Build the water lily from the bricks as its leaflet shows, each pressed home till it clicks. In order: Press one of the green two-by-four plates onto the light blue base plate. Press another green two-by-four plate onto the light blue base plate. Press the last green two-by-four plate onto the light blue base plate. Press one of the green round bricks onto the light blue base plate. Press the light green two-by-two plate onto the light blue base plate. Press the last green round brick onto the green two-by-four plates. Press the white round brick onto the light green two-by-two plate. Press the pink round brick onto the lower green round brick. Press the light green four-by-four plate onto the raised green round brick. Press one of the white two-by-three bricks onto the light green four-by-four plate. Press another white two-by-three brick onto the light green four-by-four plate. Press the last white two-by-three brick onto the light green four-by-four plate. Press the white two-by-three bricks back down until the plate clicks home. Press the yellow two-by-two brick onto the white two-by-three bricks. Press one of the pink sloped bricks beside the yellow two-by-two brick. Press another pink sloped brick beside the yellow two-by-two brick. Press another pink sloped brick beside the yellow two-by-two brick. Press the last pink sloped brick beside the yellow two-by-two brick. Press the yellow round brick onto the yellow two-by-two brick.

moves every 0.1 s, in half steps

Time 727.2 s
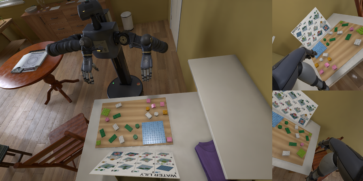C553 R401656404500600500483500401096t515488623i521606624m504606625r487607622l472604602e327621448 L489668409500600500517500599096t515512623i521394624m504394625r487393622l472396602e527673481

hold
Rm500498500
Ri498500500m500481499r500489501l500498501
Ri496500500m500456485r500458494l502476507
Ri495500500m502445462r502437467l506446496
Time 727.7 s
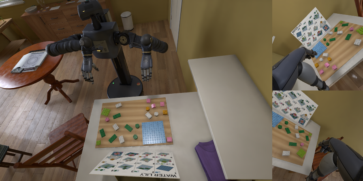C553 R401656404500600500483500401086t515488623i518605624m504572617r487577620l473589608e327621448 L489668409500600500517500599096t515512623i521394624m504394625r487393622l472396602e527673481

Rm502459456r503449447l507439468
Ri498500500m502482469r502477457l505461455
Rl501489465
Rm500499494r500500496l500500486
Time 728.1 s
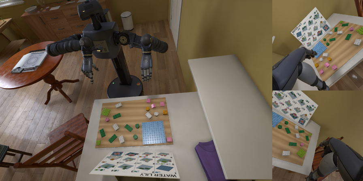C553 R401656404500600500483500401072t515488623i516605624m506543578r490540571l478538564e327621448 L489668409500600500517500599096t515512623i521394624m504394625r487393622l472396602e527673481

Rt500501500i500499500m500500495r500501495l500501493
Rt500509501i500491501 L492500502
Rt500513501i500489501 L481500504
Rt500514499i499485495r500500499 L466498506
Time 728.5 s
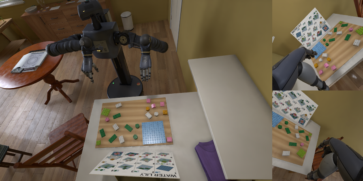C553 R401656404500600500483500401056t515498624i516595625m506543574r490540566l478539559e327621448 L486668409500600500517500599096t515512623i521394624m504394625r487393622l472396602e527672481

Rt500512493i500486489 L452498509
Rt500513486i501486483 L454500508
Rt500511485i501489488 L467500507
Rt501512489i501490494 L484500504
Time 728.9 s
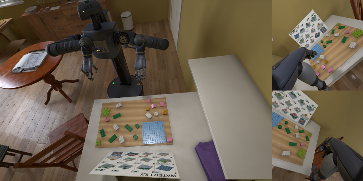C553 R401656404500600500483500401030t516515610i516576608m506543574r490540566l478539559e327621448 L478668411500600500517500599096t515512623i521394624m504394625r487393622l472396602e528666481

Rt501512495i501490499 L494500501
Rt501509498i500494500
Rt501507499i501495500
Rt500499499i501497499
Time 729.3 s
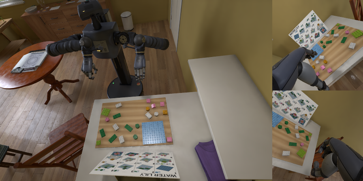C553 R401656404500600500483500401015t517526607i517568608m506543574r490540566l478539559e327621448 L478668411500600500517500599096t515512623i521394624m504394625r487393622l472396602e528665481

Rt499494500i500499500
Rt500501500i500498500
Ri500499500
Rt501504500
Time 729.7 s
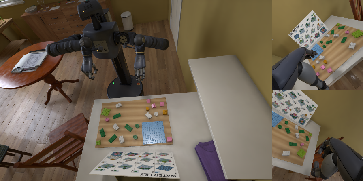C553 R401656404500600500483500401014t517526607i517566608m506543574r490540566l478539559e327621448 L478668411500600500517500599096t515512623i521394624m504394625r487393622l472396602e528665481

R498494501t500502499i500498499 L500496500
R498486501t501507497i502491496m500500498r500500498l501501499e498486501 L500486500e500486500
R500474500t500501500i500499500m500500501r501500500l501500500e500474500 L500474500e500474500
R500464500t500500501i499502501m500500501r500500501e500464500 L498462501e500462500
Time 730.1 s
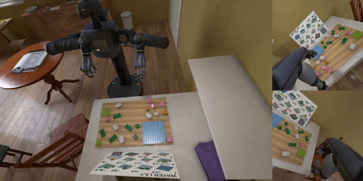C553 R401652404500600500483500401009t517529605i518562606m506543574r490540566l479539559e327618448 L478664411500600500517500599096t515512623i521394624m504394625r487393622l472396602e529662481

R501454502r500500501e500458500 L498454501e501450502
R498448501e501452502 L500448500e502444503
R500450500e501454502 L500450500e501446502
R500458500e500460500 L498458501e500458500
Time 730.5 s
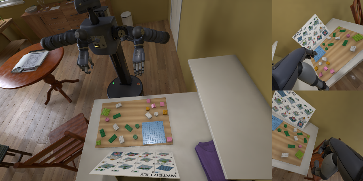C553 R401641404500600500483500401012t517528606i517565608m506543574r490540566l479539559e327609448 L478653411500600500517500599096t515512623i521394624m504394625r487393622l472396602e529651482

R500460500e500460500 L498460501e500462500
R500460500e498460501 L500460500e500460500
R500460500e500460500 L500460500e500460500
R499458503e500460500 L500458500e500458500
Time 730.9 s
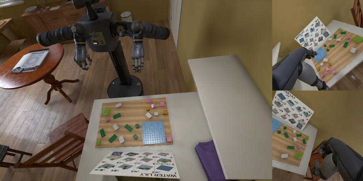C553 R401633404500600500483500401012t517528606i517565608m506543574r490540566l479539559e328600448 L478645411500600500517500599096t515512623i521394624m504394625r487393622l472396602e529642482

R498460501e500460500 L500460500e500460500
R500462500e497462499 L500462500e499464498
R500462500e499460498 L498462501e499464498
R500456500e500456500 L498456501e500456500
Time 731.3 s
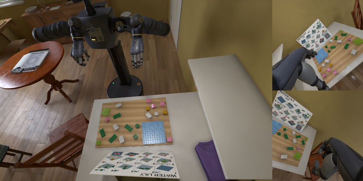C553 R401624404500600500483500401012t517528606i517565608m506543574r490540566l479539559e328592448 L478636411500600500517500599096t515512623i521394624m504394625r487393622l472396602e529634482

R500456500e500456500 L500456500e500456500
R498454501e500456500 L500454500e500454500
R498458501e498458501 L500458500e499458498
R500462500e498462501 L500462500e499464498
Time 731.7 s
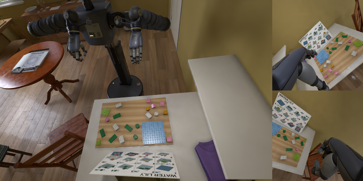C553 R401616404500600500483500401012t517528606i517565608m506543574r490540566l479539559e327582448 L478628411500600500517500599096t515512623i521394624m504394625r487393622l472396602e529624482

R500464500e500464500 L498464501e499466498
R500466500e499464498 L500464500e499466498
R500474500e498466497 L500472500e496478498
R500484500 L498484501e495488496
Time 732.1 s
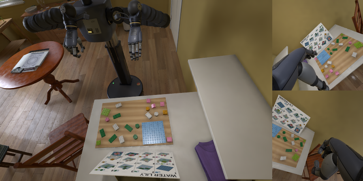C553 R401608404500600500483500401012t517528606i517565608m506543574r490540566l479539559e327575448 L478620411500600500517500599096t515512623i521394624m504394625r487393622l472396602e529618481

Le500500500
L500500500
hold
hold
hold
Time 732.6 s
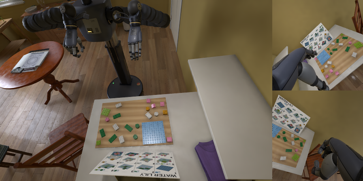C553 R401608404500600500483500401012t517528606i517565608m506543574r490540566l479539559e327574448 L478620410500600500517500599096t515512623i521394624m504394625r487393622l472396602e528618481

B500500502
B500500509
B500500521
L503500501 B500500533
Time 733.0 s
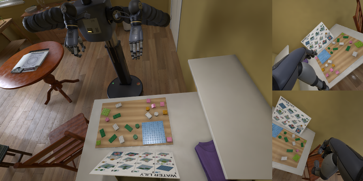C553 R403608404500600500485500401012t517528606i517565608m506543574r490540566l479539559e330574446 L479620412500600500515500599096t515512623i521394624m504394625r487393622l472396602e530618485

R504500502 B500500543
L505500504 B500500553
R504500502 B500500562
B500500568
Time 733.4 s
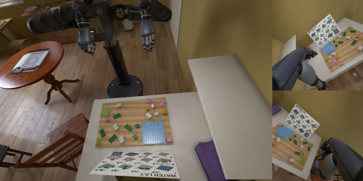C553 R424608407500600500501500400012t517528606i517565608m506543574r490540566l479539559e343574437 L498620427500600500499500600096t515512623i521394624m504394625r487393622l472396602e535619505

B500500573
B500500578
L501498502 B500500580
R501498502 B500500580
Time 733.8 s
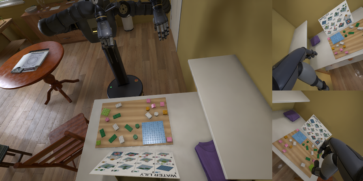C553 R451608416500600500523500403012t517528606i517565608m506543574r490540566l479539559e366574427 L519620452500600500477500597096t515512623i521394624m504394625r487393622l472396602e537619537

B500500579
L498500501 B500500577
B500500572
B500500565
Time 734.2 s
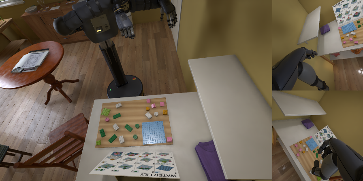C553 R476608431500600500545500411012t517528606i517565608m506543574r490540566l479539559e391574423 L534620482500600500455500589096t515512623i521394624m504394625r487393622l472396602e533619568

B500500557
R496500498 L496500498 B500500548
B500500538
L498498497 B500500527
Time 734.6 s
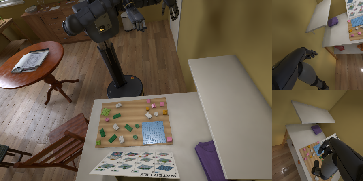C553 R490608444500600500558500418012t517528606i517565608m506543574r490540566l479539559e407574423 L540621502500600500443500582096t515512623i521394624m504394625r487393622l472396602e526619587

B500500516
R495500496 L498498497 B502500506
B508500500
L500500496 B518500498
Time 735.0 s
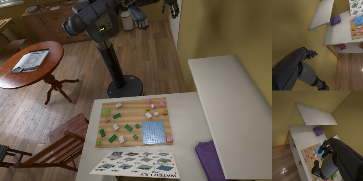C553 R492608445500600500560500420012t517528606i517565608m506543574r490540566l479539559e410574422 L541620506500600500440500580096t515512623i521394624m504394625r487393622l472396602e525618590

B530500499
B541500499
R509504492 B549500499
B556500498
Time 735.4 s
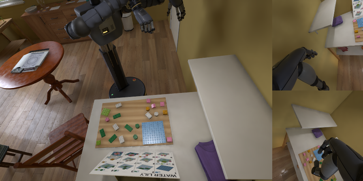C553 R502608432500600500560500420012t517528606i517565608m506543574r490540566l479539559e419574409 L550620492500600500440500580096t515512623i521394624m504394625r487393622l472396602e535618577

B562500498
B567500499
B568500499
B568500498
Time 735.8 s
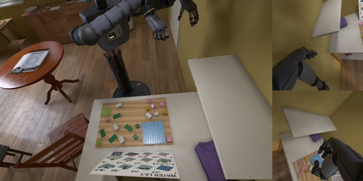C553 R518608409500600500559500420012t517528606i517565608m506543574r490540566l479539559e436574387 L567620469500600500441500581096t515512623i521394624m504394625r487393622l472396602e551618554

B566500498
B562500499
B556500499
B549500499
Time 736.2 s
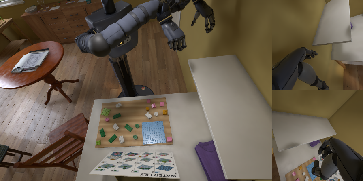C553 R534608387500600500559500419012t517528606i517565608m506543574r490540566l479539559e451574365 L583621446500600500441500581096t515512623i521394624m504394625r487393622l472396602e567618533

B540500499
B530500499
B519500500
R494496506
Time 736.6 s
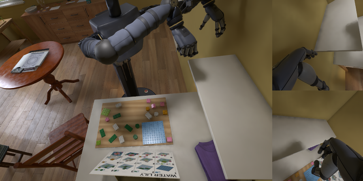C553 R542609375500600500559500419012t517528606i517565608m506543574r490540566l479539559e459574354 L591621435500600500441500581096t515512623i521394624m504394625r487393622l472396602e575618521

hold
hold
B501500500
R502506499503500501500
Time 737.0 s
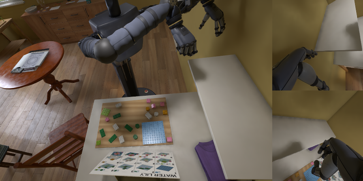C553 R541608377500600500559500419012t517528606i517565608m506543574r490540566l479539559e459574354 L590620436500600500441500581096t515512623i521394624m504394625r487393622l472396602e575618521

R503512501510500501500
R501516509514498501500
R495518519519498501500e494514490
R493524525526498501500e493516488
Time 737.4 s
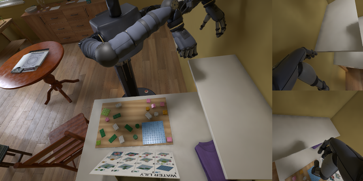C553 R542611378499600509560508420012t517528606i517565608m506543574r490540566l479539559e458576352 L591621435500600500441500581096t515512623i521394624m504394625r487393622l472396602e576618521

R495528528533498502500e493526483
R496532530540500502500e492532482
R495532535546500504500e491538480
R492528542552502502500e488542479
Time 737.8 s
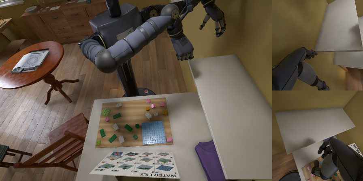C553 R540618386497593537560531426012t517528606i517566608m506543574r490540566l479539559e457583349 L591621435500600500441500581096t515512623i521394624m504394625r487393622l472396602e575618521

R488522548557504502500e484548477
R488516551562506504500e485552478
R488508551569506504500e480556477
R487498546575510506500e478562478
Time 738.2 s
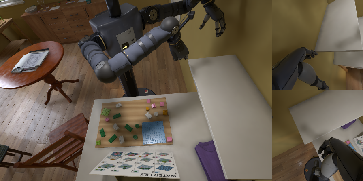C553 R538620398498567574556562445012t517528606i517566608m506543574r490540566l479539559e453593344 L591620435500600500441500581096t515512623i521394624m504394625r487393622l472396602e575618521

R489484541577514506500e471566477
R491472533583516508500e470570480
R493462520588520512500e465572483
R497456502591524515500e463578487
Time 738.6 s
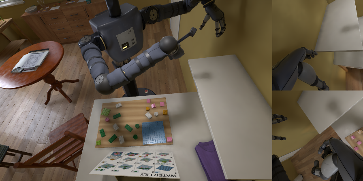C553 R537613407506514599547587485012t517528606i517566608m506543574r490540566l479539559e447608340 L591621435500600500441500581096t515512623i521394624m504394625r487393622l472396602e576618521

R501448481593526518500e457576490
R505448456597528520500e453580495
R507454432599530524500e449582499
R508466405603532526500e445582504
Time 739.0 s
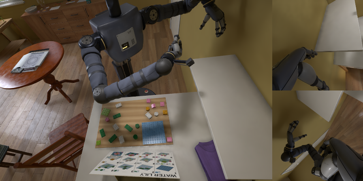C553 R538601400525457587537587532012t517528606i517566608m506543574r490540566l479539559e438624338 L591620435500600500441500581096t515512623i521394624m504394625r487393622l472396602e575618521

R507482383605532530500e442578508
R506506363605532534500e436578513
R503532348606532536500e432574518
R494562340607532538500e430568522
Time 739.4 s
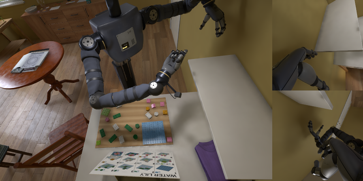C553 R541599367559421518534545583012t517528606i517566608m506543574r490540566l479539559e425639341 L591620435500600500441500581096t515512623i521394624m504394625r487393622l472396602e575618521

R484592339607530542500e425564527
R472622343607528542500e426560531
R459650355607528542500e425554534
R444672375607526542500e422548538
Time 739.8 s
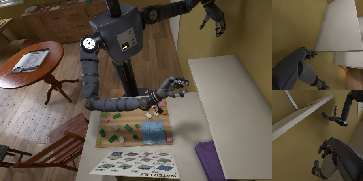C553 R536624332576456452547487587012t517528606i517566608m506543574r490540566l479539559e409651346 L591620435500600500441500581096t515512623i521394624m504394625r487393622l472396602e576618521

R430688402607524542500e422540540
R416696430606522541500e423532542
R404698458605522539500e425526543
R396694484603520538500
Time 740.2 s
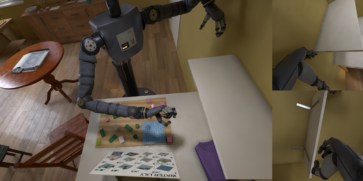C553 R519668315569527433569449551012t517528606i517566608m506543574r490540566l479539559e393657354 L591620435500600500441500581096t515512623i521394624m504394625r487393622l472396602e576618521

R389682508595518540500
R392652513571512547500e443502530
R405612511542500552500e460490514
R418574506520486551500e473484502
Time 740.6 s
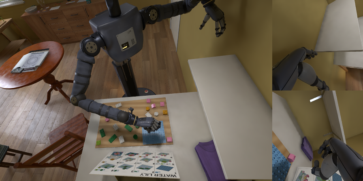C553 R496702317546577455589458518012t517528606i517566608m506543574r490540566l479539559e380657360 L590620435500600500441500581096t515512623i521394624m504394625r487393622l472396602e576618521

R423552507512478549500e479484496
R426538512510474545500e483482494
R426530519511474540500e484480493
R428520523513472534500e485480495
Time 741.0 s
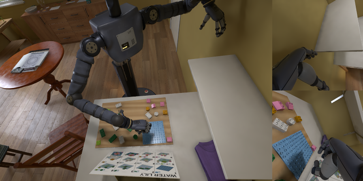C553 R479712321525592469594486532012t517528606i517566608m506543574r490540566l479539559e376653359 L591620435500600500441500581096t515512623i521394624m504394625r487393622l472396602e576618521

R432512525515470530500e487482494
R434504526515470526500e488484495
R439496526515472522500e488484495
R443492526514472517500e489486497
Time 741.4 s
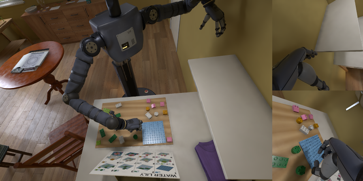C553 R466714326513597481587498549012t517528606i517566608m506543574r490540566l479539559e373649358 L591620435500600500441500581096t515512623i521394624m504394625r487393622l472396602e575618521

R448488523513474515500e491488496
R453488522514474513500e493488495
R459486521513476511500e494488497
R463484519511480507500e495490499
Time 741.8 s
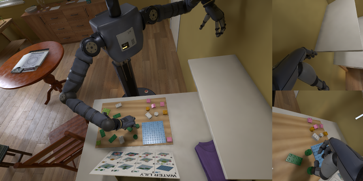C553 R454711332505600493575500566012t517528606i517566608m506543574r490540566l479539559e371647358 L591620435500600500441500581096t515512623i521394624m504394625r487393622l472396602e576618521

R468484516510482506500
R473488513509484504500
R478490510508488502500
R483492507506492503500
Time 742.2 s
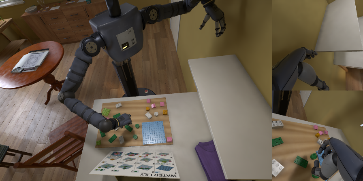C553 R448708336503600500567498575012t517528606i517566608m506543574r490540566l479539559e369645357 L591620435500600500441500581096t515512623i521394624m504394625r487393622l472396602e575618521

R489494504504494502500
R495496503
hold
hold
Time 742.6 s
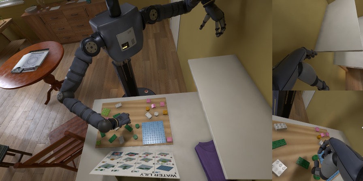C553 R446707336502600502565497576012t517528606i517566608m506543574r490540566l479539559e369644357 L591620435500600500441500581096t515512623i521394624m504394625r487393622l472396602e575618521

R500502500
R500508500
R500530500
R500554500
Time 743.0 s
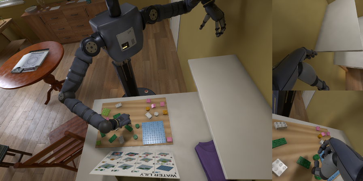C553 R446712336502600502565497576012t517528606i517566608m506543574r490540566l479539559e370645358 L591620435500600500441500581096t515512623i521394624m504394625r487393622l472396602e575618521

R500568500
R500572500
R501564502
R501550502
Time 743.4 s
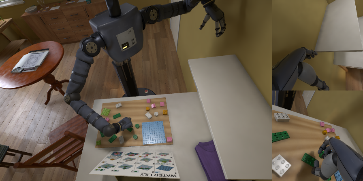C553 R446726337502600503565497576012t517528606i517566608m506543574r490540566l479539559e374652359 L591620435500600500441500581096t515512623i521394624m504394625r487393622l472396602e575618521

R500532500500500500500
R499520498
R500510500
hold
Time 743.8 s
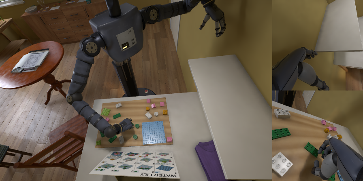C553 R446730336502600503565497576012t517528606i517566608m506543574r490540566l479539559e376654360 L591620435500600500441500581096t515512623i521394624m504394625r487393622l472396602e575618521

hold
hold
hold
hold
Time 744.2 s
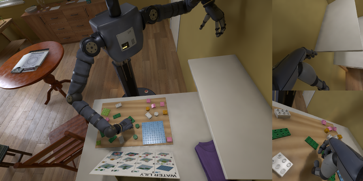C553 R446730337502600503565497576012t517528606i517566608m506543574r490540566l479539559e376654360 L591620435500600500441500581096t515512623i521394624m504394625r487393622l472396602e575618521

R501492506
R503484517500504500500
R509486541500510500500
R517492562500514500500
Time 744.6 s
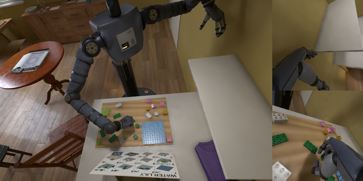C553 R448727343502600502568497573012t517528606i517566608m506543574r490540566l479539559e373653361 L591620435500600500441500581096t515512623i521394624m504394625r487393622l472396602e575618521

R517498566500514500500
R515504558500512500500
R510512538
R504514516500504500500
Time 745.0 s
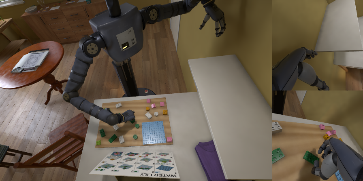C553 R451729353502600502573497568012t517528606i517566608m506543574r490540566l479539559e369653365 L591620435500600500441500581096t515512623i521394624m504394625r487393622l472396602e575618521

R503510505
R501504502
hold
hold
R500510500
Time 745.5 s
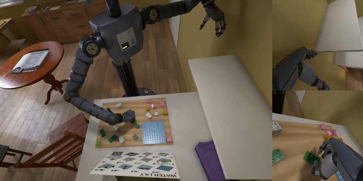C553 R451730353502600502574497568012t517528606i517566608m506543574r490540566l479539559e369654365 L591620435500600500441500581096t515512623i521394624m504394625r487393622l472396602e575618521

R503522501
R504528502
R503526501
R500520500
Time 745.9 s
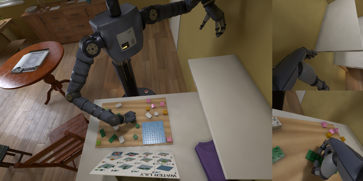C553 R451735353502600502574497568012t517528606i517566608m506543574r490540566l479539559e371657366 L591620435500600500441500581096t515512623i521394624m504394625r487393622l472396602e575618521

R500514500
R500512500
R500510500
R500506500
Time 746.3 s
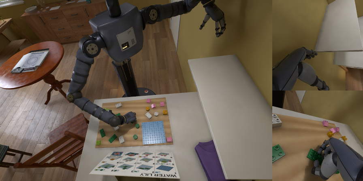C553 R451737353502600502574497568011t517528606i517565607m506543574r490540566l479539559e372658367 L591620435500600500441500581096t515512623i521394624m504394625r487393622l472396602e575618521

R500506500
hold
R500506500t501500501
Ri500501501
hold
Rt500504501i500497501
R498504501i500496501
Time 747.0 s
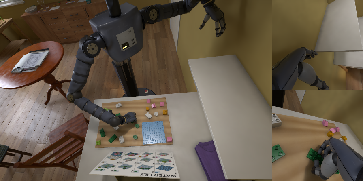C553 R451737353502600502574497568009t517530606i518564607m506543574r490540566l479539559e372658367 L591620435500600500441500581096t515512623i521394624m504394625r487393622l472396602e575618521

R498502501t500504501i500496501
Rt500499500i500499500
Rt501502498i501497498m500500499r500500499l500500499
Rt501506496i501493496m500500497r500500497l500500498
Rt501508496i501492496l501500497
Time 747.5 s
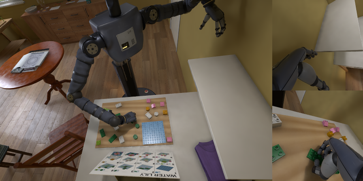C553 R451737353502600502574497568008t517531606i518563607m506543574r490540566l479539559e372658367 L591620435500600500441500581096t515512623i521394624m504394625r487393622l472396602e575618521

R500502500t501508497m500500497r500500497
R500500500t501509497i501491497m500500497r500500497l501501497
R500488500502502499500m500500497r500500497
R505474497502508499500i502491496m500500497r500500497l500500498
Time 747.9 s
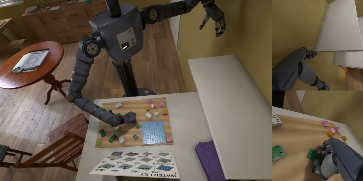C553 R451737353502600502574497567007t517531606i518563608m506543569r490540561l479540555e372658367 L591620435500600500441500581096t515512623i521394624m504394625r487393622l472396602e575618521

R523458487500518500500t501506497i501494497m500500497r500500497l500500498
R543452478500530500500t501504498i501496498m500500497l500500498
R563460466500536500500m500500497r500501498l500501498
R577476461500538500500m500501498
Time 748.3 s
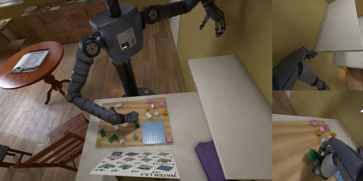C553 R460728349502600502585497552007t517531606i518562608m506543565r490540558l479540552e373657365 L590620435500600500441500581096t515512623i521394624m504394625r487393622l472396602e576618521

R582490458500538500500l500501499
R580498459500540500500m500501499r499501499l500501499
R580506459499540498500t501505497i501495497
R577514461497538499500t501506497i501494497m500501499
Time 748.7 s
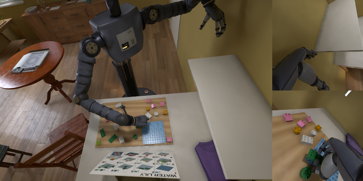C553 R477727340503600502597497525008t517531606i518563608m506545564r490541557l478541551e384663364 L591620435500600500441500581096t515512623i521394624m504394625r487393622l472396602e576618521

R565522465498532501500t501507497i501493497r500501499
R550526474500526500500t501508496i501492496
R529526486499518498500t501509496i502491496r500501499
R510522494497510499500r500501499
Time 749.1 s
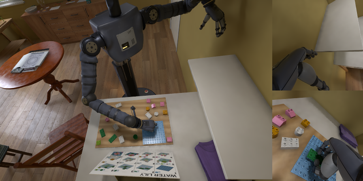C553 R488732334503600502600497506008t517531606i518563608m506545563r490542556l478541551e394667364 L591620435500600500441500581096t515512623i521394624m504394625r487393622l472396602e575618521

R502512499l500501500
R498504501500502500500t500506498i500494498m500500499
Rt500505498i500495498
R500500500m500499500
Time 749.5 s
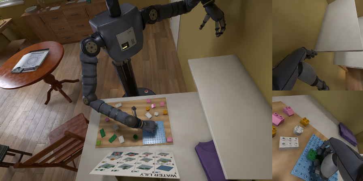C553 R488734334503600501600497504008t517531607i518562608m506545563r490543556l478542551e395668365 L591620435500600500441500581096t515512623i521394624m504394625r487393622l472396602e575618521

Rl500499500
Rm500500501
hold
R499502498
R499504498
R500506500500502500500
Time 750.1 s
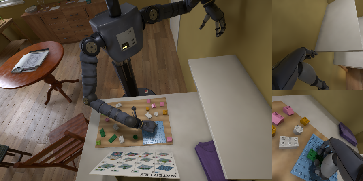C553 R488734334503600501600497504008t517531607i518562608m506545563r490543556l478541551e395668365 L591620435500600500441500581096t515512623i521394624m504394625r487393622l472396602e575618521

R499506503
R498508501
R498512501i501494497
R497516499t501506497i501493497
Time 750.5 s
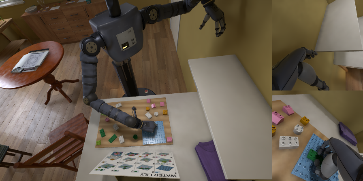C553 R488735334503600501600497503008t517531606i518563608m506545563r490543556l478541551e395668366 L591620435500600500441500581096t515512623i521394624m504394625r487393622l472396602e575618521

R497520499t501507497i501492497
R496524500t501508497i501491497
R496528500t502509497i502490496m500500499l501501500
R494532501t502510496
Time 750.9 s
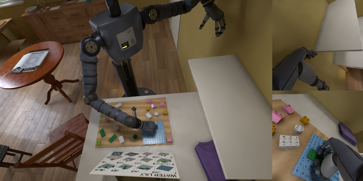C553 R488736334504600501600496503008t517531606i518563607m506545563r490543556l478541551e395669366 L590620436500600500441500581096t515512623i521394624m504394625r487393622l472396602e575618521

R493532500
hold
R494532501
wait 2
R497514502t501505499i501494499
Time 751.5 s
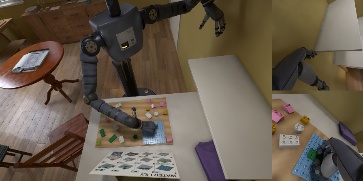C553 R488736334504600500600496503008t517531605i518564606m506545562r490543556l478542551e395669366 L590620436500600500441500581096t515512623i521394624m504394625r487393622l472396602e575618521

R498498501t500500501i500499500
R498486501501500502500t500498500i500501500
R490474499500504500500t500497500i500502499
R465466495500514500500t500498500
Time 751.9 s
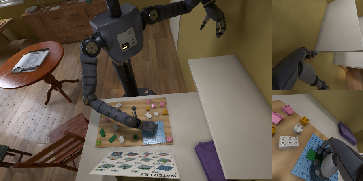C553 R487733333503600501600497502010t517530605i518564607m506545562r490543556l478542551e393668365 L591621435500600500441500581096t515512623i521394624m504394625r487393622l472396602e576618521

R436470488500522500500t500498500i500501500m500499505r500499502l500499501
R413478481500528500500t500499500i499501501m500498507r500498506l501498505
R398486475500532500500m500499508r500499504l500498504
R391490475500534500500t500499501m500500506r500499503l500498506
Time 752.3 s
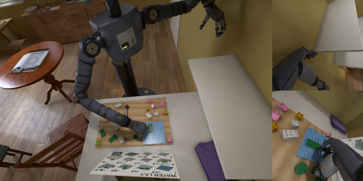C553 R470728330503600500598497482012t517528605i518566607m506543569r490541560l479540555e377663368 L591620435500600500441500581096t515512623i521394624m504394625r487393622l472396602e575618521

R390494478500534500500m500500505r500498504l500499504
R390498478500534500500m500500503l501499504
R392500477500534500500
R391504475500534500500r500500502
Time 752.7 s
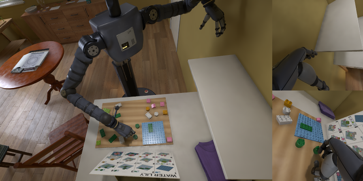C553 R447727325503600499591497458013t517527606i517566607m506543574r490539564l479539559e360653374 L591620435500600500441500581096t515512623i521394624m504394625r487393622l472396602e575618521

R392506477500534500500
R398510478501532502500r500501501
R408514481501530502500r500501501
R424518484498526501500
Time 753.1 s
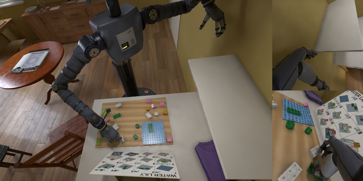C553 R425729320503600499578497437013t517527606i517566607m506543574r490540566l479539560e350644379 L591620435500600500441500581096t515512623i521394624m504394625r487393622l472396602e575618521

R442522487498520501500
R466522492501512502500
R486520496501506502500
R497512499
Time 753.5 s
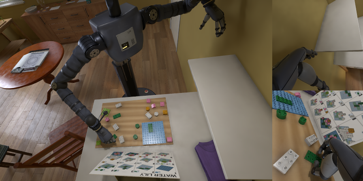C553 R417733318503600498571497430013t517527606i517566607m506543574r490540566l479539560e349645383 L591620435500600500441500581096t515512623i521394624m504394625r487393622l472396602e575618521

hold
hold
R500506500t500501500
R500512500
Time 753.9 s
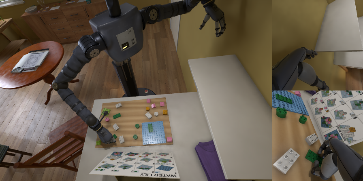C553 R417735318502600498571497430012t517527606i517566607m506543574r490540566l479539560e349646383 L591620435500600500441500581096t515512623i521394624m504394625r487393622l472396602e575618521

R500514500
R502510499
R500510500
R498510501
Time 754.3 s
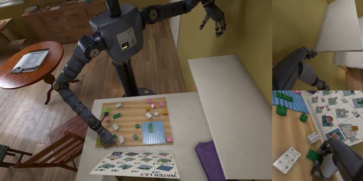C553 R417737318502600498571497430012t517528606i517566607m506543574r490540566l479539560e350647383 L591620435500600500441500581096t515512623i521394624m504394625r487393622l472396602e575618521

hold
R500502500
Ri500500501
hold
Rt500503501i500496501
Rt500505500i500495500
hold
Rt500499500i500499500
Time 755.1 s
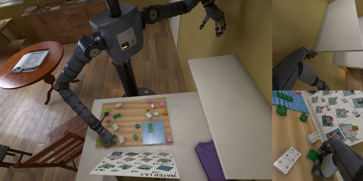C553 R417737318502600498571497430008t517530607i518563608m506543574r490540566l479539560e350647383 L591620435500600500441500581096t515512623i521394624m504394625r487393622l472396602e575618521

Rt501502498i501496498m500500499r500500499l500501499
Rt501506497i501493497m500500497r500500497l500500498
R500500500t501509497i501491496l501500497
R500488500500498500500t501508497m500500497r500500497l501500497
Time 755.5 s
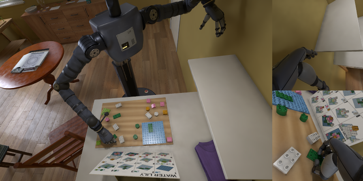C553 R417737318502600498571497430007t517531606i518562608m506543571r490540564l479539558e350647383 L591620435500600500441500581096t515512623i521394624m504394625r487393622l472396602e575618521

R504474500500496500500m500500497r500500497
R525460499500490500500t501505498i501495498m500500497r500500497l500500498
R551454501500482500500t501504498i501496498m500500497r500500497l500500498
R578456499500474500500t500504498m500500497r500500497l500500498
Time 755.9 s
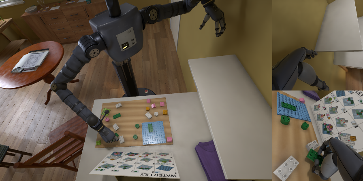C553 R424729318502600498578497437007t518531607i518562608m506543567r491540560l479539554e350644379 L590620435500600500441500581096t515512623i521394624m504394625r487393622l472396602e575618521

R596466498500470500500m500500497l500501498
R607478498500470500500r499501498
R610486499500470500500m500501498l500501499
R611492501502470499500t500505498i501494498l500501499
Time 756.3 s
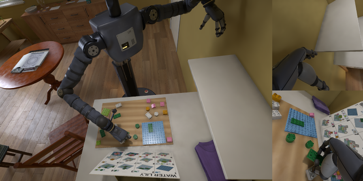C553 R444725318502600499588498453007t517531607i518562608m506544565r490541558l479540553e360650371 L591620435500600500441500581096t515512623i521394624m504394625r487393622l472396602e576618521

R611496501501470497500t500506497i501494497m500501498r500501499l500501499
R610500499499470498500t500507497i501493497m500501499l500501499
R610502499500470500500t500508496i501492496r500501499l500501499
R610506499500470500500t501509496i502491496r500501499
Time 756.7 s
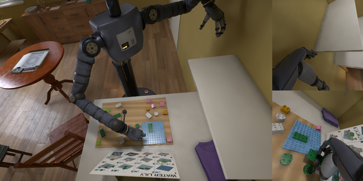C553 R470725318503600500597498477008t517531607i518562608m506545563r490542557l478542551e378659364 L591620435500600500441500581096t515512623i521394624m504394625r487393622l472396602e575618521

R608512500500472500500i502490495
R601516500499474498500t501510495r500501499
R592518500499474498500
R572522500500478500500
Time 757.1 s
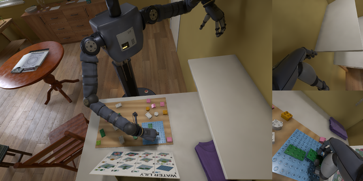C553 R491729318503600501600497497008t517531607i518562608m506545563r490543556l478542551e399664359 L591620435500600500441500581096t515512623i521394624m504394625r487393622l472396602e575618521

R553526500500484500500
R528526500499490498500
R509520499
R500512500t501509496i502491496
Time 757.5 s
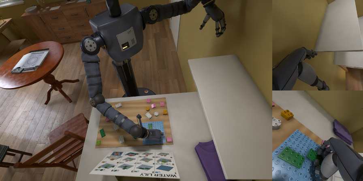C553 R497733318503600501600497503008t517531607i518562608m506545563r490543556l478542551e410665359 L591620435500600500441500581096t515512623i521394624m504394625r487393622l472396602e575618521

Rt500506497i501494497m500500499
Rt500505498i501495498
Rm500500501
Rm500500501
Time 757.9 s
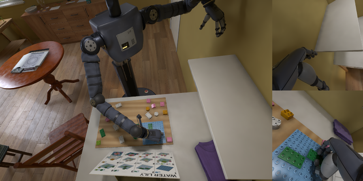C553 R497734318503600500600497503008t517531607i518562608m506545563r490543556l478542551e410665359 L591620435500600500441500581096t515512623i521394624m504394625r487393622l472396602e575618521

R499500498500498500500r500500501
hold
R500500500500498500500
R500504500
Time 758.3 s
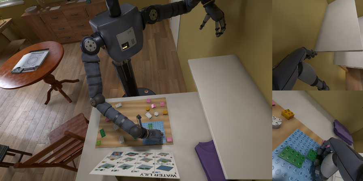C553 R497734318503600501600497505008t517531607i518562608m506545563r490543557l478542551e410665359 L591620435500600500441500581096t515512623i521394624m504394625r487393622l472396602e575618521

R500506500
R500506500
R500506500
R500510500t500505497i501494497
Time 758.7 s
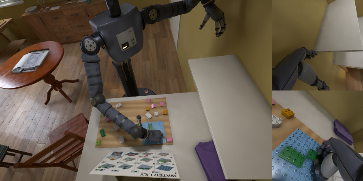C553 R497735318504600500600496504008t517531607i518562608m506545563r490543557l478542551e411665359 L591620435500600500441500581096t515512623i521394624m504394625r487393622l472396602e575618521

R498516501t500506497i501493497r500500499
R497520499t500507497i501492497
R496524500t500508497i501491497
R496528500t500509496i501490496
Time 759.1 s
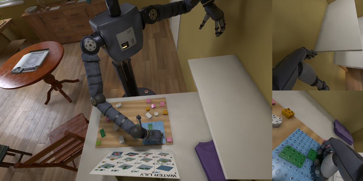C553 R497735318504600500600496504008t517531606i518563607m506545563r490543556l478542551e411666359 L590620436500600500441500581096t515512623i521394624m504394625r487393622l472396602e575618521

R495534499t501510497i502489496m500500499
R493536500t501510496
R493532500
hold
hold
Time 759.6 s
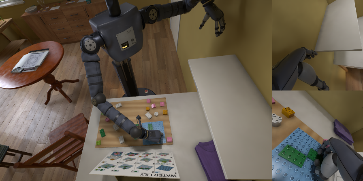C553 R497736318505600500600495504008t518531605i518563607m506545562r490543556l478542551e412666359 L590620436500600500441500581096t515512623i521394624m504394625r487393622l472396602e575618521

R497516502t501505498i501494498
R498498501t499500500i500499500
R499488503502500503500t500498500i500501500
R494476506501506502500i500502500
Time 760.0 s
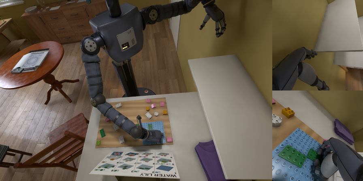C553 R497735317503600501600497504009t517530606i518563608m506545562r490543556l478542551e411666359 L591621435500600500441500581096t515512623i521394624m504394625r487393622l472396602e576618521

R473470518500516500500t500498500
R448474530500524500500m500499504r500500503l501498502
R433480541500530500500i499501500m500498507r500499504l500499503
R428486544500534500500m500498508r500497504l501498506
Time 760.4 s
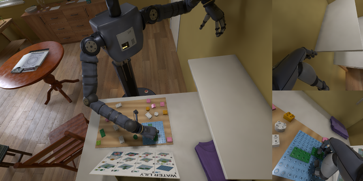C553 R487730323503600500599497488011t517528606i518565608m506544566r490542558l478540553e395666362 L591620435500600500441500581096t515512623i521394624m504394625r487393622l472396602e575618521

R425490546500536500500m500500506r500498505l500500504
R423492547502536499500m500501505r500500504l500500502
R424494548502536499500t500500501r500500504l500500502
R425496546500536500500m500500502
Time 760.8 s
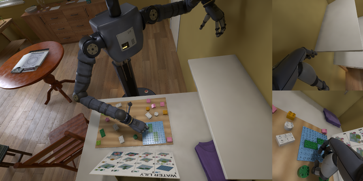C553 R471728333503600499593497463011t517528606i517566608m506544573r490540564l478540557e375665373 L591620435500600500441500581096t515512623i521394624m504394625r487393622l472396602e576618521

R425500546500536500500r500500502
R423502547500534500500l500500501
R423502547501534502500
R423502547501536502500e454500596
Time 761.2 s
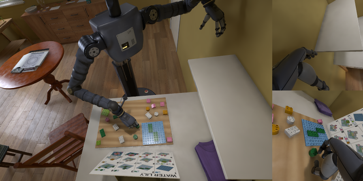C553 R455727343503600498580497440011t517528607i517566608m506543574r490540566l478540559e361664389 L591620435500600500441500581096t515512623i521394624m504394625r487393622l472396602e576618521

R423504547501536502500
R423506547501536502500l501499501
R425508546500536500500
R426510547500536500500
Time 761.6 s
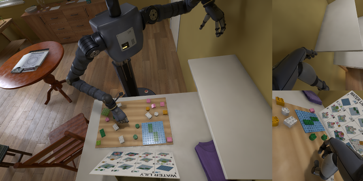C553 R439728352503600498561496421011t517528607i517566608m506543574r490540566l479539560e354662411 L591620435500600500441500581096t515512623i521394624m504394625r487393622l472396602e576618521

R427512546501536502500
R430516543501534502500
R440518537499528503500
R456520528499522503500
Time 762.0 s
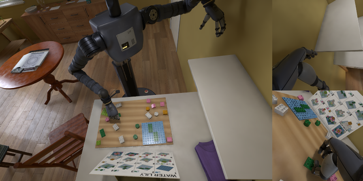C553 R424730361502600497541497409011t517528607i517566608m506543574r490540566l479539560e353659433 L591620435500600500441500581096t515512623i521394624m504394625r487393622l472396602e576618521

R474520515500514500500
R490518506500506500500
R497512502
hold
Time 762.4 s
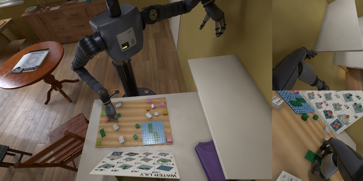C553 R420734363501600497535497406011t517528607i517566608m506543574r490540566l479539560e356659439 L591620435500600500441500581096t515512623i521394624m504394625r487393622l472396602e576618521

hold
hold
R502506499500502500500
R502512499
R500514500
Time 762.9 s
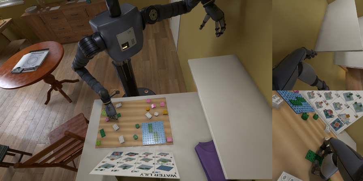C553 R420735363501600497534497406011t517528607i517566608m506543574r490540566l479539560e357660440 L591620435500600500441500581096t515512623i521394624m504394625r487393622l472396602e576618521

R500512500
R500510500
R500508500
hold
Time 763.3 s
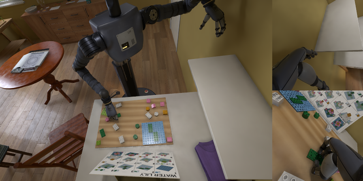C553 R420737363501600497534497406011t517528606i517566608m506543574r490540566l479539560e357661440 L591620435500600500441500581096t515512623i521394624m504394625r487393622l472396602e576618521

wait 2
Rt501505500i501495500
hold
Rt500504500
Rt500500499i500498499
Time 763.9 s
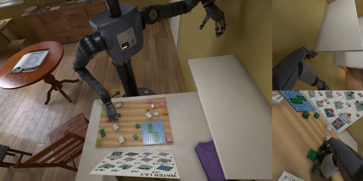C553 R421737363501600497534497406008t517531607i518563608m506543574r490540566l479539560e357661440 L591620435500600500441500581096t515512623i521394624m504394625r487393622l472396602e576618521

Rt501504497i501495497m500500498r500500498l500501498
Rt501508496i501492495m500500497r500500497l501500497
R502496499m500500497
R504482500t501509497i502491496m500500497r500500497l501500497
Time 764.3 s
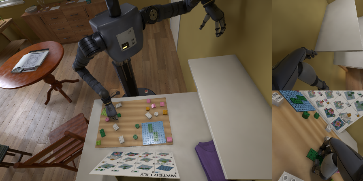C553 R421737363501600497534497406007t518531606i518563607m506543571r490540563l479539557e357661440 L591620435500600500441500581096t515512623i521394624m504394625r487393622l472396602e576618521

R521470493500504500500t500508497i501492497m500500497r500500497
R546466480500506500500t500505498i501495498m500500497l500500498
R573472467500508500500t500504498i500496498m500500497r500500497l500500498e551556473
R591478462500510500500m500500497l500500498e574570464
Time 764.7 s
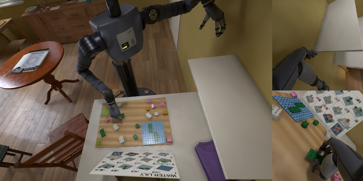C553 R432730358501600497529497404007t518531606i518562608m506544567r491540560l479539554e363667437 L591620435500600500441500581096t515512623i521394624m504394625r487393622l472396602e576618521

R601484458500512500500m500500497r499501497l500501498
R604488456500510500500e602568457
R604492456500510500500e589556435
R604494456500510500500m500501499r500502499l500501499e580542418
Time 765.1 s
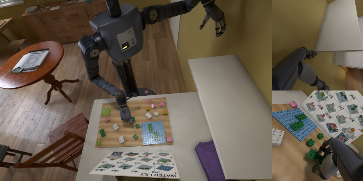C553 R454728349501600497522497402007t518531606i518563608m506544565r490541558l479540552e383681427 L591620435500600500441500581096t515512623i521394624m504394625r487393622l472396602e576618521

R602496457500512500500i501495498e572530404
R602498457500512500500t500505498i501494498m500501499l500501499e575522406
R602500457500510500500t500504498i501495498r500501499e580514406
R604502456502510499500i501496498e579504401
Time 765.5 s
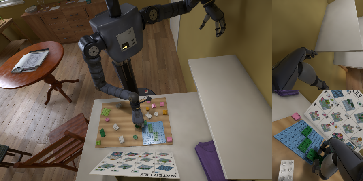C553 R476728340501600497514497401008t518531606i518562608m506545564r490543556l478542551e399686407 L591620435500600500441500581096t515512623i521394624m504394625r487393622l472396602e576618521

R601504458500510500500i501495498m500500499e577492401
R593508461500510500500t500506497i501494497e573482405
R580512466499508498500i501493497e566476418
R564514470499508498500t501508496i502492496e560480447
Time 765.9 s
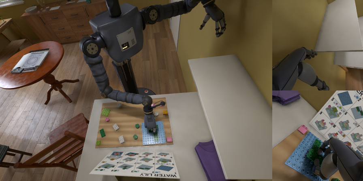C553 R495730332500600496506496400008t517531606i518562608m506545563r490543556l478542551e415683388 L591620435500600500441500581096t515512623i521394624m504394625r487393622l472396602e576618521

R543516482i502491496
R521518493502502499500t501509496i502491495
R506514499t500507497i501492496
Rt500504498i501495497
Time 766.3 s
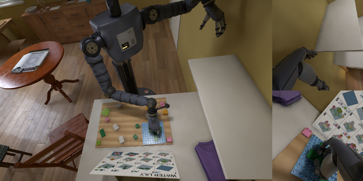C553 R500733330500600497505497400008t518531606i518562608m506545563r490543556l478542551e422681385 L591620435500600500441500581096t515512623i521394624m504394625r487393622l472396602e576618521

R498502501i501496498
hold
Ri500496498m500500501
hold
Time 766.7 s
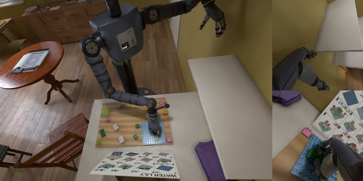C553 R499734330501600497505497400008t518531606i518563608m506545563r490543556l478542551e422682385 L591620435500600500441500581096t515512623i521394624m504394625r487393622l472396602e576618521

R499500498500496500500
R499502498500494500500
R500504500
R500504500
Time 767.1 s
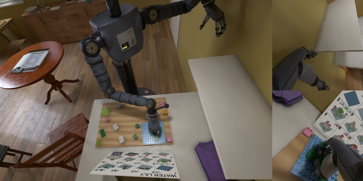C553 R499734330501600497507497400008t518531606i518563608m506545564r490543556l478542551e421682385 L591620435500600500441500581096t515512623i521394624m504394625r487393622l472396602e576618521

R500504500
R500506500
R500510500
R498512501
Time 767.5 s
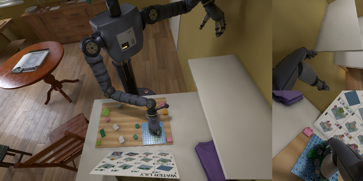C553 R500735330501600497507497400008t518531606i518563608m506545564r490543556l478542551e421682385 L591620435500600500441500581096t515512623i521394624m504394625r487393622l472396602e576618521

R499516503i501494498
R499520503t500505498m500500499
R498524504t500506498i501492497
R498524504t500507498
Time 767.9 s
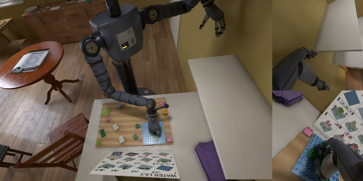C553 R500735330502600496507496400008t518531605i518563607m506545563r490543556l478542551e421682385 L590620436500600500441500581096t515512623i521394624m504394625r487393622l472396602e576618521

R498524504t501508498i502490497
Rt501508497
hold
hold
R498512501t500504499i500495499
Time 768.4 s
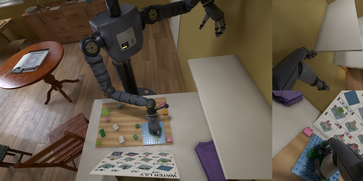C553 R499735330502600496507496400008t518531605i518564607m506545563r490543556l478542551e421682385 L590620436500600500441500581096t515512623i521394624m504394625r487393622l472396602e576618521

R499500498t499500500i500499500
R499494498t500499500i500501500
R499490498
R498486501
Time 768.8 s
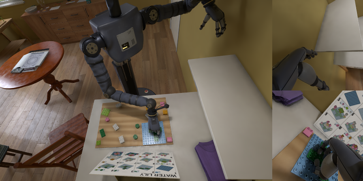C553 R499734330501600497507497400009t518531605i518564607m506545563r490543556l478542551e421682385 L591620435500600500441500581096t515512623i521394624m504394625r487393622l472396602e576618521

R500488500
Rt500499500m500499505r500498503l500499501
R501498497t500499501m500498507r500497504l501498505
Rt500499501i500501501m500498508r500498506l500499504
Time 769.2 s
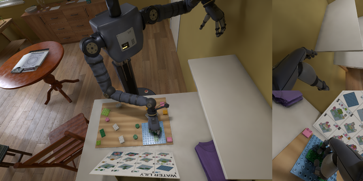C553 R500733330501600497507497400009t518530606i518564607m506543568r490540559l478540554e421682385 L591620435500600500441500581096t515512623i521394624m504394625r487393622l472396602e576618521

Rt500499501m500500506l500499503
R498500501m500501504l500500502
Rm500501503r500500502
Rr500500502l501500502
R498502501r500500502
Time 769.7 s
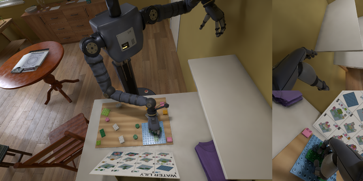C553 R499733330501600497507497400011t517529606i518565608m506543574r490540564l478540557e421682385 L591620435500600500441500581096t515512623i521394624m504394625r487393622l472396602e576618521

Rr500500502l500500502
Rr500500502
hold
Rl501499501
Rt500505500i500495500
hold
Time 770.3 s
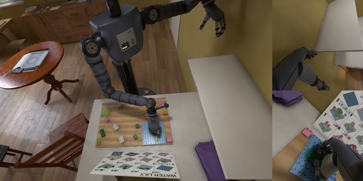C553 R499733330501600497507497400009t518530606i518564608m506544574r490540566l479539560e421682385 L591620435500600500441500581096t515512623i521394624m504394625r487393622l472396602e576618521

Ri500495500
Rt500502500i500496500
hold
Rt500501500i500498500
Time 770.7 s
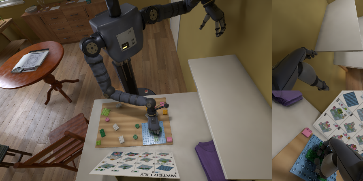C553 R499733330501600497507497400002t517534607i518558608m506544574r490540566l479539560e421682385 L591620435500600500441500581096t515512623i521394624m504394625r487393622l472396602e576618521

Rt500501500
Rt500501499i500497499m500500499r500500499l500500499
Rt500501500i500499500m499500500r499500500l500501500
Rt500501499i500497499r500500499
R500502500t500501500i500501500m500500501r500500501
R500504500
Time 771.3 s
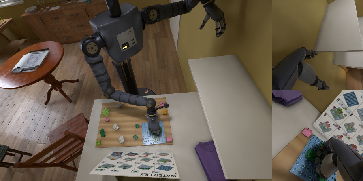C553 R499733330501600497507497400000t517536606i519556608m506543574r490540566l479540560e421682385 L591620435500600500441500581096t515512623i521394624m504394625r487393622l472396602e576618521

R500506500l500499500
R500508500
R498510501r500500499
R499514503
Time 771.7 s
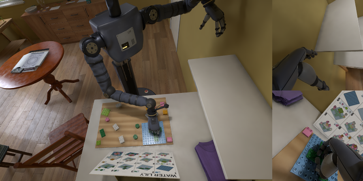C553 R499734330501600497507497400000t518537606i519558608m506543574r490540567l479539560e421682385 L591620435500600500441500581096t515512623i521394624m504394625r487393622l472396602e576618521

R499520503t500500501
R499526505t500500501i500499500
R499530505t501503500i501496499m500500498r500500498l500501498
R499536505t501505498i501493498m500500497r500500497l501500497
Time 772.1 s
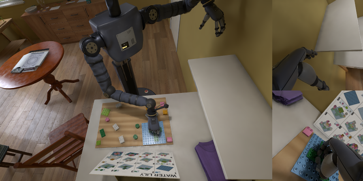C553 R499735330501600496507496400000t518539603i519557606m506544573r490540565l478539558e421682386 L590620436500600500441500581096t515512623i521394624m504394625r487393622l472396602e576618521

R499534505t501507498i501492497m500500497r500500497l501501497
R499532510m500500497r500500497l501501497
Rt501502501m500500497r500500497
Rm500500497r500500497l500500498
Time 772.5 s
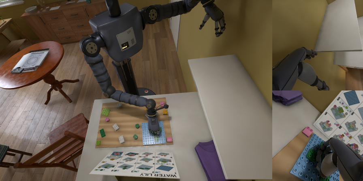C553 R499736330502600495507495400000t518543601i519555604m506544569r490540561l479540555e421682386 L590620436500600500441500581096t515512623i521394624m504394625r487393622l472396602e576618521

Rt500500501i500496500m500500497r500500497l500500498
R499516510t500499502i500497501r500500499
R499494505t500493505i499502503m500500502r500500502l500500502e496498493
R494480501504502502500t500488505i499509503m500498504r500501505l500499504e491496489
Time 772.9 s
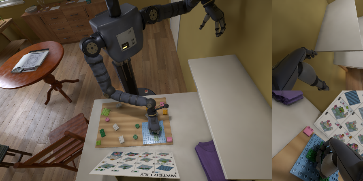C553 R499735330501600497507497400000t518540605i519556606m507543569r490540561l479540555e421682385 L591621435500600500441500581096t515512623i521394624m504394625r487393622l472396602e575618521

R489474497500504500500t499488502i498511502m500498504l500499503e489494485
R474474499500510500500t500491501m500499503r500501503l500500502e480498493
R450478501500518500500m500502503r500500502l500500502e467502503
R425484502500526500500t500498501
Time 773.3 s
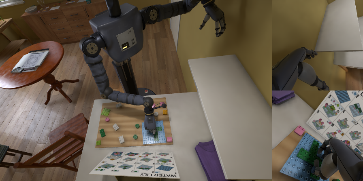C553 R491730330501600497497497400011t518529606i517566607m507543573r490541565l478539558e416682384 L591620435500600500441500581096t515512623i521394624m504394625r487393622l472396602e575618521

R406486501500530500500r500499501
R396490500501532502500l501500501
R393492499501534502500
R393494499500534500500e439500521
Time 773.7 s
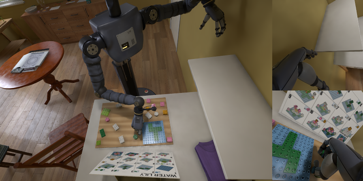C553 R469727330500600497474497404012t517528607i517566607m507544574r490540566l479539559e404683389 L591620435500600500441500581096t515512623i521394624m504394625r487393622l472396602e576618521

R393496502500534500500e438496520
R393498502501534502500
R393500499501534502500
R394502501500534500500
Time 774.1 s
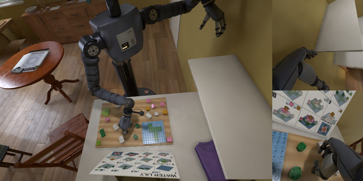C553 R447727330499600497450497413012t517528607i517566607m507544574r490540566l479539559e391682394 L591620435500600500441500581096t515512623i521394624m504394625r487393622l472396602e576618521

R394502501500534500500
R394502501501534502500e451486523
R393504499501534502500e452484521
R393506499500534500500e455486526
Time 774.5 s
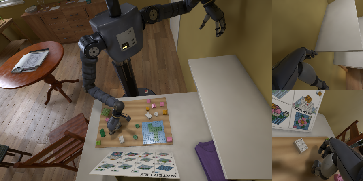C553 R424728330499600498430498428012t517528607i517566607m507544574r490540566l479539559e380679400 L591620435500600500441500581096t515512623i521394624m504394625r487393622l472396602e576618521

R393508502499534503500e460486527
R397510501499532503500e466486524
R406512501500530500500e472488520
R419514500500528500500e480492518
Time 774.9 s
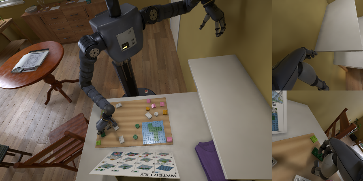C553 R403730331498600498416497446012t517528607i517566607m507544574r490540566l479539559e372676405 L591620435500600500441500581096t515512623i521394624m504394625r487393622l472396602e576618521

R437516499501522502500
R459518501501514502500
R479518500500508500500
R493514500
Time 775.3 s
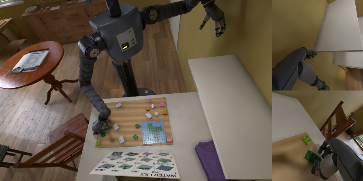C553 R395734331498600499411498455012t517528607i517566607m507544574r490540566l479539559e371676408 L591620435500600500441500581096t515512623i521394624m504394625r487393622l472396602e576618521

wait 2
R500500500
hold
R500502500
R501508502
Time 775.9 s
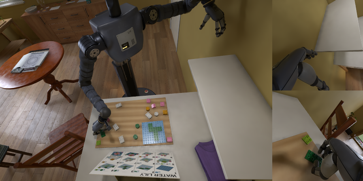C553 R395734331498600498411497455012t517528607i517566607m507544574r490540566l479539559e371676408 L591620435500600500441500581096t515512623i521394624m504394625r487393622l472396602e576618521

R501512502
R500514500
R500512500
R500510500
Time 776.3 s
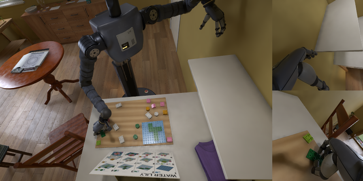C553 R395737331498600498411497455012t517528607i517566607m507544574r490540566l479539559e372676408 L591620435500600500441500581096t515512623i521394624m504394625r487393622l472396602e576618521

R500506500
hold
Rt500499500
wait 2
Rt500504501i500496501
hold
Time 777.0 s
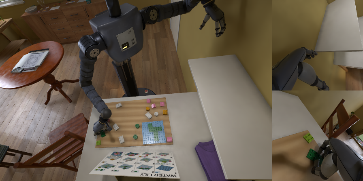C553 R395737331498600498411497455009t517530606i518564608m507544574r490540566l479539559e372676408 L591620435500600500441500581096t515512623i521394624m504394625r487393622l472396602e576618521

Ri500496500
R500504500t500500499i500498499
Rt500503497i501495497m500500498r500501498l500500499
Rt501507496i502492496m500500497r500500497l500500497
R501496502t501508497i501492496m500500497
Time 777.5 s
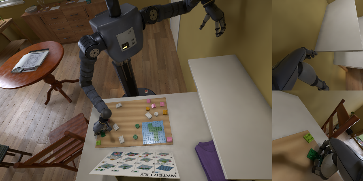C553 R395737331498600498411497455008t517530605i518563607m507544572r491540564l479539558e372676408 L591620435500600500441500581096t515512623i521394624m504394625r487393622l472396602e576618521

R503482501500498500500t501509497i501491497m500500497r500500497l501500497
R517470497500490500500t501508497i501492497m500500497r500500497
R543464494500480500500t501505498i501495498m500500497l501501498
R569466492500472500500t501504498i501496498m500500497r499500497l500500498e505500476
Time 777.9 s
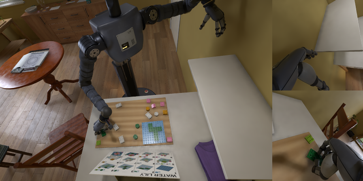C553 R399732330498600498414498448008t517531606i518562608m507544568r491540561l480539555e371676407 L591620435500600500441500581096t515512623i521394624m504394625r487393622l472396602e576618521

R589472490498468501500m500500497l500500498e514504469
R599480492500464500500t500504498m500500497r500501498l500500498e524508465
R603484491500462500500m500500497r500501498e531510466
R603488491500462500500
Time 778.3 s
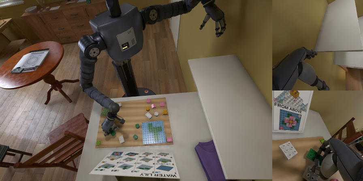C553 R420727328498600497430497428008t518531606i518562608m507544565r490541558l479540553e376677400 L591620435500600500441500581096t515512623i521394624m504394625r487393622l472396602e576618521

R603492491500464500500m500501499r499501499l500501499
R602494490500464500500
R602496490501462497500
R603498491501462497500r500502499l500501500
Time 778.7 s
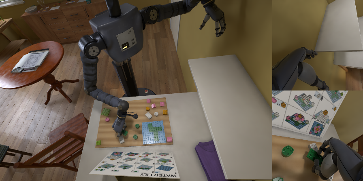C553 R439726327498600497449496414008t518531606i518562608m507545564r490541557l478541552e386680393 L591620435500600500441500581096t515512623i521394624m504394625r487393622l472396602e576618521

R602500492500462500500t500505498i501495498e546504464
R602502490500464500500t500506497i501494497m500500499l500501499e548502463
R602506490499464498500i501493497e551500468
R599510492501464497500t500508496i501492496
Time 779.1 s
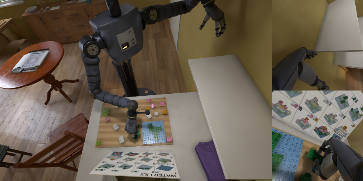C553 R461726325499600497475497403008t518531606i518562608m507545563r490543556l478542551e397681386 L591620435500600500441500581096t515512623i521394624m504394625r487393622l472396602e576618521

R595512492501464497500
R581516493499470498500t501509496i502491496
R564522495499476498500t501510495i502490495
R540524498500482500500r500500499
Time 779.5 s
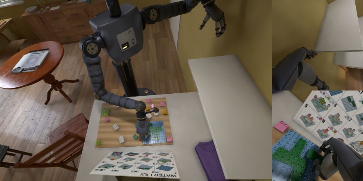C553 R481730323500600497500497400008t518531606i518562608m507545563r490543556l478542551e407680382 L591620435500600500441500581096t515512623i521394624m504394625r487393622l472396602e576618521

R518522499
R502516499499496498500t500508496i501491496
R498508501t500505498i501494498
Ri501495498
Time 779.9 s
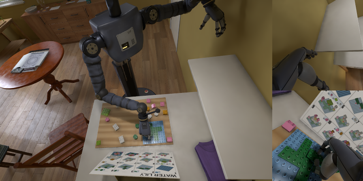C553 R484734323500600497505497400008t518531607i518562608m507545563r490543556l478542551e408680382 L591620435500600500441500581096t515512623i521394624m504394625r487393622l472396602e576618521

hold
Rm500500501r500500501
hold
R501500497500496500500
R501502497
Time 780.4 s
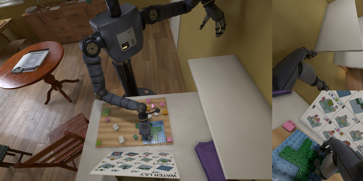C553 R484734322501600497507496400008t518531607i518562608m507545564r490543557l478542551e407680382 L591620435500600500441500581096t515512623i521394624m504394625r487393622l472396602e576618521

hold
R500504500
R501506502
R501508502
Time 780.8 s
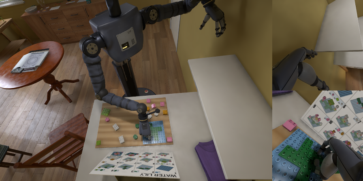C553 R484735322501600496507496400008t517531607i518562608m507545564r490543557l478542551e408680382 L591620435500600500441500581096t515512623i521394624m504394625r487393622l472396602e576618521

R500508500
R498512501i501494497
R499516503t500506498i501493497m500500499
R499520503t500507497i502492496r500500499
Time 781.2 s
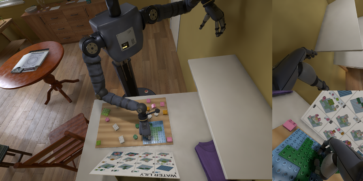C553 R484735323501600496507496400008t517531606i518563607m507545563r490543557l478542551e408680382 L590620436500600500441500581096t515512623i521394624m504394625r487393622l472396602e576618521

R499524503t500508497i502491496
R499524503t500509497i502490496
R499524503t501510497
hold
R499522503504498502500
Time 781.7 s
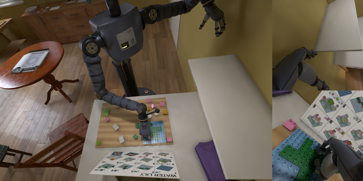C553 R484735323502600496507495400008t518531606i518563607m507545563r490543556l478542551e408680382 L590620436500600500441500581096t515512623i521394624m504394625r487393622l472396602e576618521

hold
hold
R498510501t501505498i501495498
R500500500t499500500i500499500
R500494500t500498500i500501500
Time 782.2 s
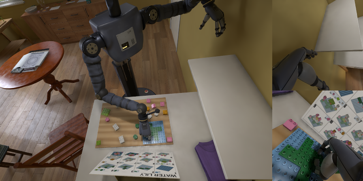C553 R484735323501600497507497400008t518531606i518563607m507545563r490543556l478542551e408681382 L591620435500600500441500581096t515512623i521394624m504394625r487393622l472396602e575618521

R500488500
R498486501
R498488501i500501500m500499504r500500503l500499503
Rm500499506r500499504e496496493
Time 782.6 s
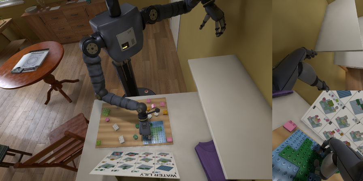C553 R484733323501600497508497400010t518529606i518564607m507545564r490543556l478542551e407680382 L591620435500600500441500581096t515512623i521394624m504394625r487393622l472396602e576618521

Rm500500507r500498507l501498506
Ri500501501m500500506l500499503
R500500500m499500505r500501503l500500503
Rr500500502l500500502
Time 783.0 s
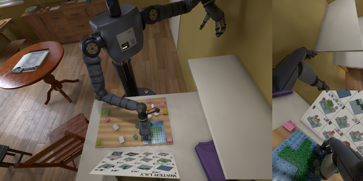C553 R484733323500600497508497400010t518529606i518565608m506544572r490541563l478540556e407680381 L591620435500600500441500581096t515512623i521394624m504394625r487393622l472396602e576618521

Rm500500502r500500502
Rr500499503
R502500499r500499501l501500501
Rr500499501
hold
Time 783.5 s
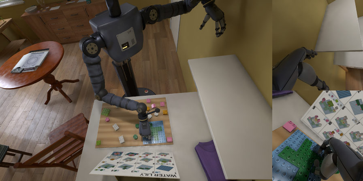C553 R484733322501600497508497400010t518529606i518565608m506544574r490540566l479540559e407680381 L591620435500600500441500581096t515512623i521394624m504394625r487393622l472396602e576618521

Rl500499501
hold
Rt500505501i500495500
hold
Ri500495500
Rt500502500i501496500
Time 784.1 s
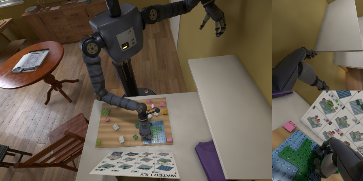C553 R484733322501600497508497400004t518534607i518561608m507544574r490540566l479539560e407680381 L591620435500600500441500581096t515512623i521394624m504394625r487393622l472396602e576618521

hold
Rt500501500
Rt500498499i500499499
Rt500501498i500496498m500500499r500500499l500500499
Rt500502500i500499500m500500501r500501500l501500500
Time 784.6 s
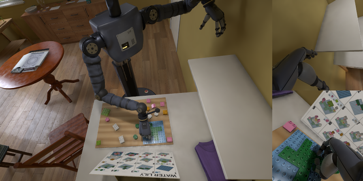C553 R484733322501600497508497400001t518534606i519557607m507544574r490540566l478539559e407680381 L591620435500600500441500581096t515512623i521394624m504394625r487393622l472396602e576618521

Rt500502499i500498499m499500500
R500502500t501505498i501496498m500500498r500501498l500501498
R500504500t500500501i500501501m500500501r499500500l500500501
R500506500m500500501r500499501l500500501
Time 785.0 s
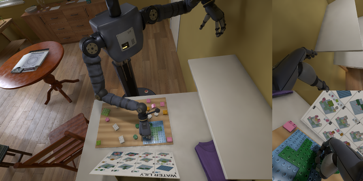C553 R484733322501600497508497400000t518538605i519554606m506544573r490541565l479539558e407680381 L591620435500600500441500581096t515512623i521394624m504394625r487393622l472396602e576618521

R500508500
R498512501
R499514503
R498520504i499501500
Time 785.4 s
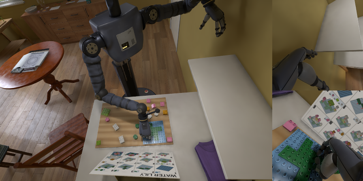C553 R484734322501600497507496400000t518537606i519557607m506544574r490540567l479539560e407680381 L591620435500600500441500581096t515512623i521394624m504394625r487393622l472396602e576618521

R499524505
R499530505t500500501
R497534506t501500500i500500501r500500499
R497534506t501502500i500497500m500500498r500501498l500500498
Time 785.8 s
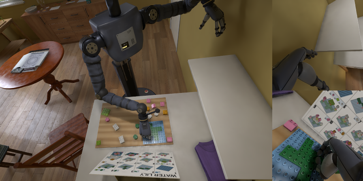C553 R485735323502600496507495400000t517538604i519557606m506544574r490540566l479539560e408680382 L590620436500600500441500581096t515512623i521394624m504394625r487393622l472396602e576618521

Rt502505499i501495499m500500497r500500497
Rt502506499i501493499m500500497r500500497l501500497
Rm500500497r500500497
Rm500500497r500500497l501501497
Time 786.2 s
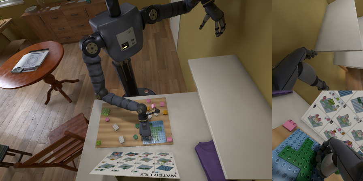C553 R484736322502600495507495400000t519542602i520554603m506544571r490540563l479539557e408680382 L590620435500600500441500581096t515512623i521394624m504394625r487393622l472396602e576618521

Ri500496501m500500497r500500497
R496516509t500499501i500498502l500500499
R497494506t499492504i499507504m500500502r500500502l501500501
R495478503t498481504i497517504m500500502l500500502
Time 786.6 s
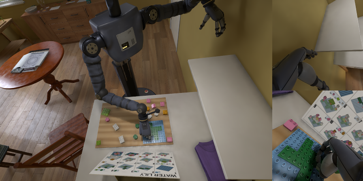C553 R484735323501600497507497400000t518540604i519555605m506544569r491540561l479540555e407680382 L591620435500600500441500581096t515512623i521394624m504394625r487393622l472396602e575618521

R492470502t498480503i497519503m500500502l500500502
R478472515t499486502m500500502r500500502l499499502
R459476533t499493500m500500504r500500502l500500502e450498510
R442482547l500500502e432496518
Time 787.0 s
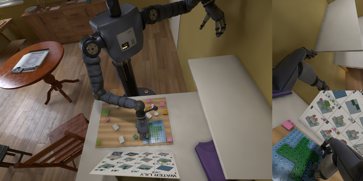C553 R480729326501600497507497400023t517521607i516573608m506544572r491540564l479539558e402680383 L591620435500600500441500581096t515512623i521394624m504394625r487393622l472396602e575618521

R432490555t500499499r499500502l500500502
R433496552
R444502543503500501500
R462508531
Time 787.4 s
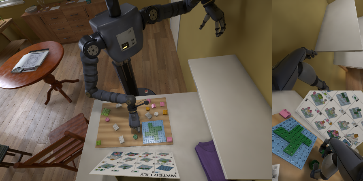C553 R466728337501600497508497400024t517520606i516574608m506544574r490540566l478539560e387679389 L590620435500600500441500581096t515512623i521394624m504394625r487393622l472396602e576618521

R479514516
R492512507
R498508501
hold
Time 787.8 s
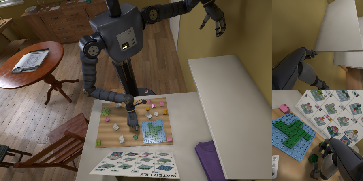C553 R463730339500600498508498400024t517520606i516574608m506544574r490540566l478539560e384678391 L591620435500600500441500581096t515512623i521394624m504394625r487393622l472396602e576618521

hold
hold
R500506500
R500512500
R500518500
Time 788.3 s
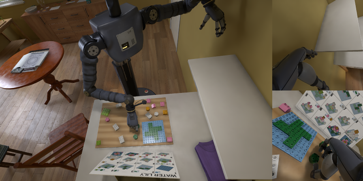C553 R463732339500600498508498400024t517520606i516574608m506544574r490540566l478539560e384679391 L591620435500600500441500581096t515512623i521394624m504394625r487393622l472396602e576618521

R498522501
R500520500
R500514500
R500508500
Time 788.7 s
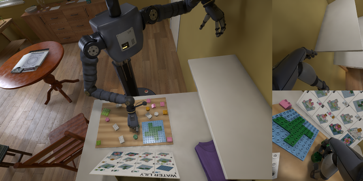C553 R463736339500600498508498400024t517520606i516574608m506544574r490540566l478539560e385679392 L591620435500600500441500581096t515512623i521394624m504394625r487393622l472396602e576618521

hold
hold
hold
Rt500504500i500495500
hold
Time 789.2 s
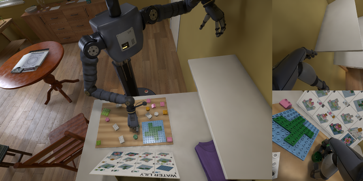C553 R463736339500600498508498400021t517522606i517571608m506544574r490540566l478539560e385679392 L591620435500600500441500581096t515512623i521394624m504394625r487393622l472396602e576618521

Ri500495500
Rt501503500i501495500
Ri501495500
Rt500500499i501498499
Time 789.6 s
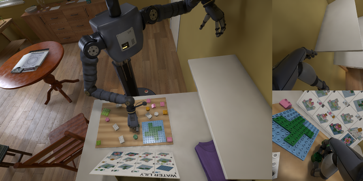C553 R463736339500600498508498400017t517524607i517567608m506544574r490540566l478539560e385679392 L591620435500600500441500581096t515512623i521394624m504394625r487393622l472396602e576618521

Rt500506498i501493497m500500498r500501498l501500498
Rt500512496i501489494m500500497r500500497
R500496500t501513496i502488494m500500497l501500497
R503486501t501514495i503486494m500500497r500500497
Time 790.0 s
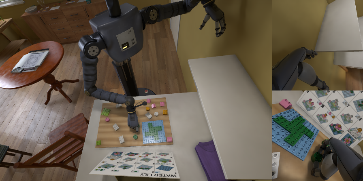C553 R463735339500600498508498400015t517525606i517566607m506544571r490540563l479539557e385679392 L591620435500600500441500581096t515512623i521394624m504394625r487393622l472396602e576618521

R516478504t501514495m500500497r500500497l501500497
R536476511502502499500m500500497e531510494
R548484516502504499500m500500497r500500497l500500498e545514497
R550492515503506501500m500500497l500500498e549514502
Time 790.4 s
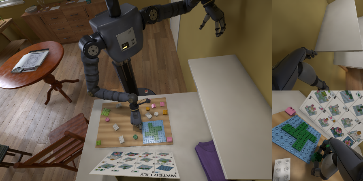C553 R471731342501600499506499400015t517525607i518567608m506544567r490540560l479539554e390681391 L591620435500600500441500581096t515512623i521394624m504394625r487393622l472396602e576618521

R537500513e539512503
R521506509m500500497r500501498l500501498
R508508502
R503504501
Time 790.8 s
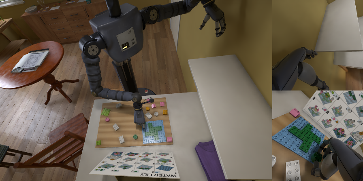C553 R475732343500600500504500400015t517525607i518567608m506544564r490540558l478540552e396683392 L591620435500600500441500581096t515512623i521394624m504394625r487393622l472396602e576618521

Rm500501498r500501499l500501499
hold
hold
R500500500500502500500r500501499l500501499
R497500499500506500500
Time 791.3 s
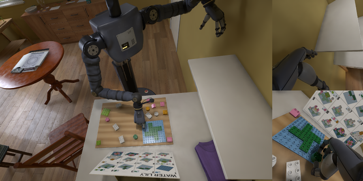C553 R475732343500600500503500400016t517525607i518567608m506545562r490542556l478542551e396683392 L591620435500600500441500581096t515512623i521394624m504394625r487393622l472396602e576618521

R499500498500506500500
R499502498500506500500r499501499
R499502498
R500504500
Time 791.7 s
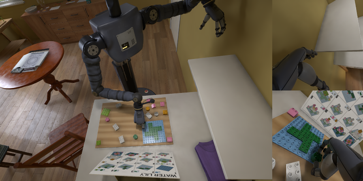C553 R475733343500600500500500400016t517525607i518567608m506545562r490543556l478542551e397683393 L591620435500600500441500581096t515512623i521394624m504394625r487393622l472396602e576618521

R500506500
R500506500
R498508501
R498510501
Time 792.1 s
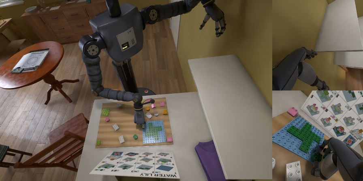C553 R475734343501600499500499400016t517526606i518567608m506545562r489543556l478542551e397683393 L591620435500600500441500581096t515512623i521394624m504394625r487393622l472396602e576618521

R499514503
R499518503
R500522504
R499522505
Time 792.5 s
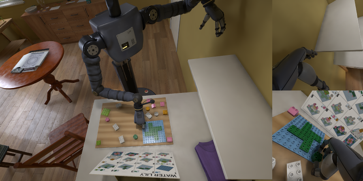C553 R475735343501600499500499400016t517526606i518567608m506545562r489543556l478542551e398683393 L590620435500600500441500581096t515512623i521394624m504394625r487393622l472396602e576618521

R499522505
hold
hold
hold
R498506501t501507498i501492497
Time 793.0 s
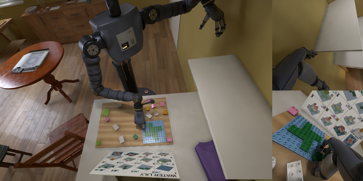C553 R475735343501600499500499400016t517526606i519568607m506545562r489543556l478542551e398683394 L590620435500600500441500581096t515512623i521394624m504394625r487393622l472396602e576618521

R497494499t501500500i500499500
R499484498t500498500i500501500
R494474497t499497500i500503500
R471470489500498500500t499496500i500504500
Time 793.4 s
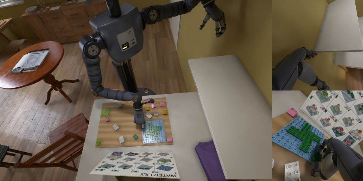C553 R474731343500600500500500400019t517523606i519570608m506545562r489543556l478542551e397683393 L591620435500600500441500581096t515512623i521394624m504394625r487393622l472396602e576618521

R443472482500496500500t499496500e442478483
R421480471500494500500i499503500m500499505r500500503l501498503e418468482
R406486464499494498500i498502500m500498507r500499503l501497505e408460484
R400490463499494498500m500499509r500498507l500499503e405452487
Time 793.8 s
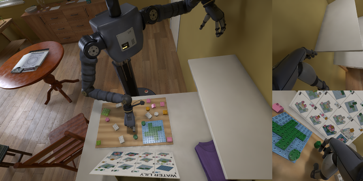C553 R457727336501600499504499400024t516520606i517573608m506543568r490542559l478540554e381677390 L591620435500600500441500581096t515512623i521394624m504394625r487393622l472396602e576618521

R399492465498494501500m500500506r500499503l501499505e408444488
R399496465498494501500m500500505r500500502
R400498463500494500500r500500502l501499504
R400498463500494500500
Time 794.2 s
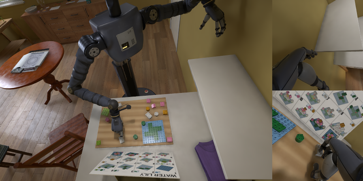C553 R435726328501600499509499400024t516520606i516574608m506543574r490541563l479539558e362664388 L591620435500600500441500581096t515512623i521394624m504394625r487393622l472396602e576618521

R400500463498494501500r500500502
R398504464498494501500r500500502e436420488
R398504464500494500500e445418485
R401506464499494498500r500500502e454422487
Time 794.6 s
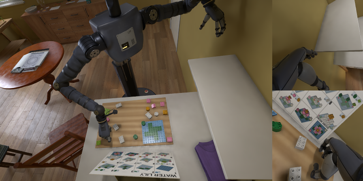C553 R414727321501600498513498401024t516520606i516574608m506543574r490541565l479539559e349647385 L591620435500600500441500581096t515512623i521394624m504394625r487393622l472396602e576618521

R401508464
R408512468498496501500
R418514469498494501500
R433518476
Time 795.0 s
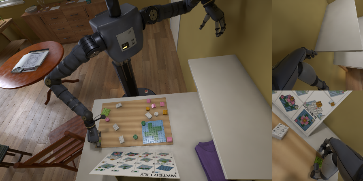C553 R395730314501600497517497402024t516520606i516574608m506543574r490541566l479539559e343636384 L591620435500600500441500581096t515512623i521394624m504394625r487393622l472396602e576618521

R449520483500498500500
R472520491500498500500
R489518497
R497512499
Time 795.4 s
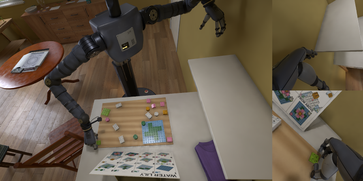C553 R390734312501600497518497402024t516520606i516574608m506543574r490541566l479539559e343635384 L591620435500600500441500581096t515512623i521394624m504394625r487393622l472396602e576618521

R500504500
hold
hold
R500502500t501503500i501496500
R500504500t501504500i501495500
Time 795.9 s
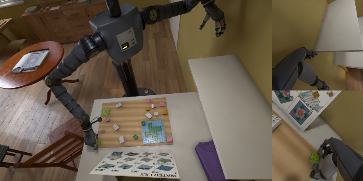C553 R390734312501600497518497402021t516521606i517572608m506543574r490541566l479539559e343636384 L591620435500600500441500581096t515512623i521394624m504394625r487393622l472396602e576618521

R500504500
R500504500t500503500i500495500
R500504500t500503500
R500506500
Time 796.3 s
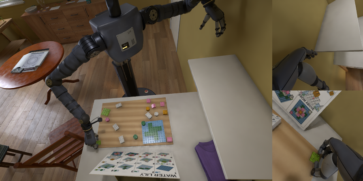C553 R390735312501600497518497402014t517526606i517566608m506543574r490541566l479539559e343637384 L591620435500600500441500581096t515512623i521394624m504394625r487393622l472396602e576618521

R500508500t501503500
R500510500t500499500i500498500
R500510500t500503499i501495498m500500498r500500498l500501499
R500508500t500500499i500499500m500501500r500499500l500501500
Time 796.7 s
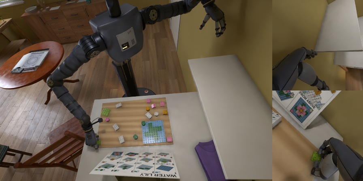C553 R390737312501600497518497402011t517528606i518563607m506543573r490541565l478539559e344639385 L591620435500600500441500581096t515512623i521394624m504394625r487393622l472396602e576618521

R500504500t501501500i500502500l500500501
Rt500500501
Rm500500501
hold
R500502500t500503501i500497501
Rt500505501i500496501
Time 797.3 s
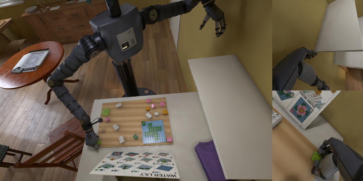C553 R390737312501600497518497402011t517529606i518565607m506544574r490540566l478539560e344639385 L591620435500600500441500581096t515512623i521394624m504394625r487393622l472396602e576618521

Ri500495500
Rt500498500i500495500
Rt500500499i500498499l501500499
Rt501504497i501495497m500500497r500501498l501500498
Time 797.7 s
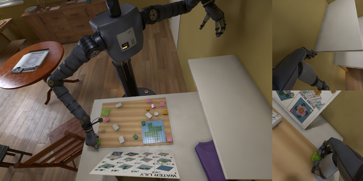C553 R390737312501600497518497402009t517529607i518562608m506544574r490540566l478539560e344639385 L591620435500600500441500581096t515512623i521394624m504394625r487393622l472396602e576618521

Rt501509496i501493496r500500497l501500497
Rt501509496i502492496m500500497r500500497
R500500500t501509496i502490496m500500497r500500497l501500497
R503490501m500500497r500500497
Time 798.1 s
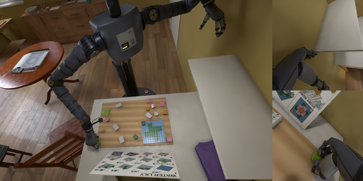C553 R390737312501600497518497402008t517531606i518562608m507544571r490540563l479539557e344639385 L591620435500600500441500581096t515512623i521394624m504394625r487393622l472396602e576618521

R509476499t501509496m500500497r500500497l501500498
R532468500m500500497r500500497l500500498e498482485
R560466500500502500500
R587470499m500500497r500501497l500500498
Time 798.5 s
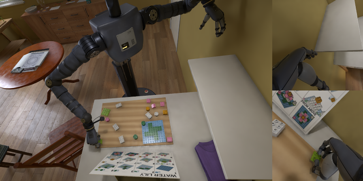C553 R397731312501600497518497402007t517531607i518562608m507544567r490540559l479539554e344637383 L590620435500600500441500581096t515512623i521394624m504394625r487393622l472396602e576618521

R601478500500502500500
R608484500500504500500m500500497l500501498
R609488502
R611490501500502500500t501508496i501492495m500501498r500501499l500501499
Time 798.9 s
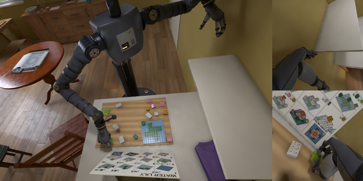C553 R419728312501600497515497401007t517531607i518562608m507544564r490540557l479540552e353650380 L591620435500600500441500581096t515512623i521394624m504394625r487393622l472396602e576618521

R611492501500504500500t501505498i501494497l500501499
R611494501t500504498i501495497r500502499
R608498500500502500500l500501500e585558484
R608498500500502500500m500500501e590552481
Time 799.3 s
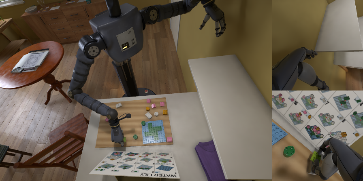C553 R443727312501600497513497401008t518531607i518562608m507545563r490542556l478541551e369664378 L591620435500600500441500581096t515512623i521394624m504394625r487393622l472396602e576618521

R611498501500504500500i501495498r499501500e595548485
R611502501500504500500
R610502499
R609504502500502500500
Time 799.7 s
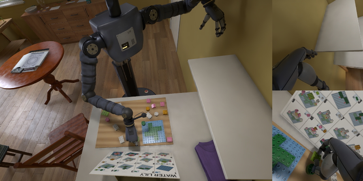C553 R466727312501600497511497401008t518531607i518562608m507545564r490543556l478541551e391673375 L591620435500600500441500581096t515512623i521394624m504394625r487393622l472396602e576618521

R609504502500504500500
R608506500
R608508500499504498500
R602510501e600494493
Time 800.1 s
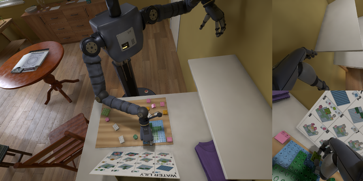C553 R490728312501600498508498400008t518531607i518562608m507545564r490543556l478541551e414676374 L591620435500600500441500581096t515512623i521394624m504394625r487393622l472396602e576618521

R593512502t500505497i501494497e591488494
R573514499498502501500t500506497i501493496m500500499e577488497
R556518500t500507497i501492496
R533518502t500506497i501493496
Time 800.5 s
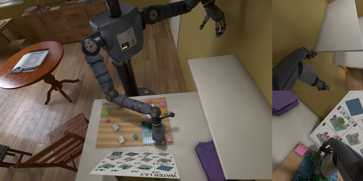C553 R506731312500600497507497400008t517531607i518562608m507545563r490543556l478541551e431674373 L591620435500600500441500581096t515512623i521394624m504394625r487393622l472396602e576618521

R514516501t500504498i501495498
R503510501
hold
Rm500500501
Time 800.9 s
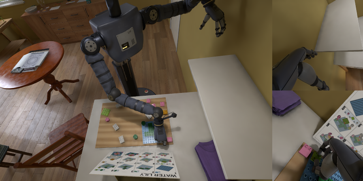C553 R508734313500600497507497400008t517531607i518562608m507545563r490543556l478541551e434673373 L591620435500600500441500581096t515512623i521394624m504394625r487393622l472396602e576618521

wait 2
R499500498
R501502497500498500500
hold
R500504500
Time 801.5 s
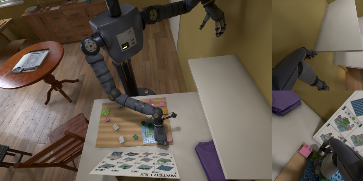C553 R508734312500600497508497400008t517531607i518562608m507545564r490543556l478541551e434673373 L591620435500600500441500581096t515512623i521394624m504394625r487393622l472396602e576618521

R500506500
R500506500
R500508500
R501512502t500505498i501494497
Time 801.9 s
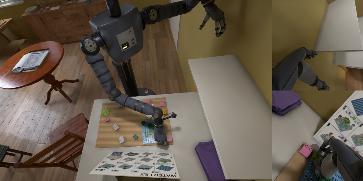C553 R508734312500600497508497400008t517531607i518562608m507545564r490543556l478541551e434673373 L591620435500600500441500581096t515512623i521394624m504394625r487393622l472396602e576618521

R499516503i501493497
R499520503t500506497i501492496m500500499
R499524503t501507497i502491496
R499528503t501508497i502490496
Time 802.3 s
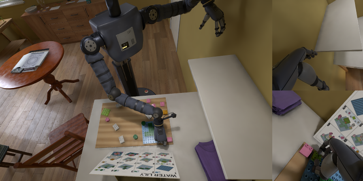C553 R508735312501600496508496400008t517531605i518563607m507545563r490543556l478541551e434673373 L590620436500600500441500581096t515512623i521394624m504394625r487393622l472396602e576618521

R499528503503500501500t501509497
hold
hold
R498516501
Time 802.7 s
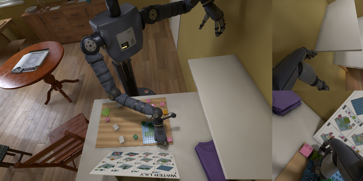C553 R508735312502600496508496400008t517531605i518563607m507545563r490543556l478541551e434673373 L590620436500600500441500581096t515512623i521394624m504394625r487393622l472396602e576618521

R500506500
R500500500
R499494498
R498492501
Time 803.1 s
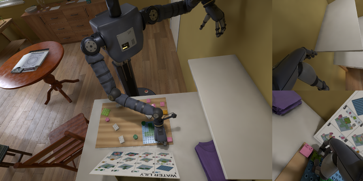C553 R509735312501600497508497400008t518531607i518562608m507545563r490543556l478541551e434674373 L591621435500600500441500581096t515512623i521394624m504394625r487393622l472396602e576618521

R500490500t500506497i501493497r500500499
Rt500504498i500495498
hold
Rm500500501r500500501
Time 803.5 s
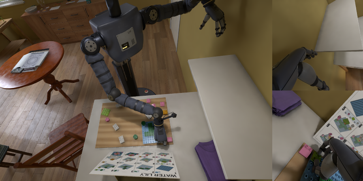C553 R509734312501600497508497400008t517531607i518562608m507545563r490543556l478542551e433674373 L591620435500600500441500581096t515512623i521394624m504394625r487393622l472396602e576618521

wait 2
R498500501
hold
R497500499
hold
R500502500
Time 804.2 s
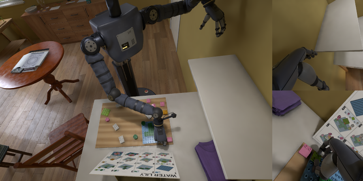C553 R508734312501600497508497400008t518531607i518562608m507545564r490543557l478542551e433674373 L591620435500600500441500581096t515512623i521394624m504394625r487393622l472396602e576618521

R500504500
R500506500
R499508503
R499510503
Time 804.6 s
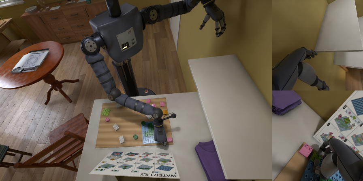C553 R508735312501600497508497400008t517531607i518562608m507545564r490543557l478542551e434674373 L591620435500600500441500581096t515512623i521394624m504394625r487393622l472396602e576618521

R499512503t500505497i501495497
R500516504i501494497r500500499
R500520504t500506497i501493497m500500499
Rt501507497i502491497
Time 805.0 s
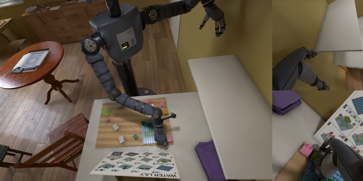C553 R508736312501600496508496400008t517531606i518563608m507545563r490543556l478542551e434674374 L590620435500600500441500581096t515512623i521394624m504394625r487393622l472396602e576618521

Ri502490496
R499514503t501509496
hold
R499512503t500507497i501492497
R500504500t500502499i500497499
R500492500t500499500i500501500
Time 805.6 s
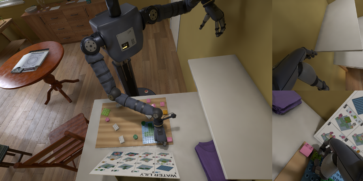C553 R508736312501600497508497400008t517531606i518563608m507545563r490543556l478542551e434674374 L591620435500600500441500581096t515512623i521394624m504394625r487393622l472396602e576618521

R497480499t500497500i500502500
R491470501t500496500i500504500
R466468506t499492500i499508500m500499503r500499502l500500501
R436468509500498500500t499491502i499509500m500499507r500499504l500499504e426512496
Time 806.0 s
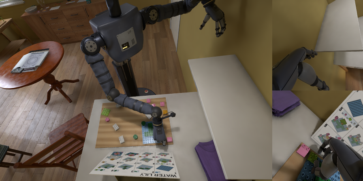C553 R505730313501600497508497400015t517526606i518567608m507545563r490542556l478542551e430675373 L591620435500600500441500581096t515512623i521394624m504394625r487393622l472396602e576618521

R410476512t499493501m500498507l500499503e402512498
R395484514t500497500m500500506r500499506l501498505
R389492515m500500505l501500503
R392496516503498501500r500499505
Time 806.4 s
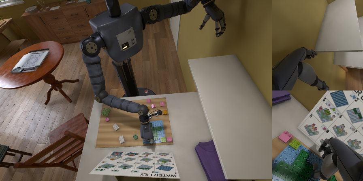C553 R484726316501600497509497400024t517520607i517574608m507543572r490541563l478540557e407677375 L591620435500600500441500581096t515512623i521394624m504394625r487393622l472396602e576618521

R398500515r500500502l500500502
R406506513m500500501r500500502
R421510511r500500501
R438514508e442484508
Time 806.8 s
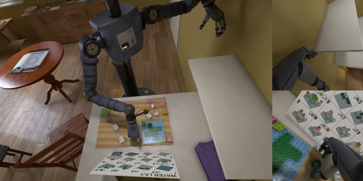C553 R464727319501600498510498400024t517520606i517574608m507543574r490540566l478540559e388675379 L591620435500600500441500581096t515512623i521394624m504394625r487393622l472396602e576618521

R464516505l501500501
R485518502
R496512500
hold
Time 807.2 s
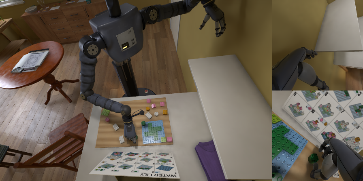C553 R460730319501600498510498400024t517520606i517574608m507543574r490540566l479540559e383673379 L591620435500600500441500581096t515512623i521394624m504394625r487393622l472396602e576618521

R500500500l500499500
hold
hold
R500506500
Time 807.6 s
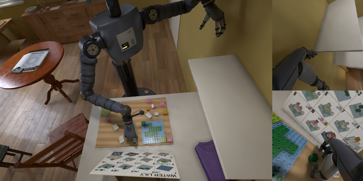C553 R459730319501600498509498400024t517520606i517574608m507543574r490540566l479539559e384673379 L591620435500600500441500581096t515512623i521394624m504394625r487393622l472396602e576618521

R500512500
R500520500500498500500
R500522500
R498520501
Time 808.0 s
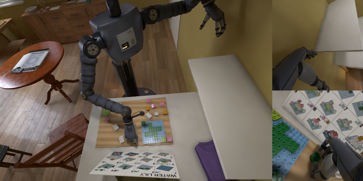C553 R459734319500600498510498401024t517520606i517574608m507543574r490540566l479539559e384674380 L591620435500600500441500581096t515512623i521394624m504394625r487393622l472396602e576618521

R500514500
R500508500
hold
R500502500
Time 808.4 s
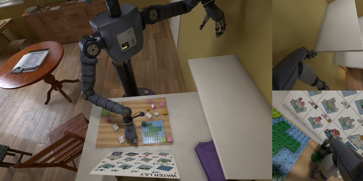C553 R459736319501600498510498401024t517520606i517574608m507543574r490540566l479539559e385674380 L591620435500600500441500581096t515512623i521394624m504394625r487393622l472396602e576618521

hold
hold
hold
Rt500505500i500495500
hold
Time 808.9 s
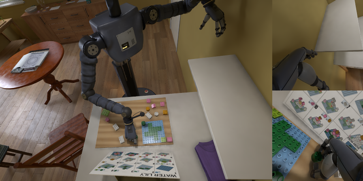C553 R460736319501600498510498401020t517522606i517571608m507543574r490540566l479539559e385675381 L591620435500600500441500581096t515512623i521394624m504394625r487393622l472396602e576618521

Ri500495500
Rt500502500i500495500
Rt500498500i500499500
Rt500503499i501495498m500500499r500500499l500501499
Rt501509497i502491496m500500497r500500497l501500497
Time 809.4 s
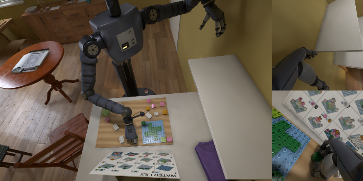C553 R460736319501600498510498401017t517523606i517568608m507543574r490540566l479539559e385675381 L591620435500600500441500581096t515512623i521394624m504394625r487393622l472396602e576618521

Rt501513495i502488494l501500497
R500492500m500500497r500500497l501501497
R501482502500496500500t501514495i502486494m500500497r500500497l501500497
R511470503500486500500m500500497r500500497l500500498
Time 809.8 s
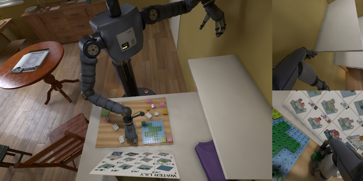C553 R460734319501600498511498401015t517525606i517567607m507543570r490540562l479540555e384674380 L591620435500600500441500581096t515512623i521394624m504394625r487393622l472396602e576618521

R530464508500474500500m500500497r500500497l500500498
R548466512500466500500m500500497r500500497l500500498
R558474513502462499500
R562484515503462501500m500500497r500501498l500501498
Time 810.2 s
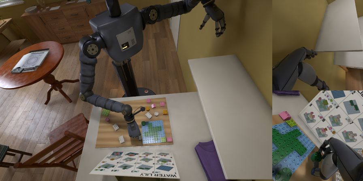C553 R469728321501600498534498406015t517526607i517567608m507543566r490540559l479539553e385672376 L591620435500600500441500581096t515512623i521394624m504394625r487393622l472396602e576618521

R564490514501464502500
R565496516502462499500e527492471
R565500516502462499500m500501498r499501499l500501499e529490470
R559506515500464500500
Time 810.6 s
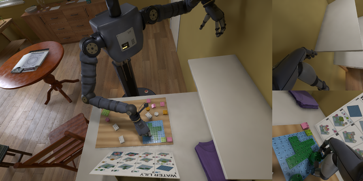C553 R482727325500600500558499419015t517526607i517567608m507544564r490541557l478541551e391670370 L591620435500600500441500581096t515512623i521394624m504394625r487393622l472396602e576618521

R555510515500466500500
R541514511502474499500m500501500r500501499
R525516507502484499500
R508514502500492500500
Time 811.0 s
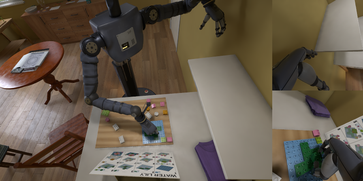C553 R491730327500600500573500431015t517526607i517567608m507545563r490542556l478541551e397670367 L591620435500600500441500581096t515512623i521394624m504394625r487393622l472396602e576618521

R500508500
hold
hold
hold
R500502500499498498500
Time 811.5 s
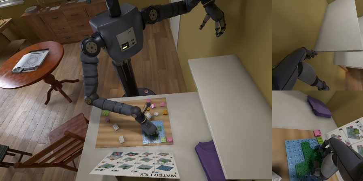C553 R491731327500600500574500432015t517526607i517567608m507545563r490542556l478541551e397670367 L591620435500600500441500581096t515512623i521394624m504394625r487393622l472396602e576618521

R501504497
R501504497500498500500
R502504499
R500506500
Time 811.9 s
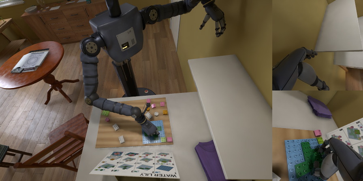C553 R492732327501600500575499433015t517526607i517567608m507545563r490542556l478541551e397670366 L591620435500600500441500581096t515512623i521394624m504394625r487393622l472396602e576618521

R498506501
R498508501
R500510500
R499512503
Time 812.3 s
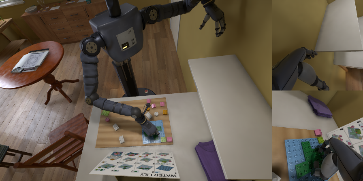C553 R491733327501600499575499433015t517526606i517567607m507545563r490542556l478541551e397670367 L591620435500600500441500581096t515512623i521394624m504394625r487393622l472396602e576618521

R499516503
R498520504
R498522504
R498520504
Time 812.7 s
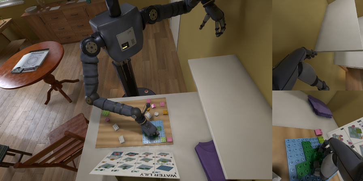C553 R491734327501600499575498433016t517526606i517567607m507545563r490542556l478541551e397670367 L591620435500600500441500581096t515512623i521394624m504394625r487393622l472396602e576618521

R496524505
hold
hold
hold
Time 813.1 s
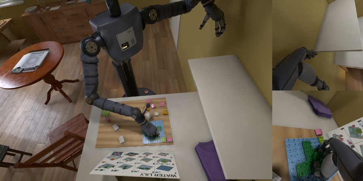C553 R491734327502600499575498433016t517526606i517567607m507545563r490542556l478541551e397671367 L590620436500600500441500581096t515512623i521394624m504394625r487393622l472396602e576618521

R499508503t501510497i502489496
R500494500t500503499i500496499
R502482499t500499500i500501500
R502470503500498500500t500497500i500502500
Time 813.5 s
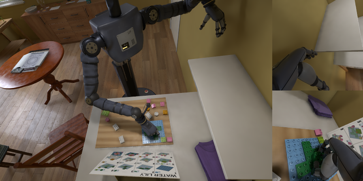C553 R492732327501600500575499434017t517525606i517569607m507545563r490542556l478541551e397670367 L591621435500600500441500581096t515512623i521394624m504394625r487393622l472396602e576618521

R508466530500494500500t500496500i500503500
R514470557500488500500t499496500i499504500
R522482582500484500500m500499503r500499502l500499501
R527490595499482498500m500499506r500499504l500499503
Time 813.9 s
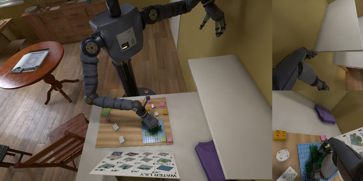C553 R495726340501600500581499441023t516521606i517573607m507544565r490542557l478541551e396671368 L591620435500600500441500581096t515512623i521394624m504394625r487393622l472396602e576618521

R526500598499482498500t500499500i500501500l501497504e505514520
R523504588500482500500i500501500m500500506r500499506l501499506
R518510572500486500500m500500505l500500504
R516514556502490499500m500500505r500499505l500500502
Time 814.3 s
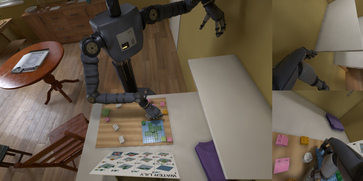C553 R500728358502600499587498450024t516520606i517574607m507544572r490540564l478539557e397674373 L591620435500600500441500581096t515512623i521394624m504394625r487393622l472396602e576618521

R510516533502494499500r500500502l500500502
R503516514500496500500r500500502
R500512504
hold
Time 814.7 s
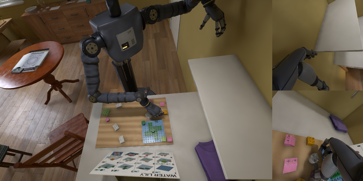C553 R501730361502600499588498452024t516520606i517574607m507544574r490540566l478539559e398675375 L591620435500600500441500581096t515512623i521394624m504394625r487393622l472396602e576618521

Rl501500501
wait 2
R499506498
R501512497
R502518499
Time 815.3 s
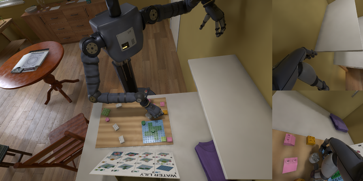C553 R501732360502600499588498452024t516520606i517574607m507544574r490540566l479539560e398676375 L591620435500600500441500581096t515512623i521394624m504394625r487393622l472396602e576618521

R500520500
R498518501
R500512500
R500508500
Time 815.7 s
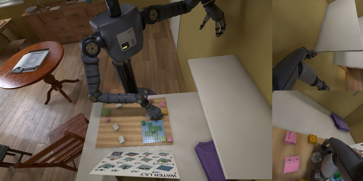C553 R501735360502600499588498452024t516520606i517574607m507544574r490540566l479539560e399676376 L591620435500600500441500581096t515512623i521394624m504394625r487393622l472396602e576618521

R500506500
hold
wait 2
Rt501504500i501495500
hold
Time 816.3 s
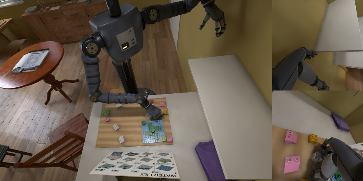C553 R501736360502600499588498452023t516521606i517573607m507544574r490540566l479539560e399676376 L591620435500600500441500581096t515512623i521394624m504394625r487393622l472396602e576618521

Rt500505500i500495500
Rt500503500i500495500
Rt500498500i499500500
Rt500503499i501496498m500500499r500500499l500500499
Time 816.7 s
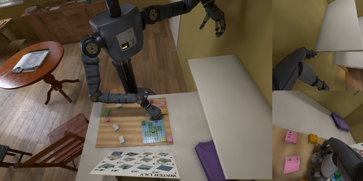C553 R501736360502600499588498452018t517523606i517568608m507544574r490540566l479539560e399676376 L591620435500600500441500581096t515512623i521394624m504394625r487393622l472396602e576618521

Rt501509497i502491496m500500497r500500497l500500497
Rt501513496i502488495
R499494498m500500497r500500497l501500497
R499482498500502500500t501514495i502487495m500500497r500500497l501501498
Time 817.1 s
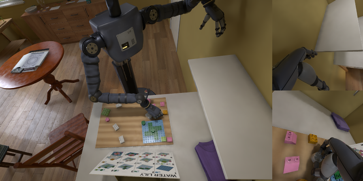C553 R501735360502600499588498452016t517525606i517567607m507544571r490540563l479539556e399676376 L591620435500600500441500581096t515512623i521394624m504394625r487393622l472396602e576618521

R503472482500504500500i502486495m500500497r500500497l501501498
R508468454500508500500m500500497r500500497l500500498
R512468424500510500500m500500497r500500497l500500498
R515476406501514502500
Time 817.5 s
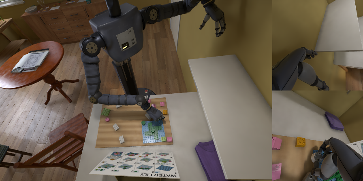C553 R503729349502600499585498447015t517525607i517567608m507544567r490540559l479540554e401674372 L591620435500600500441500581096t515512623i521394624m504394625r487393622l472396602e576618521

R516486396501514502500m500500497r500501498l500501498
R517492393500514500500
R517496393500514500500
R515500401500514500500i503486493m500501498r499501498l500501499e544478468
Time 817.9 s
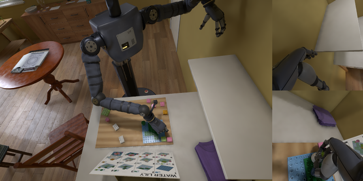C553 R506727326501600500579500438015t517525607i517567608m507544564r490541558l479541552e409670365 L591620435500600500441500581096t515512623i521394624m504394625r487393622l472396602e576618521

R514504416500512500500e540480473
R510508432500510500500
R508512454500508500500r500502499
R504514475
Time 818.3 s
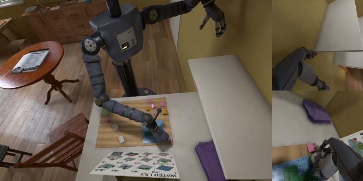C553 R509730313500600501574500433016t517526607i518567608m507545563r490542556l478542551e417667360 L591620435500600500441500581096t515512623i521394624m504394625r487393622l472396602e576618521

R502512492
hold
hold
hold
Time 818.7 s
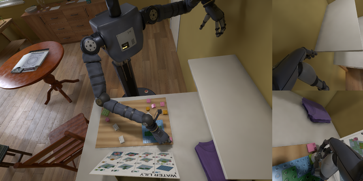C553 R509731313501600500574500433016t517526607i518567607m507545563r490543556l478542551e418667361 L591620435500600500441500581096t515512623i521394624m504394625r487393622l472396602e576618521

R499502498498502501500
R501504497500504500500
R502504499
R500504500
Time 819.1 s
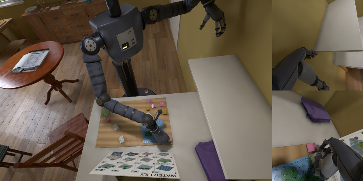C553 R509731313501600500573500432016t517526607i518567607m507545563r490543556l478542551e418667361 L591620435500600500441500581096t515512623i521394624m504394625r487393622l472396602e576618521

R500504500
R500506500
R500508500
R498510501
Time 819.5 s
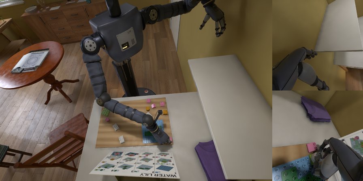C553 R509732313501600500573500432016t517526606i518567607m507545563r490543556l478542551e419668361 L591620435500600500441500581096t515512623i521394624m504394625r487393622l472396602e576618521

R497516502
R497520502
R498524504
R496524505
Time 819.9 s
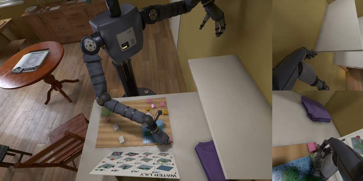C553 R509733313501600500573499432016t517526606i518567607m507545563r490543556l478542551e419668362 L590620436500600500441500581096t515512623i521394624m504394625r487393622l472396602e576618521

hold
hold
hold
R497508502t501507498i501492498
R500496500t500501500i500499500
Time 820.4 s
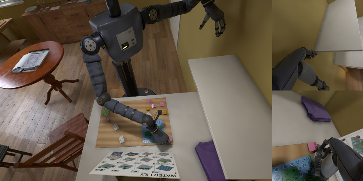C553 R509734313501600500573499432016t517526606i518568607m507545563r490543556l478542551e419668362 L590620435500600500441500581096t515512623i521394624m504394625r487393622l472396602e576618521

R500484500t500498500i500501500
R496472500500502500500t500497500i500503500
R474462510500510500500t499496499i500503499
R450458522500518500500t499496500i499503500
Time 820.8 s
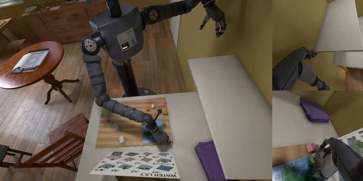C553 R507728313501600500571500430020t517523606i518570607m507545563r490543556l478542551e416668361 L591620435500600500441500581096t515512623i521394624m504394625r487393622l472396602e576618521

R425466529498524501500i499503500m500499503r500498502l500499501
R408478537500528500500i499502501m500499506r500499504l501497503
R399486542500530500500r500497505l500498505
R398490543500530500500m500500506r500499506l500499503e408500532
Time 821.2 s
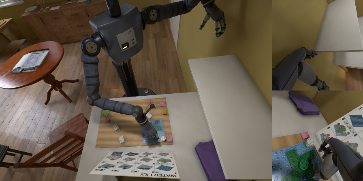C553 R489723321501600499556499417024t516520606i517573607m507544568r490541560l479539554e398671367 L591620435500600500441500581096t515512623i521394624m504394625r487393622l472396602e576618521

R398494543500530500500m500500505r500500504l500500502
R398496540500528500500m500500505r500500504l501500502
R398500540501528502500r500500502
R398500543501530502500r500500502
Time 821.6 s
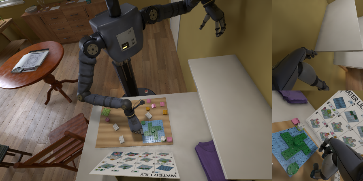C553 R467722329501600499537498407024t516520606i517573607m507544574r490540565l479539557e379669375 L591620435500600500441500581096t515512623i521394624m504394625r487393622l472396602e576618521

R398502543501530502500l500500502
R398504543501530502500r500500501
R399504542498530501500l500500502e428464539
R399506542498530501500e430458538
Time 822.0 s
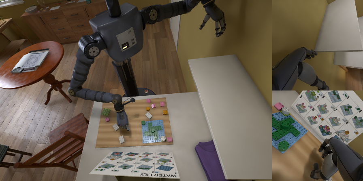C553 R446722338501600498516498401024t516520606i517573607m507544574r490540566l479539559e363663385 L591620435500600500441500581096t515512623i521394624m504394625r487393622l472396602e576618521

R398508540501528502500
R398508540501528502500
R399510542500530500500
R402512542500530500500
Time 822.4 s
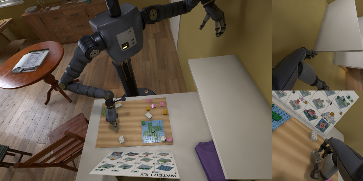C553 R424723347501600498494498400024t516520606i517573607m507544574r490540566l479539560e349653394 L591620435500600500441500581096t515512623i521394624m504394625r487393622l472396602e576618521

R406514538499528503500e458454536
R416516534499524503500e466458529
R431520528501520502500
R447520521500516500500
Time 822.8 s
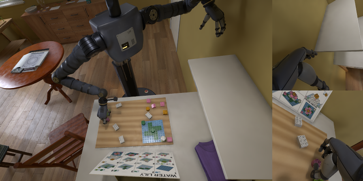C553 R406727355500600498476498403024t516520606i517573607m507544574r490540566l479539560e342644401 L591620435500600500441500581096t515512623i521394624m504394625r487393622l472396602e576618521

R470520512498510501500
R488518507501506502500
R498512501
hold
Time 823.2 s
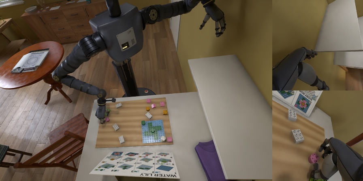C553 R402730356500600498471498404024t516520606i517573607m507544574r490540566l479539560e341644404 L591620435500600500441500581096t515512623i521394624m504394625r487393622l472396602e576618521

hold
hold
R498504501
R500512500
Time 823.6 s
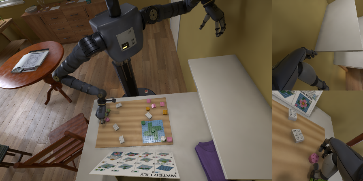C553 R402731356500600498471498404024t516520606i517573607m507544574r490540566l479539560e342645404 L591620435500600500441500581096t515512623i521394624m504394625r487393622l472396602e576618521

R500520500
R500522500
R500518500
R500512500
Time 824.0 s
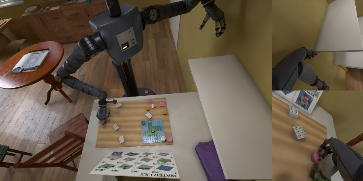C553 R402735356500600498471498404024t516520606i517573607m507544574r490540566l479539560e343648405 L591620435500600500441500581096t515512623i521394624m504394625r487393622l472396602e576618521

R500506500
R500504500
hold
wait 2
Rt501504500i500495500
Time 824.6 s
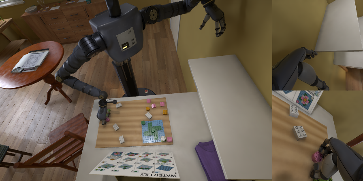C553 R402736356500600498471498404024t516520606i517573607m507544574r490540566l479539560e343648406 L591620435500600500441500581096t515512623i521394624m504394625r487393622l472396602e576618521

hold
Rt501505500i501495500
Ri500495500
Rt500499500i500499500
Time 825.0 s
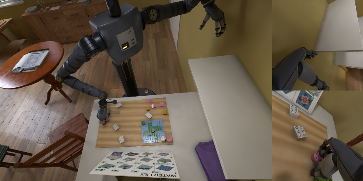C553 R402736356500600498471498404017t517524607i517568608m507544574r490540566l479539560e343648406 L591620435500600500441500581096t515512623i521394624m504394625r487393622l472396602e576618521

Rt500502499i501496498m500500499r500500499l500500499
Rt500509497i501491496m500500497r500500497l501500497
Rt501513495i502488494
R500494500t501512496m500500497r500500497l501501497
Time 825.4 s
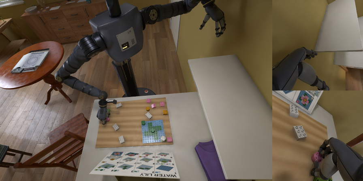C553 R402736356500600498471498404016t517525606i517567607m507544572r490540564l479539557e343648406 L591620435500600500441500581096t515512623i521394624m504394625r487393622l472396602e576618521

R502482499t501514495i502486494m500500497r500500497l501500498e494488490
R519470496500496500500m500500497l500500498e497492483
R546462492500492500500m500500497r500500497l500500498e508508482
R574462488500490500500m500500497l500500498e526534481
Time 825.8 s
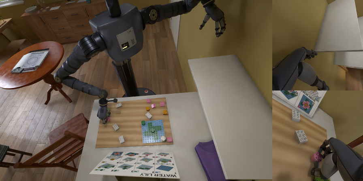C553 R407730355500600498474498403015t517525606i517567607m507544568r490540561l479540555e343648403 L591620435500600500441500581096t515512623i521394624m504394625r487393622l472396602e576618521

R597470484500488500500e544558480
R607478482502486499500m500500497r500501497l500501498
R611484480502486499500
R611488480500486500500
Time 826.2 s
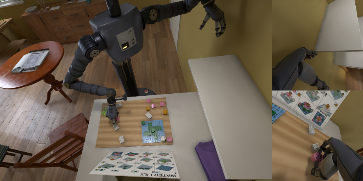C553 R428725352500600499483499401015t517525607i517567607m507544565r490541557l479540552e355662399 L591620435500600500441500581096t515512623i521394624m504394625r487393622l472396602e576618521

R611492480500484500500m500501498r499501499l500501499
R610496483502484499500
R610498483502486499500e590550469
R607500482501488497500r500502499e590540469
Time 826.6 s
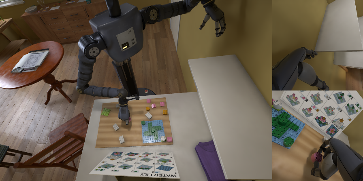C553 R452724348500600499494499400016t517525607i517567607m507545563r490542557l478541551e374675393 L591620435500600500441500581096t515512623i521394624m504394625r487393622l472396602e576618521

R600502482499488498500
R586506485500488500500
R571508487500490500500
R549512493502494499500
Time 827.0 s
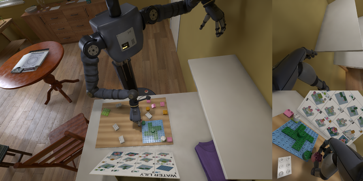C553 R471725345500600499502499400016t517525607i517567607m507545563r490543556l478541551e391680389 L591620435500600500441500581096t515512623i521394624m504394625r487393622l472396602e576618521

R528514496501496497500
R511512498
hold
hold
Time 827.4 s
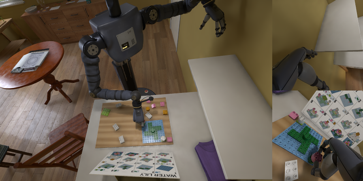C553 R475727344501600500504500400016t517525607i517567607m507545563r490543556l478541551e394681389 L591620435500600500441500581096t515512623i521394624m504394625r487393622l472396602e576618521

hold
R499502498
hold
R499504498500502500500
R500504500
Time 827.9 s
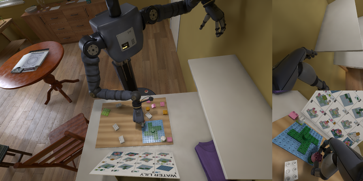C553 R475728344501600500503500400016t517525607i517567607m507545563r490543556l478541551e394681389 L591620435500600500441500581096t515512623i521394624m504394625r487393622l472396602e576618521

R500504500
R500506500
R500508500
R501510502
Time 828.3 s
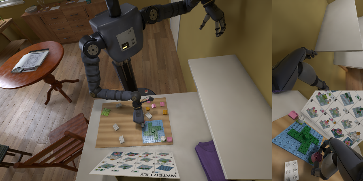C553 R475729344501600500503499400016t517525606i517567607m507545563r490543556l478541551e394681389 L591620435500600500441500581096t515512623i521394624m504394625r487393622l472396602e576618521

R499516503
R499520503
R500522504501500502500
R499522505
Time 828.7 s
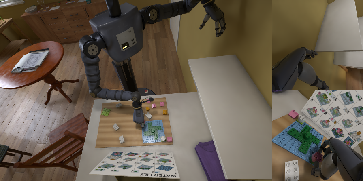C553 R475730344501600499503499400016t517526606i517568607m507545563r490543556l478541551e395681389 L591620435500600500441500581096t515512623i521394624m504394625r487393622l472396602e576618521

R499522505
hold
hold
hold
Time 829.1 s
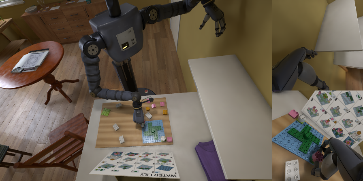C553 R475731344501600499503499400016t517526605i517568607m507545563r490543556l478541551e395681390 L590620435500600500441500581096t515512623i521394624m504394625r487393622l472396602e576618521

R499506503t501509497i502489496
R500496500t500503499i500496499
R497484499t500499500i500501500
R492472502t500498500i500502500e491494492
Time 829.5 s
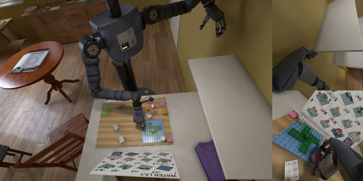C553 R474728344501600500503500400017t517525606i517569607m507545563r490543556l478541551e394681389 L591620435500600500441500581096t515512623i521394624m504394625r487393622l472396602e576618521

R464472514500504500500t499496501i499503500e468490500
R436478525500508500500t499495501i499504500e443486514
R411488535500512500500t498490503i498510503m500499505r500498503l500499502e423482526
R400492539500514500500t499492502m500498507r500499503l501498505e412472532
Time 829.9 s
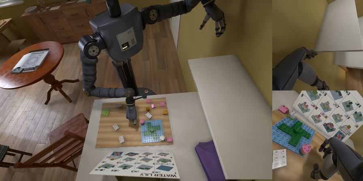C553 R460724350501600499497499400029t515517608i516577609m507544565r490542557l478541552e383679392 L591620435500600500441500581096t515512623i521394624m504394625r487393622l472396602e576618521

R395494542500514500500m500498507r500498506l500499504e407464535
R397496541498512501500m500500506r500499504e409456534
R397500541498512501500m500500505l500500502e410448533
R397502541501514502500r500500502e415440533
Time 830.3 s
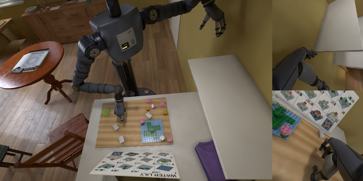C553 R438724358501600498487499401033t515514609i515580610m507543573r490541562l478540556e363669399 L591620435500600500441500581096t515512623i521394624m504394625r487393622l472396602e576618521

R397504541501514502500r500500502e420432530
R395508542500514500500r500500502l500500502e423424526
R395510542500512500500r500500502e430418522
R398512540500512500500r500500502e439418519
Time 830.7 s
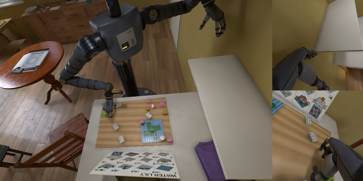C553 R415725367501600499478499403033t515514609i515580610m507543574r490541565l478540558e347653405 L591620435500600500441500581096t515512623i521394624m504394625r487393622l472396602e576618521

R404514537498512501500l501500501e452426516
R411520535499512503500e464438514
R429524529501510502500e477456513
R447526521500508500500l500499501e489476513
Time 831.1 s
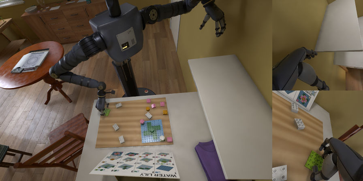C553 R398730374500600499470499405033t515514609i515580610m507543574r490541566l479540559e338639408 L591620435500600500441500581096t515512623i521394624m504394625r487393622l472396602e576618521

R469526511
R487522505501502502500
R497512502501502502500
hold
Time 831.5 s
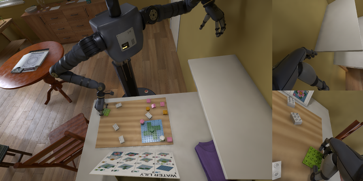C553 R395733375500600499468499405033t515514609i515580610m507543574r490541566l478539560e338639410 L591620435500600500441500581096t515512623i521394624m504394625r487393622l472396602e576618521

R502500499
hold
hold
R500506500
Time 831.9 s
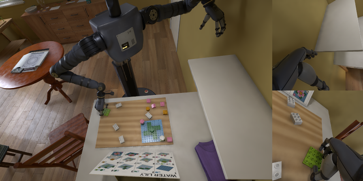C553 R396733375500600499468499405033t515514609i515580610m507543574r490541566l478539560e338639410 L591620435500600500441500581096t515512623i521394624m504394625r487393622l472396602e576618521

R500510500
R500512500
R500512500
R500512500
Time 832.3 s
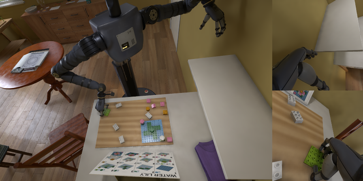C553 R396736375500600499468499405033t515514609i515580610m507543574r490541566l478539560e339641411 L591620435500600500441500581096t515512623i521394624m504394625r487393622l472396602e576618521

R500510500
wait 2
Rt500499501
hold
Rt501504499i501496498
Rt502505498i501495498
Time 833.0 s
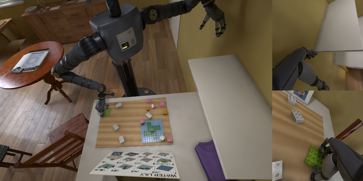C553 R396736375500600499468499405032t515514608i515580610m507543574r490541566l478539560e339642411 L591620435500600500441500581096t515512623i521394624m504394625r487393622l472396602e576618521

Ri500500499
Rt500499500i500501500
Rt499503500i500496499m500500499r500500499l501501499
Rt500507499i501492498m500500497r500500497l501500497
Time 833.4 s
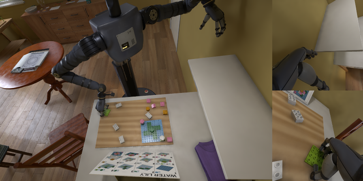C553 R396737375500600499468499405030t516516607i516579608m507543574r490541566l479539560e339642411 L591620435500600500441500581096t515512623i521394624m504394625r487393622l472396602e576618521

R500498500t501510498i502489496l501500497
R502486499500498500500m500500497r500500497l501500497
R505474497500492500500t501511497m500500497r500500497l501500497
R521464488500482500500m500500497
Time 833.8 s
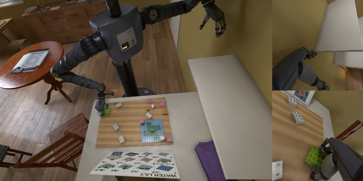C553 R396734375500600499470499404029t516517608i516578608m507543570r490541562l479539556e338640410 L591620435500600500441500581096t515512623i521394624m504394625r487393622l472396602e576618521

R539460480500470500500m500500497r500500497l500500498e495478452
R554464474500464500500e502486443
R559472471500462500500t500510497m500500497r500501497l500500498e507494448
R563478469500462500500e510502453
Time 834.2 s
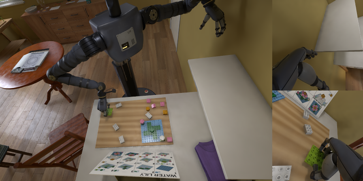C553 R406727370500600499494499400029t516517608i516579608m507543567r490541559l479539554e339637399 L591620435500600500441500581096t515512623i521394624m504394625r487393622l472396602e576618521

R563480469499464498500m500500497r500501498l500501498e514506455
R564482470499464498500
R565486469500462500500m500501498r499501499
R566488467502462499500
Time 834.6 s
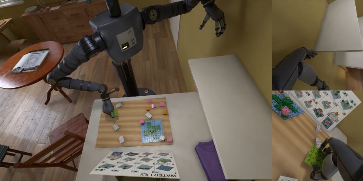C553 R420723363500600498522498402029t516517608i516579608m507544564r490542557l479540552e342639391 L591620435500600500441500581096t515512623i521394624m504394625r487393622l472396602e576618521

R565488465502464499500m500502499r499501499l500501499
R564490468500464500500
R565492469499462498500
R565492469499462498500
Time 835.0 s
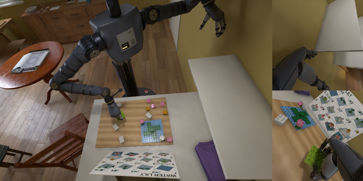C553 R434721356501600499548499412030t516517608i516579608m507545563r490542556l478541551e347643383 L591620435500600500441500581096t515512623i521394624m504394625r487393622l472396602e576618521

R564492468500462500500
R566494467502464499500
R566494467501464497500
R565496469501462497500
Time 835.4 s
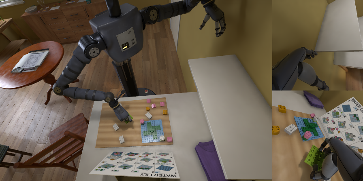C553 R447720350501600499567499426030t516517608i516579608m507545563r490542556l478541551e354646375 L591620435500600500441500581096t515512623i521394624m504394625r487393622l472396602e576618521

R564498468500462500500
R564498468500464500500
R567498468500464500500
R564500468500462500500
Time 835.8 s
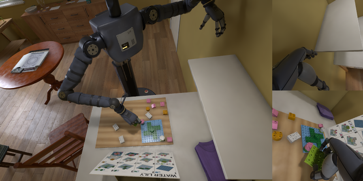C553 R462720342501600500586499450030t516517608i516579608m507545563r490542556l478541551e364650365 L591620435500600500441500581096t515512623i521394624m504394625r487393622l472396602e576618521

R566502467501462497500
R564504468501462497500
R564506468500462500500
R564508468500464500500
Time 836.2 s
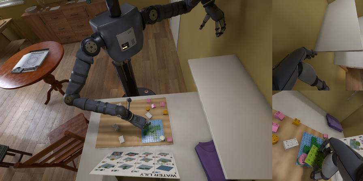C553 R476721335501600500597499476030t516517608i516579608m507545563r490542556l478541551e377651356 L591620435500600500441500581096t515512623i521394624m504394625r487393622l472396602e576618521

R564510470499464498500
R557516474499466498500
R545522479500470500500
R527522487500480500500e544504489
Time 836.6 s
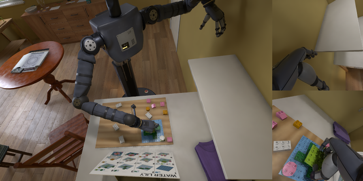C553 R489724330501600501600499500030t516517608i516579608m507545563r490542556l478541551e392652350 L591620435500600500441500581096t515512623i521394624m504394625r487393622l472396602e576618521

R510518494499490498500
R501510497499496498500
hold
hold
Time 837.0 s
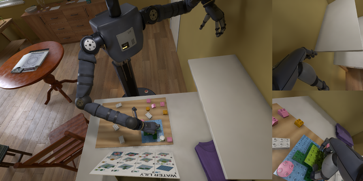C553 R490727329502600501600498505030t516517608i516579608m507545563r490542556l478541551e395653350 L591620435500600500441500581096t515512623i521394624m504394625r487393622l472396602e576618521

hold
R501502502500496500500
R501502502500492500500
R501502502
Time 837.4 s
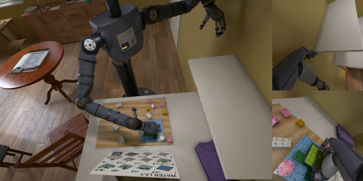C553 R490727329502600501600498509030t516517608i516579608m507545563r490542556l478541551e395653350 L591620435500600500441500581096t515512623i521394624m504394625r487393622l472396602e576618521

R500504500
R500506500
R500506500
R498508501
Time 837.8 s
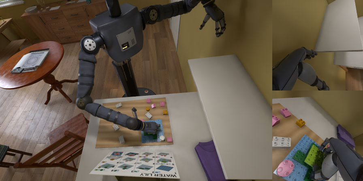C553 R490728329502600501600498509030t516517607i516579608m507545563r490542556l478541551e396653350 L591620435500600500441500581096t515512623i521394624m504394625r487393622l472396602e576618521

R497512499
R497516499
R496520500
R496522500
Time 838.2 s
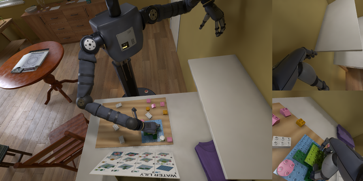C553 R490728329503600500600497509030t517518606i516580607m507545563r490542556l478541551e396654350 L590620436500600500441500581096t515512623i521394624m504394625r487393622l472396602e576618521

R496526500
hold
R496526500
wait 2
R498516501
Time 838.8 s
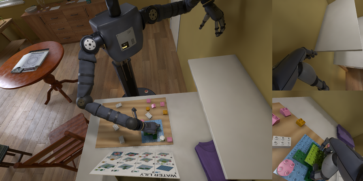C553 R490728329502600500600498509030t517518606i516580607m507545563r490542556l478541551e396654350 L590620436500600500441500581096t515512623i521394624m504394625r487393622l472396602e576618521

R498506501
R500500500
R500494500
R498492501
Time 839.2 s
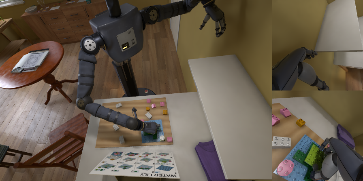C553 R490727329502600501600498509030t517518607i516579607m507545563r490542556l478541551e396653350 L591620435500600500441500581096t515512623i521394624m504394625r487393622l472396602e576618521

R498492501
hold
hold
hold
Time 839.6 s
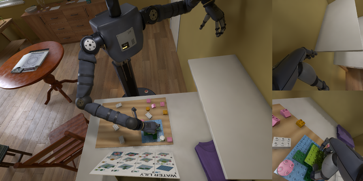C553 R490727329502600501600498509030t517518607i516579607m507545563r490542556l478541551e395653350 L591620435500600500441500581096t515512623i521394624m504394625r487393622l472396602e576618521

hold
R500502500500498500500
hold
R500504500
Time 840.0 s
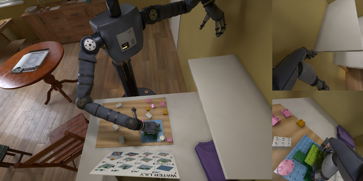C553 R490727329502600501600498510030t517518607i516579607m507545563r490542556l478541551e396653350 L591620435500600500441500581096t515512623i521394624m504394625r487393622l472396602e576618521

R500506500
R500508500
R500508500
R498510501
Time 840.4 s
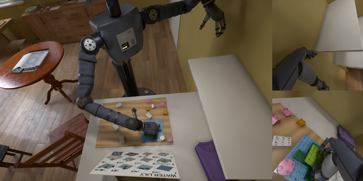C553 R490728329502600501600498509030t517518607i516579607m507545563r490542556l478541551e396654350 L591620435500600500441500581096t515512623i521394624m504394625r487393622l472396602e576618521

R497512499
R497516499
R496520500
R496522500
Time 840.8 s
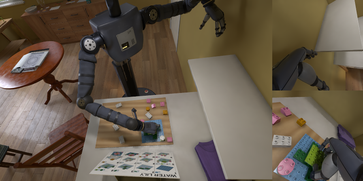C553 R490729329503600500600497509030t517518606i516580607m507545563r490542556l478541551e396654351 L591620436500600500441500581096t515512623i521394624m504394625r487393622l472396602e576618521

hold
hold
hold
R498508501t500507499i501490498
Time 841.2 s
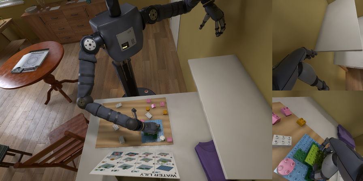C553 R490729329502600500600498509030t517518606i516580607m507545563r490542556l478541551e396654351 L590620436500600500441500581096t515512623i521394624m504394625r487393622l472396602e576618521

R498498501t500502500i500497500
R497486499t500499500i500501501
R492476498500498500500t500498501i500502504
R468470493500494500500t500498501i500503504
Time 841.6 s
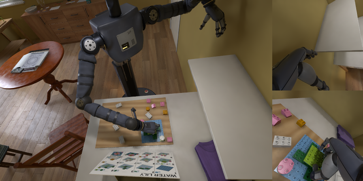C553 R489726329502600501599498511032t517517607i516581610m507545563r490542556l478541551e395653350 L591620435500600500441500581096t515512623i521394624m504394625r487393622l472396602e576618521

R438476489500490500500t499497502i500500501m500499504r500500503l500500502
R414484483500488500500m500498507r500499504l500499503
R402490478500488500500t499498501m500498507r501497504l501498506
R395496477500486500500i500499500m500499507r500499505l500499504
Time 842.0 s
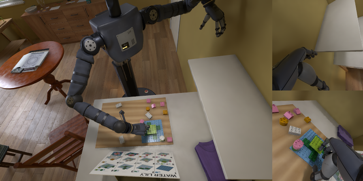C553 R470723325502600500598498519033t516514609i516581610m507543570r490540560l478539555e383648351 L591620435500600500441500581096t515512623i521394624m504394625r487393622l472396602e576618521

R395498477502484499500r500500504l500500503e444468511
R395502477502486499500r500500504l500500502
R397508476500486500500m500501502r500500502
R403514480501486502500r500500502l501500502
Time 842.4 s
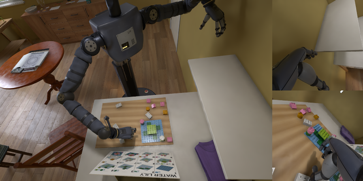C553 R448724320502600501595498530033t515514609i516580610m507544574r490540565l478539558e371642354 L591620435500600500441500581096t515512623i521394624m504394625r487393622l472396602e576618521

R413518481501488502500
R432522486500490500500l501500501
R450526489500492500500
R474524494
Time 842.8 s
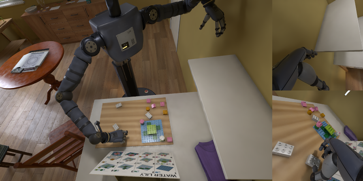C553 R435728317502600501593498536034t515514609i516580610m507544574r490541566l479539559e368641356 L591620435500600500441500581096t515512623i521394624m504394625r487393622l472396602e576618521

R490520499501498502500
R498512501
R500506500500498500500
hold
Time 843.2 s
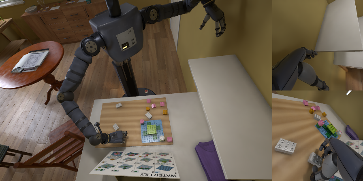C553 R434731317502600501593498537034t515514609i516580610m507544574r490541566l479539559e369643356 L591620435500600500441500581096t515512623i521394624m504394625r487393622l472396602e576618521

hold
R500502500t501504498i501496498
R500504500t501505498i501495498
R500506500t500502499i499500500
R500508500t500502500i500499500m500500499
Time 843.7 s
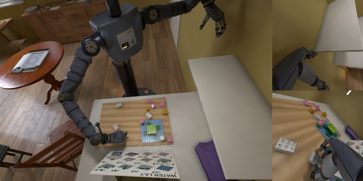C553 R434731317502600501593498537028t516517607i516576609m507544574r490541566l479539559e370644356 L591620435500600500441500581096t515512623i521394624m504394625r487393622l472396602e576618521

R500516500t500501499i500498499m499500500
R500520500
R500518500i500499499
R500512500
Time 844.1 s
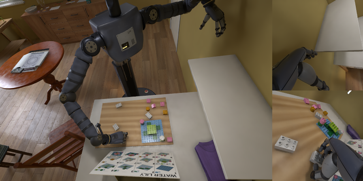C553 R434735317502600501593498537026t516518606i516575608m506544574r490541566l479539559e372646357 L591620435500600500441500581096t515512623i521394624m504394625r487393622l472396602e576618521

R500508500
R500504500
R500502500
hold
hold
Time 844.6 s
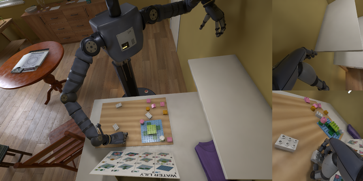C553 R434736317502600501593498537026t516518606i516575608m506544574r490541566l479539559e372647357 L591620435500600500441500581096t515512623i521394624m504394625r487393622l472396602e576618521

hold
Rt501504500i501495500
hold
Ri501495500
Rt500502500i500495500
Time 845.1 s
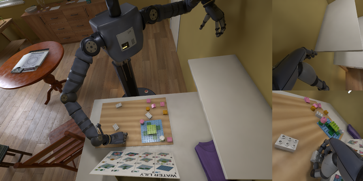C553 R434736317502600501593498537020t517522606i517570608m506544574r490541566l479539559e372647357 L591620435500600500441500581096t515512623i521394624m504394625r487393622l472396602e576618521

Ri500495500
Rt500503500i500495500
Rt500499500i500499500
Rt500505499i501495498m501500499r500500499l500500499
Rt501510497i502490495m501500497r500500497l500500497
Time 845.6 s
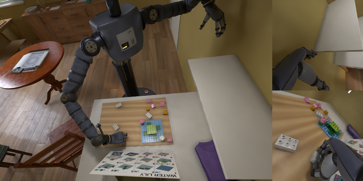C553 R434736317502600501593498537018t517523606i517567608m506544574r490541566l479539559e372647357 L591620435500600500441500581096t515512623i521394624m504394625r487393622l472396602e576618521

Rt501514495i502487493
R500494500m500500497r500500497l501500497
R501484502500502500500t501515495i503485494m500500497r500500497l501501498
R513470502500504500500m500500497l501501498
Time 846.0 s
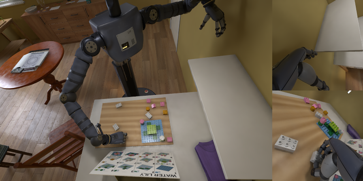C553 R434734317502600501593498537016t517525607i517567608m507544570r490541562l479540555e371646357 L591620435500600500441500581096t515512623i521394624m504394625r487393622l472396602e576618521

R531458505500508500500i503485493m500500497r500500497l500500498e488474491
R555454508500512500500
R579460513500516500500m500500497r500501497l500500498
R596468514500516500500
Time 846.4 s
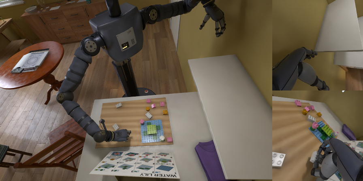C553 R445726319502600501596498529016t517525607i518566609m507544567r490541559l479540553e370642355 L591620435500600500441500581096t515512623i521394624m504394625r487393622l472396602e576618521

R601476516500516500500m500500497r500501498l500501498
R601482516500518500500
R603488515500518500500m500501498r500501499l500501499
R599492515498516501500
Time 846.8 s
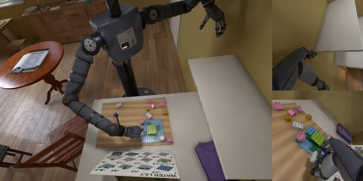C553 R467722322501600501599498516016t517525607i518566609m507544564r490542557l478541551e379645351 L591620435500600500441500581096t515512623i521394624m504394625r487393622l472396602e576618521

R590498515498516501500e555514483
R576502512500514500500r499501499
R560506507500510500500
R541510507500508500500
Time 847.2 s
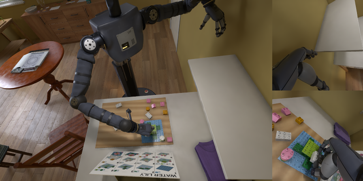C553 R483722324501600501600499507016t517525607i518566609m507545563r490543556l478541551e390649349 L591620435500600500441500581096t515512623i521394624m504394625r487393622l472396602e576618521

R523512503
R507510500
R500506500
hold
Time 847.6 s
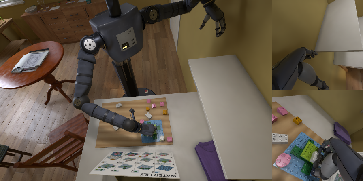C553 R486724325501600501600499505016t517525607i518566609m507545563r490543556l478541551e393650349 L591620435500600500441500581096t515512623i521394624m504394625r487393622l472396602e576618521

hold
hold
R503500501500504500500
R504500500500508500500
hold
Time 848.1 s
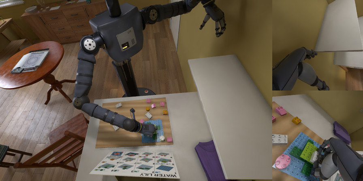C553 R487724325501600500600499502016t517525607i518566609m507545563r490543556l478541551e393650349 L591620435500600500441500581096t515512623i521394624m504394625r487393622l472396602e576618521

R501502502
R500506500
R500506500
R500508500
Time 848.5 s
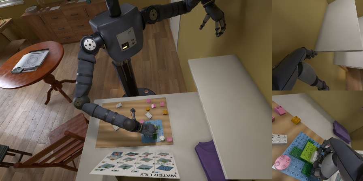C553 R487725325501600500600499501016t517525607i518566609m507545563r490543556l478541551e393651349 L591620435500600500441500581096t515512623i521394624m504394625r487393622l472396602e576618521

R500510500
R499512503
R499516503
R498518504
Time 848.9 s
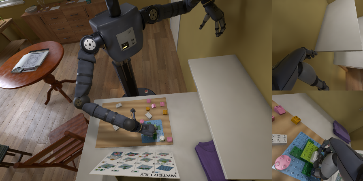C553 R487726325501600500600499501016t517525607i518567608m507545563r490543556l478541551e394651350 L590620435500600500441500581096t515512623i521394624m504394625r487393622l472396602e576618521

R498520504
hold
hold
hold
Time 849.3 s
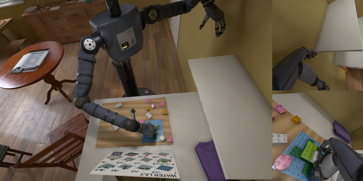C553 R487727325502600500600498501016t517525607i518567608m507545563r490543556l478541551e394652350 L590620435500600500441500581096t515512623i521394624m504394625r487393622l472396602e576618521

R498506501t501511496i501489496
R498496501t500504499i500496499
R500484500t500499500i500501500
R496474500t500497500i500502500
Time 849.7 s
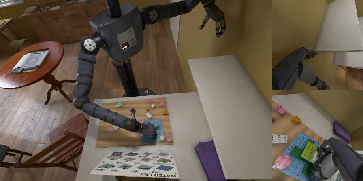C553 R487725325501600501600499501018t517524607i517568609m507545563r490543556l478541551e393651349 L591621435500600500441500581096t515512623i521394624m504394625r487393622l472396602e576618521

R472470504500494500500t499496500i500503499
R442474512500484500500t500495500i500506500m500500501r500500501l500500501
R418484517500476500500t499496500i499506500m500499505r500497503l500500503
R403492519500472500500i499504500m500498507r500498506l500499503
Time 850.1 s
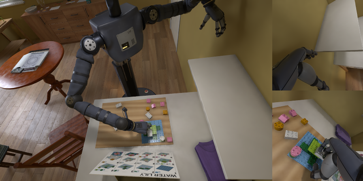C553 R474720327501600500599499514025t516519607i517574608m507544566r490541558l478541553e383646350 L591620435500600500441500581096t515512623i521394624m504394625r487393622l472396602e576618521

R396496520502472499500m500499508r500500504l501498505
R396500520502472499500m500500506r500500503l501499503
R396504520502472499500r500500502l500500503
R396508520502472499500r500500502l500500502
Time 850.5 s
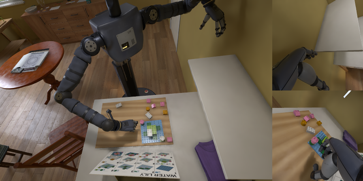C553 R452720332502600501594498534026t516518607i516575608m507544573r490541563l478540557e369639354 L591620435500600500441500581096t515512623i521394624m504394625r487393622l472396602e576618521

R396510520500470500500m500500501r500500502e454464517
R401514520500470500500r500500502e461464513
R407520519503474501500r500500502l501500501
R418524517503476501500
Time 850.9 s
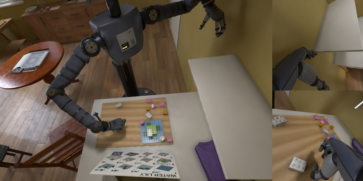C553 R431724336502600502585498552026t516518607i516575608m507544574r490541565l479540559e360632358 L591620435500600500441500581096t515512623i521394624m504394625r487393622l472396602e576618521

R437528511500480500500r500499501
R457530509500484500500l500499501
R478528506
R492520502500496500500
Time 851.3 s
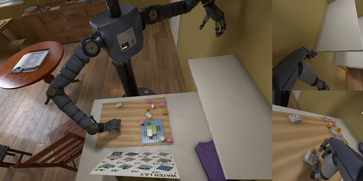C553 R423729338502600502580497560026t516518607i516575608m507544574r490540566l478539560e359633359 L591620435500600500441500581096t515512623i521394624m504394625r487393622l472396602e576618521

R498512501
hold
hold
hold
R500506500
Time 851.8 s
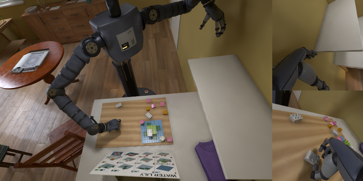C553 R423730338502600501579498561026t516518607i516575608m507544574r490540566l478539560e359634360 L591620435500600500441500581096t515512623i521394624m504394625r487393622l472396602e576618521

R499512498
R500518500
R500522500
R500520500
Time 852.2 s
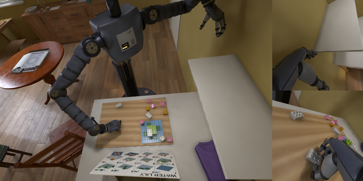C553 R423735338502600502579498561026t516518607i516575608m507544574r490540566l478539560e360636360 L591620435500600500441500581096t515512623i521394624m504394625r487393622l472396602e576618521

R500512500
R500506500
R500504500
hold
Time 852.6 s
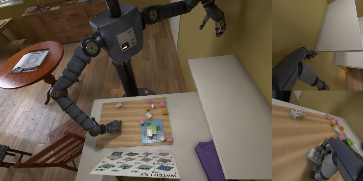C553 R423736338502600502579498561026t516518607i516575608m507544574r490540566l478539560e361638360 L591620435500600500441500581096t515512623i521394624m504394625r487393622l472396602e576618521

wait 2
Rt501505500i501495500
hold
Ri501495500
Ri500495500
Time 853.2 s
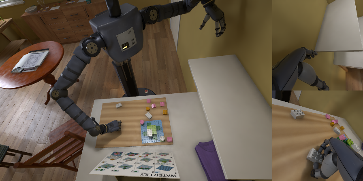C553 R423736338502600502579498561020t517522607i517570608m507544574r490540566l478539560e361638360 L591620435500600500441500581096t515512623i521394624m504394625r487393622l472396602e576618521

Ri500495500
Rt500503500i500495500
Rt500502499i500498499
Rt500508497i501493496m500500497r500501498l501501498
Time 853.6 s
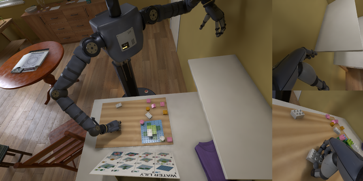C553 R423736338502600501579498561017t517523607i517566608m507544574r490540566l478539560e361638360 L591620435500600500441500581096t515512623i521394624m504394625r487393622l472396602e576618521

Rt501513495i502488494r500500497
Rt501513495i502488494m500500497l501500497
R500494500t502515494i503485493m500500497r500500497l501500497
R500482500500502500500t501515494m500500497r500500497
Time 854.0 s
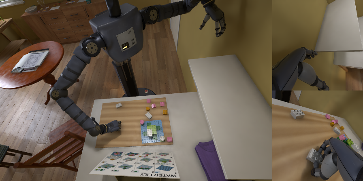C553 R423736338502600502579498561016t517524607i517567608m507544570r490540563l479539557e361638360 L591620435500600500441500581096t515512623i521394624m504394625r487393622l472396602e576618521

R511464498500506500500m500500497r500500497l500500498
R528448500500510500500m500500497r500500497l500500498
R552440498500516500500
R574440497501520502500m500500497r500501497l500501498
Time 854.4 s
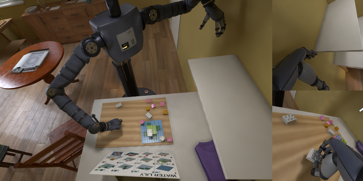C553 R429726337502600501584498555016t517525607i518567608m507544566r490540559l479539554e359633359 L591620435500600500441500581096t515512623i521394624m504394625r487393622l472396602e576618521

R591446494501522502500
R600456493500522500500
R603466494500524500500m500501498r500501499l500501498
R605472495500524500500e547520473
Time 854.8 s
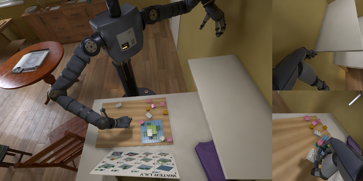C553 R449716336501600501592499540016t517525607i518567608m507544564r490541557l478541552e364635355 L591620435500600500441500581096t515512623i521394624m504394625r487393622l472396602e576618521

R608478496500522500500e554524474
R608482496500522500500r500501499l500501500
R608492496500522500500
R607498494497524499500
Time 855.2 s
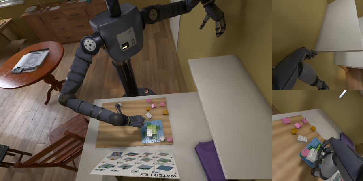C553 R472713335501600501597499525016t517525607i518567608m507545563r490542556l478542551e378641350 L591620435500600500441500581096t515512623i521394624m504394625r487393622l472396602e576618521

R603510494498522501500
R594522495500520500500
R571536496500518500500
R543546498497516499500
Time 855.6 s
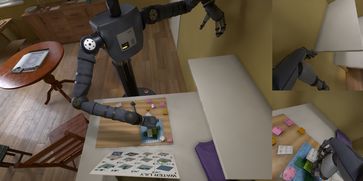C553 R492717334500600501600500510016t517525607i518567608m507545563r490542556l478542551e394649348 L591620435500600500441500581096t515512623i521394624m504394625r487393622l472396602e576618521

R521544500497510499500
R505532501500504500500
R500518500
hold
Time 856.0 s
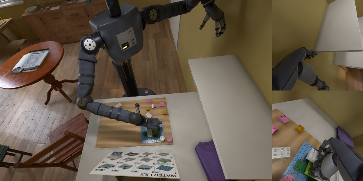C553 R495724334500600501600500505016t517525607i518567608m507545563r490542556l478542551e397653350 L591620435500600500441500581096t515512623i521394624m504394625r487393622l472396602e576618521

R500502500
hold
hold
R499500498
R499500494
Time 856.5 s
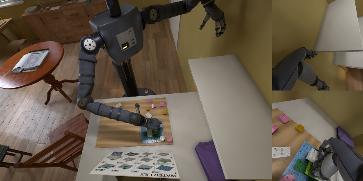C553 R494724333500600501600500505016t517525607i518567608m507545563r490542556l478542551e397653350 L591620435500600500441500581096t515512623i521394624m504394625r487393622l472396602e576618521

R499502494
hold
R500502500
R500504500
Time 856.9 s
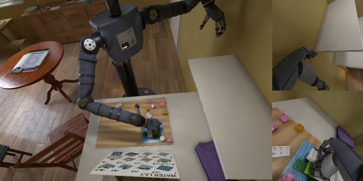C553 R495725333500600501600500505016t517525607i518567608m507545563r490542556l478542551e398653350 L591620435500600500441500581096t515512623i521394624m504394625r487393622l472396602e576618521

hold
R500506500
R500508500
R497510499
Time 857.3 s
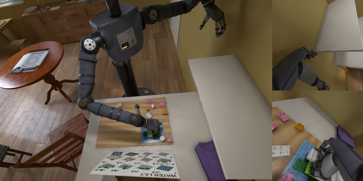C553 R495726333501600501600499505016t517525607i518567608m507545563r490542556l478542551e398654350 L591620435500600500441500581096t515512623i521394624m504394625r487393622l472396602e576618521

R497512499
R495516499
R495518499
R492520498
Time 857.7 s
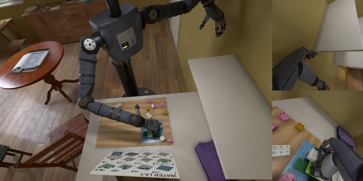C553 R495727333501600501600499505016t517525607i518567608m507545563r490542556l478542551e398654350 L591620435500600500441500581096t515512623i521394624m504394625r487393622l472396602e576618521

hold
R492516498
hold
hold
R497506499t500507498i501492497
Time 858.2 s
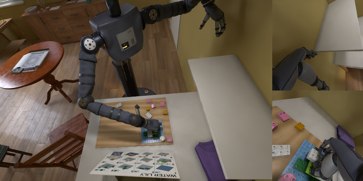C553 R494727333501600500600499505016t517525606i518567608m507545563r490542556l478542551e398654351 L591620436500600500441500581096t515512623i521394624m504394625r487393622l472396602e576618521

R500496500t500500501i500499500
R500484500t500498500i500501500
R498474504500498500500t500497499i500503500
R493468520499486498500t500496500i500504500
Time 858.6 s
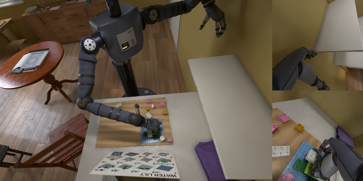C553 R494723333500600501600500507019t517523606i518569608m507545563r490542556l478542551e397653350 L591620435500600500441500581096t515512623i521394624m504394625r487393622l472396602e576618521

R488472539499474498500t499495500i499507500m500499503r500499502l500499501
R483484551500468500500t499497500i499505500m500500506r500497503l501498505
R482496557502466499500m500500506r500499506l500499503e486492496
R480506558502464499500m500500506r500499504l501499505
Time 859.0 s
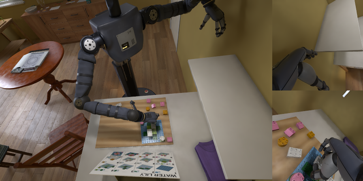C553 R491721344501600501595498530026t516519606i517575608m507544569r490540561l478540555e394651349 L591620435500600500441500581096t515512623i521394624m504394625r487393622l472396602e576618521

R478512559502464499500m500499505r500500503l501499504
R479520560502464499500i499500500m500499504r500500502
R481526555502466499500r500500502l500499502
R486530545502468499500r500500502
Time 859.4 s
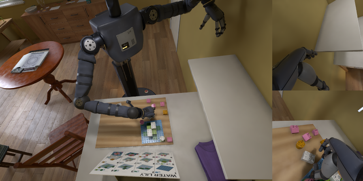C553 R486725356502600502584498554025t516519606i516575608m507543573r490540564l479539559e392652350 L591620435500600500441500581096t515512623i521394624m504394625r487393622l472396602e576618521

R490534531502472499500r500500502l500500501
R494530517500482500500m500500501
R497522506500490500500r500500501
R498512501
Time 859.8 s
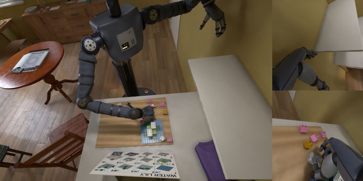C553 R485731360502600502577497564025t516519606i516575608m507543574r490540565l479539559e395655352 L591620435500600500441500581096t515512623i521394624m504394625r487393622l472396602e576618521

R500504500
hold
hold
R500502500t500504500i500495500
Ri501495500
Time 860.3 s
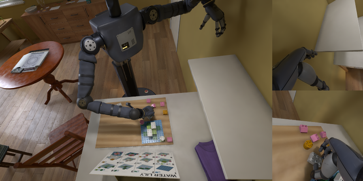C553 R485731360502600502577497564022t516521606i516572608m507543574r490540565l479539559e395656352 L591620435500600500441500581096t515512623i521394624m504394625r487393622l472396602e576618521

R500504500i501495500
R500504500i501495500
R500504500t500501500
R500504500t501503500
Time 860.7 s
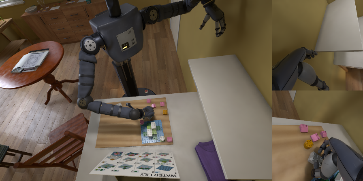C553 R485732359502600502577497564017t516523606i518567608m507543574r490540565l479539559e395656352 L591620435500600500441500581096t515512623i521394624m504394625r487393622l472396602e576618521

R500508500t501504500
R500510500t501504500
R500510500t500502499i500496498m500500499
R500508500t500501500i500499500m499500500
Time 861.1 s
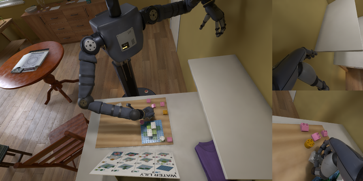C553 R486734359502600502577497564011t517528606i518564607m507543574r490540565l479539559e396657353 L591620435500600500441500581096t515512623i521394624m504394625r487393622l472396602e576618521

R500506500t500501499i500497499m500500499
Rt500500501i500502501m500500501
hold
Rt500500501
Rt500504500i500496500
Rt500505500
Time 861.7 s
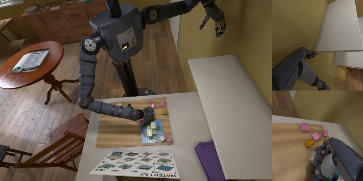C553 R486734359502600502577497564008t517530606i518564608m506543575r490540565l479539559e396657353 L591620435500600500441500581096t515512623i521394624m504394625r487393622l472396602e576618521

Ri500495500
Rt500499500i500499500
Rt501502498i501496498m500500498r500501499l500500499
Rt501506497i501493497m500500497r500500497l500500497
R500500500t501509496i501492496m500500497l501500497
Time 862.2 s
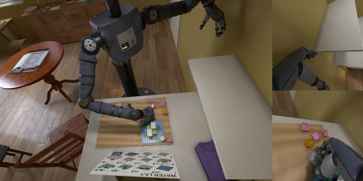C553 R486734359502600502577497564007t517530606i518562607m507543573r490540564l479539558e396657353 L591620435500600500441500581096t515512623i521394624m504394625r487393622l472396602e576618521

R500490500500504500500t501508497i501493497m500500497r500500497
R500482500500510500500t501506497m500500497r500500497l501501498
R501476497500522500500t501503498i501496498m500500497l501500498
R499476498500532500500i501497498m500500497r500500497l500500498
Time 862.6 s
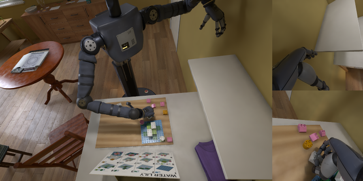C553 R486731359502600502582497557007t518531606i518563608m507543569r491540561l479540555e394656353 L591620435500600500441500581096t515512623i521394624m504394625r487393622l472396602e576618521

R498476497500536500500m500500497l500500498
R500476496500536500500t499502499m500500497r499501498l500500498
R500476493500536500500e475486501
R499478491500538500500m500501498r499501499l500501499
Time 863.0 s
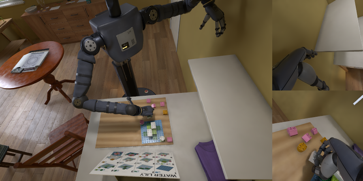C553 R485726358502600501594498533007t518531606i518563607m507543566r490540558l479540553e388653353 L591620435500600500441500581096t515512623i521394624m504394625r487393622l472396602e576618521

R499478491500538500500
R498480489500538500500
R499480487499536498500m500501499r500501499l500501499
R499482487500536500500
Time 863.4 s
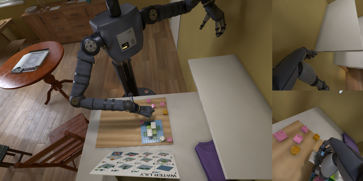C553 R485721356503600500600497506008t517531606i518563607m507544564r490541558l478541552e383654355 L591620435500600500441500581096t515512623i521394624m504394625r487393622l472396602e576618521

R500482484500538500500
R500482484500538500500
R500484484500538500500
R499486482500536500500r500501499
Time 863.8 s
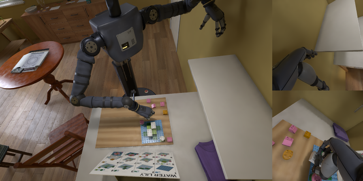C553 R485718352503600500598497479008t517531606i518563607m507545564r490542557l478541552e381657360 L591620435500600500441500581096t515512623i521394624m504394625r487393622l472396602e576618521

R501486481500536500500
R500488479500538500500
R500488479500538500500
R498490480498536501500
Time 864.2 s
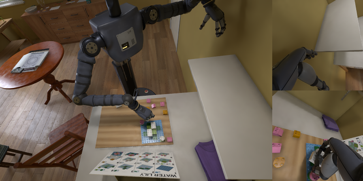C553 R485715348503600500588497453008t517531606i518563607m507545564r490542556l478541551e382662364 L591620435500600500441500581096t515512623i521394624m504394625r487393622l472396602e576618521

R500490479498536501500
R500492479500538500500t500503498i500495498
R499492478500538500500i500496499
R499494478498536501500
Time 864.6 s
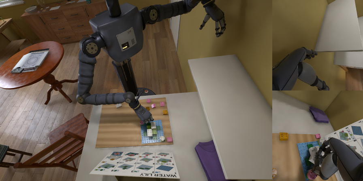C553 R485713343503600499572497430008t517531606i518563608m507545564r490542556l478541551e385667368 L591620435500600500441500581096t515512623i521394624m504394625r487393622l472396602e576618521

R499496478498536501500m500500499e524518509
R500498477500536500500t501504498i501495497
R500500477500536500500
R499504478500538500500
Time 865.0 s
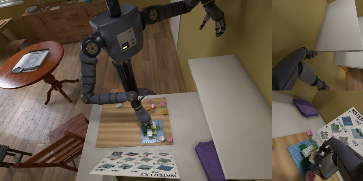C553 R485713338502600498551497414008t518531606i518563608m507545563r490542556l478541551e390671370 L591620435500600500441500581096t515512623i521394624m504394625r487393622l472396602e576618521

R499506478498538501500t500502499i501496499
R500510479498536501500
R501514481500536500500
R499518487501536502500
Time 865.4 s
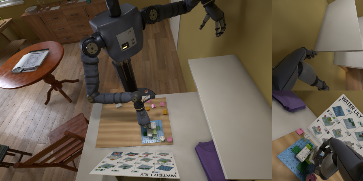C553 R485715334502600497525497403008t518531606i518563608m507545563r490542556l478541551e398675374 L591620435500600500441500581096t515512623i521394624m504394625r487393622l472396602e576618521

R500524493501530502500m500500501
R500528496498524501500
R499530498498514501500
R498524501
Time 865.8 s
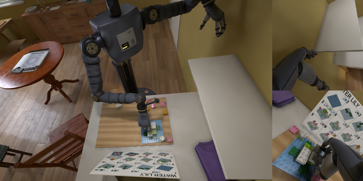C553 R485720333500600497508497400008t518531606i518563608m507545564r490542556l478541551e403678378 L591620435500600500441500581096t515512623i521394624m504394625r487393622l472396602e576618521

R500514500
R500504500
hold
hold
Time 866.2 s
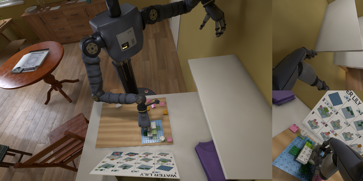C553 R484722332500600497508497400008t518531606i518563608m507545564r490542556l478541551e403678378 L591620435500600500441500581096t515512623i521394624m504394625r487393622l472396602e576618521

R503500498
R505500497
R505500497
hold
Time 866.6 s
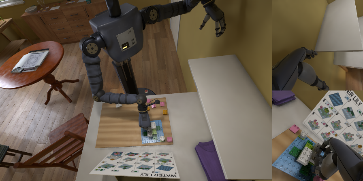C553 R485722332500600497508497400008t518531606i518563608m507545564r490542556l478541551e404678378 L591620435500600500441500581096t515512623i521394624m504394625r487393622l472396602e576618521

hold
R500502500
R500504500
R500506500e497498495
R500508500
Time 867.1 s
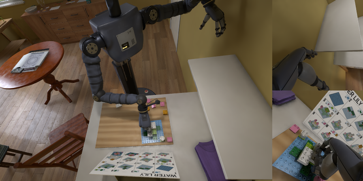C553 R485723332500600497508497400008t518531606i518563608m507545564r490542556l478541551e404678377 L591620435500600500441500581096t515512623i521394624m504394625r487393622l472396602e576618521

R500510500
R500512500
R500516500t500503498i501495497
Rt500504498m500500499
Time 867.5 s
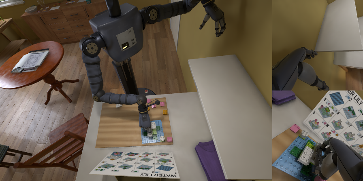C553 R486724332501600497508496400008t518531606i518563608m507545564r490542556l478541551e404678377 L591620436500600500441500581096t515512623i521394624m504394625r487393622l472396602e576618521

R500512500t500505498i501493497
Rt500506498
Rt500507497i501492496
Rt500506498i501493497
R497502499t500502499i500498499
R497494499t500499500i500501500
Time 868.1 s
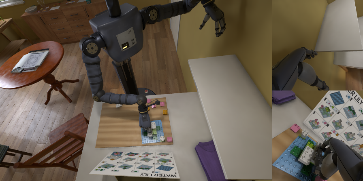C553 R486724332501600497508496400008t517531606i518563607m507545563r490542556l478541551e404678378 L591620435500600500441500581096t515512623i521394624m504394625r487393622l472396602e576618521

R497488499t500498500i500502500
R500484500
R496486500i500501500m500500501r500500501
R494490501m500499505r500499504l500499504
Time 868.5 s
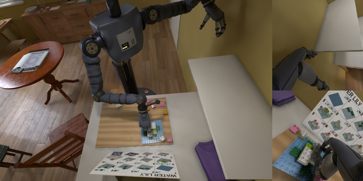C553 R485722332500600497508497400011t517529606i518565607m507545563r490542556l478541551e404678377 L591620435500600500441500581096t515512623i521394624m504394625r487393622l472396602e576618521

Rm500498507l500499503
Rm500498508r500497504l501497504
R499500498m500500506r500499505l501498503
Rl501499503
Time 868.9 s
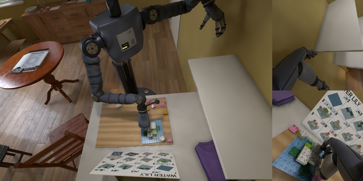C553 R485721332500600497508497400010t517529606i518565607m507543572r490540562l479539556e403678377 L591620435500600500441500581096t515512623i521394624m504394625r487393622l472396602e576618521

Rt500504501i500497501m500501502r500500504l500500504
Ri500496501
Rt500504500i500495500
Rt500503500i500495500
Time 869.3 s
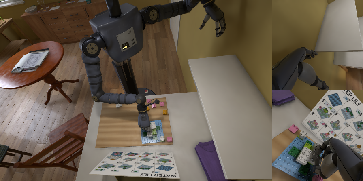C553 R484721332500600497508497400005t517533607i518561608m507544574r490540566l478539560e403678377 L591620435500600500441500581096t515512623i521394624m504394625r487393622l472396602e576618521

hold
Rt500502500i500498500
Rt500502500
Rt501499499i501497499l500501499
R500502500t500501500i500499500
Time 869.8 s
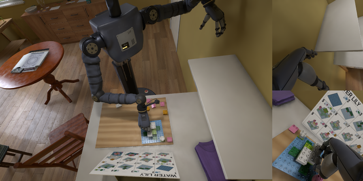C553 R484721332500600497508497400000t518535606i519557608m507544574r490540566l478539559e403678377 L591620435500600500441500581096t515512623i521394624m504394625r487393622l472396602e576618521

R500504500t500501499i500497499
R500506500t500501500i500501500l501500500
R500508500i500501500
R498510501
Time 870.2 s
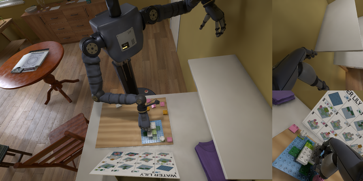C553 R484723332500600497508497400000t518536606i519557608m507544574r490540566l479539559e403678377 L591620435500600500441500581096t515512623i521394624m504394625r487393622l472396602e576618521

R499510503
R501510502
R501512502
R501514502
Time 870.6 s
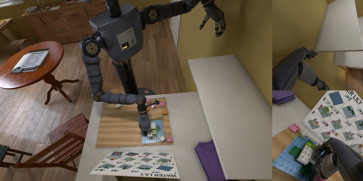C553 R485724332501600496508496400000t517537605i519557607m507544574r490540566l479539559e403678378 L591620435500600500441500581096t515512623i521394624m504394625r487393622l472396602e576618521

R501514502
Rt500499502
Rt501499501i500500501
Rt501502500i500497499m500500498r500501498l500500498
R500510500t501503500r500500498
R498498501t501500501i500500499
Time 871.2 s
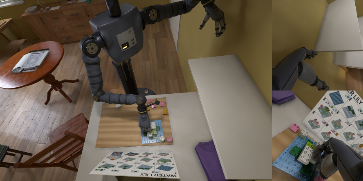C553 R485724332501600497508496400000t517539604i519555606m507544572r490540564l479539558e403678378 L591620435500600500441500581096t515512623i521394624m504394625r487393622l472396602e576618521

R496484500t500493503i499507502m500500501r500500501l500500501
R492478502t500489502i499511502r500500502l500500502
R484480512500498500500t500490502i499509502m500500502
R466486529500496500500t500495500e456492504
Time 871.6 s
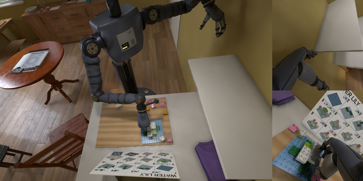C553 R483721333500600497508497400009t518530607i518564608m507544573r490540566l479539559e401678378 L591620435500600500441500581096t515512623i521394624m504394625r487393622l472396602e576618521

R447488544500494500500e435490512
R432492558500492500500e417488520
R421496568500490500500e407482526
R416498571500490500500e401472529
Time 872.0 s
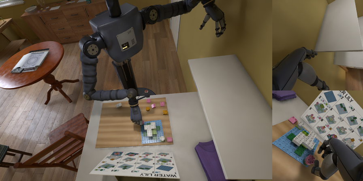C553 R469719345501600497514496401012t518528606i518566608m507544574r490540566l479539559e385675382 L591620435500600500441500581096t515512623i521394624m504394625r487393622l472396602e576618521

R416500571500490500500e403462528
R418504570503490501500
R419506572503490501500
R416508571500490500500
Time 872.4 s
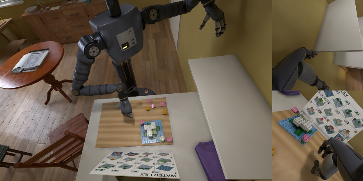C553 R452719360501600497521497402012t518528606i518566608m507544574r490540566l479539559e365666388 L591620435500600500441500581096t515512623i521394624m504394625r487393622l472396602e576618521

R416510571500490500500e419432516
R418514570500490500500e429428509
R419516567500490500500
R424522564501490502500
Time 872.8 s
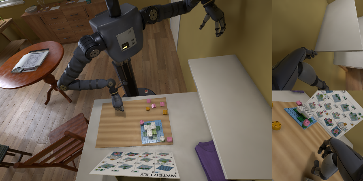C553 R434722375502600497529496404012t518528606i518566608m507544574r490540566l479539559e349651391 L591620435500600500441500581096t515512623i521394624m504394625r487393622l472396602e576618521

R432526558501490502500
R448530546500492500500
R462532534500494500500
R479528519
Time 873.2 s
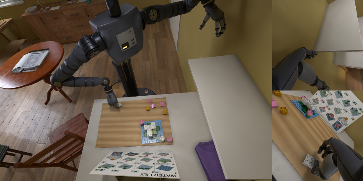C553 R422728385502600497534497406012t518528606i518566608m507544574r490540566l479539559e343643393 L591620435500600500441500581096t515512623i521394624m504394625r487393622l472396602e576618521

R492522507
R500512500
hold
hold
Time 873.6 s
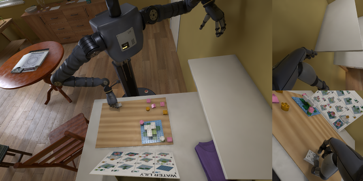C553 R421731386501600497535497406012t518528606i518566608m507544574r490540566l479539559e343644394 L591620435500600500441500581096t515512623i521394624m504394625r487393622l472396602e576618521

R499506498
R499512498
R499512498
R500512500
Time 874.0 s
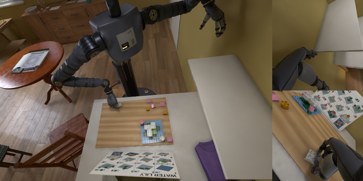C553 R421733386501600497535497406012t518528606i518566608m507544574r490540566l479539559e343645395 L591620435500600500441500581096t515512623i521394624m504394625r487393622l472396602e576618521

R500510500
R500508500
R500504500
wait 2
Rt500505500i500495500
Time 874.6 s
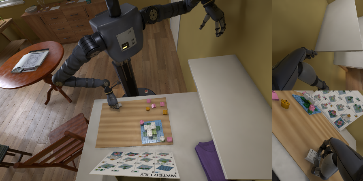C553 R421734386501600497535497406011t518528606i518565608m507544574r490540566l479539559e344645395 L591620435500600500441500581096t515512623i521394624m504394625r487393622l472396602e576618521

hold
Ri500495500
Rt500500499i500498499
R498504501t501504497i501495497m500500498r500501498l500500498
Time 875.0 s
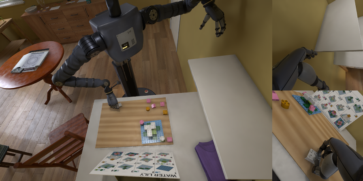C553 R422734386502600497535497406008t517530607i518563608m507544574r490540566l479539559e344645395 L591620435500600500441500581096t515512623i521394624m504394625r487393622l472396602e576618521

Rt501508496i501492495m500500497r500500497
R500494500m500500497l501500497
R502480499t501509497i501491496m500500497r500500497e499490487
R510462490500502500500t501508497i501492497m500500497r500500497l501501498
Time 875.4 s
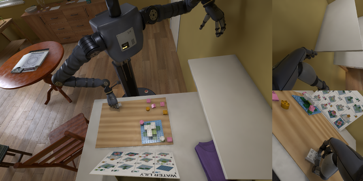C553 R422732386501600497534497406008t517531606i518562607m507544571r490540563l479539556e344645394 L591620435500600500441500581096t515512623i521394624m504394625r487393622l472396602e576618521

R524446477500504500500t501504498i501495498m500500497r500500497l500500498
R542436464500506500500i501496498m500500497r500500497l500500498
R559436450500508500500m500500497l500500498
R572444440500508500500m500500497r500501498l500501498
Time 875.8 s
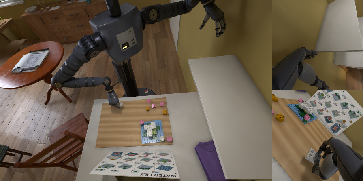C553 R430720378501600497530497405008t518531606i518562608m507544567r491540559l479540554e346646391 L591620435500600500441500581096t515512623i521394624m504394625r487393622l472396602e576618521

R578452435500508500500m500500497l500501498e551562480
R580458431500508500500
R582464430500508500500t500503498m500501499r499501499l500501499
R583470432500508500500
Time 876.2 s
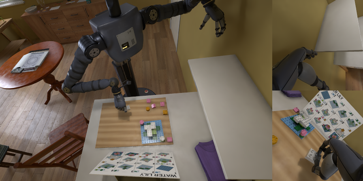C553 R447711364501600497525497403008t518531606i518563608m507544564r490541558l479541552e358660387 L591620435500600500441500581096t515512623i521394624m504394625r487393622l472396602e576618521

R584474429500508500500e592560468
R584478429500508500500r500501499e598550462
R585482428499508498500e599542464
R585488428499508498500e601532467
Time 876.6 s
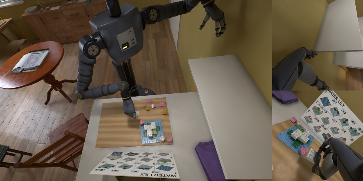C553 R465706349501600497519497402008t518531606i518563608m507545564r490542557l478542552e379672380 L591620435500600500441500581096t515512623i521394624m504394625r487393622l472396602e576618521

R585494428500508500500t500504498i501495498e601522467
R584502429498508501500t500505498i501494498r500501499e599514468
R584510429497508499500t500506497i501493497m500500499
R579524432499508498500t500507497l500500499
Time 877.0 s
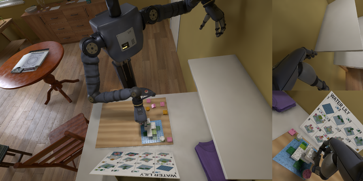C553 R483706334500600497513497401008t518531606i518562608m507545564r490543556l478542552e401675373 L591620435500600500441500581096t515512623i521394624m504394625r487393622l472396602e576618521

R569542440499506498500t500508496i501491495
R550556458499506498500t501509496
R527560478i502491495
R508552491497504499500t501510495i502490495
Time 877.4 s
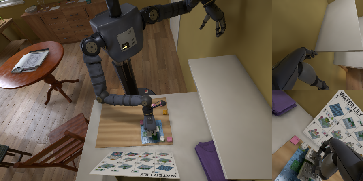C553 R494717324500600498509498400008t517531607i518562608m507545563r490543556l478542551e414676372 L591620435500600500441500581096t515512623i521394624m504394625r487393622l472396602e576618521

R499540498
R498524501
Rt500508496i501491496
Rt500505498i501494498
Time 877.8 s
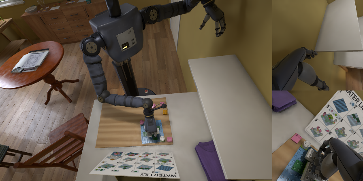C553 R495722324501600497508497400008t517531607i518562608m507545563r490543556l478542551e414677374 L591620435500600500441500581096t515512623i521394624m504394625r487393622l472396602e576618521

Rt500504498i501495498
hold
R498500501l500500501
R497500502500498500500i501494497
R494502501
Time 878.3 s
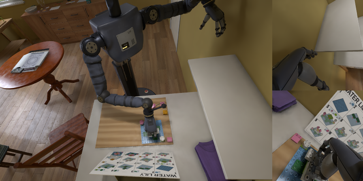C553 R494722324501600497508497400008t517531607i518562608m507545563r490543556l478542551e414677374 L591620435500600500441500581096t515512623i521394624m504394625r487393622l472396602e576618521

R496502500500498500500e492496493
R498502501500498500500t500505498l501500500
hold
R500504500
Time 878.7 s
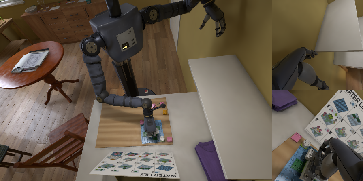C553 R494723324501600497509497401008t517531607i518562608m507545563r490543556l478542551e413676373 L591620435500600500441500581096t515512623i521394624m504394625r487393622l472396602e576618521

R500506500
R499508503t500506497i501493497
R499510503
R498514504t500507497i501492496
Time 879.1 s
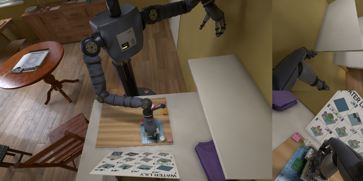C553 R494724324501600496509496401008t517531606i518562608m507545563r490543556l478542551e413676373 L591620435500600500441500581096t515512623i521394624m504394625r487393622l472396602e576618521

R498516504t500508497i502491496
R496518505t500509496i502490495
Ri502489495
hold
hold
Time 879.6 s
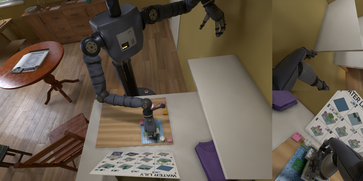C553 R494724324501600496509496401008t517531606i518563608m507545563r490543556l478542551e413677374 L591620435500600500441500581096t515512623i521394624m504394625r487393622l472396602e576618521

R498510501t500505498i501494498
R497502499t500501500i500499500
R499496498t500498500i500502500
R499490498
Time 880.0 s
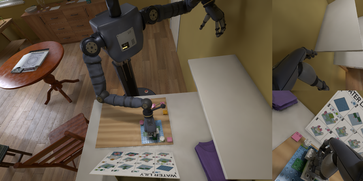C553 R494723324500600497509497401009t517530606i518563608m507545563r490543556l478542551e413677373 L591620435500600500441500581096t515512623i521394624m504394625r487393622l472396602e576618521

R503488501
R505490501m500499503r500499502l500499501
R505494501m500499507r500500504l500498504
Rm500498507r500499504l500499503
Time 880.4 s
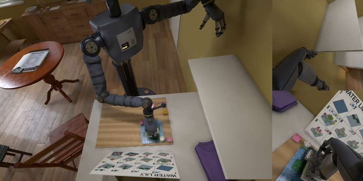C553 R494722324500600497509497401010t517529606i518565608m507544568r490543559l478540554e413676373 L591620435500600500441500581096t515512623i521394624m504394625r487393622l472396602e576618521

Rm499500506r500497504l501499506
Rm499500505r500497504
Rt500504500i500496500r500499505l501499504
Rt500505500i500495500
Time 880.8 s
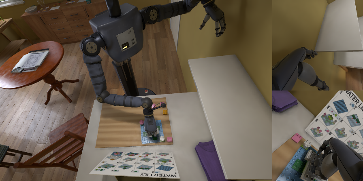C553 R494722324501600497509497401007t517531606i518563608m506543573r490540564l479539559e413676373 L591620435500600500441500581096t515512623i521394624m504394625r487393622l472396602e576618521

Ri500495500
Ri501495500r500500501
hold
Rt500501500
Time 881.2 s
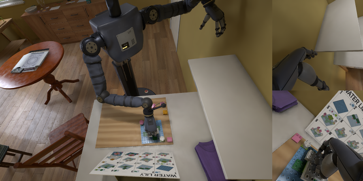C553 R494722324501600497509497401001t517535606i519558608m506543574r490540566l479539559e413676373 L591620435500600500441500581096t515512623i521394624m504394625r487393622l472396602e576618521

Rt500502500
Rt500500499i500497498
Rt500501500i500500499m500500501
R500502500t500501499i500498499
R500506500t501504498i501496498m500500498r500501498l500501498
R500508500t501506497i501494497m500500497r500500497l501500497
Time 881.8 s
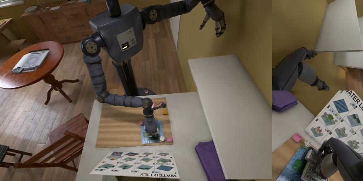C553 R494722324501600497509497401000t518538604i519554606m506543573r490541565l479539558e413676373 L591620435500600500441500581096t515512623i521394624m504394625r487393622l472396602e576618521

R498510501t500500501i499502501m500500501r500500501l500500501
R498510501l500500502
R497510502l500500502
R496516505t499497502i499504502
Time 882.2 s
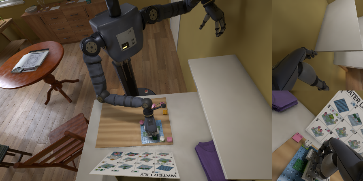C553 R495723324501600496510496401000t518539605i519555606m506543574r490540566l479539560e413677374 L591620435500600500441500581096t515512623i521394624m504394625r487393622l472396602e576618521

R496518505i499504503
R495518503t499496503
Rt500496503
Ri499504504
Rt500495504
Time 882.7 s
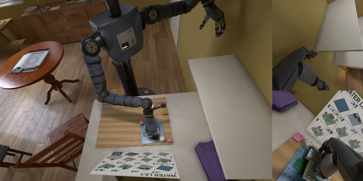C553 R495724325502600496510496401000t518538605i519556606m506543575r490540566l479539560e413677374 L591620436500600500441500581096t515512623i521394624m504394625r487393622l472396602e576618521

hold
R495520503i499505504
R493524504t500494504
hold
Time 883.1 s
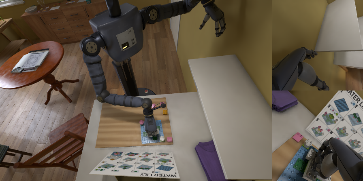C553 R494724325502600495509495401000t518538605i519558607m506543575r490540566l479539560e413677374 L591620436500600500441500581096t515512623i521394624m504394625r487393622l472396602e576618521

R493522504504500502500i498504504
Rt499493505
hold
R495518503t499492505
R496506500
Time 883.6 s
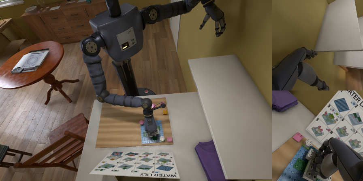C553 R495724325502600496510496401000t517538606i518558608m506543575r490540566l479539560e413677374 L591620436500600500441500581096t515512623i521394624m504394625r487393622l472396602e576618521

R496492498
R492488498
R487486505501502502500
R478492515500504500500t500501499i500498497
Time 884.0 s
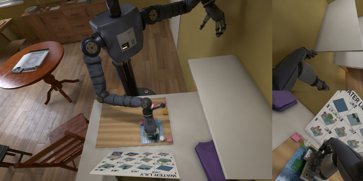C553 R493722325501600497509497400006t517531610i517561611m506543575r490540566l479539560e412677374 L591620435500600500441500581096t515512623i521394624m504394625r487393622l472396602e576618521

R474498519500506500500t501505497i501497497e476502507
R482506513
R493510504t500504498
R498514501i500499499
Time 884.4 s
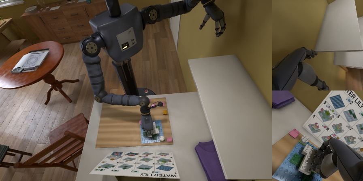C553 R489722328501600497506497400000t517535607i518558608m506543575r490540566l479539560e409677375 L591620435500600500441500581096t515512623i521394624m504394625r487393622l472396602e576618521

R500510500t500501499
R498510501t500500499
R497512502
R497512502t501499501
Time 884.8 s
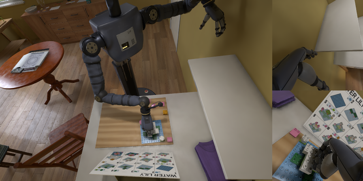C553 R489723328501600497506497400000t517538604i518558607m506543575r490540566l479539560e409677375 L591620435500600500441500581096t515512623i521394624m504394625r487393622l472396602e576618521

R499514503
R499516503
R499518503t501499502i500500501
R501520502t501498503
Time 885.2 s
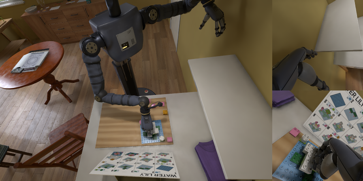C553 R489724328501600497506496400000t517537604i519558607m506543575r490540566l479539560e408678376 L590620436500600500441500581096t515512623i521394624m504394625r487393622l472396602e576618521

R501522502i500500502
R501524502t501498504
hold
Ri500500503
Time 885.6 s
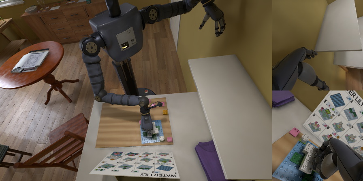C553 R489724328501600496506496400000t517537604i519557607m506543575r490540566l479539560e408678376 L590620436500600500441500581096t515512623i521394624m504394625r487393622l472396602e576618521

Rt501497505
R501520502t501491505i499506503
R503504501t500481505i497517502
R503488498t498474504i496524501
R506480503501492502500t499476502i497523499
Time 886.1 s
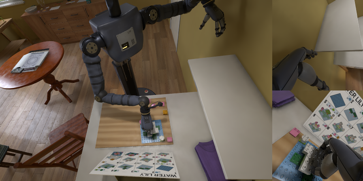C553 R489723328501600497506497400020t517522609i516572609m506543575r490540566l479539560e408678376 L591620435500600500441500581096t515512623i521394624m504394625r487393622l472396602e576618521

R510478510500482500500t499488498i499507498
R516484523500472500500t500502498i500497499
R521490529500466500500t500507498i501493500e486490487
R525496532500464500500e486490487
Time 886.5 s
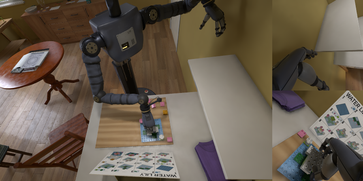C553 R492719332501600497525497403030t516515607i516577608m506543575r490540566l479539560e406676374 L591620435500600500441500581096t515512623i521394624m504394625r487393622l472396602e576618521

R528498532499462498500t500504499e489492488
R528500532500462500500
R525500532500462500500t500501500
R526502533502462499500
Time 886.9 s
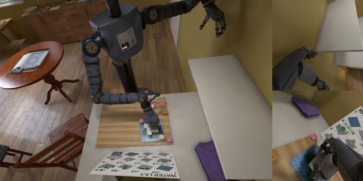C553 R498719339501600497550497414025t516519606i516575608m506543575r490540566l479539560e404675371 L591620435500600500441500581096t515512623i521394624m504394625r487393622l472396602e576618521

R528502532502462499500
R528504532502464499500
R525504532500464500500
R525506532500462500500
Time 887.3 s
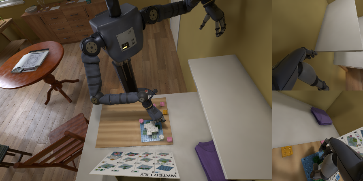C553 R504720346502600498572498431025t516519606i516575608m506543575r490540566l479539560e404673369 L591620435500600500441500581096t515512623i521394624m504394625r487393622l472396602e576618521

R526506533502462499500
R526508533502462499500
R527508531500462500500
R526510529500464500500e515484478
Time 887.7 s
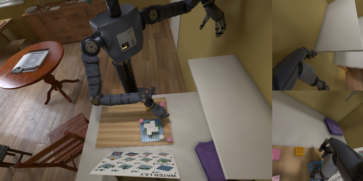C553 R509721352502600499587498451025t516519606i516575608m506543575r490540566l479539560e406671366 L591620435500600500441500581096t515512623i521394624m504394625r487393622l472396602e576618521

R525510532502464499500
R524514530502462499500
R524518530502462499500
R522522527500462500500
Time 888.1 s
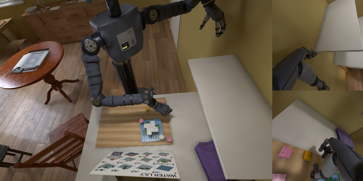C553 R515725360502600500598498480025t516519606i516575608m506543575r490540566l479539560e411668361 L591620435500600500441500581096t515512623i521394624m504394625r487393622l472396602e576618521

R518526524500464500500
R511526515500474500500
R503520505502486499500
R500510500
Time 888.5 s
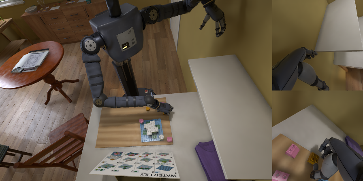C553 R518730363502600500600498499025t516519606i516575608m506543575r490540566l479539560e415666359 L591620435500600500441500581096t515512623i521394624m504394625r487393622l472396602e576618521

R499504498
R499502498500500500500
R500500500
R500500500
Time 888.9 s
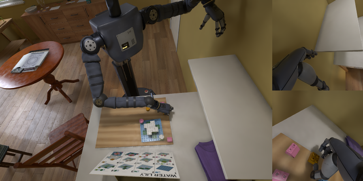C553 R518730363502600501600498500025t516519606i516575608m506543575r490540566l479539560e415666359 L591620435500600500441500581096t515512623i521394624m504394625r487393622l472396602e576618521

R501506502
R498512501
R498518501
R500522500
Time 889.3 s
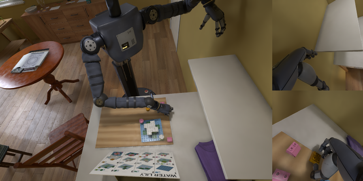C553 R518733363502600501600498500025t516519606i516575608m506543575r490540566l479539560e415666360 L591620435500600500441500581096t515512623i521394624m504394625r487393622l472396602e576618521

R501518502
R501512502
R500508500
R497506499
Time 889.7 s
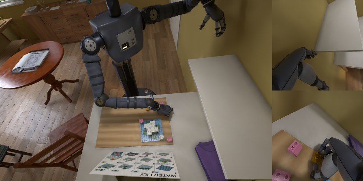C553 R518736363502600501600498500025t516519606i516575608m506543575r490540566l479539560e416667361 L591620435500600500441500581096t515512623i521394624m504394625r487393622l472396602e576618521

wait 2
R500500500
hold
Rt500504500i500496500
Ri500495500
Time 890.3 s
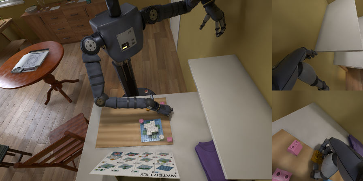C553 R518736363502600501600498500022t516521607i516573608m506543575r490540566l479539560e416667361 L591620435500600500441500581096t515512623i521394624m504394625r487393622l472396602e576618521

Ri501495500
Ri501495500
Rt501501500i501495500
Rt501503500i501495500
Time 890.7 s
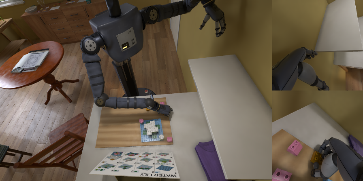C553 R518736363502600501600498500017t517523607i518567608m506543575r490540566l479539560e416667361 L591620435500600500441500581096t515512623i521394624m504394625r487393622l472396602e576618521

Rt500501499i500498499
Rt500507498i501494497m500500498r500500498l500500498
Rt501512496i502489494m500500497r500500497
Rt501513496i502488494m500500497l501500497
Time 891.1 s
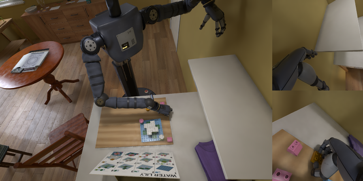C553 R518736363502600501600498500016t517524607i518567608m506543572r490540564l479539558e416667361 L591620435500600500441500581096t515512623i521394624m504394625r487393622l472396602e576618521

R500498500t501514495i502485494m500500497r500500497
R500488500t501515495m500500497r500500497l501501497
R496472498500498500500m500500497r500500497
R487454485i503485493m500500497r500500497l500500498
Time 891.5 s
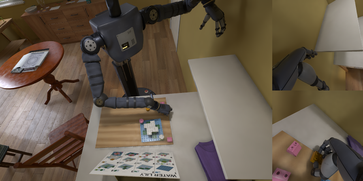C553 R517732363502600501600498500015t517525607i517566608m506543569r491540561l479540555e415667360 L591620435500600500441500581096t515512623i521394624m504394625r487393622l472396602e576618521

R474440471500498500500i503485492m500500497r500500497l500500498
R457438449500496500500
R442444434501496502500m500500497r499501498l500501498
R433456423501496502500
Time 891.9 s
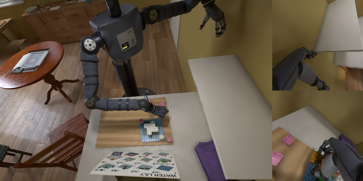C553 R507720351502600500600498503015t517525607i517566608m506543565r490540558l479540552e406659353 L591620435500600500441500581096t515512623i521394624m504394625r487393622l472396602e576618521

R432468421501496502500
R435480422501496502500t501515493m500501498r500501499l500501499e451452475
R439490426
R447502440501498502500
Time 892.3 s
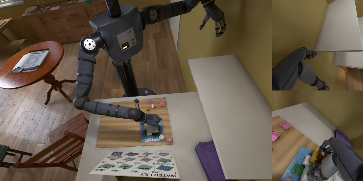C553 R495716337501600501600499505016t517525607i517567608m506544563r490541557l478541552e395649348 L591620435500600500441500581096t515512623i521394624m504394625r487393622l472396602e576618521

R461510456t500514494m500501500r500501499
R478516473498498501500
R489518488
hold
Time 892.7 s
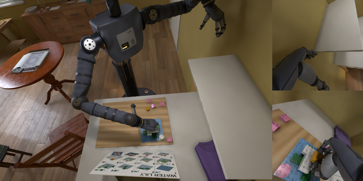C553 R489719330500600500600500506016t517525607i517567608m506545563r490542556l478542551e392648348 L591620435500600500441500581096t515512623i521394624m504394625r487393622l472396602e576618521

hold
hold
R503500501
hold
R503502501
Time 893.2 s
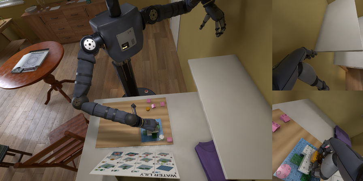C553 R490720331500600500600500506016t517525607i517567608m506545563r490542556l478542551e393649348 L591620435500600500441500581096t515512623i521394624m504394625r487393622l472396602e576618521

R503502501
hold
R500504500
hold
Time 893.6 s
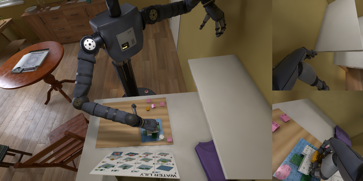C553 R490720331500600500600500506016t517525607i517567608m506545563r490542556l478542551e393649348 L591620435500600500441500581096t515512623i521394624m504394625r487393622l472396602e576618521

R500506500
R500508500
R498510501
R498512501
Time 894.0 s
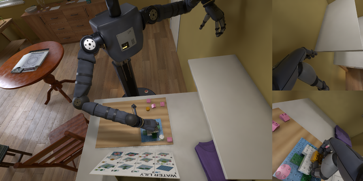C553 R490721331501600500600499506016t517525607i517567608m506545563r490542556l478542551e393649348 L591620435500600500441500581096t515512623i521394624m504394625r487393622l472396602e576618521

R498516501
R496520500
R496522500
R496522500
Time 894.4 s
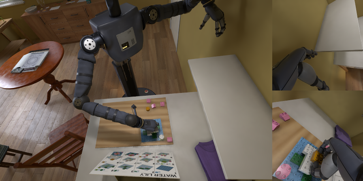C553 R490722330501600500600499506016t517525606i518567608m506545563r490542556l478542551e394650348 L591620436500600500441500581096t515512623i521394624m504394625r487393622l472396602e576618521

R494524501
hold
hold
hold
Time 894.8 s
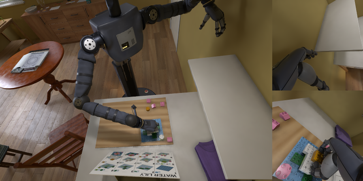C553 R490723330501600500600499506016t517525606i518567607m506545563r490542556l478542551e394650349 L591620436500600500441500581096t515512623i521394624m504394625r487393622l472396602e576618521

hold
R498506501t500510497i502488496r500501500
R501494502t500504499i501496499
R501482502t500499500i500501500r500499500
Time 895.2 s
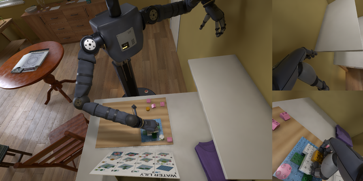C553 R490722331500600500600500506016t517525607i518567608m506545563r490543556l478542551e394650348 L591620435500600500441500581096t515512623i521394624m504394625r487393622l472396602e576618521

R501472502t500497500i500502500r500499500
R503462510502490499500t499496499i499503499
R502462520500478500500t499495500i499504500
R505474529500468500500i499506500m500499505r500500503l500499501
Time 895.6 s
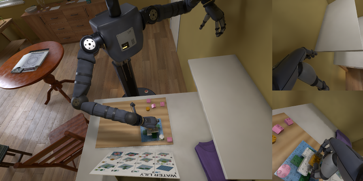C553 R490715333501600500599499517023t516520606i517571608m506545563r490542556l478542551e393648347 L591620435500600500441500581096t515512623i521394624m504394625r487393622l472396602e576618521

R505488536500464500500t500498500m500500506r500499504l500498505
R506494543502464499500m500500506r500499508l500499504
R506496543502464499500m500500506l500499503
R507498544500464500500m500499505l500500502
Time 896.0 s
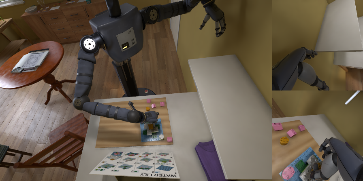C553 R492714342501600501591499542026t516519606i516575608m506544572r490540564l478540556e395648347 L591620435500600500441500581096t515512623i521394624m504394625r487393622l472396602e576618521

R506502543500464500500r500500502
R506504543500464500500l501500502e523502496
R506506543502464499500m500500501
R506506543502464499500l500500502
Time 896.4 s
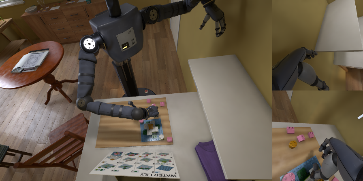C553 R493715351501600501576498565026t516519606i516575608m506544574r490540566l479540558e400649346 L591620435500600500441500581096t515512623i521394624m504394625r487393622l472396602e576618521

R506506543501464502500
R506508543501464502500l500500501
R508510542500464500500
R505512541500464500500l501499501
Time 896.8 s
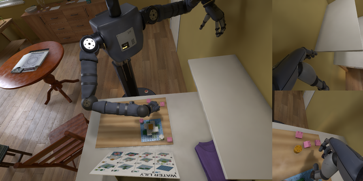C553 R494717360501600501556499583026t516519606i516575608m506544574r490540566l478540559e407651347 L591620435500600500441500581096t515512623i521394624m504394625r487393622l472396602e576618521

R505512541500466500500
R505514541500466500500
R507514540500464500500
R507516540500464500500
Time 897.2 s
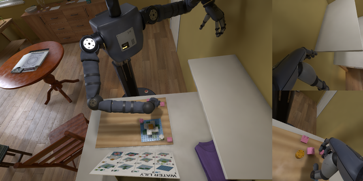C553 R496720369500600501533499595026t516519606i516575608m506544574r490540566l479539560e414653348 L591620435500600500441500581096t515512623i521394624m504394625r487393622l472396602e576618521

R507518540502464499500
R505522536503464501500
R506526534501464502500e547504510
R505530529500464500500
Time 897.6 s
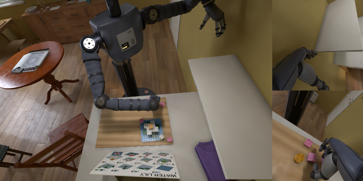C553 R497725377500600502506498600026t516519606i516575608m506544574r490540566l479539560e423655350 L591620435500600500441500581096t515512623i521394624m504394625r487393622l472396602e576618521

R504532523500466500500
R501530513500476500500
R500522504500488500500
R498512501500496500500
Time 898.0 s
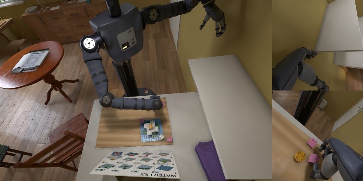C553 R497730379499600502491497600026t516519606i516575608m506544574r490540566l479539560e430657353 L591620435500600500441500581096t515512623i521394624m504394625r487393622l472396602e576618521

R500502500500498500500
hold
hold
R500506500
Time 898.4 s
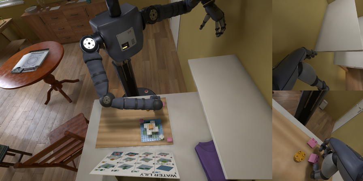C553 R497730379499600502491498600026t516519606i516575608m506544574r490540566l479539560e430657353 L591620435500600500441500581096t515512623i521394624m504394625r487393622l472396602e576618521

R500514500
R500520500
R500520500
R499518498
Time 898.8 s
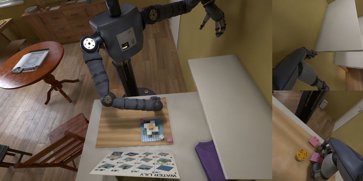C553 R497734379499600503491497600026t516519606i516575608m506544574r490540566l479539560e431658354 L591620435500600500441500581096t515512623i521394624m504394625r487393622l472396602e576618521

R500512500
R500508500
hold
R500502500
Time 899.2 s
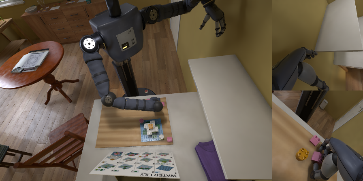C553 R497736379499600502491498600026t516519606i516575608m506544574r490540566l479539560e432659355 L591620435500600500441500581096t515512623i521394624m504394625r487393622l472396602e576618521

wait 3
Rt501505500i501495500
hold
Ri500495500
Ri500495500
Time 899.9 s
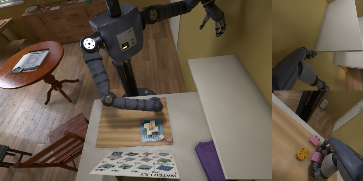C553 R497736379499600502491498600019t517523606i517570608m506544574r490540566l479539560e432659355 L591620435500600500441500581096t515512623i521394624m504394625r487393622l472396602e576618521

Ri500495500
Rt500502500i501495500
Rt499501500i500498499l500500499
Rt500505498i501495497m500500497r500500498l500500498
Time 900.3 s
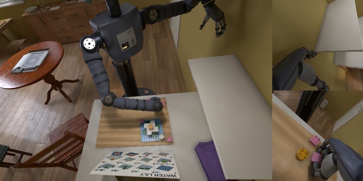C553 R497736379499600502491498600017t517524607i517567608m506544574r490540566l479539560e432659355 L591620435500600500441500581096t515512623i521394624m504394625r487393622l472396602e576618521

Rt501509496i502491495r500500497l501500497
Rt501509497m500500497
R500494500500502500500t501511496i502488495m500500497r500500497l501501497
R500482500500506500500m500500497r500500497
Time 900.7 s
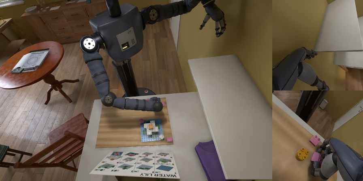C553 R497736379499600502491498600016t518525607i518567608m506544571r491540562l480539557e431659355 L591620435500600500441500581096t515512623i521394624m504394625r487393622l472396602e576618521

R498472497500516500500m500500497l500500498
R497466490500528500500m500500497r500500497l500500498
R496466484500534500500
R495468480500536500500m500500497r499501497l500501498
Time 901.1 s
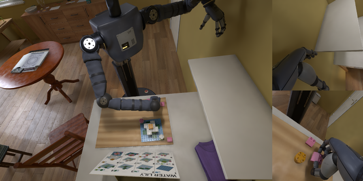C553 R497729377500600502509498600016t518525607i518567608m506544567r491540559l479540554e424657352 L591620435500600500441500581096t515512623i521394624m504394625r487393622l472396602e576618521

R493472476500538500500e455486482
R493476472500538500500m500500497l500501498
R494478469500536500500
R493480467500536500500m500501498r500501499l500501499
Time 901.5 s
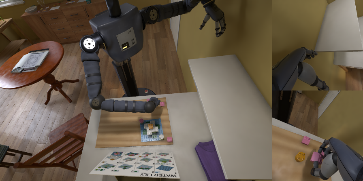C553 R496723371500600502536498593016t518525607i518567608m506544564r490541557l479541552e415655349 L591620435500600500441500581096t515512623i521394624m504394625r487393622l472396602e576618521

R492480466500538500500
R492482466500538500500
R492484466500536500500r500501499
R492488466500536500500
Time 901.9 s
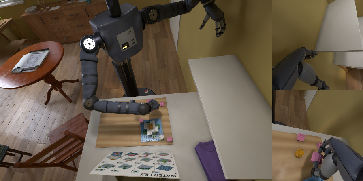C553 R494720364500600502560498580016t518525607i518567608m506545562r490542556l478541551e406653348 L591620435500600500441500581096t515512623i521394624m504394625r487393622l472396602e576618521

R491488464500538500500
R491490464498538501500
R493490463497536499500
R493492463499536498500
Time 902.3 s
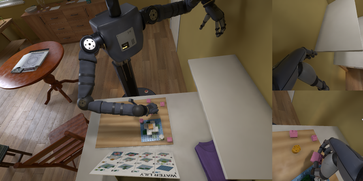C553 R492717356501600501580499561016t518525607i518567608m506545562r490542556l478542551e399651348 L591620435500600500441500581096t515512623i521394624m504394625r487393622l472396602e576618521

R491494464500538500500
R491494464500538500500e476486498
R493494463500536500500
R492498461500536500500
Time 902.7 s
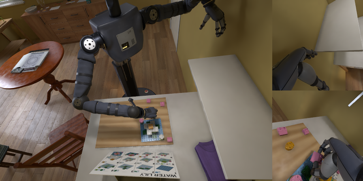C553 R491716348501600501593499537016t518525607i518567608m506545562r490542556l478542551e393648348 L591620435500600500441500581096t515512623i521394624m504394625r487393622l472396602e576618521

R491504464500536500500
R493508463498538501500
R495512471498532501500
R496516484500522500500
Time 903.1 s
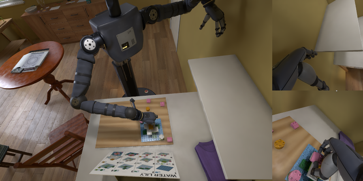C553 R489718341500600501599499511016t518525607i518567608m506545562r490542556l478542551e390649349 L591620435500600500441500581096t515512623i521394624m504394625r487393622l472396602e576618521

R499514494500512500500
R499508498
hold
hold
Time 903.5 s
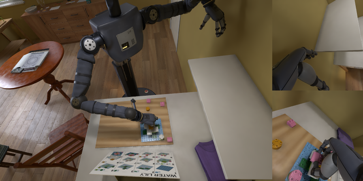C553 R489719340500600501600499506016t518525607i518567608m506545562r490542556l478542551e390649350 L591620435500600500441500581096t515512623i521394624m504394625r487393622l472396602e576618521

hold
R501500497
R501500495
R503502494
hold
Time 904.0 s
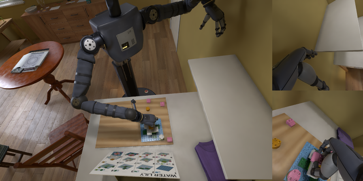C553 R489720339500600501600500506016t518525607i518567608m506545562r490542556l478542551e390650349 L591620435500600500441500581096t515512623i521394624m504394625r487393622l472396602e576618521

R500502500
R500502500
R500504500
R500506500
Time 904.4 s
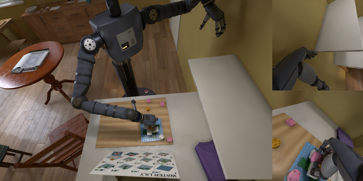C553 R489720339500600500600499506016t518525607i518567608m506545562r490542556l478542551e390650349 L591620435500600500441500581096t515512623i521394624m504394625r487393622l472396602e576618521

R500508500
R499510498
R497512499
R496516498
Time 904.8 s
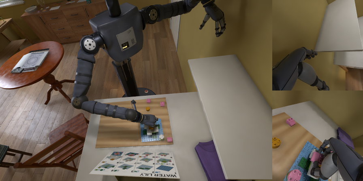C553 R489721339501600500600499506016t518525607i518567607m506545562r490542556l478542551e391650350 L591620435500600500441500581096t515512623i521394624m504394625r487393622l472396602e576618521

R497516495t499511495i501489496r500501500
R497516495
hold
R495514496
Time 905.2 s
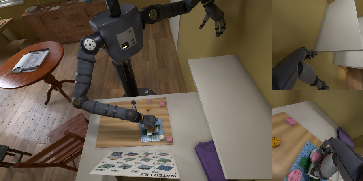C553 R489722339501600500600499506016t518525606i517568608m506545562r490543556l478542551e391651350 L590620436500600500441500581096t515512623i521394624m504394625r487393622l472396602e576618521

hold
hold
hold
R497502499t500505498i501493498
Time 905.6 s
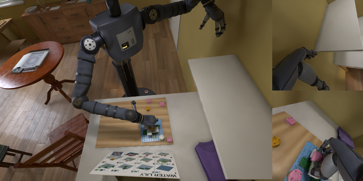C553 R489722338501600500600499506016t518526606i517568608m506545562r490543556l478542551e391651350 L591620435500600500441500581096t515512623i521394624m504394625r487393622l472396602e576618521

R499494503t501500500i500499500
R499482503t500498500i500501500
R503472505t500497500i500503500
R513466523500502500500t499496500i499504500
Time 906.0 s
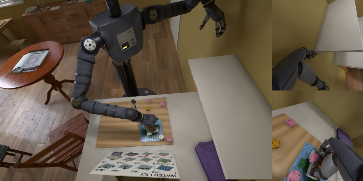C553 R490718339501600500600499506019t518523606i517570608m506545562r490543556l478542551e390650349 L591620435500600500441500581096t515512623i521394624m504394625r487393622l472396602e576618521

R526468545500504500500t499495500i499506500m500499504r500498503l500499501
R541478567m500499506r500497504l501498505
R549492582500504500500t499498500m500500507r500498507l500499504
R553506589m500500506l500499503
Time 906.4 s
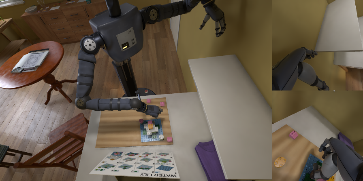C553 R498715354501600500600499503026t517519606i516575608m506544569r490540562l478540555e394653351 L591620435500600500441500581096t515512623i521394624m504394625r487393622l472396602e576618521

R553514589499504498500m500500505r500500504l500500502
R551520588501504497500m500500504
R549526585501504497500r500500502l500500502
R546534575499504498500r500500502e549544537
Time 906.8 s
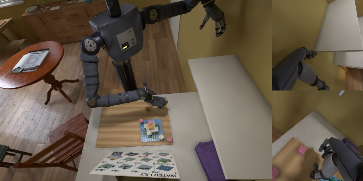C553 R509720373502600501600498500026t517519606i516575608m506544574r490540565l478540557e404664358 L591620435500600500441500581096t515512623i521394624m504394625r487393622l472396602e576618521

R538540566l500500502
R528542549500502500500
R518540531l501500501
R508532514
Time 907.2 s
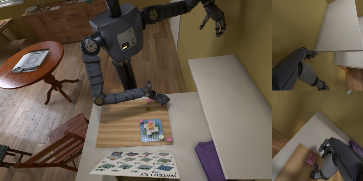C553 R515728382502600501600498499026t517519606i516575608m506544574r490540566l479540559e411671365 L591620435500600500441500581096t515512623i521394624m504394625r487393622l472396602e576618521

R500522504
R500512500499502498500
R500504500
hold
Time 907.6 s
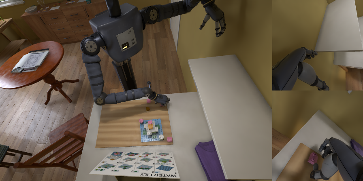C553 R515730382502600500600498498026t517519606i516575608m506544574r490540566l479540559e412672366 L591620435500600500441500581096t515512623i521394624m504394625r487393622l472396602e576618521

hold
R497504499
R498510501
R498518501
R500522500
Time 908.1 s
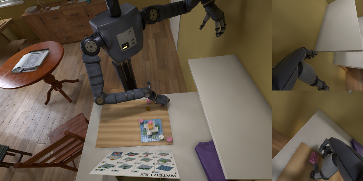C553 R515732382502600500600498498026t517519606i516575608m506544574r490540566l479540559e412672367 L591620435500600500441500581096t515512623i521394624m504394625r487393622l472396602e576618521

R500518500
R500512500
R500508500
R500504500
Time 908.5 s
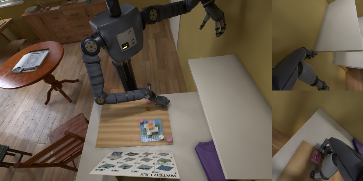C553 R515736382502600500600498498026t517519606i516575608m506544574r490540566l479540559e412673368 L591620435500600500441500581096t515512623i521394624m504394625r487393622l472396602e576618521

hold
R500500500
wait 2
Rt500504501i500495500
hold
Ri501495500
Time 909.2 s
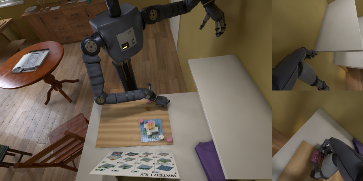C553 R515736382502600500600498498021t516521607i517571608m506544574r490540566l479540559e412673368 L591620435500600500441500581096t515512623i521394624m504394625r487393622l472396602e576618521

Rt501502500i501495500
Ri501495500
Rt500503500i500495500
Rt500501499i500498499
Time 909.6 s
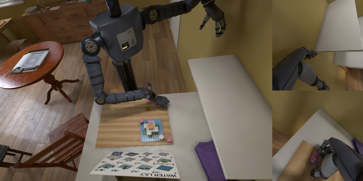C553 R515736382502600500600498498018t517523607i518567608m506544574r490540566l479540559e412673368 L591620435500600500441500581096t515512623i521394624m504394625r487393622l472396602e576618521

Rt500505498i501495497m500500498r500500498l500500499
Rt501509496i502491495m500500497r500500497l500500497
Rt501510496i502490495m500500497
R500494500t501511496i502488495m500500497r500500497l501500498
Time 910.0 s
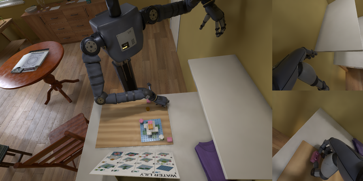C553 R515736382502600500600498498016t517524607i518567608m506544572r490540564l479540557e412673368 L591620435500600500441500581096t515512623i521394624m504394625r487393622l472396602e576618521

R500482500t500511496m500500497r500500497l501501498
R496466493m500500497l501501498
R492448482500498500500m500500497r500500497l500500498
R485436462m500500497l500500498
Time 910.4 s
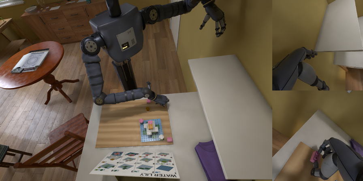C553 R514729380503600500600497498016t518525607i518567608m506544568r490540561l479540554e410671365 L591620435500600500441500581096t515512623i521394624m504394625r487393622l472396602e576618521

R477432444501498502500m500500497r500500497l500500498
R470438427501496502500
R465446419m500501497r500501498l500501498
R464454412
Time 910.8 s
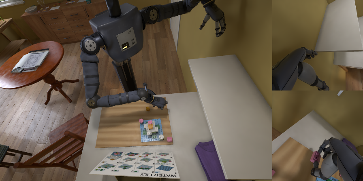C553 R508716366502600500600498500016t518525607i518567608m506544564r491540558l479541552e404661355 L591620435500600500441500581096t515512623i521394624m504394625r487393622l472396602e576618521

R462462409501498502500
R462472406501496502500r499501499
R461480405500496500500
R460486403500496500500
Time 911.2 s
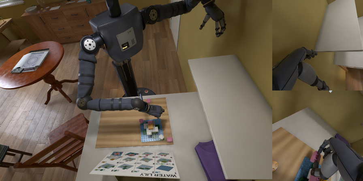C553 R500709346501600500600499503016t518525607i518567608m506545563r490542557l479541551e396651349 L591620435500600500441500581096t515512623i521394624m504394625r487393622l472396602e576618521

R459494404r500502499
R462506409501498502500
R465522419
R473532437498498501500e502496496
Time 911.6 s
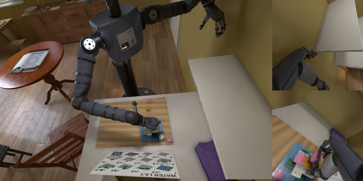C553 R492711327501600501600499504016t518525607i518567608m506545563r490543556l479541551e394647346 L591620435500600500441500581096t515512623i521394624m504394625r487393622l472396602e576618521

R483542462498498501500e509504499
R492540482
R497532495
R500518500
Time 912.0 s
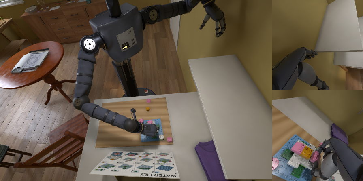C553 R489718322500600501600500505016t518525607i518567608m506545563r490543556l479541551e395648347 L591620435500600500441500581096t515512623i521394624m504394625r487393622l472396602e576618521

hold
hold
R500500500
hold
R501500502500498500500
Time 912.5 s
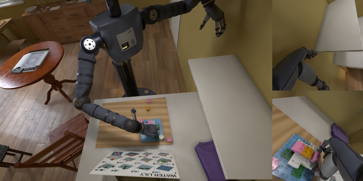C553 R490719322500600500600500505016t518525607i518567608m506545563r490543556l479541551e396649347 L591620435500600500441500581096t515512623i521394624m504394625r487393622l472396602e576618521

R503500505
R503500505
R500500504
R499502503
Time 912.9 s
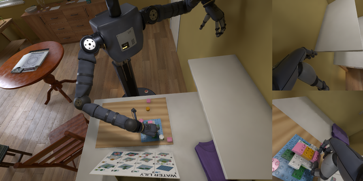C553 R490719323500600500600500506016t518525607i518567608m506545563r490543556l479541551e396649347 L591620435500600500441500581096t515512623i521394624m504394625r487393622l472396602e576618521

hold
R501504502
R500506500
R500508500
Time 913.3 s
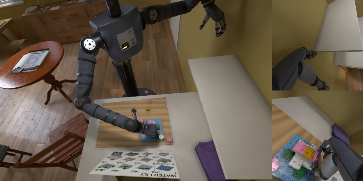C553 R490721323500600500600500506016t518525607i518567608m506545563r490543556l479541551e396649347 L591620435500600500441500581096t515512623i521394624m504394625r487393622l472396602e576618521

R498508501
R499510503
R498512504500498500500
R497514506
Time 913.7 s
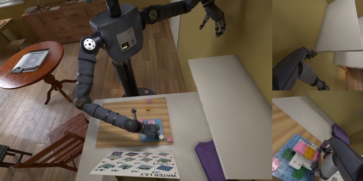C553 R490721323501600500600499507016t517525607i518567608m506545563r490543556l479541551e396650348 L591620435500600500441500581096t515512623i521394624m504394625r487393622l472396602e576618521

R497516506
R496516505
hold
hold
R499504503t500505498i501493498
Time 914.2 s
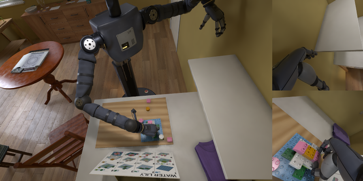C553 R490722323501600500600499507016t517525606i518567608m506545563r490543556l479541551e396650348 L591620435500600500441500581096t515512623i521394624m504394625r487393622l472396602e576618521

R502496499t500500501i500499500
R502486499t500498500i500501500
R503474498t500497500i500503500
R515462494500502500500t499496500i499504499
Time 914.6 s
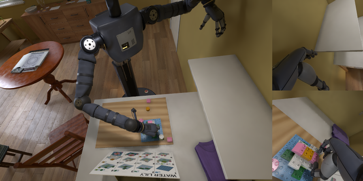C553 R490718323500600500600500507020t517522607i518569608m506545563r490543556l479541551e396649347 L591620435500600500441500581096t515512623i521394624m504394625r487393622l472396602e576618521

R532458488t499496500i499507500m500499504r500499502l500499502
R561470479501504497500m500498507r500498506l500498505
R582490469m500498507r500499504l500499504
R590514467500504500500m500500506r500497504
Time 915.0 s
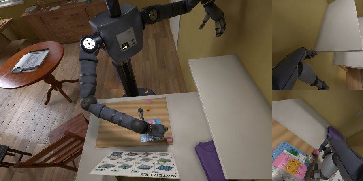C553 R502714318502600501600498505025t516519607i517575608m506543569r490542560l478540555e406649345 L590620435500600500441500581096t515512623i521394624m504394625r487393622l472396602e576618521

R584530470500506500500m500500505r500498504l500500502
R569546476499506498500
R552552482m500500502
R530554488497502499500r500500502l500500502
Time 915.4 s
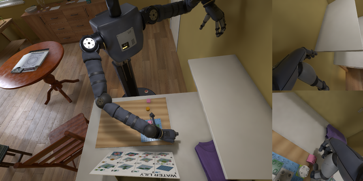C553 R518723313502600501600498501025t516519607i517575608m506543574r490539564l478540557e427652348 L591620435500600500441500581096t515512623i521394624m504394625r487393622l472396602e576618521

R515548494497504499500
R505536497r500501501
R502522499r500501501l501500501
R498512501l501499501
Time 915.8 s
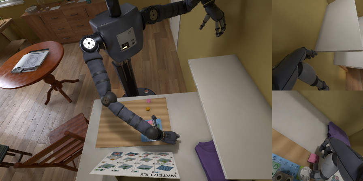C553 R519730312502600500600498500025t516519607i517575608m506543574r490540566l478540559e434654352 L591620435500600500441500581096t515512623i521394624m504394625r487393622l472396602e576618521

R498504501
hold
hold
R500506500
R502512499
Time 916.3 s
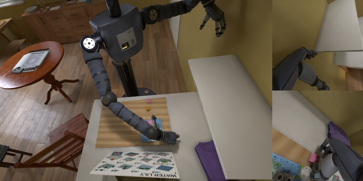C553 R519731312502600500600498500025t516519607i517575608m506543574r490540566l479539559e434654352 L591620435500600500441500581096t515512623i521394624m504394625r487393622l472396602e576618521

R502520499
R500524500
R498520501t501499500
R500514500
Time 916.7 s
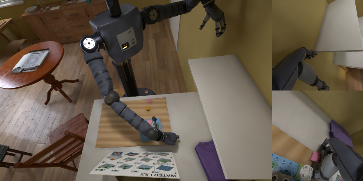C553 R519735312502600500600498500025t516519607i517575608m506543574r490540566l479539559e438655354 L591620435500600500441500581096t515512623i521394624m504394625r487393622l472396602e576618521

hold
R500502500
hold
hold
Rt500505500i500495500
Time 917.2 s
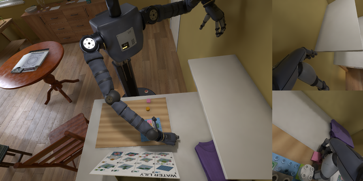C553 R519736312502600500600498500026t516518607i517575608m506543574r490540566l479539559e439655355 L591620435500600500441500581096t515512623i521394624m504394625r487393622l472396602e576618521

hold
Ri501495500
Ri501495500
Ri501495500
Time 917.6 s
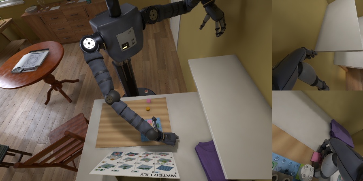C553 R519736312502600500600498500018t516523607i517568608m506543574r490540566l479539559e439655355 L591620435500600500441500581096t515512623i521394624m504394625r487393622l472396602e576618521

Rt501502500i500495500
Rt501501499i500498499
Rt501505498i501495497m500500498r500500498l500501498
Rt501509496i502492495m500500497r500500497l501500497
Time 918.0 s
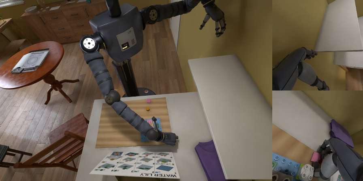C553 R519736312502600500600498500016t517524606i518567607m506543573r490540565l479539558e439655355 L591620435500600500441500581096t515512623i521394624m504394625r487393622l472396602e576618521

Rt500510497i501491496m500500497l501500497
R500494500t500511496i501488495m500500497r500500497l501500497
R500480500m500500497r500500497
R500466500500506500500i502488495m500500497r500500497l500500498e467488479
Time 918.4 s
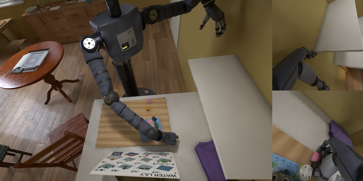C553 R519733312502600500600498499015t517525607i517567608m506543569r490540561l479539555e437655354 L591620435500600500441500581096t515512623i521394624m504394625r487393622l472396602e576618521

R500458500500514500500m500500497r500500497l500500498
R497458502500522500500
R494464506502530499500m500500497r500501497l500501498
R490468510502534499500
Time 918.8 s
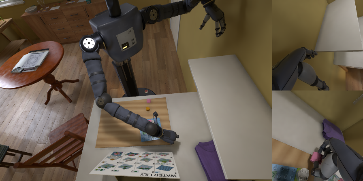C553 R518725313502600500598498481015t517525607i517567608m506543566r491540558l479540553e427652349 L591620435500600500441500581096t515512623i521394624m504394625r487393622l472396602e576618521

R487472514503536501500
R487474517501536502500m500501498r499501499l500501499
R483476519500536500500
R480480518500536500500
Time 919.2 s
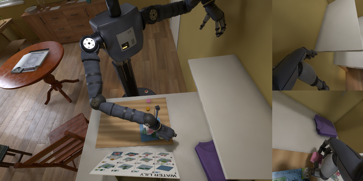C553 R515719316502600499590498457016t517525607i517567608m506544563r490541557l478541551e418652347 L591620435500600500441500581096t515512623i521394624m504394625r487393622l472396602e576618521

R480482518502538499500m500501499r500501499l500501499
R480486521502538499500
R478488522501536502500
R478490522501536502500e485514511
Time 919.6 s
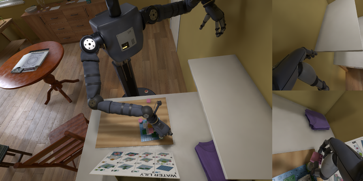C553 R510716321501600500575499434016t517525607i517567608m506545563r490542556l478542551e413656350 L591620435500600500441500581096t515512623i521394624m504394625r487393622l472396602e576618521

R478492522501536502500
R476494523501536502500
R476494523500536500500
R476498523500536500500
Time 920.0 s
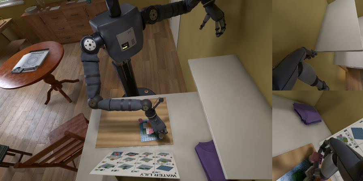C553 R505715325502600499555499416016t517525607i517567608m506545563r490542556l478542551e410660353 L591620435500600500441500581096t515512623i521394624m504394625r487393622l472396602e576618521

R476500523500536500500
R476502523501536502500
R476504523501536502500
R478508522501536502500
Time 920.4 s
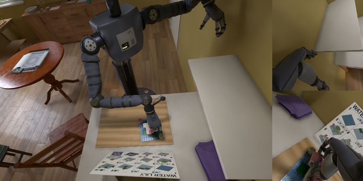C553 R500715330501600500530499405016t517525607i517567608m506545563r490542556l478542551e410664358 L591620435500600500441500581096t515512623i521394624m504394625r487393622l472396602e576618521

R481514523501536502500e513518518
R485518518501530502500
R491518508498520501500
R495514503498512501500
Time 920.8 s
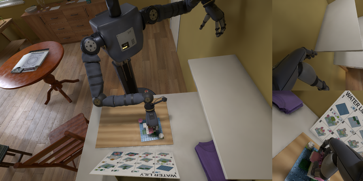C553 R497719333501600499511499401016t517525607i517567608m506545563r490542556l478542551e412668361 L591620435500600500441500581096t515512623i521394624m504394625r487393622l472396602e576618521

hold
R500502500
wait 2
R497500499t499510496r500501499
R495500499
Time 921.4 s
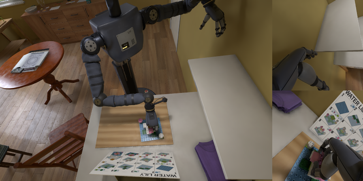C553 R497719333500600499510499401016t517525607i517567608m506545563r490542556l478542551e413668362 L591620435500600500441500581096t515512623i521394624m504394625r487393622l472396602e576618521

R493500500
hold
R497502499
R499504498
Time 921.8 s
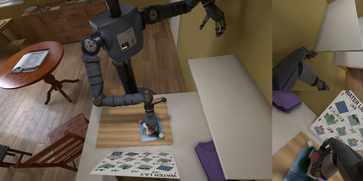C553 R496720333501600499510499401016t516525607i517567608m506545563r490543556l478542551e412668362 L591620435500600500441500581096t515512623i521394624m504394625r487393622l472396602e576618521

R499506498
R500506500
R498508501
R498512501
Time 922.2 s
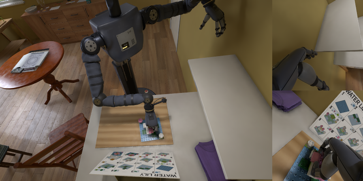C553 R496721333501600499510499401016t516525607i517567608m506545563r490543556l478542551e412669362 L591620435500600500441500581096t515512623i521394624m504394625r487393622l472396602e576618521

R497512502
R497514502
R494516501
R494516501
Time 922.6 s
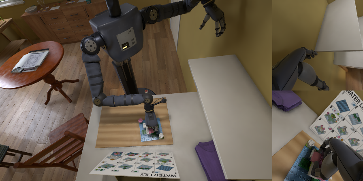C553 R496722333501600499510499401016t517525606i517567608m506545563r490543556l478542551e412669363 L591620435500600500441500581096t515512623i521394624m504394625r487393622l472396602e576618521

R494514501
hold
R495514503
hold
R497512502t499508498i502490497
R498504501t500503499i501496499
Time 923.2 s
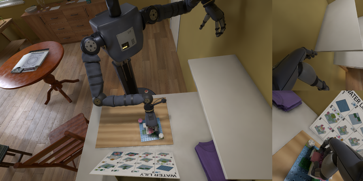C553 R496722333501600499510498401016t517525606i517567607m506545563r490543556l478542551e412669363 L591620435500600500441500581096t515512623i521394624m504394625r487393622l472396602e576618521

R500496500t500499500i500501500
R502486499t499497500i499502500
R499474503500494500500t499496501i499503500
R497470523500482500500t499495500i499504500
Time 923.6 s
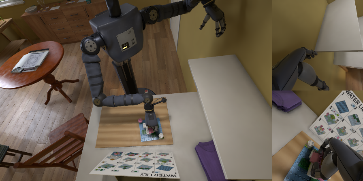C553 R496719333500600499512499401020t516522607i517569608m506545563r490543556l478542551e411668362 L591620435500600500441500581096t515512623i521394624m504394625r487393622l472396602e576618521

R494472542500472500500i499506500m500499505r500498504l500498504e470488487
R492482555500466500500m500498507r500499503l500499503
R492490558500464500500m500498507r500498507l501498506
R491496561500464500500m500500506r500499504l500499502
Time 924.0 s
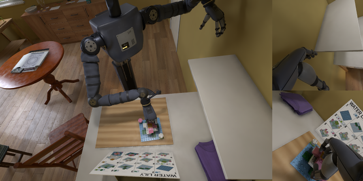C553 R495715344500600499534499406025t516519607i516575608m506543569r490541560l478540554e405667360 L591620435500600500441500581096t515512623i521394624m504394625r487393622l472396602e576618521

R492498562502464499500m500500505l500500502
R490500563502464499500r500500502l500500502
R489502562500464500500
R491506561500464500500r500500502e475488496
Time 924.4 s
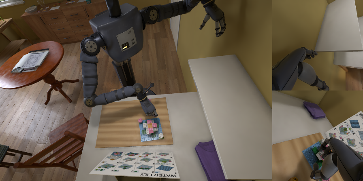C553 R493715357501600499558499419025t516519606i516575608m506543574r490540564l478540557e398666361 L591620435500600500441500581096t515512623i521394624m504394625r487393622l472396602e576618521

R491508561500464500500r500500502l500500502
R493508560500464500500
R491510561500464500500l501500501
R490510559502464499500r500500501
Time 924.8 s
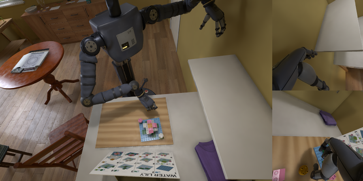C553 R491717370501600499578498437025t516519606i516575608m506543574r490540565l478540559e394664361 L591620435500600500441500581096t515512623i521394624m504394625r487393622l472396602e576618521

R490512559502464499500
R490518559500464500500
R492520558500464500500
R492524555502464499500
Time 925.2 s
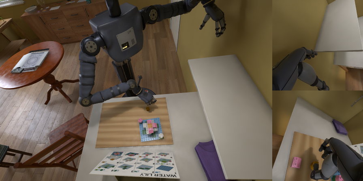C553 R489720382502600499592498460025t516519606i516575608m506543574r490540566l479540559e391664361 L591620435500600500441500581096t515512623i521394624m504394625r487393622l472396602e576618521

R493528552502464499500e500494493
R494536542500466500500
R495538531500470500500
R496532516502480499500
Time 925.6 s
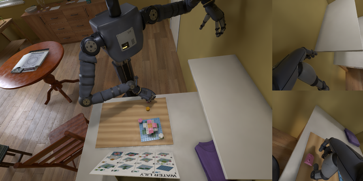C553 R488727392502600500599498484025t516519606i516575608m506543574r490540566l479540559e392663360 L591620435500600500441500581096t515512623i521394624m504394625r487393622l472396602e576618521

R499522505502490499500
R500512500
hold
hold
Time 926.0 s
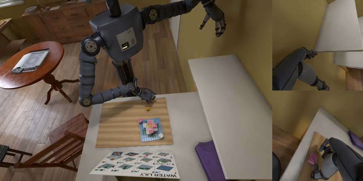C553 R488730392502600500599498488025t516519606i516575608m506543574r490540566l479540559e392663360 L591620435500600500441500581096t515512623i521394624m504394625r487393622l472396602e576618521

hold
R500506500
R498512501
R498518501
R500522500
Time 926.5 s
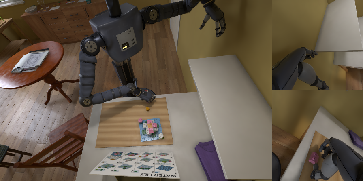C553 R488733393502600500599498488025t516519606i516575608m506543574r490540566l479540559e392664361 L591620435500600500441500581096t515512623i521394624m504394625r487393622l472396602e576618521

R500520500
R501512502
R500508500
hold
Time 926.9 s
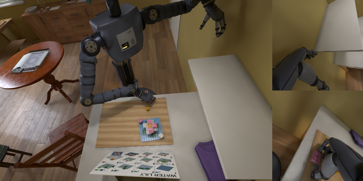C553 R488736393502600500599498488025t516519606i516575608m506543574r490540566l479540559e392665362 L591620435500600500441500581096t515512623i521394624m504394625r487393622l472396602e576618521

hold
R500500500
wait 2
Rt501505500i501495500
hold
Rt501504500i501495500
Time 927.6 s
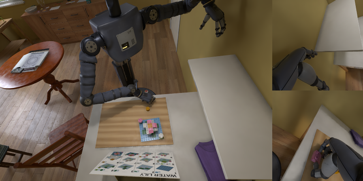C553 R488736393502600500599498488019t516523606i517571608m506543574r490540566l479540559e392665362 L591620435500600500441500581096t515512623i521394624m504394625r487393622l472396602e576618521

Ri500495500
Ri500495500
Rt500502500i500495500
Rt500501499i500498499
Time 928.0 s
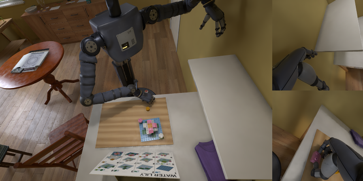C553 R488736393502600500599498488017t517523607i517567608m506543574r490540566l479540559e392665362 L591620435500600500441500581096t515512623i521394624m504394625r487393622l472396602e576618521

Rt500505498i501495497m500500498r500500497l500500498
Rt501510496i502491495m500500497
Rm500500497r500500497l500500497
R500494500t501511497i502489496m500500497r500500497
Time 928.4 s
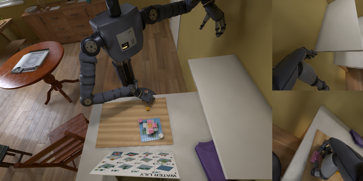C553 R488736393502600500599498488015t517525606i518567607m506543571r490540563l479540557e392665362 L591620435500600500441500581096t515512623i521394624m504394625r487393622l472396602e576618521

R500482500500504500500m500500497l501501498
R499464494500512500500m500500497r500500497l501501498
R497446483500524500500m500500497r500500497l500501498
R495438471500532500500e489494497
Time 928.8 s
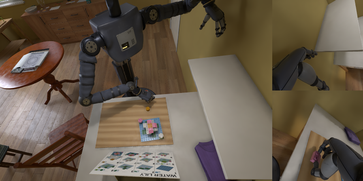C553 R487727390503600500597498476015t517525607i518567608m506543567r491540559l479541554e390664362 L591620435500600500441500581096t515512623i521394624m504394625r487393622l472396602e576618521

R493440460498536501500i502488495m500500497r500501497l500500498e492492493
R494446450498538501500
R493452444501538502500m500500497l500501498
R490458439501536502500m500501498r499501499
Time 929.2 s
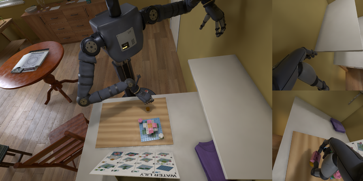C553 R486716379502600500587499450015t517525607i518567608m506543564r491541557l479541552e388663361 L591620435500600500441500581096t515512623i521394624m504394625r487393622l472396602e576618521

R490462434500536500500
R491466432500538500500
R491470432500538500500m500501499r500501499l500500499
R492474431498536501500
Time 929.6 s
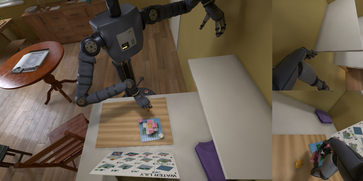C553 R484709365502600500570498429016t517525607i518567608m506545563r490542556l478542551e387661360 L591620435500600500441500581096t515512623i521394624m504394625r487393622l472396602e576618521

R491480429499536503500e506490487
R490484427501538502500
R489488425500538500500
R489494425500536500500
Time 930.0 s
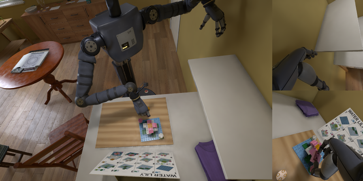C553 R482706349501600500548499412016t517525607i518567608m506545562r490543556l478542551e388659358 L591620435500600500441500581096t515512623i521394624m504394625r487393622l472396602e576618521

R489502425498536501500
R490516430498538501500
R490530434500538500500
R492542449500534500500
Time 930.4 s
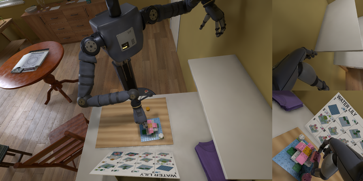C553 R479710334501600500522500403016t517525607i518567608m506545562r490543556l478542551e391661358 L591620435500600500441500581096t515512623i521394624m504394625r487393622l472396602e576618521

R495550468500530500500e524518509
R498548485500520500500
R500534496498510501500
R500518500
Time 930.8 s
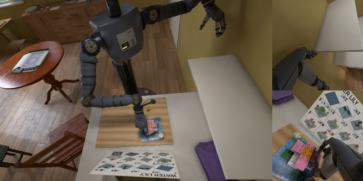C553 R479718331500600500510500401016t517525607i518567608m506545562r490543556l478542551e395664360 L591620435500600500441500581096t515512623i521394624m504394625r487393622l472396602e576618521

R501508502
hold
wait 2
R502498499
R503500498
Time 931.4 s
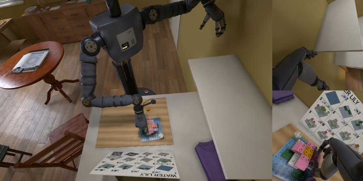C553 R479719331500600499510499401016t517525607i518567608m506545562r490543556l478542551e396664360 L591620435500600500441500581096t515512623i521394624m504394625r487393622l472396602e576618521

R504500500
R503502501500502500500
R502502499
hold
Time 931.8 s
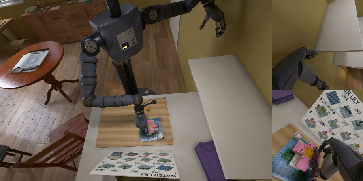C553 R480720331500600499509499400016t517525607i518567608m506545562r490543556l478542551e396665360 L591620435500600500441500581096t515512623i521394624m504394625r487393622l472396602e576618521

R500504500
R500506500
R500508500
R501510502
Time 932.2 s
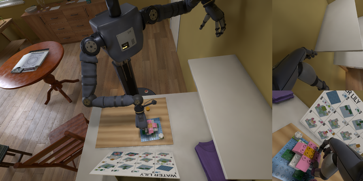C553 R480721331500600499509499400016t517525607i518567608m506545562r490543556l478542551e397665361 L591620435500600500441500581096t515512623i521394624m504394625r487393622l472396602e576618521

R501512502
R502514503
R503516505
R505516504
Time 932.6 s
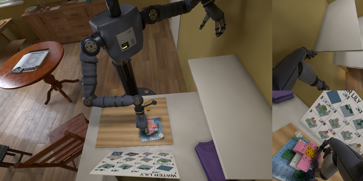C553 R480722331501600499509499400016t517525607i518567608m506545562r490543556l478542551e397666361 L590620435500600500441500581096t515512623i521394624m504394625r487393622l472396602e576618521

hold
hold
hold
R498504501t502508497i501491496
R496496500t500503499i500497499
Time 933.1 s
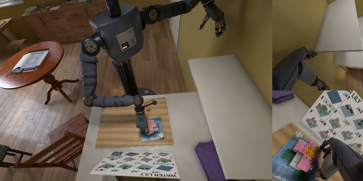C553 R481722331501600499509499400016t517525607i518567608m506545562r490543556l478542551e397666361 L590620435500600500441500581096t515512623i521394624m504394625r487393622l472396602e576618521

R495484499t500499500i500501500
R498472504500498500500t499498500i500502500
R501462522500486500500t499496501i500503500
R504462546500476500500t499495500i499505500m500500501e481484490
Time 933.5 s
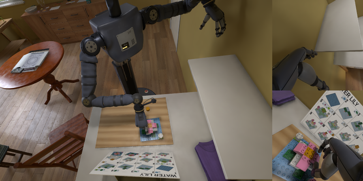C553 R480717333500600499513499401019t516523607i518569608m506545562r490543556l478542551e395664360 L591620435500600500441500581096t515512623i521394624m504394625r487393622l472396602e576618521

R507474568500468500500i499506500m500499505r500497503l500499501e481488495
R509490580500464500500m500499506r500498506l501498505e483498503
R509504585500464500500m500500506r500499505l500498504e484504509
R509512585500464500500m500500506r500500503l501499506
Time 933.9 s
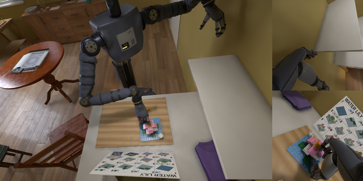C553 R482714349501600499537499407026t516519607i517575608m506544568r490540561l478540554e392663360 L591620435500600500441500581096t515512623i521394624m504394625r487393622l472396602e576618521

R508518583500464500500m500500505r500500502
R509526580499464498500m500499504r500500502l501500504
R509536576499464498500r500500502l500500502
R507544568502466499500r500500502
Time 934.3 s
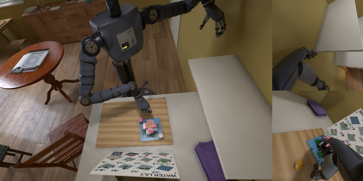C553 R484719366501600498561498420026t516519607i517575608m506543574r490540563l479539559e390666364 L591620435500600500441500581096t515512623i521394624m504394625r487393622l472396602e576618521

R505548548502472499500r500500502
R503546529500478500500r500500502e497500502
R501538513500484500500e499498498
R499524503e497500499
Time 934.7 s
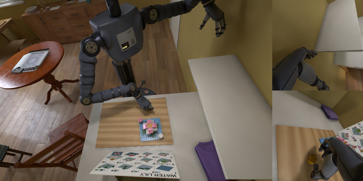C553 R485729374501600499573498432025t516519607i517575608m506543574r490540566l478539559e390666365 L591620435500600500441500581096t515512623i521394624m504394625r487393622l472396602e576618521

R499512498
hold
R500500500
hold
R500500500500498500500i500499499
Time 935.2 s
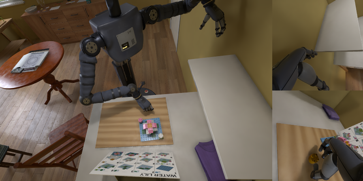C553 R485730373502600499574498433025t516519607i517575608m506543574r490540566l478539559e390667365 L591620435500600500441500581096t515512623i521394624m504394625r487393622l472396602e576618521

R500506500t501501499
R500512500
R500518500
R500520500
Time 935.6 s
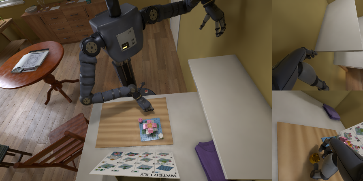C553 R485733373502600499574498433024t517520606i517574607m506543574r490540566l478539559e390667366 L591620435500600500441500581096t515512623i521394624m504394625r487393622l472396602e576618521

R498520501
R498514501
R500508500
hold
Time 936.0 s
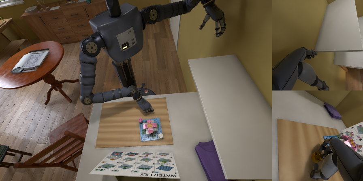C553 R485736373502600499574498433024t517520606i517574607m506543574r490540566l478539559e390668367 L591620435500600500441500581096t515512623i521394624m504394625r487393622l472396602e576618521

hold
R500500500
hold
hold
Rt500504500i500495500
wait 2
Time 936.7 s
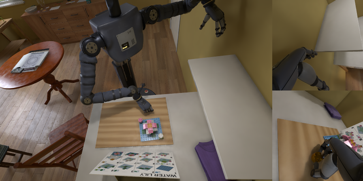C553 R485736373502600499574498433019t517523606i517570607m506543574r490540566l478539559e390668367 L591620435500600500441500581096t515512623i521394624m504394625r487393622l472396602e576618521

Rt500502500i500495500
Rt500502500
Rt500500501i500500501
Rt500503499i500496498m500500499r500500499l500500499
Rt501509497i502491496m500500497r500500497l500500497
Rt501513495i502487494l501500497
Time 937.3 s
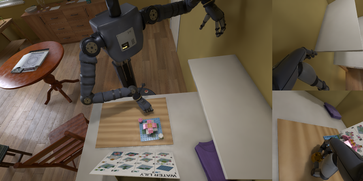C553 R485736373502600499574498433016t517525606i517567607m506543573r490540565l478539558e390668367 L591620435500600500441500581096t515512623i521394624m504394625r487393622l472396602e576618521

Rm500500497r500500497
R500492500t501514495i502486494m500500497r500500497l501501498
R500480500m500500497l501501498
R502460492m500500497r500500497l500500498
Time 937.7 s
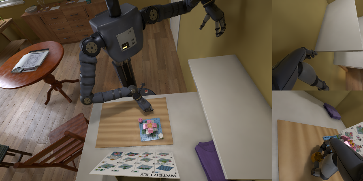C553 R485734373502600499574498433015t517526606i517567607m506543569r490540561l479540555e390668367 L591620435500600500441500581096t515512623i521394624m504394625r487393622l472396602e576618521

R501438478m500500497l500500498e495474471
R502426455500498500500m500500497r500501497l500500498
R504424431
R506432414501498502500m500501498r500501498l500501498
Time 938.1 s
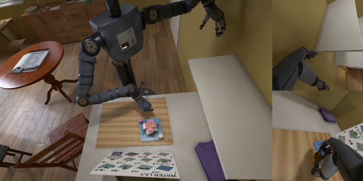C553 R485720365502600499575498434015t517526606i517567607m506543565r490541558l479540553e388661359 L591620435500600500441500581096t515512623i521394624m504394625r487393622l472396602e576618521

R506446402
R508462397503498501500m500501498r499501499
R508476397e501456465
R506490409500498500500
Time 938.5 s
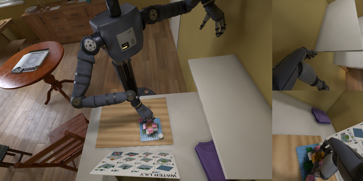C553 R487711343501600500576499435015t517526606i517567607m506545563r490542557l478541551e388651351 L591620435500600500441500581096t515512623i521394624m504394625r487393622l472396602e576618521

R504506426r500501499l500501499
R503518452
R500522477500500500500
R499516494
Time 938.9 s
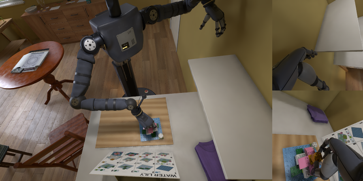C553 R487714332501600500576500435015t517526606i517567607m506545563r490543556l478542551e389649349 L591620435500600500441500581096t515512623i521394624m504394625r487393622l472396602e576618521

R500508500
hold
hold
R498500501
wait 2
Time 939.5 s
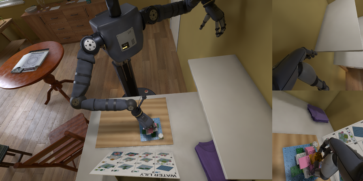C553 R487715332501600500576499435015t517526606i517567607m506545563r490543556l478542550e389649350 L591620435500600500441500581096t515512623i521394624m504394625r487393622l472396602e576618521

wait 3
R500502500
hold
R500504500
R500506500
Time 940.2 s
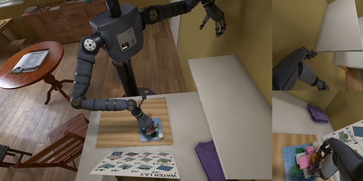C553 R487715332501600500576499435015t517526606i517567607m506545563r490543556l478542550e389650350 L591620435500600500441500581096t515512623i521394624m504394625r487393622l472396602e576618521

R500506500
R500508500
R498510501
R498512501
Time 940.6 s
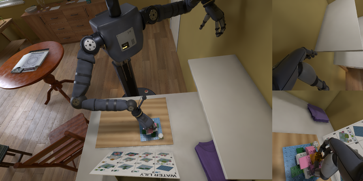C553 R487716332501600499576499435015t517526606i517567607m506545563r490543556l478542550e389650350 L591620435500600500441500581096t515512623i521394624m504394625r487393622l472396602e576618521

R497516502
R497518502
R498520504
R496520505
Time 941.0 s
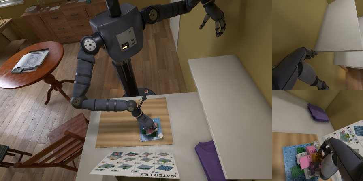C553 R487718332501600499576498435015t517526606i517567607m506545563r490543556l478542550e389651350 L591620435500600500441500581096t515512623i521394624m504394625r487393622l472396602e576618521

R496522505
R496522505
R496522505
hold
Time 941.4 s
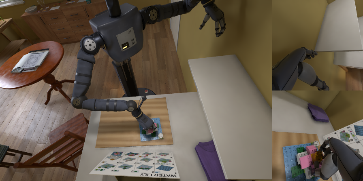C553 R487718332502600499576498435015t516526605i517568607m506545563r490543556l478542550e389651351 L591620435500600500441500581096t515512623i521394624m504394625r487393622l472396602e576618521

hold
R498506504t501510497i502489496
R498494501t501503499i501496499
R500484500t500499500i500501500
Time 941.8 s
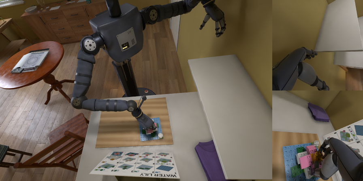C553 R487718332501600500576500435015t517526606i517568607m506545563r490543556l478542550e389651351 L591620435500600500441500581096t515512623i521394624m504394625r487393622l472396602e576618521

R500472500t500498500i500502500
R498454504t499496500i499503500
R489438509t499495500i499504499e483468487
R476428523t498490503i498510503m500499505r500500503l500498504
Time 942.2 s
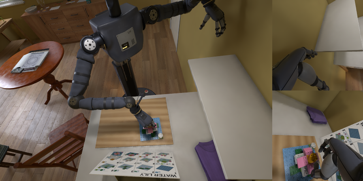C553 R486707334501600500576499435023t516521606i517572607m506545563r490543556l478542551e387647349 L591620435500600500441500581096t515512623i521394624m504394625r487393622l472396602e576618521

R463428535m500498507r500499504l500499503
R451434547m500499509r500498507l501498506
R444442555t500498501m500500506r500499504l500499502
R444454555i500501500m500501504r500500504l501498503
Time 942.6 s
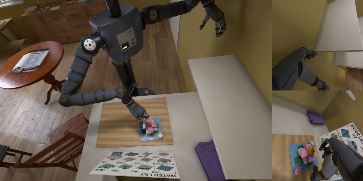C553 R475693344501600499576499435033t515514609i515580610m506543573r490541562l478540556e377640349 L591620435500600500441500581096t515512623i521394624m504394625r487393622l472396602e576618521

R448466550r500500502l501499503
R457478541r500500502
R466486533m500500501r500500502
R476496523l500500501
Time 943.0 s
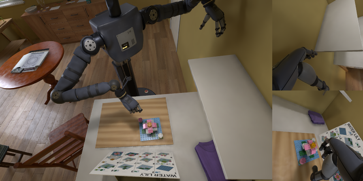C553 R467689352501600500576499435034t515513609i515580610m506544574r490541565l479539559e368634352 L591620435500600500441500581096t515512623i521394624m504394625r487393622l472396602e576618521

R485502513r500499501
R492504507
hold
hold
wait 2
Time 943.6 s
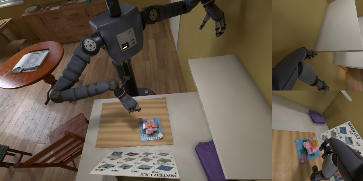C553 R465690353501600500576499435034t515513609i515580610m506544574r490540566l479539559e366633353 L591620435500600500441500581096t515512623i521394624m504394625r487393622l472396602e576618521

hold
R502500499
hold
hold
hold
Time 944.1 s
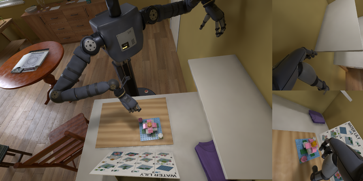C553 R465690353501600500576499435034t515513609i515580610m506544574r490540566l479539559e367634353 L591620435500600500441500581096t515512623i521394624m504394625r487393622l472396602e576618521

hold
hold
hold
hold
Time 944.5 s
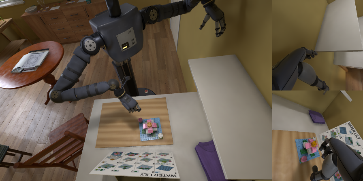C553 R465690353501600500576499435034t515513609i515580610m506544574r490540566l479539559e367634353 L591620435500600500441500581096t515512623i521394624m504394625r487393622l472396602e576618521

hold
hold
hold
hold
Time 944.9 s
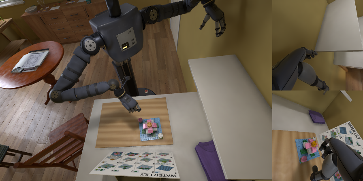C553 R465690353501600500576499435034t515513609i515580610m506544574r490540566l479539559e367634353 L591620435500600500441500581096t515512623i521394624m504394625r487393622l472396602e576618521

done
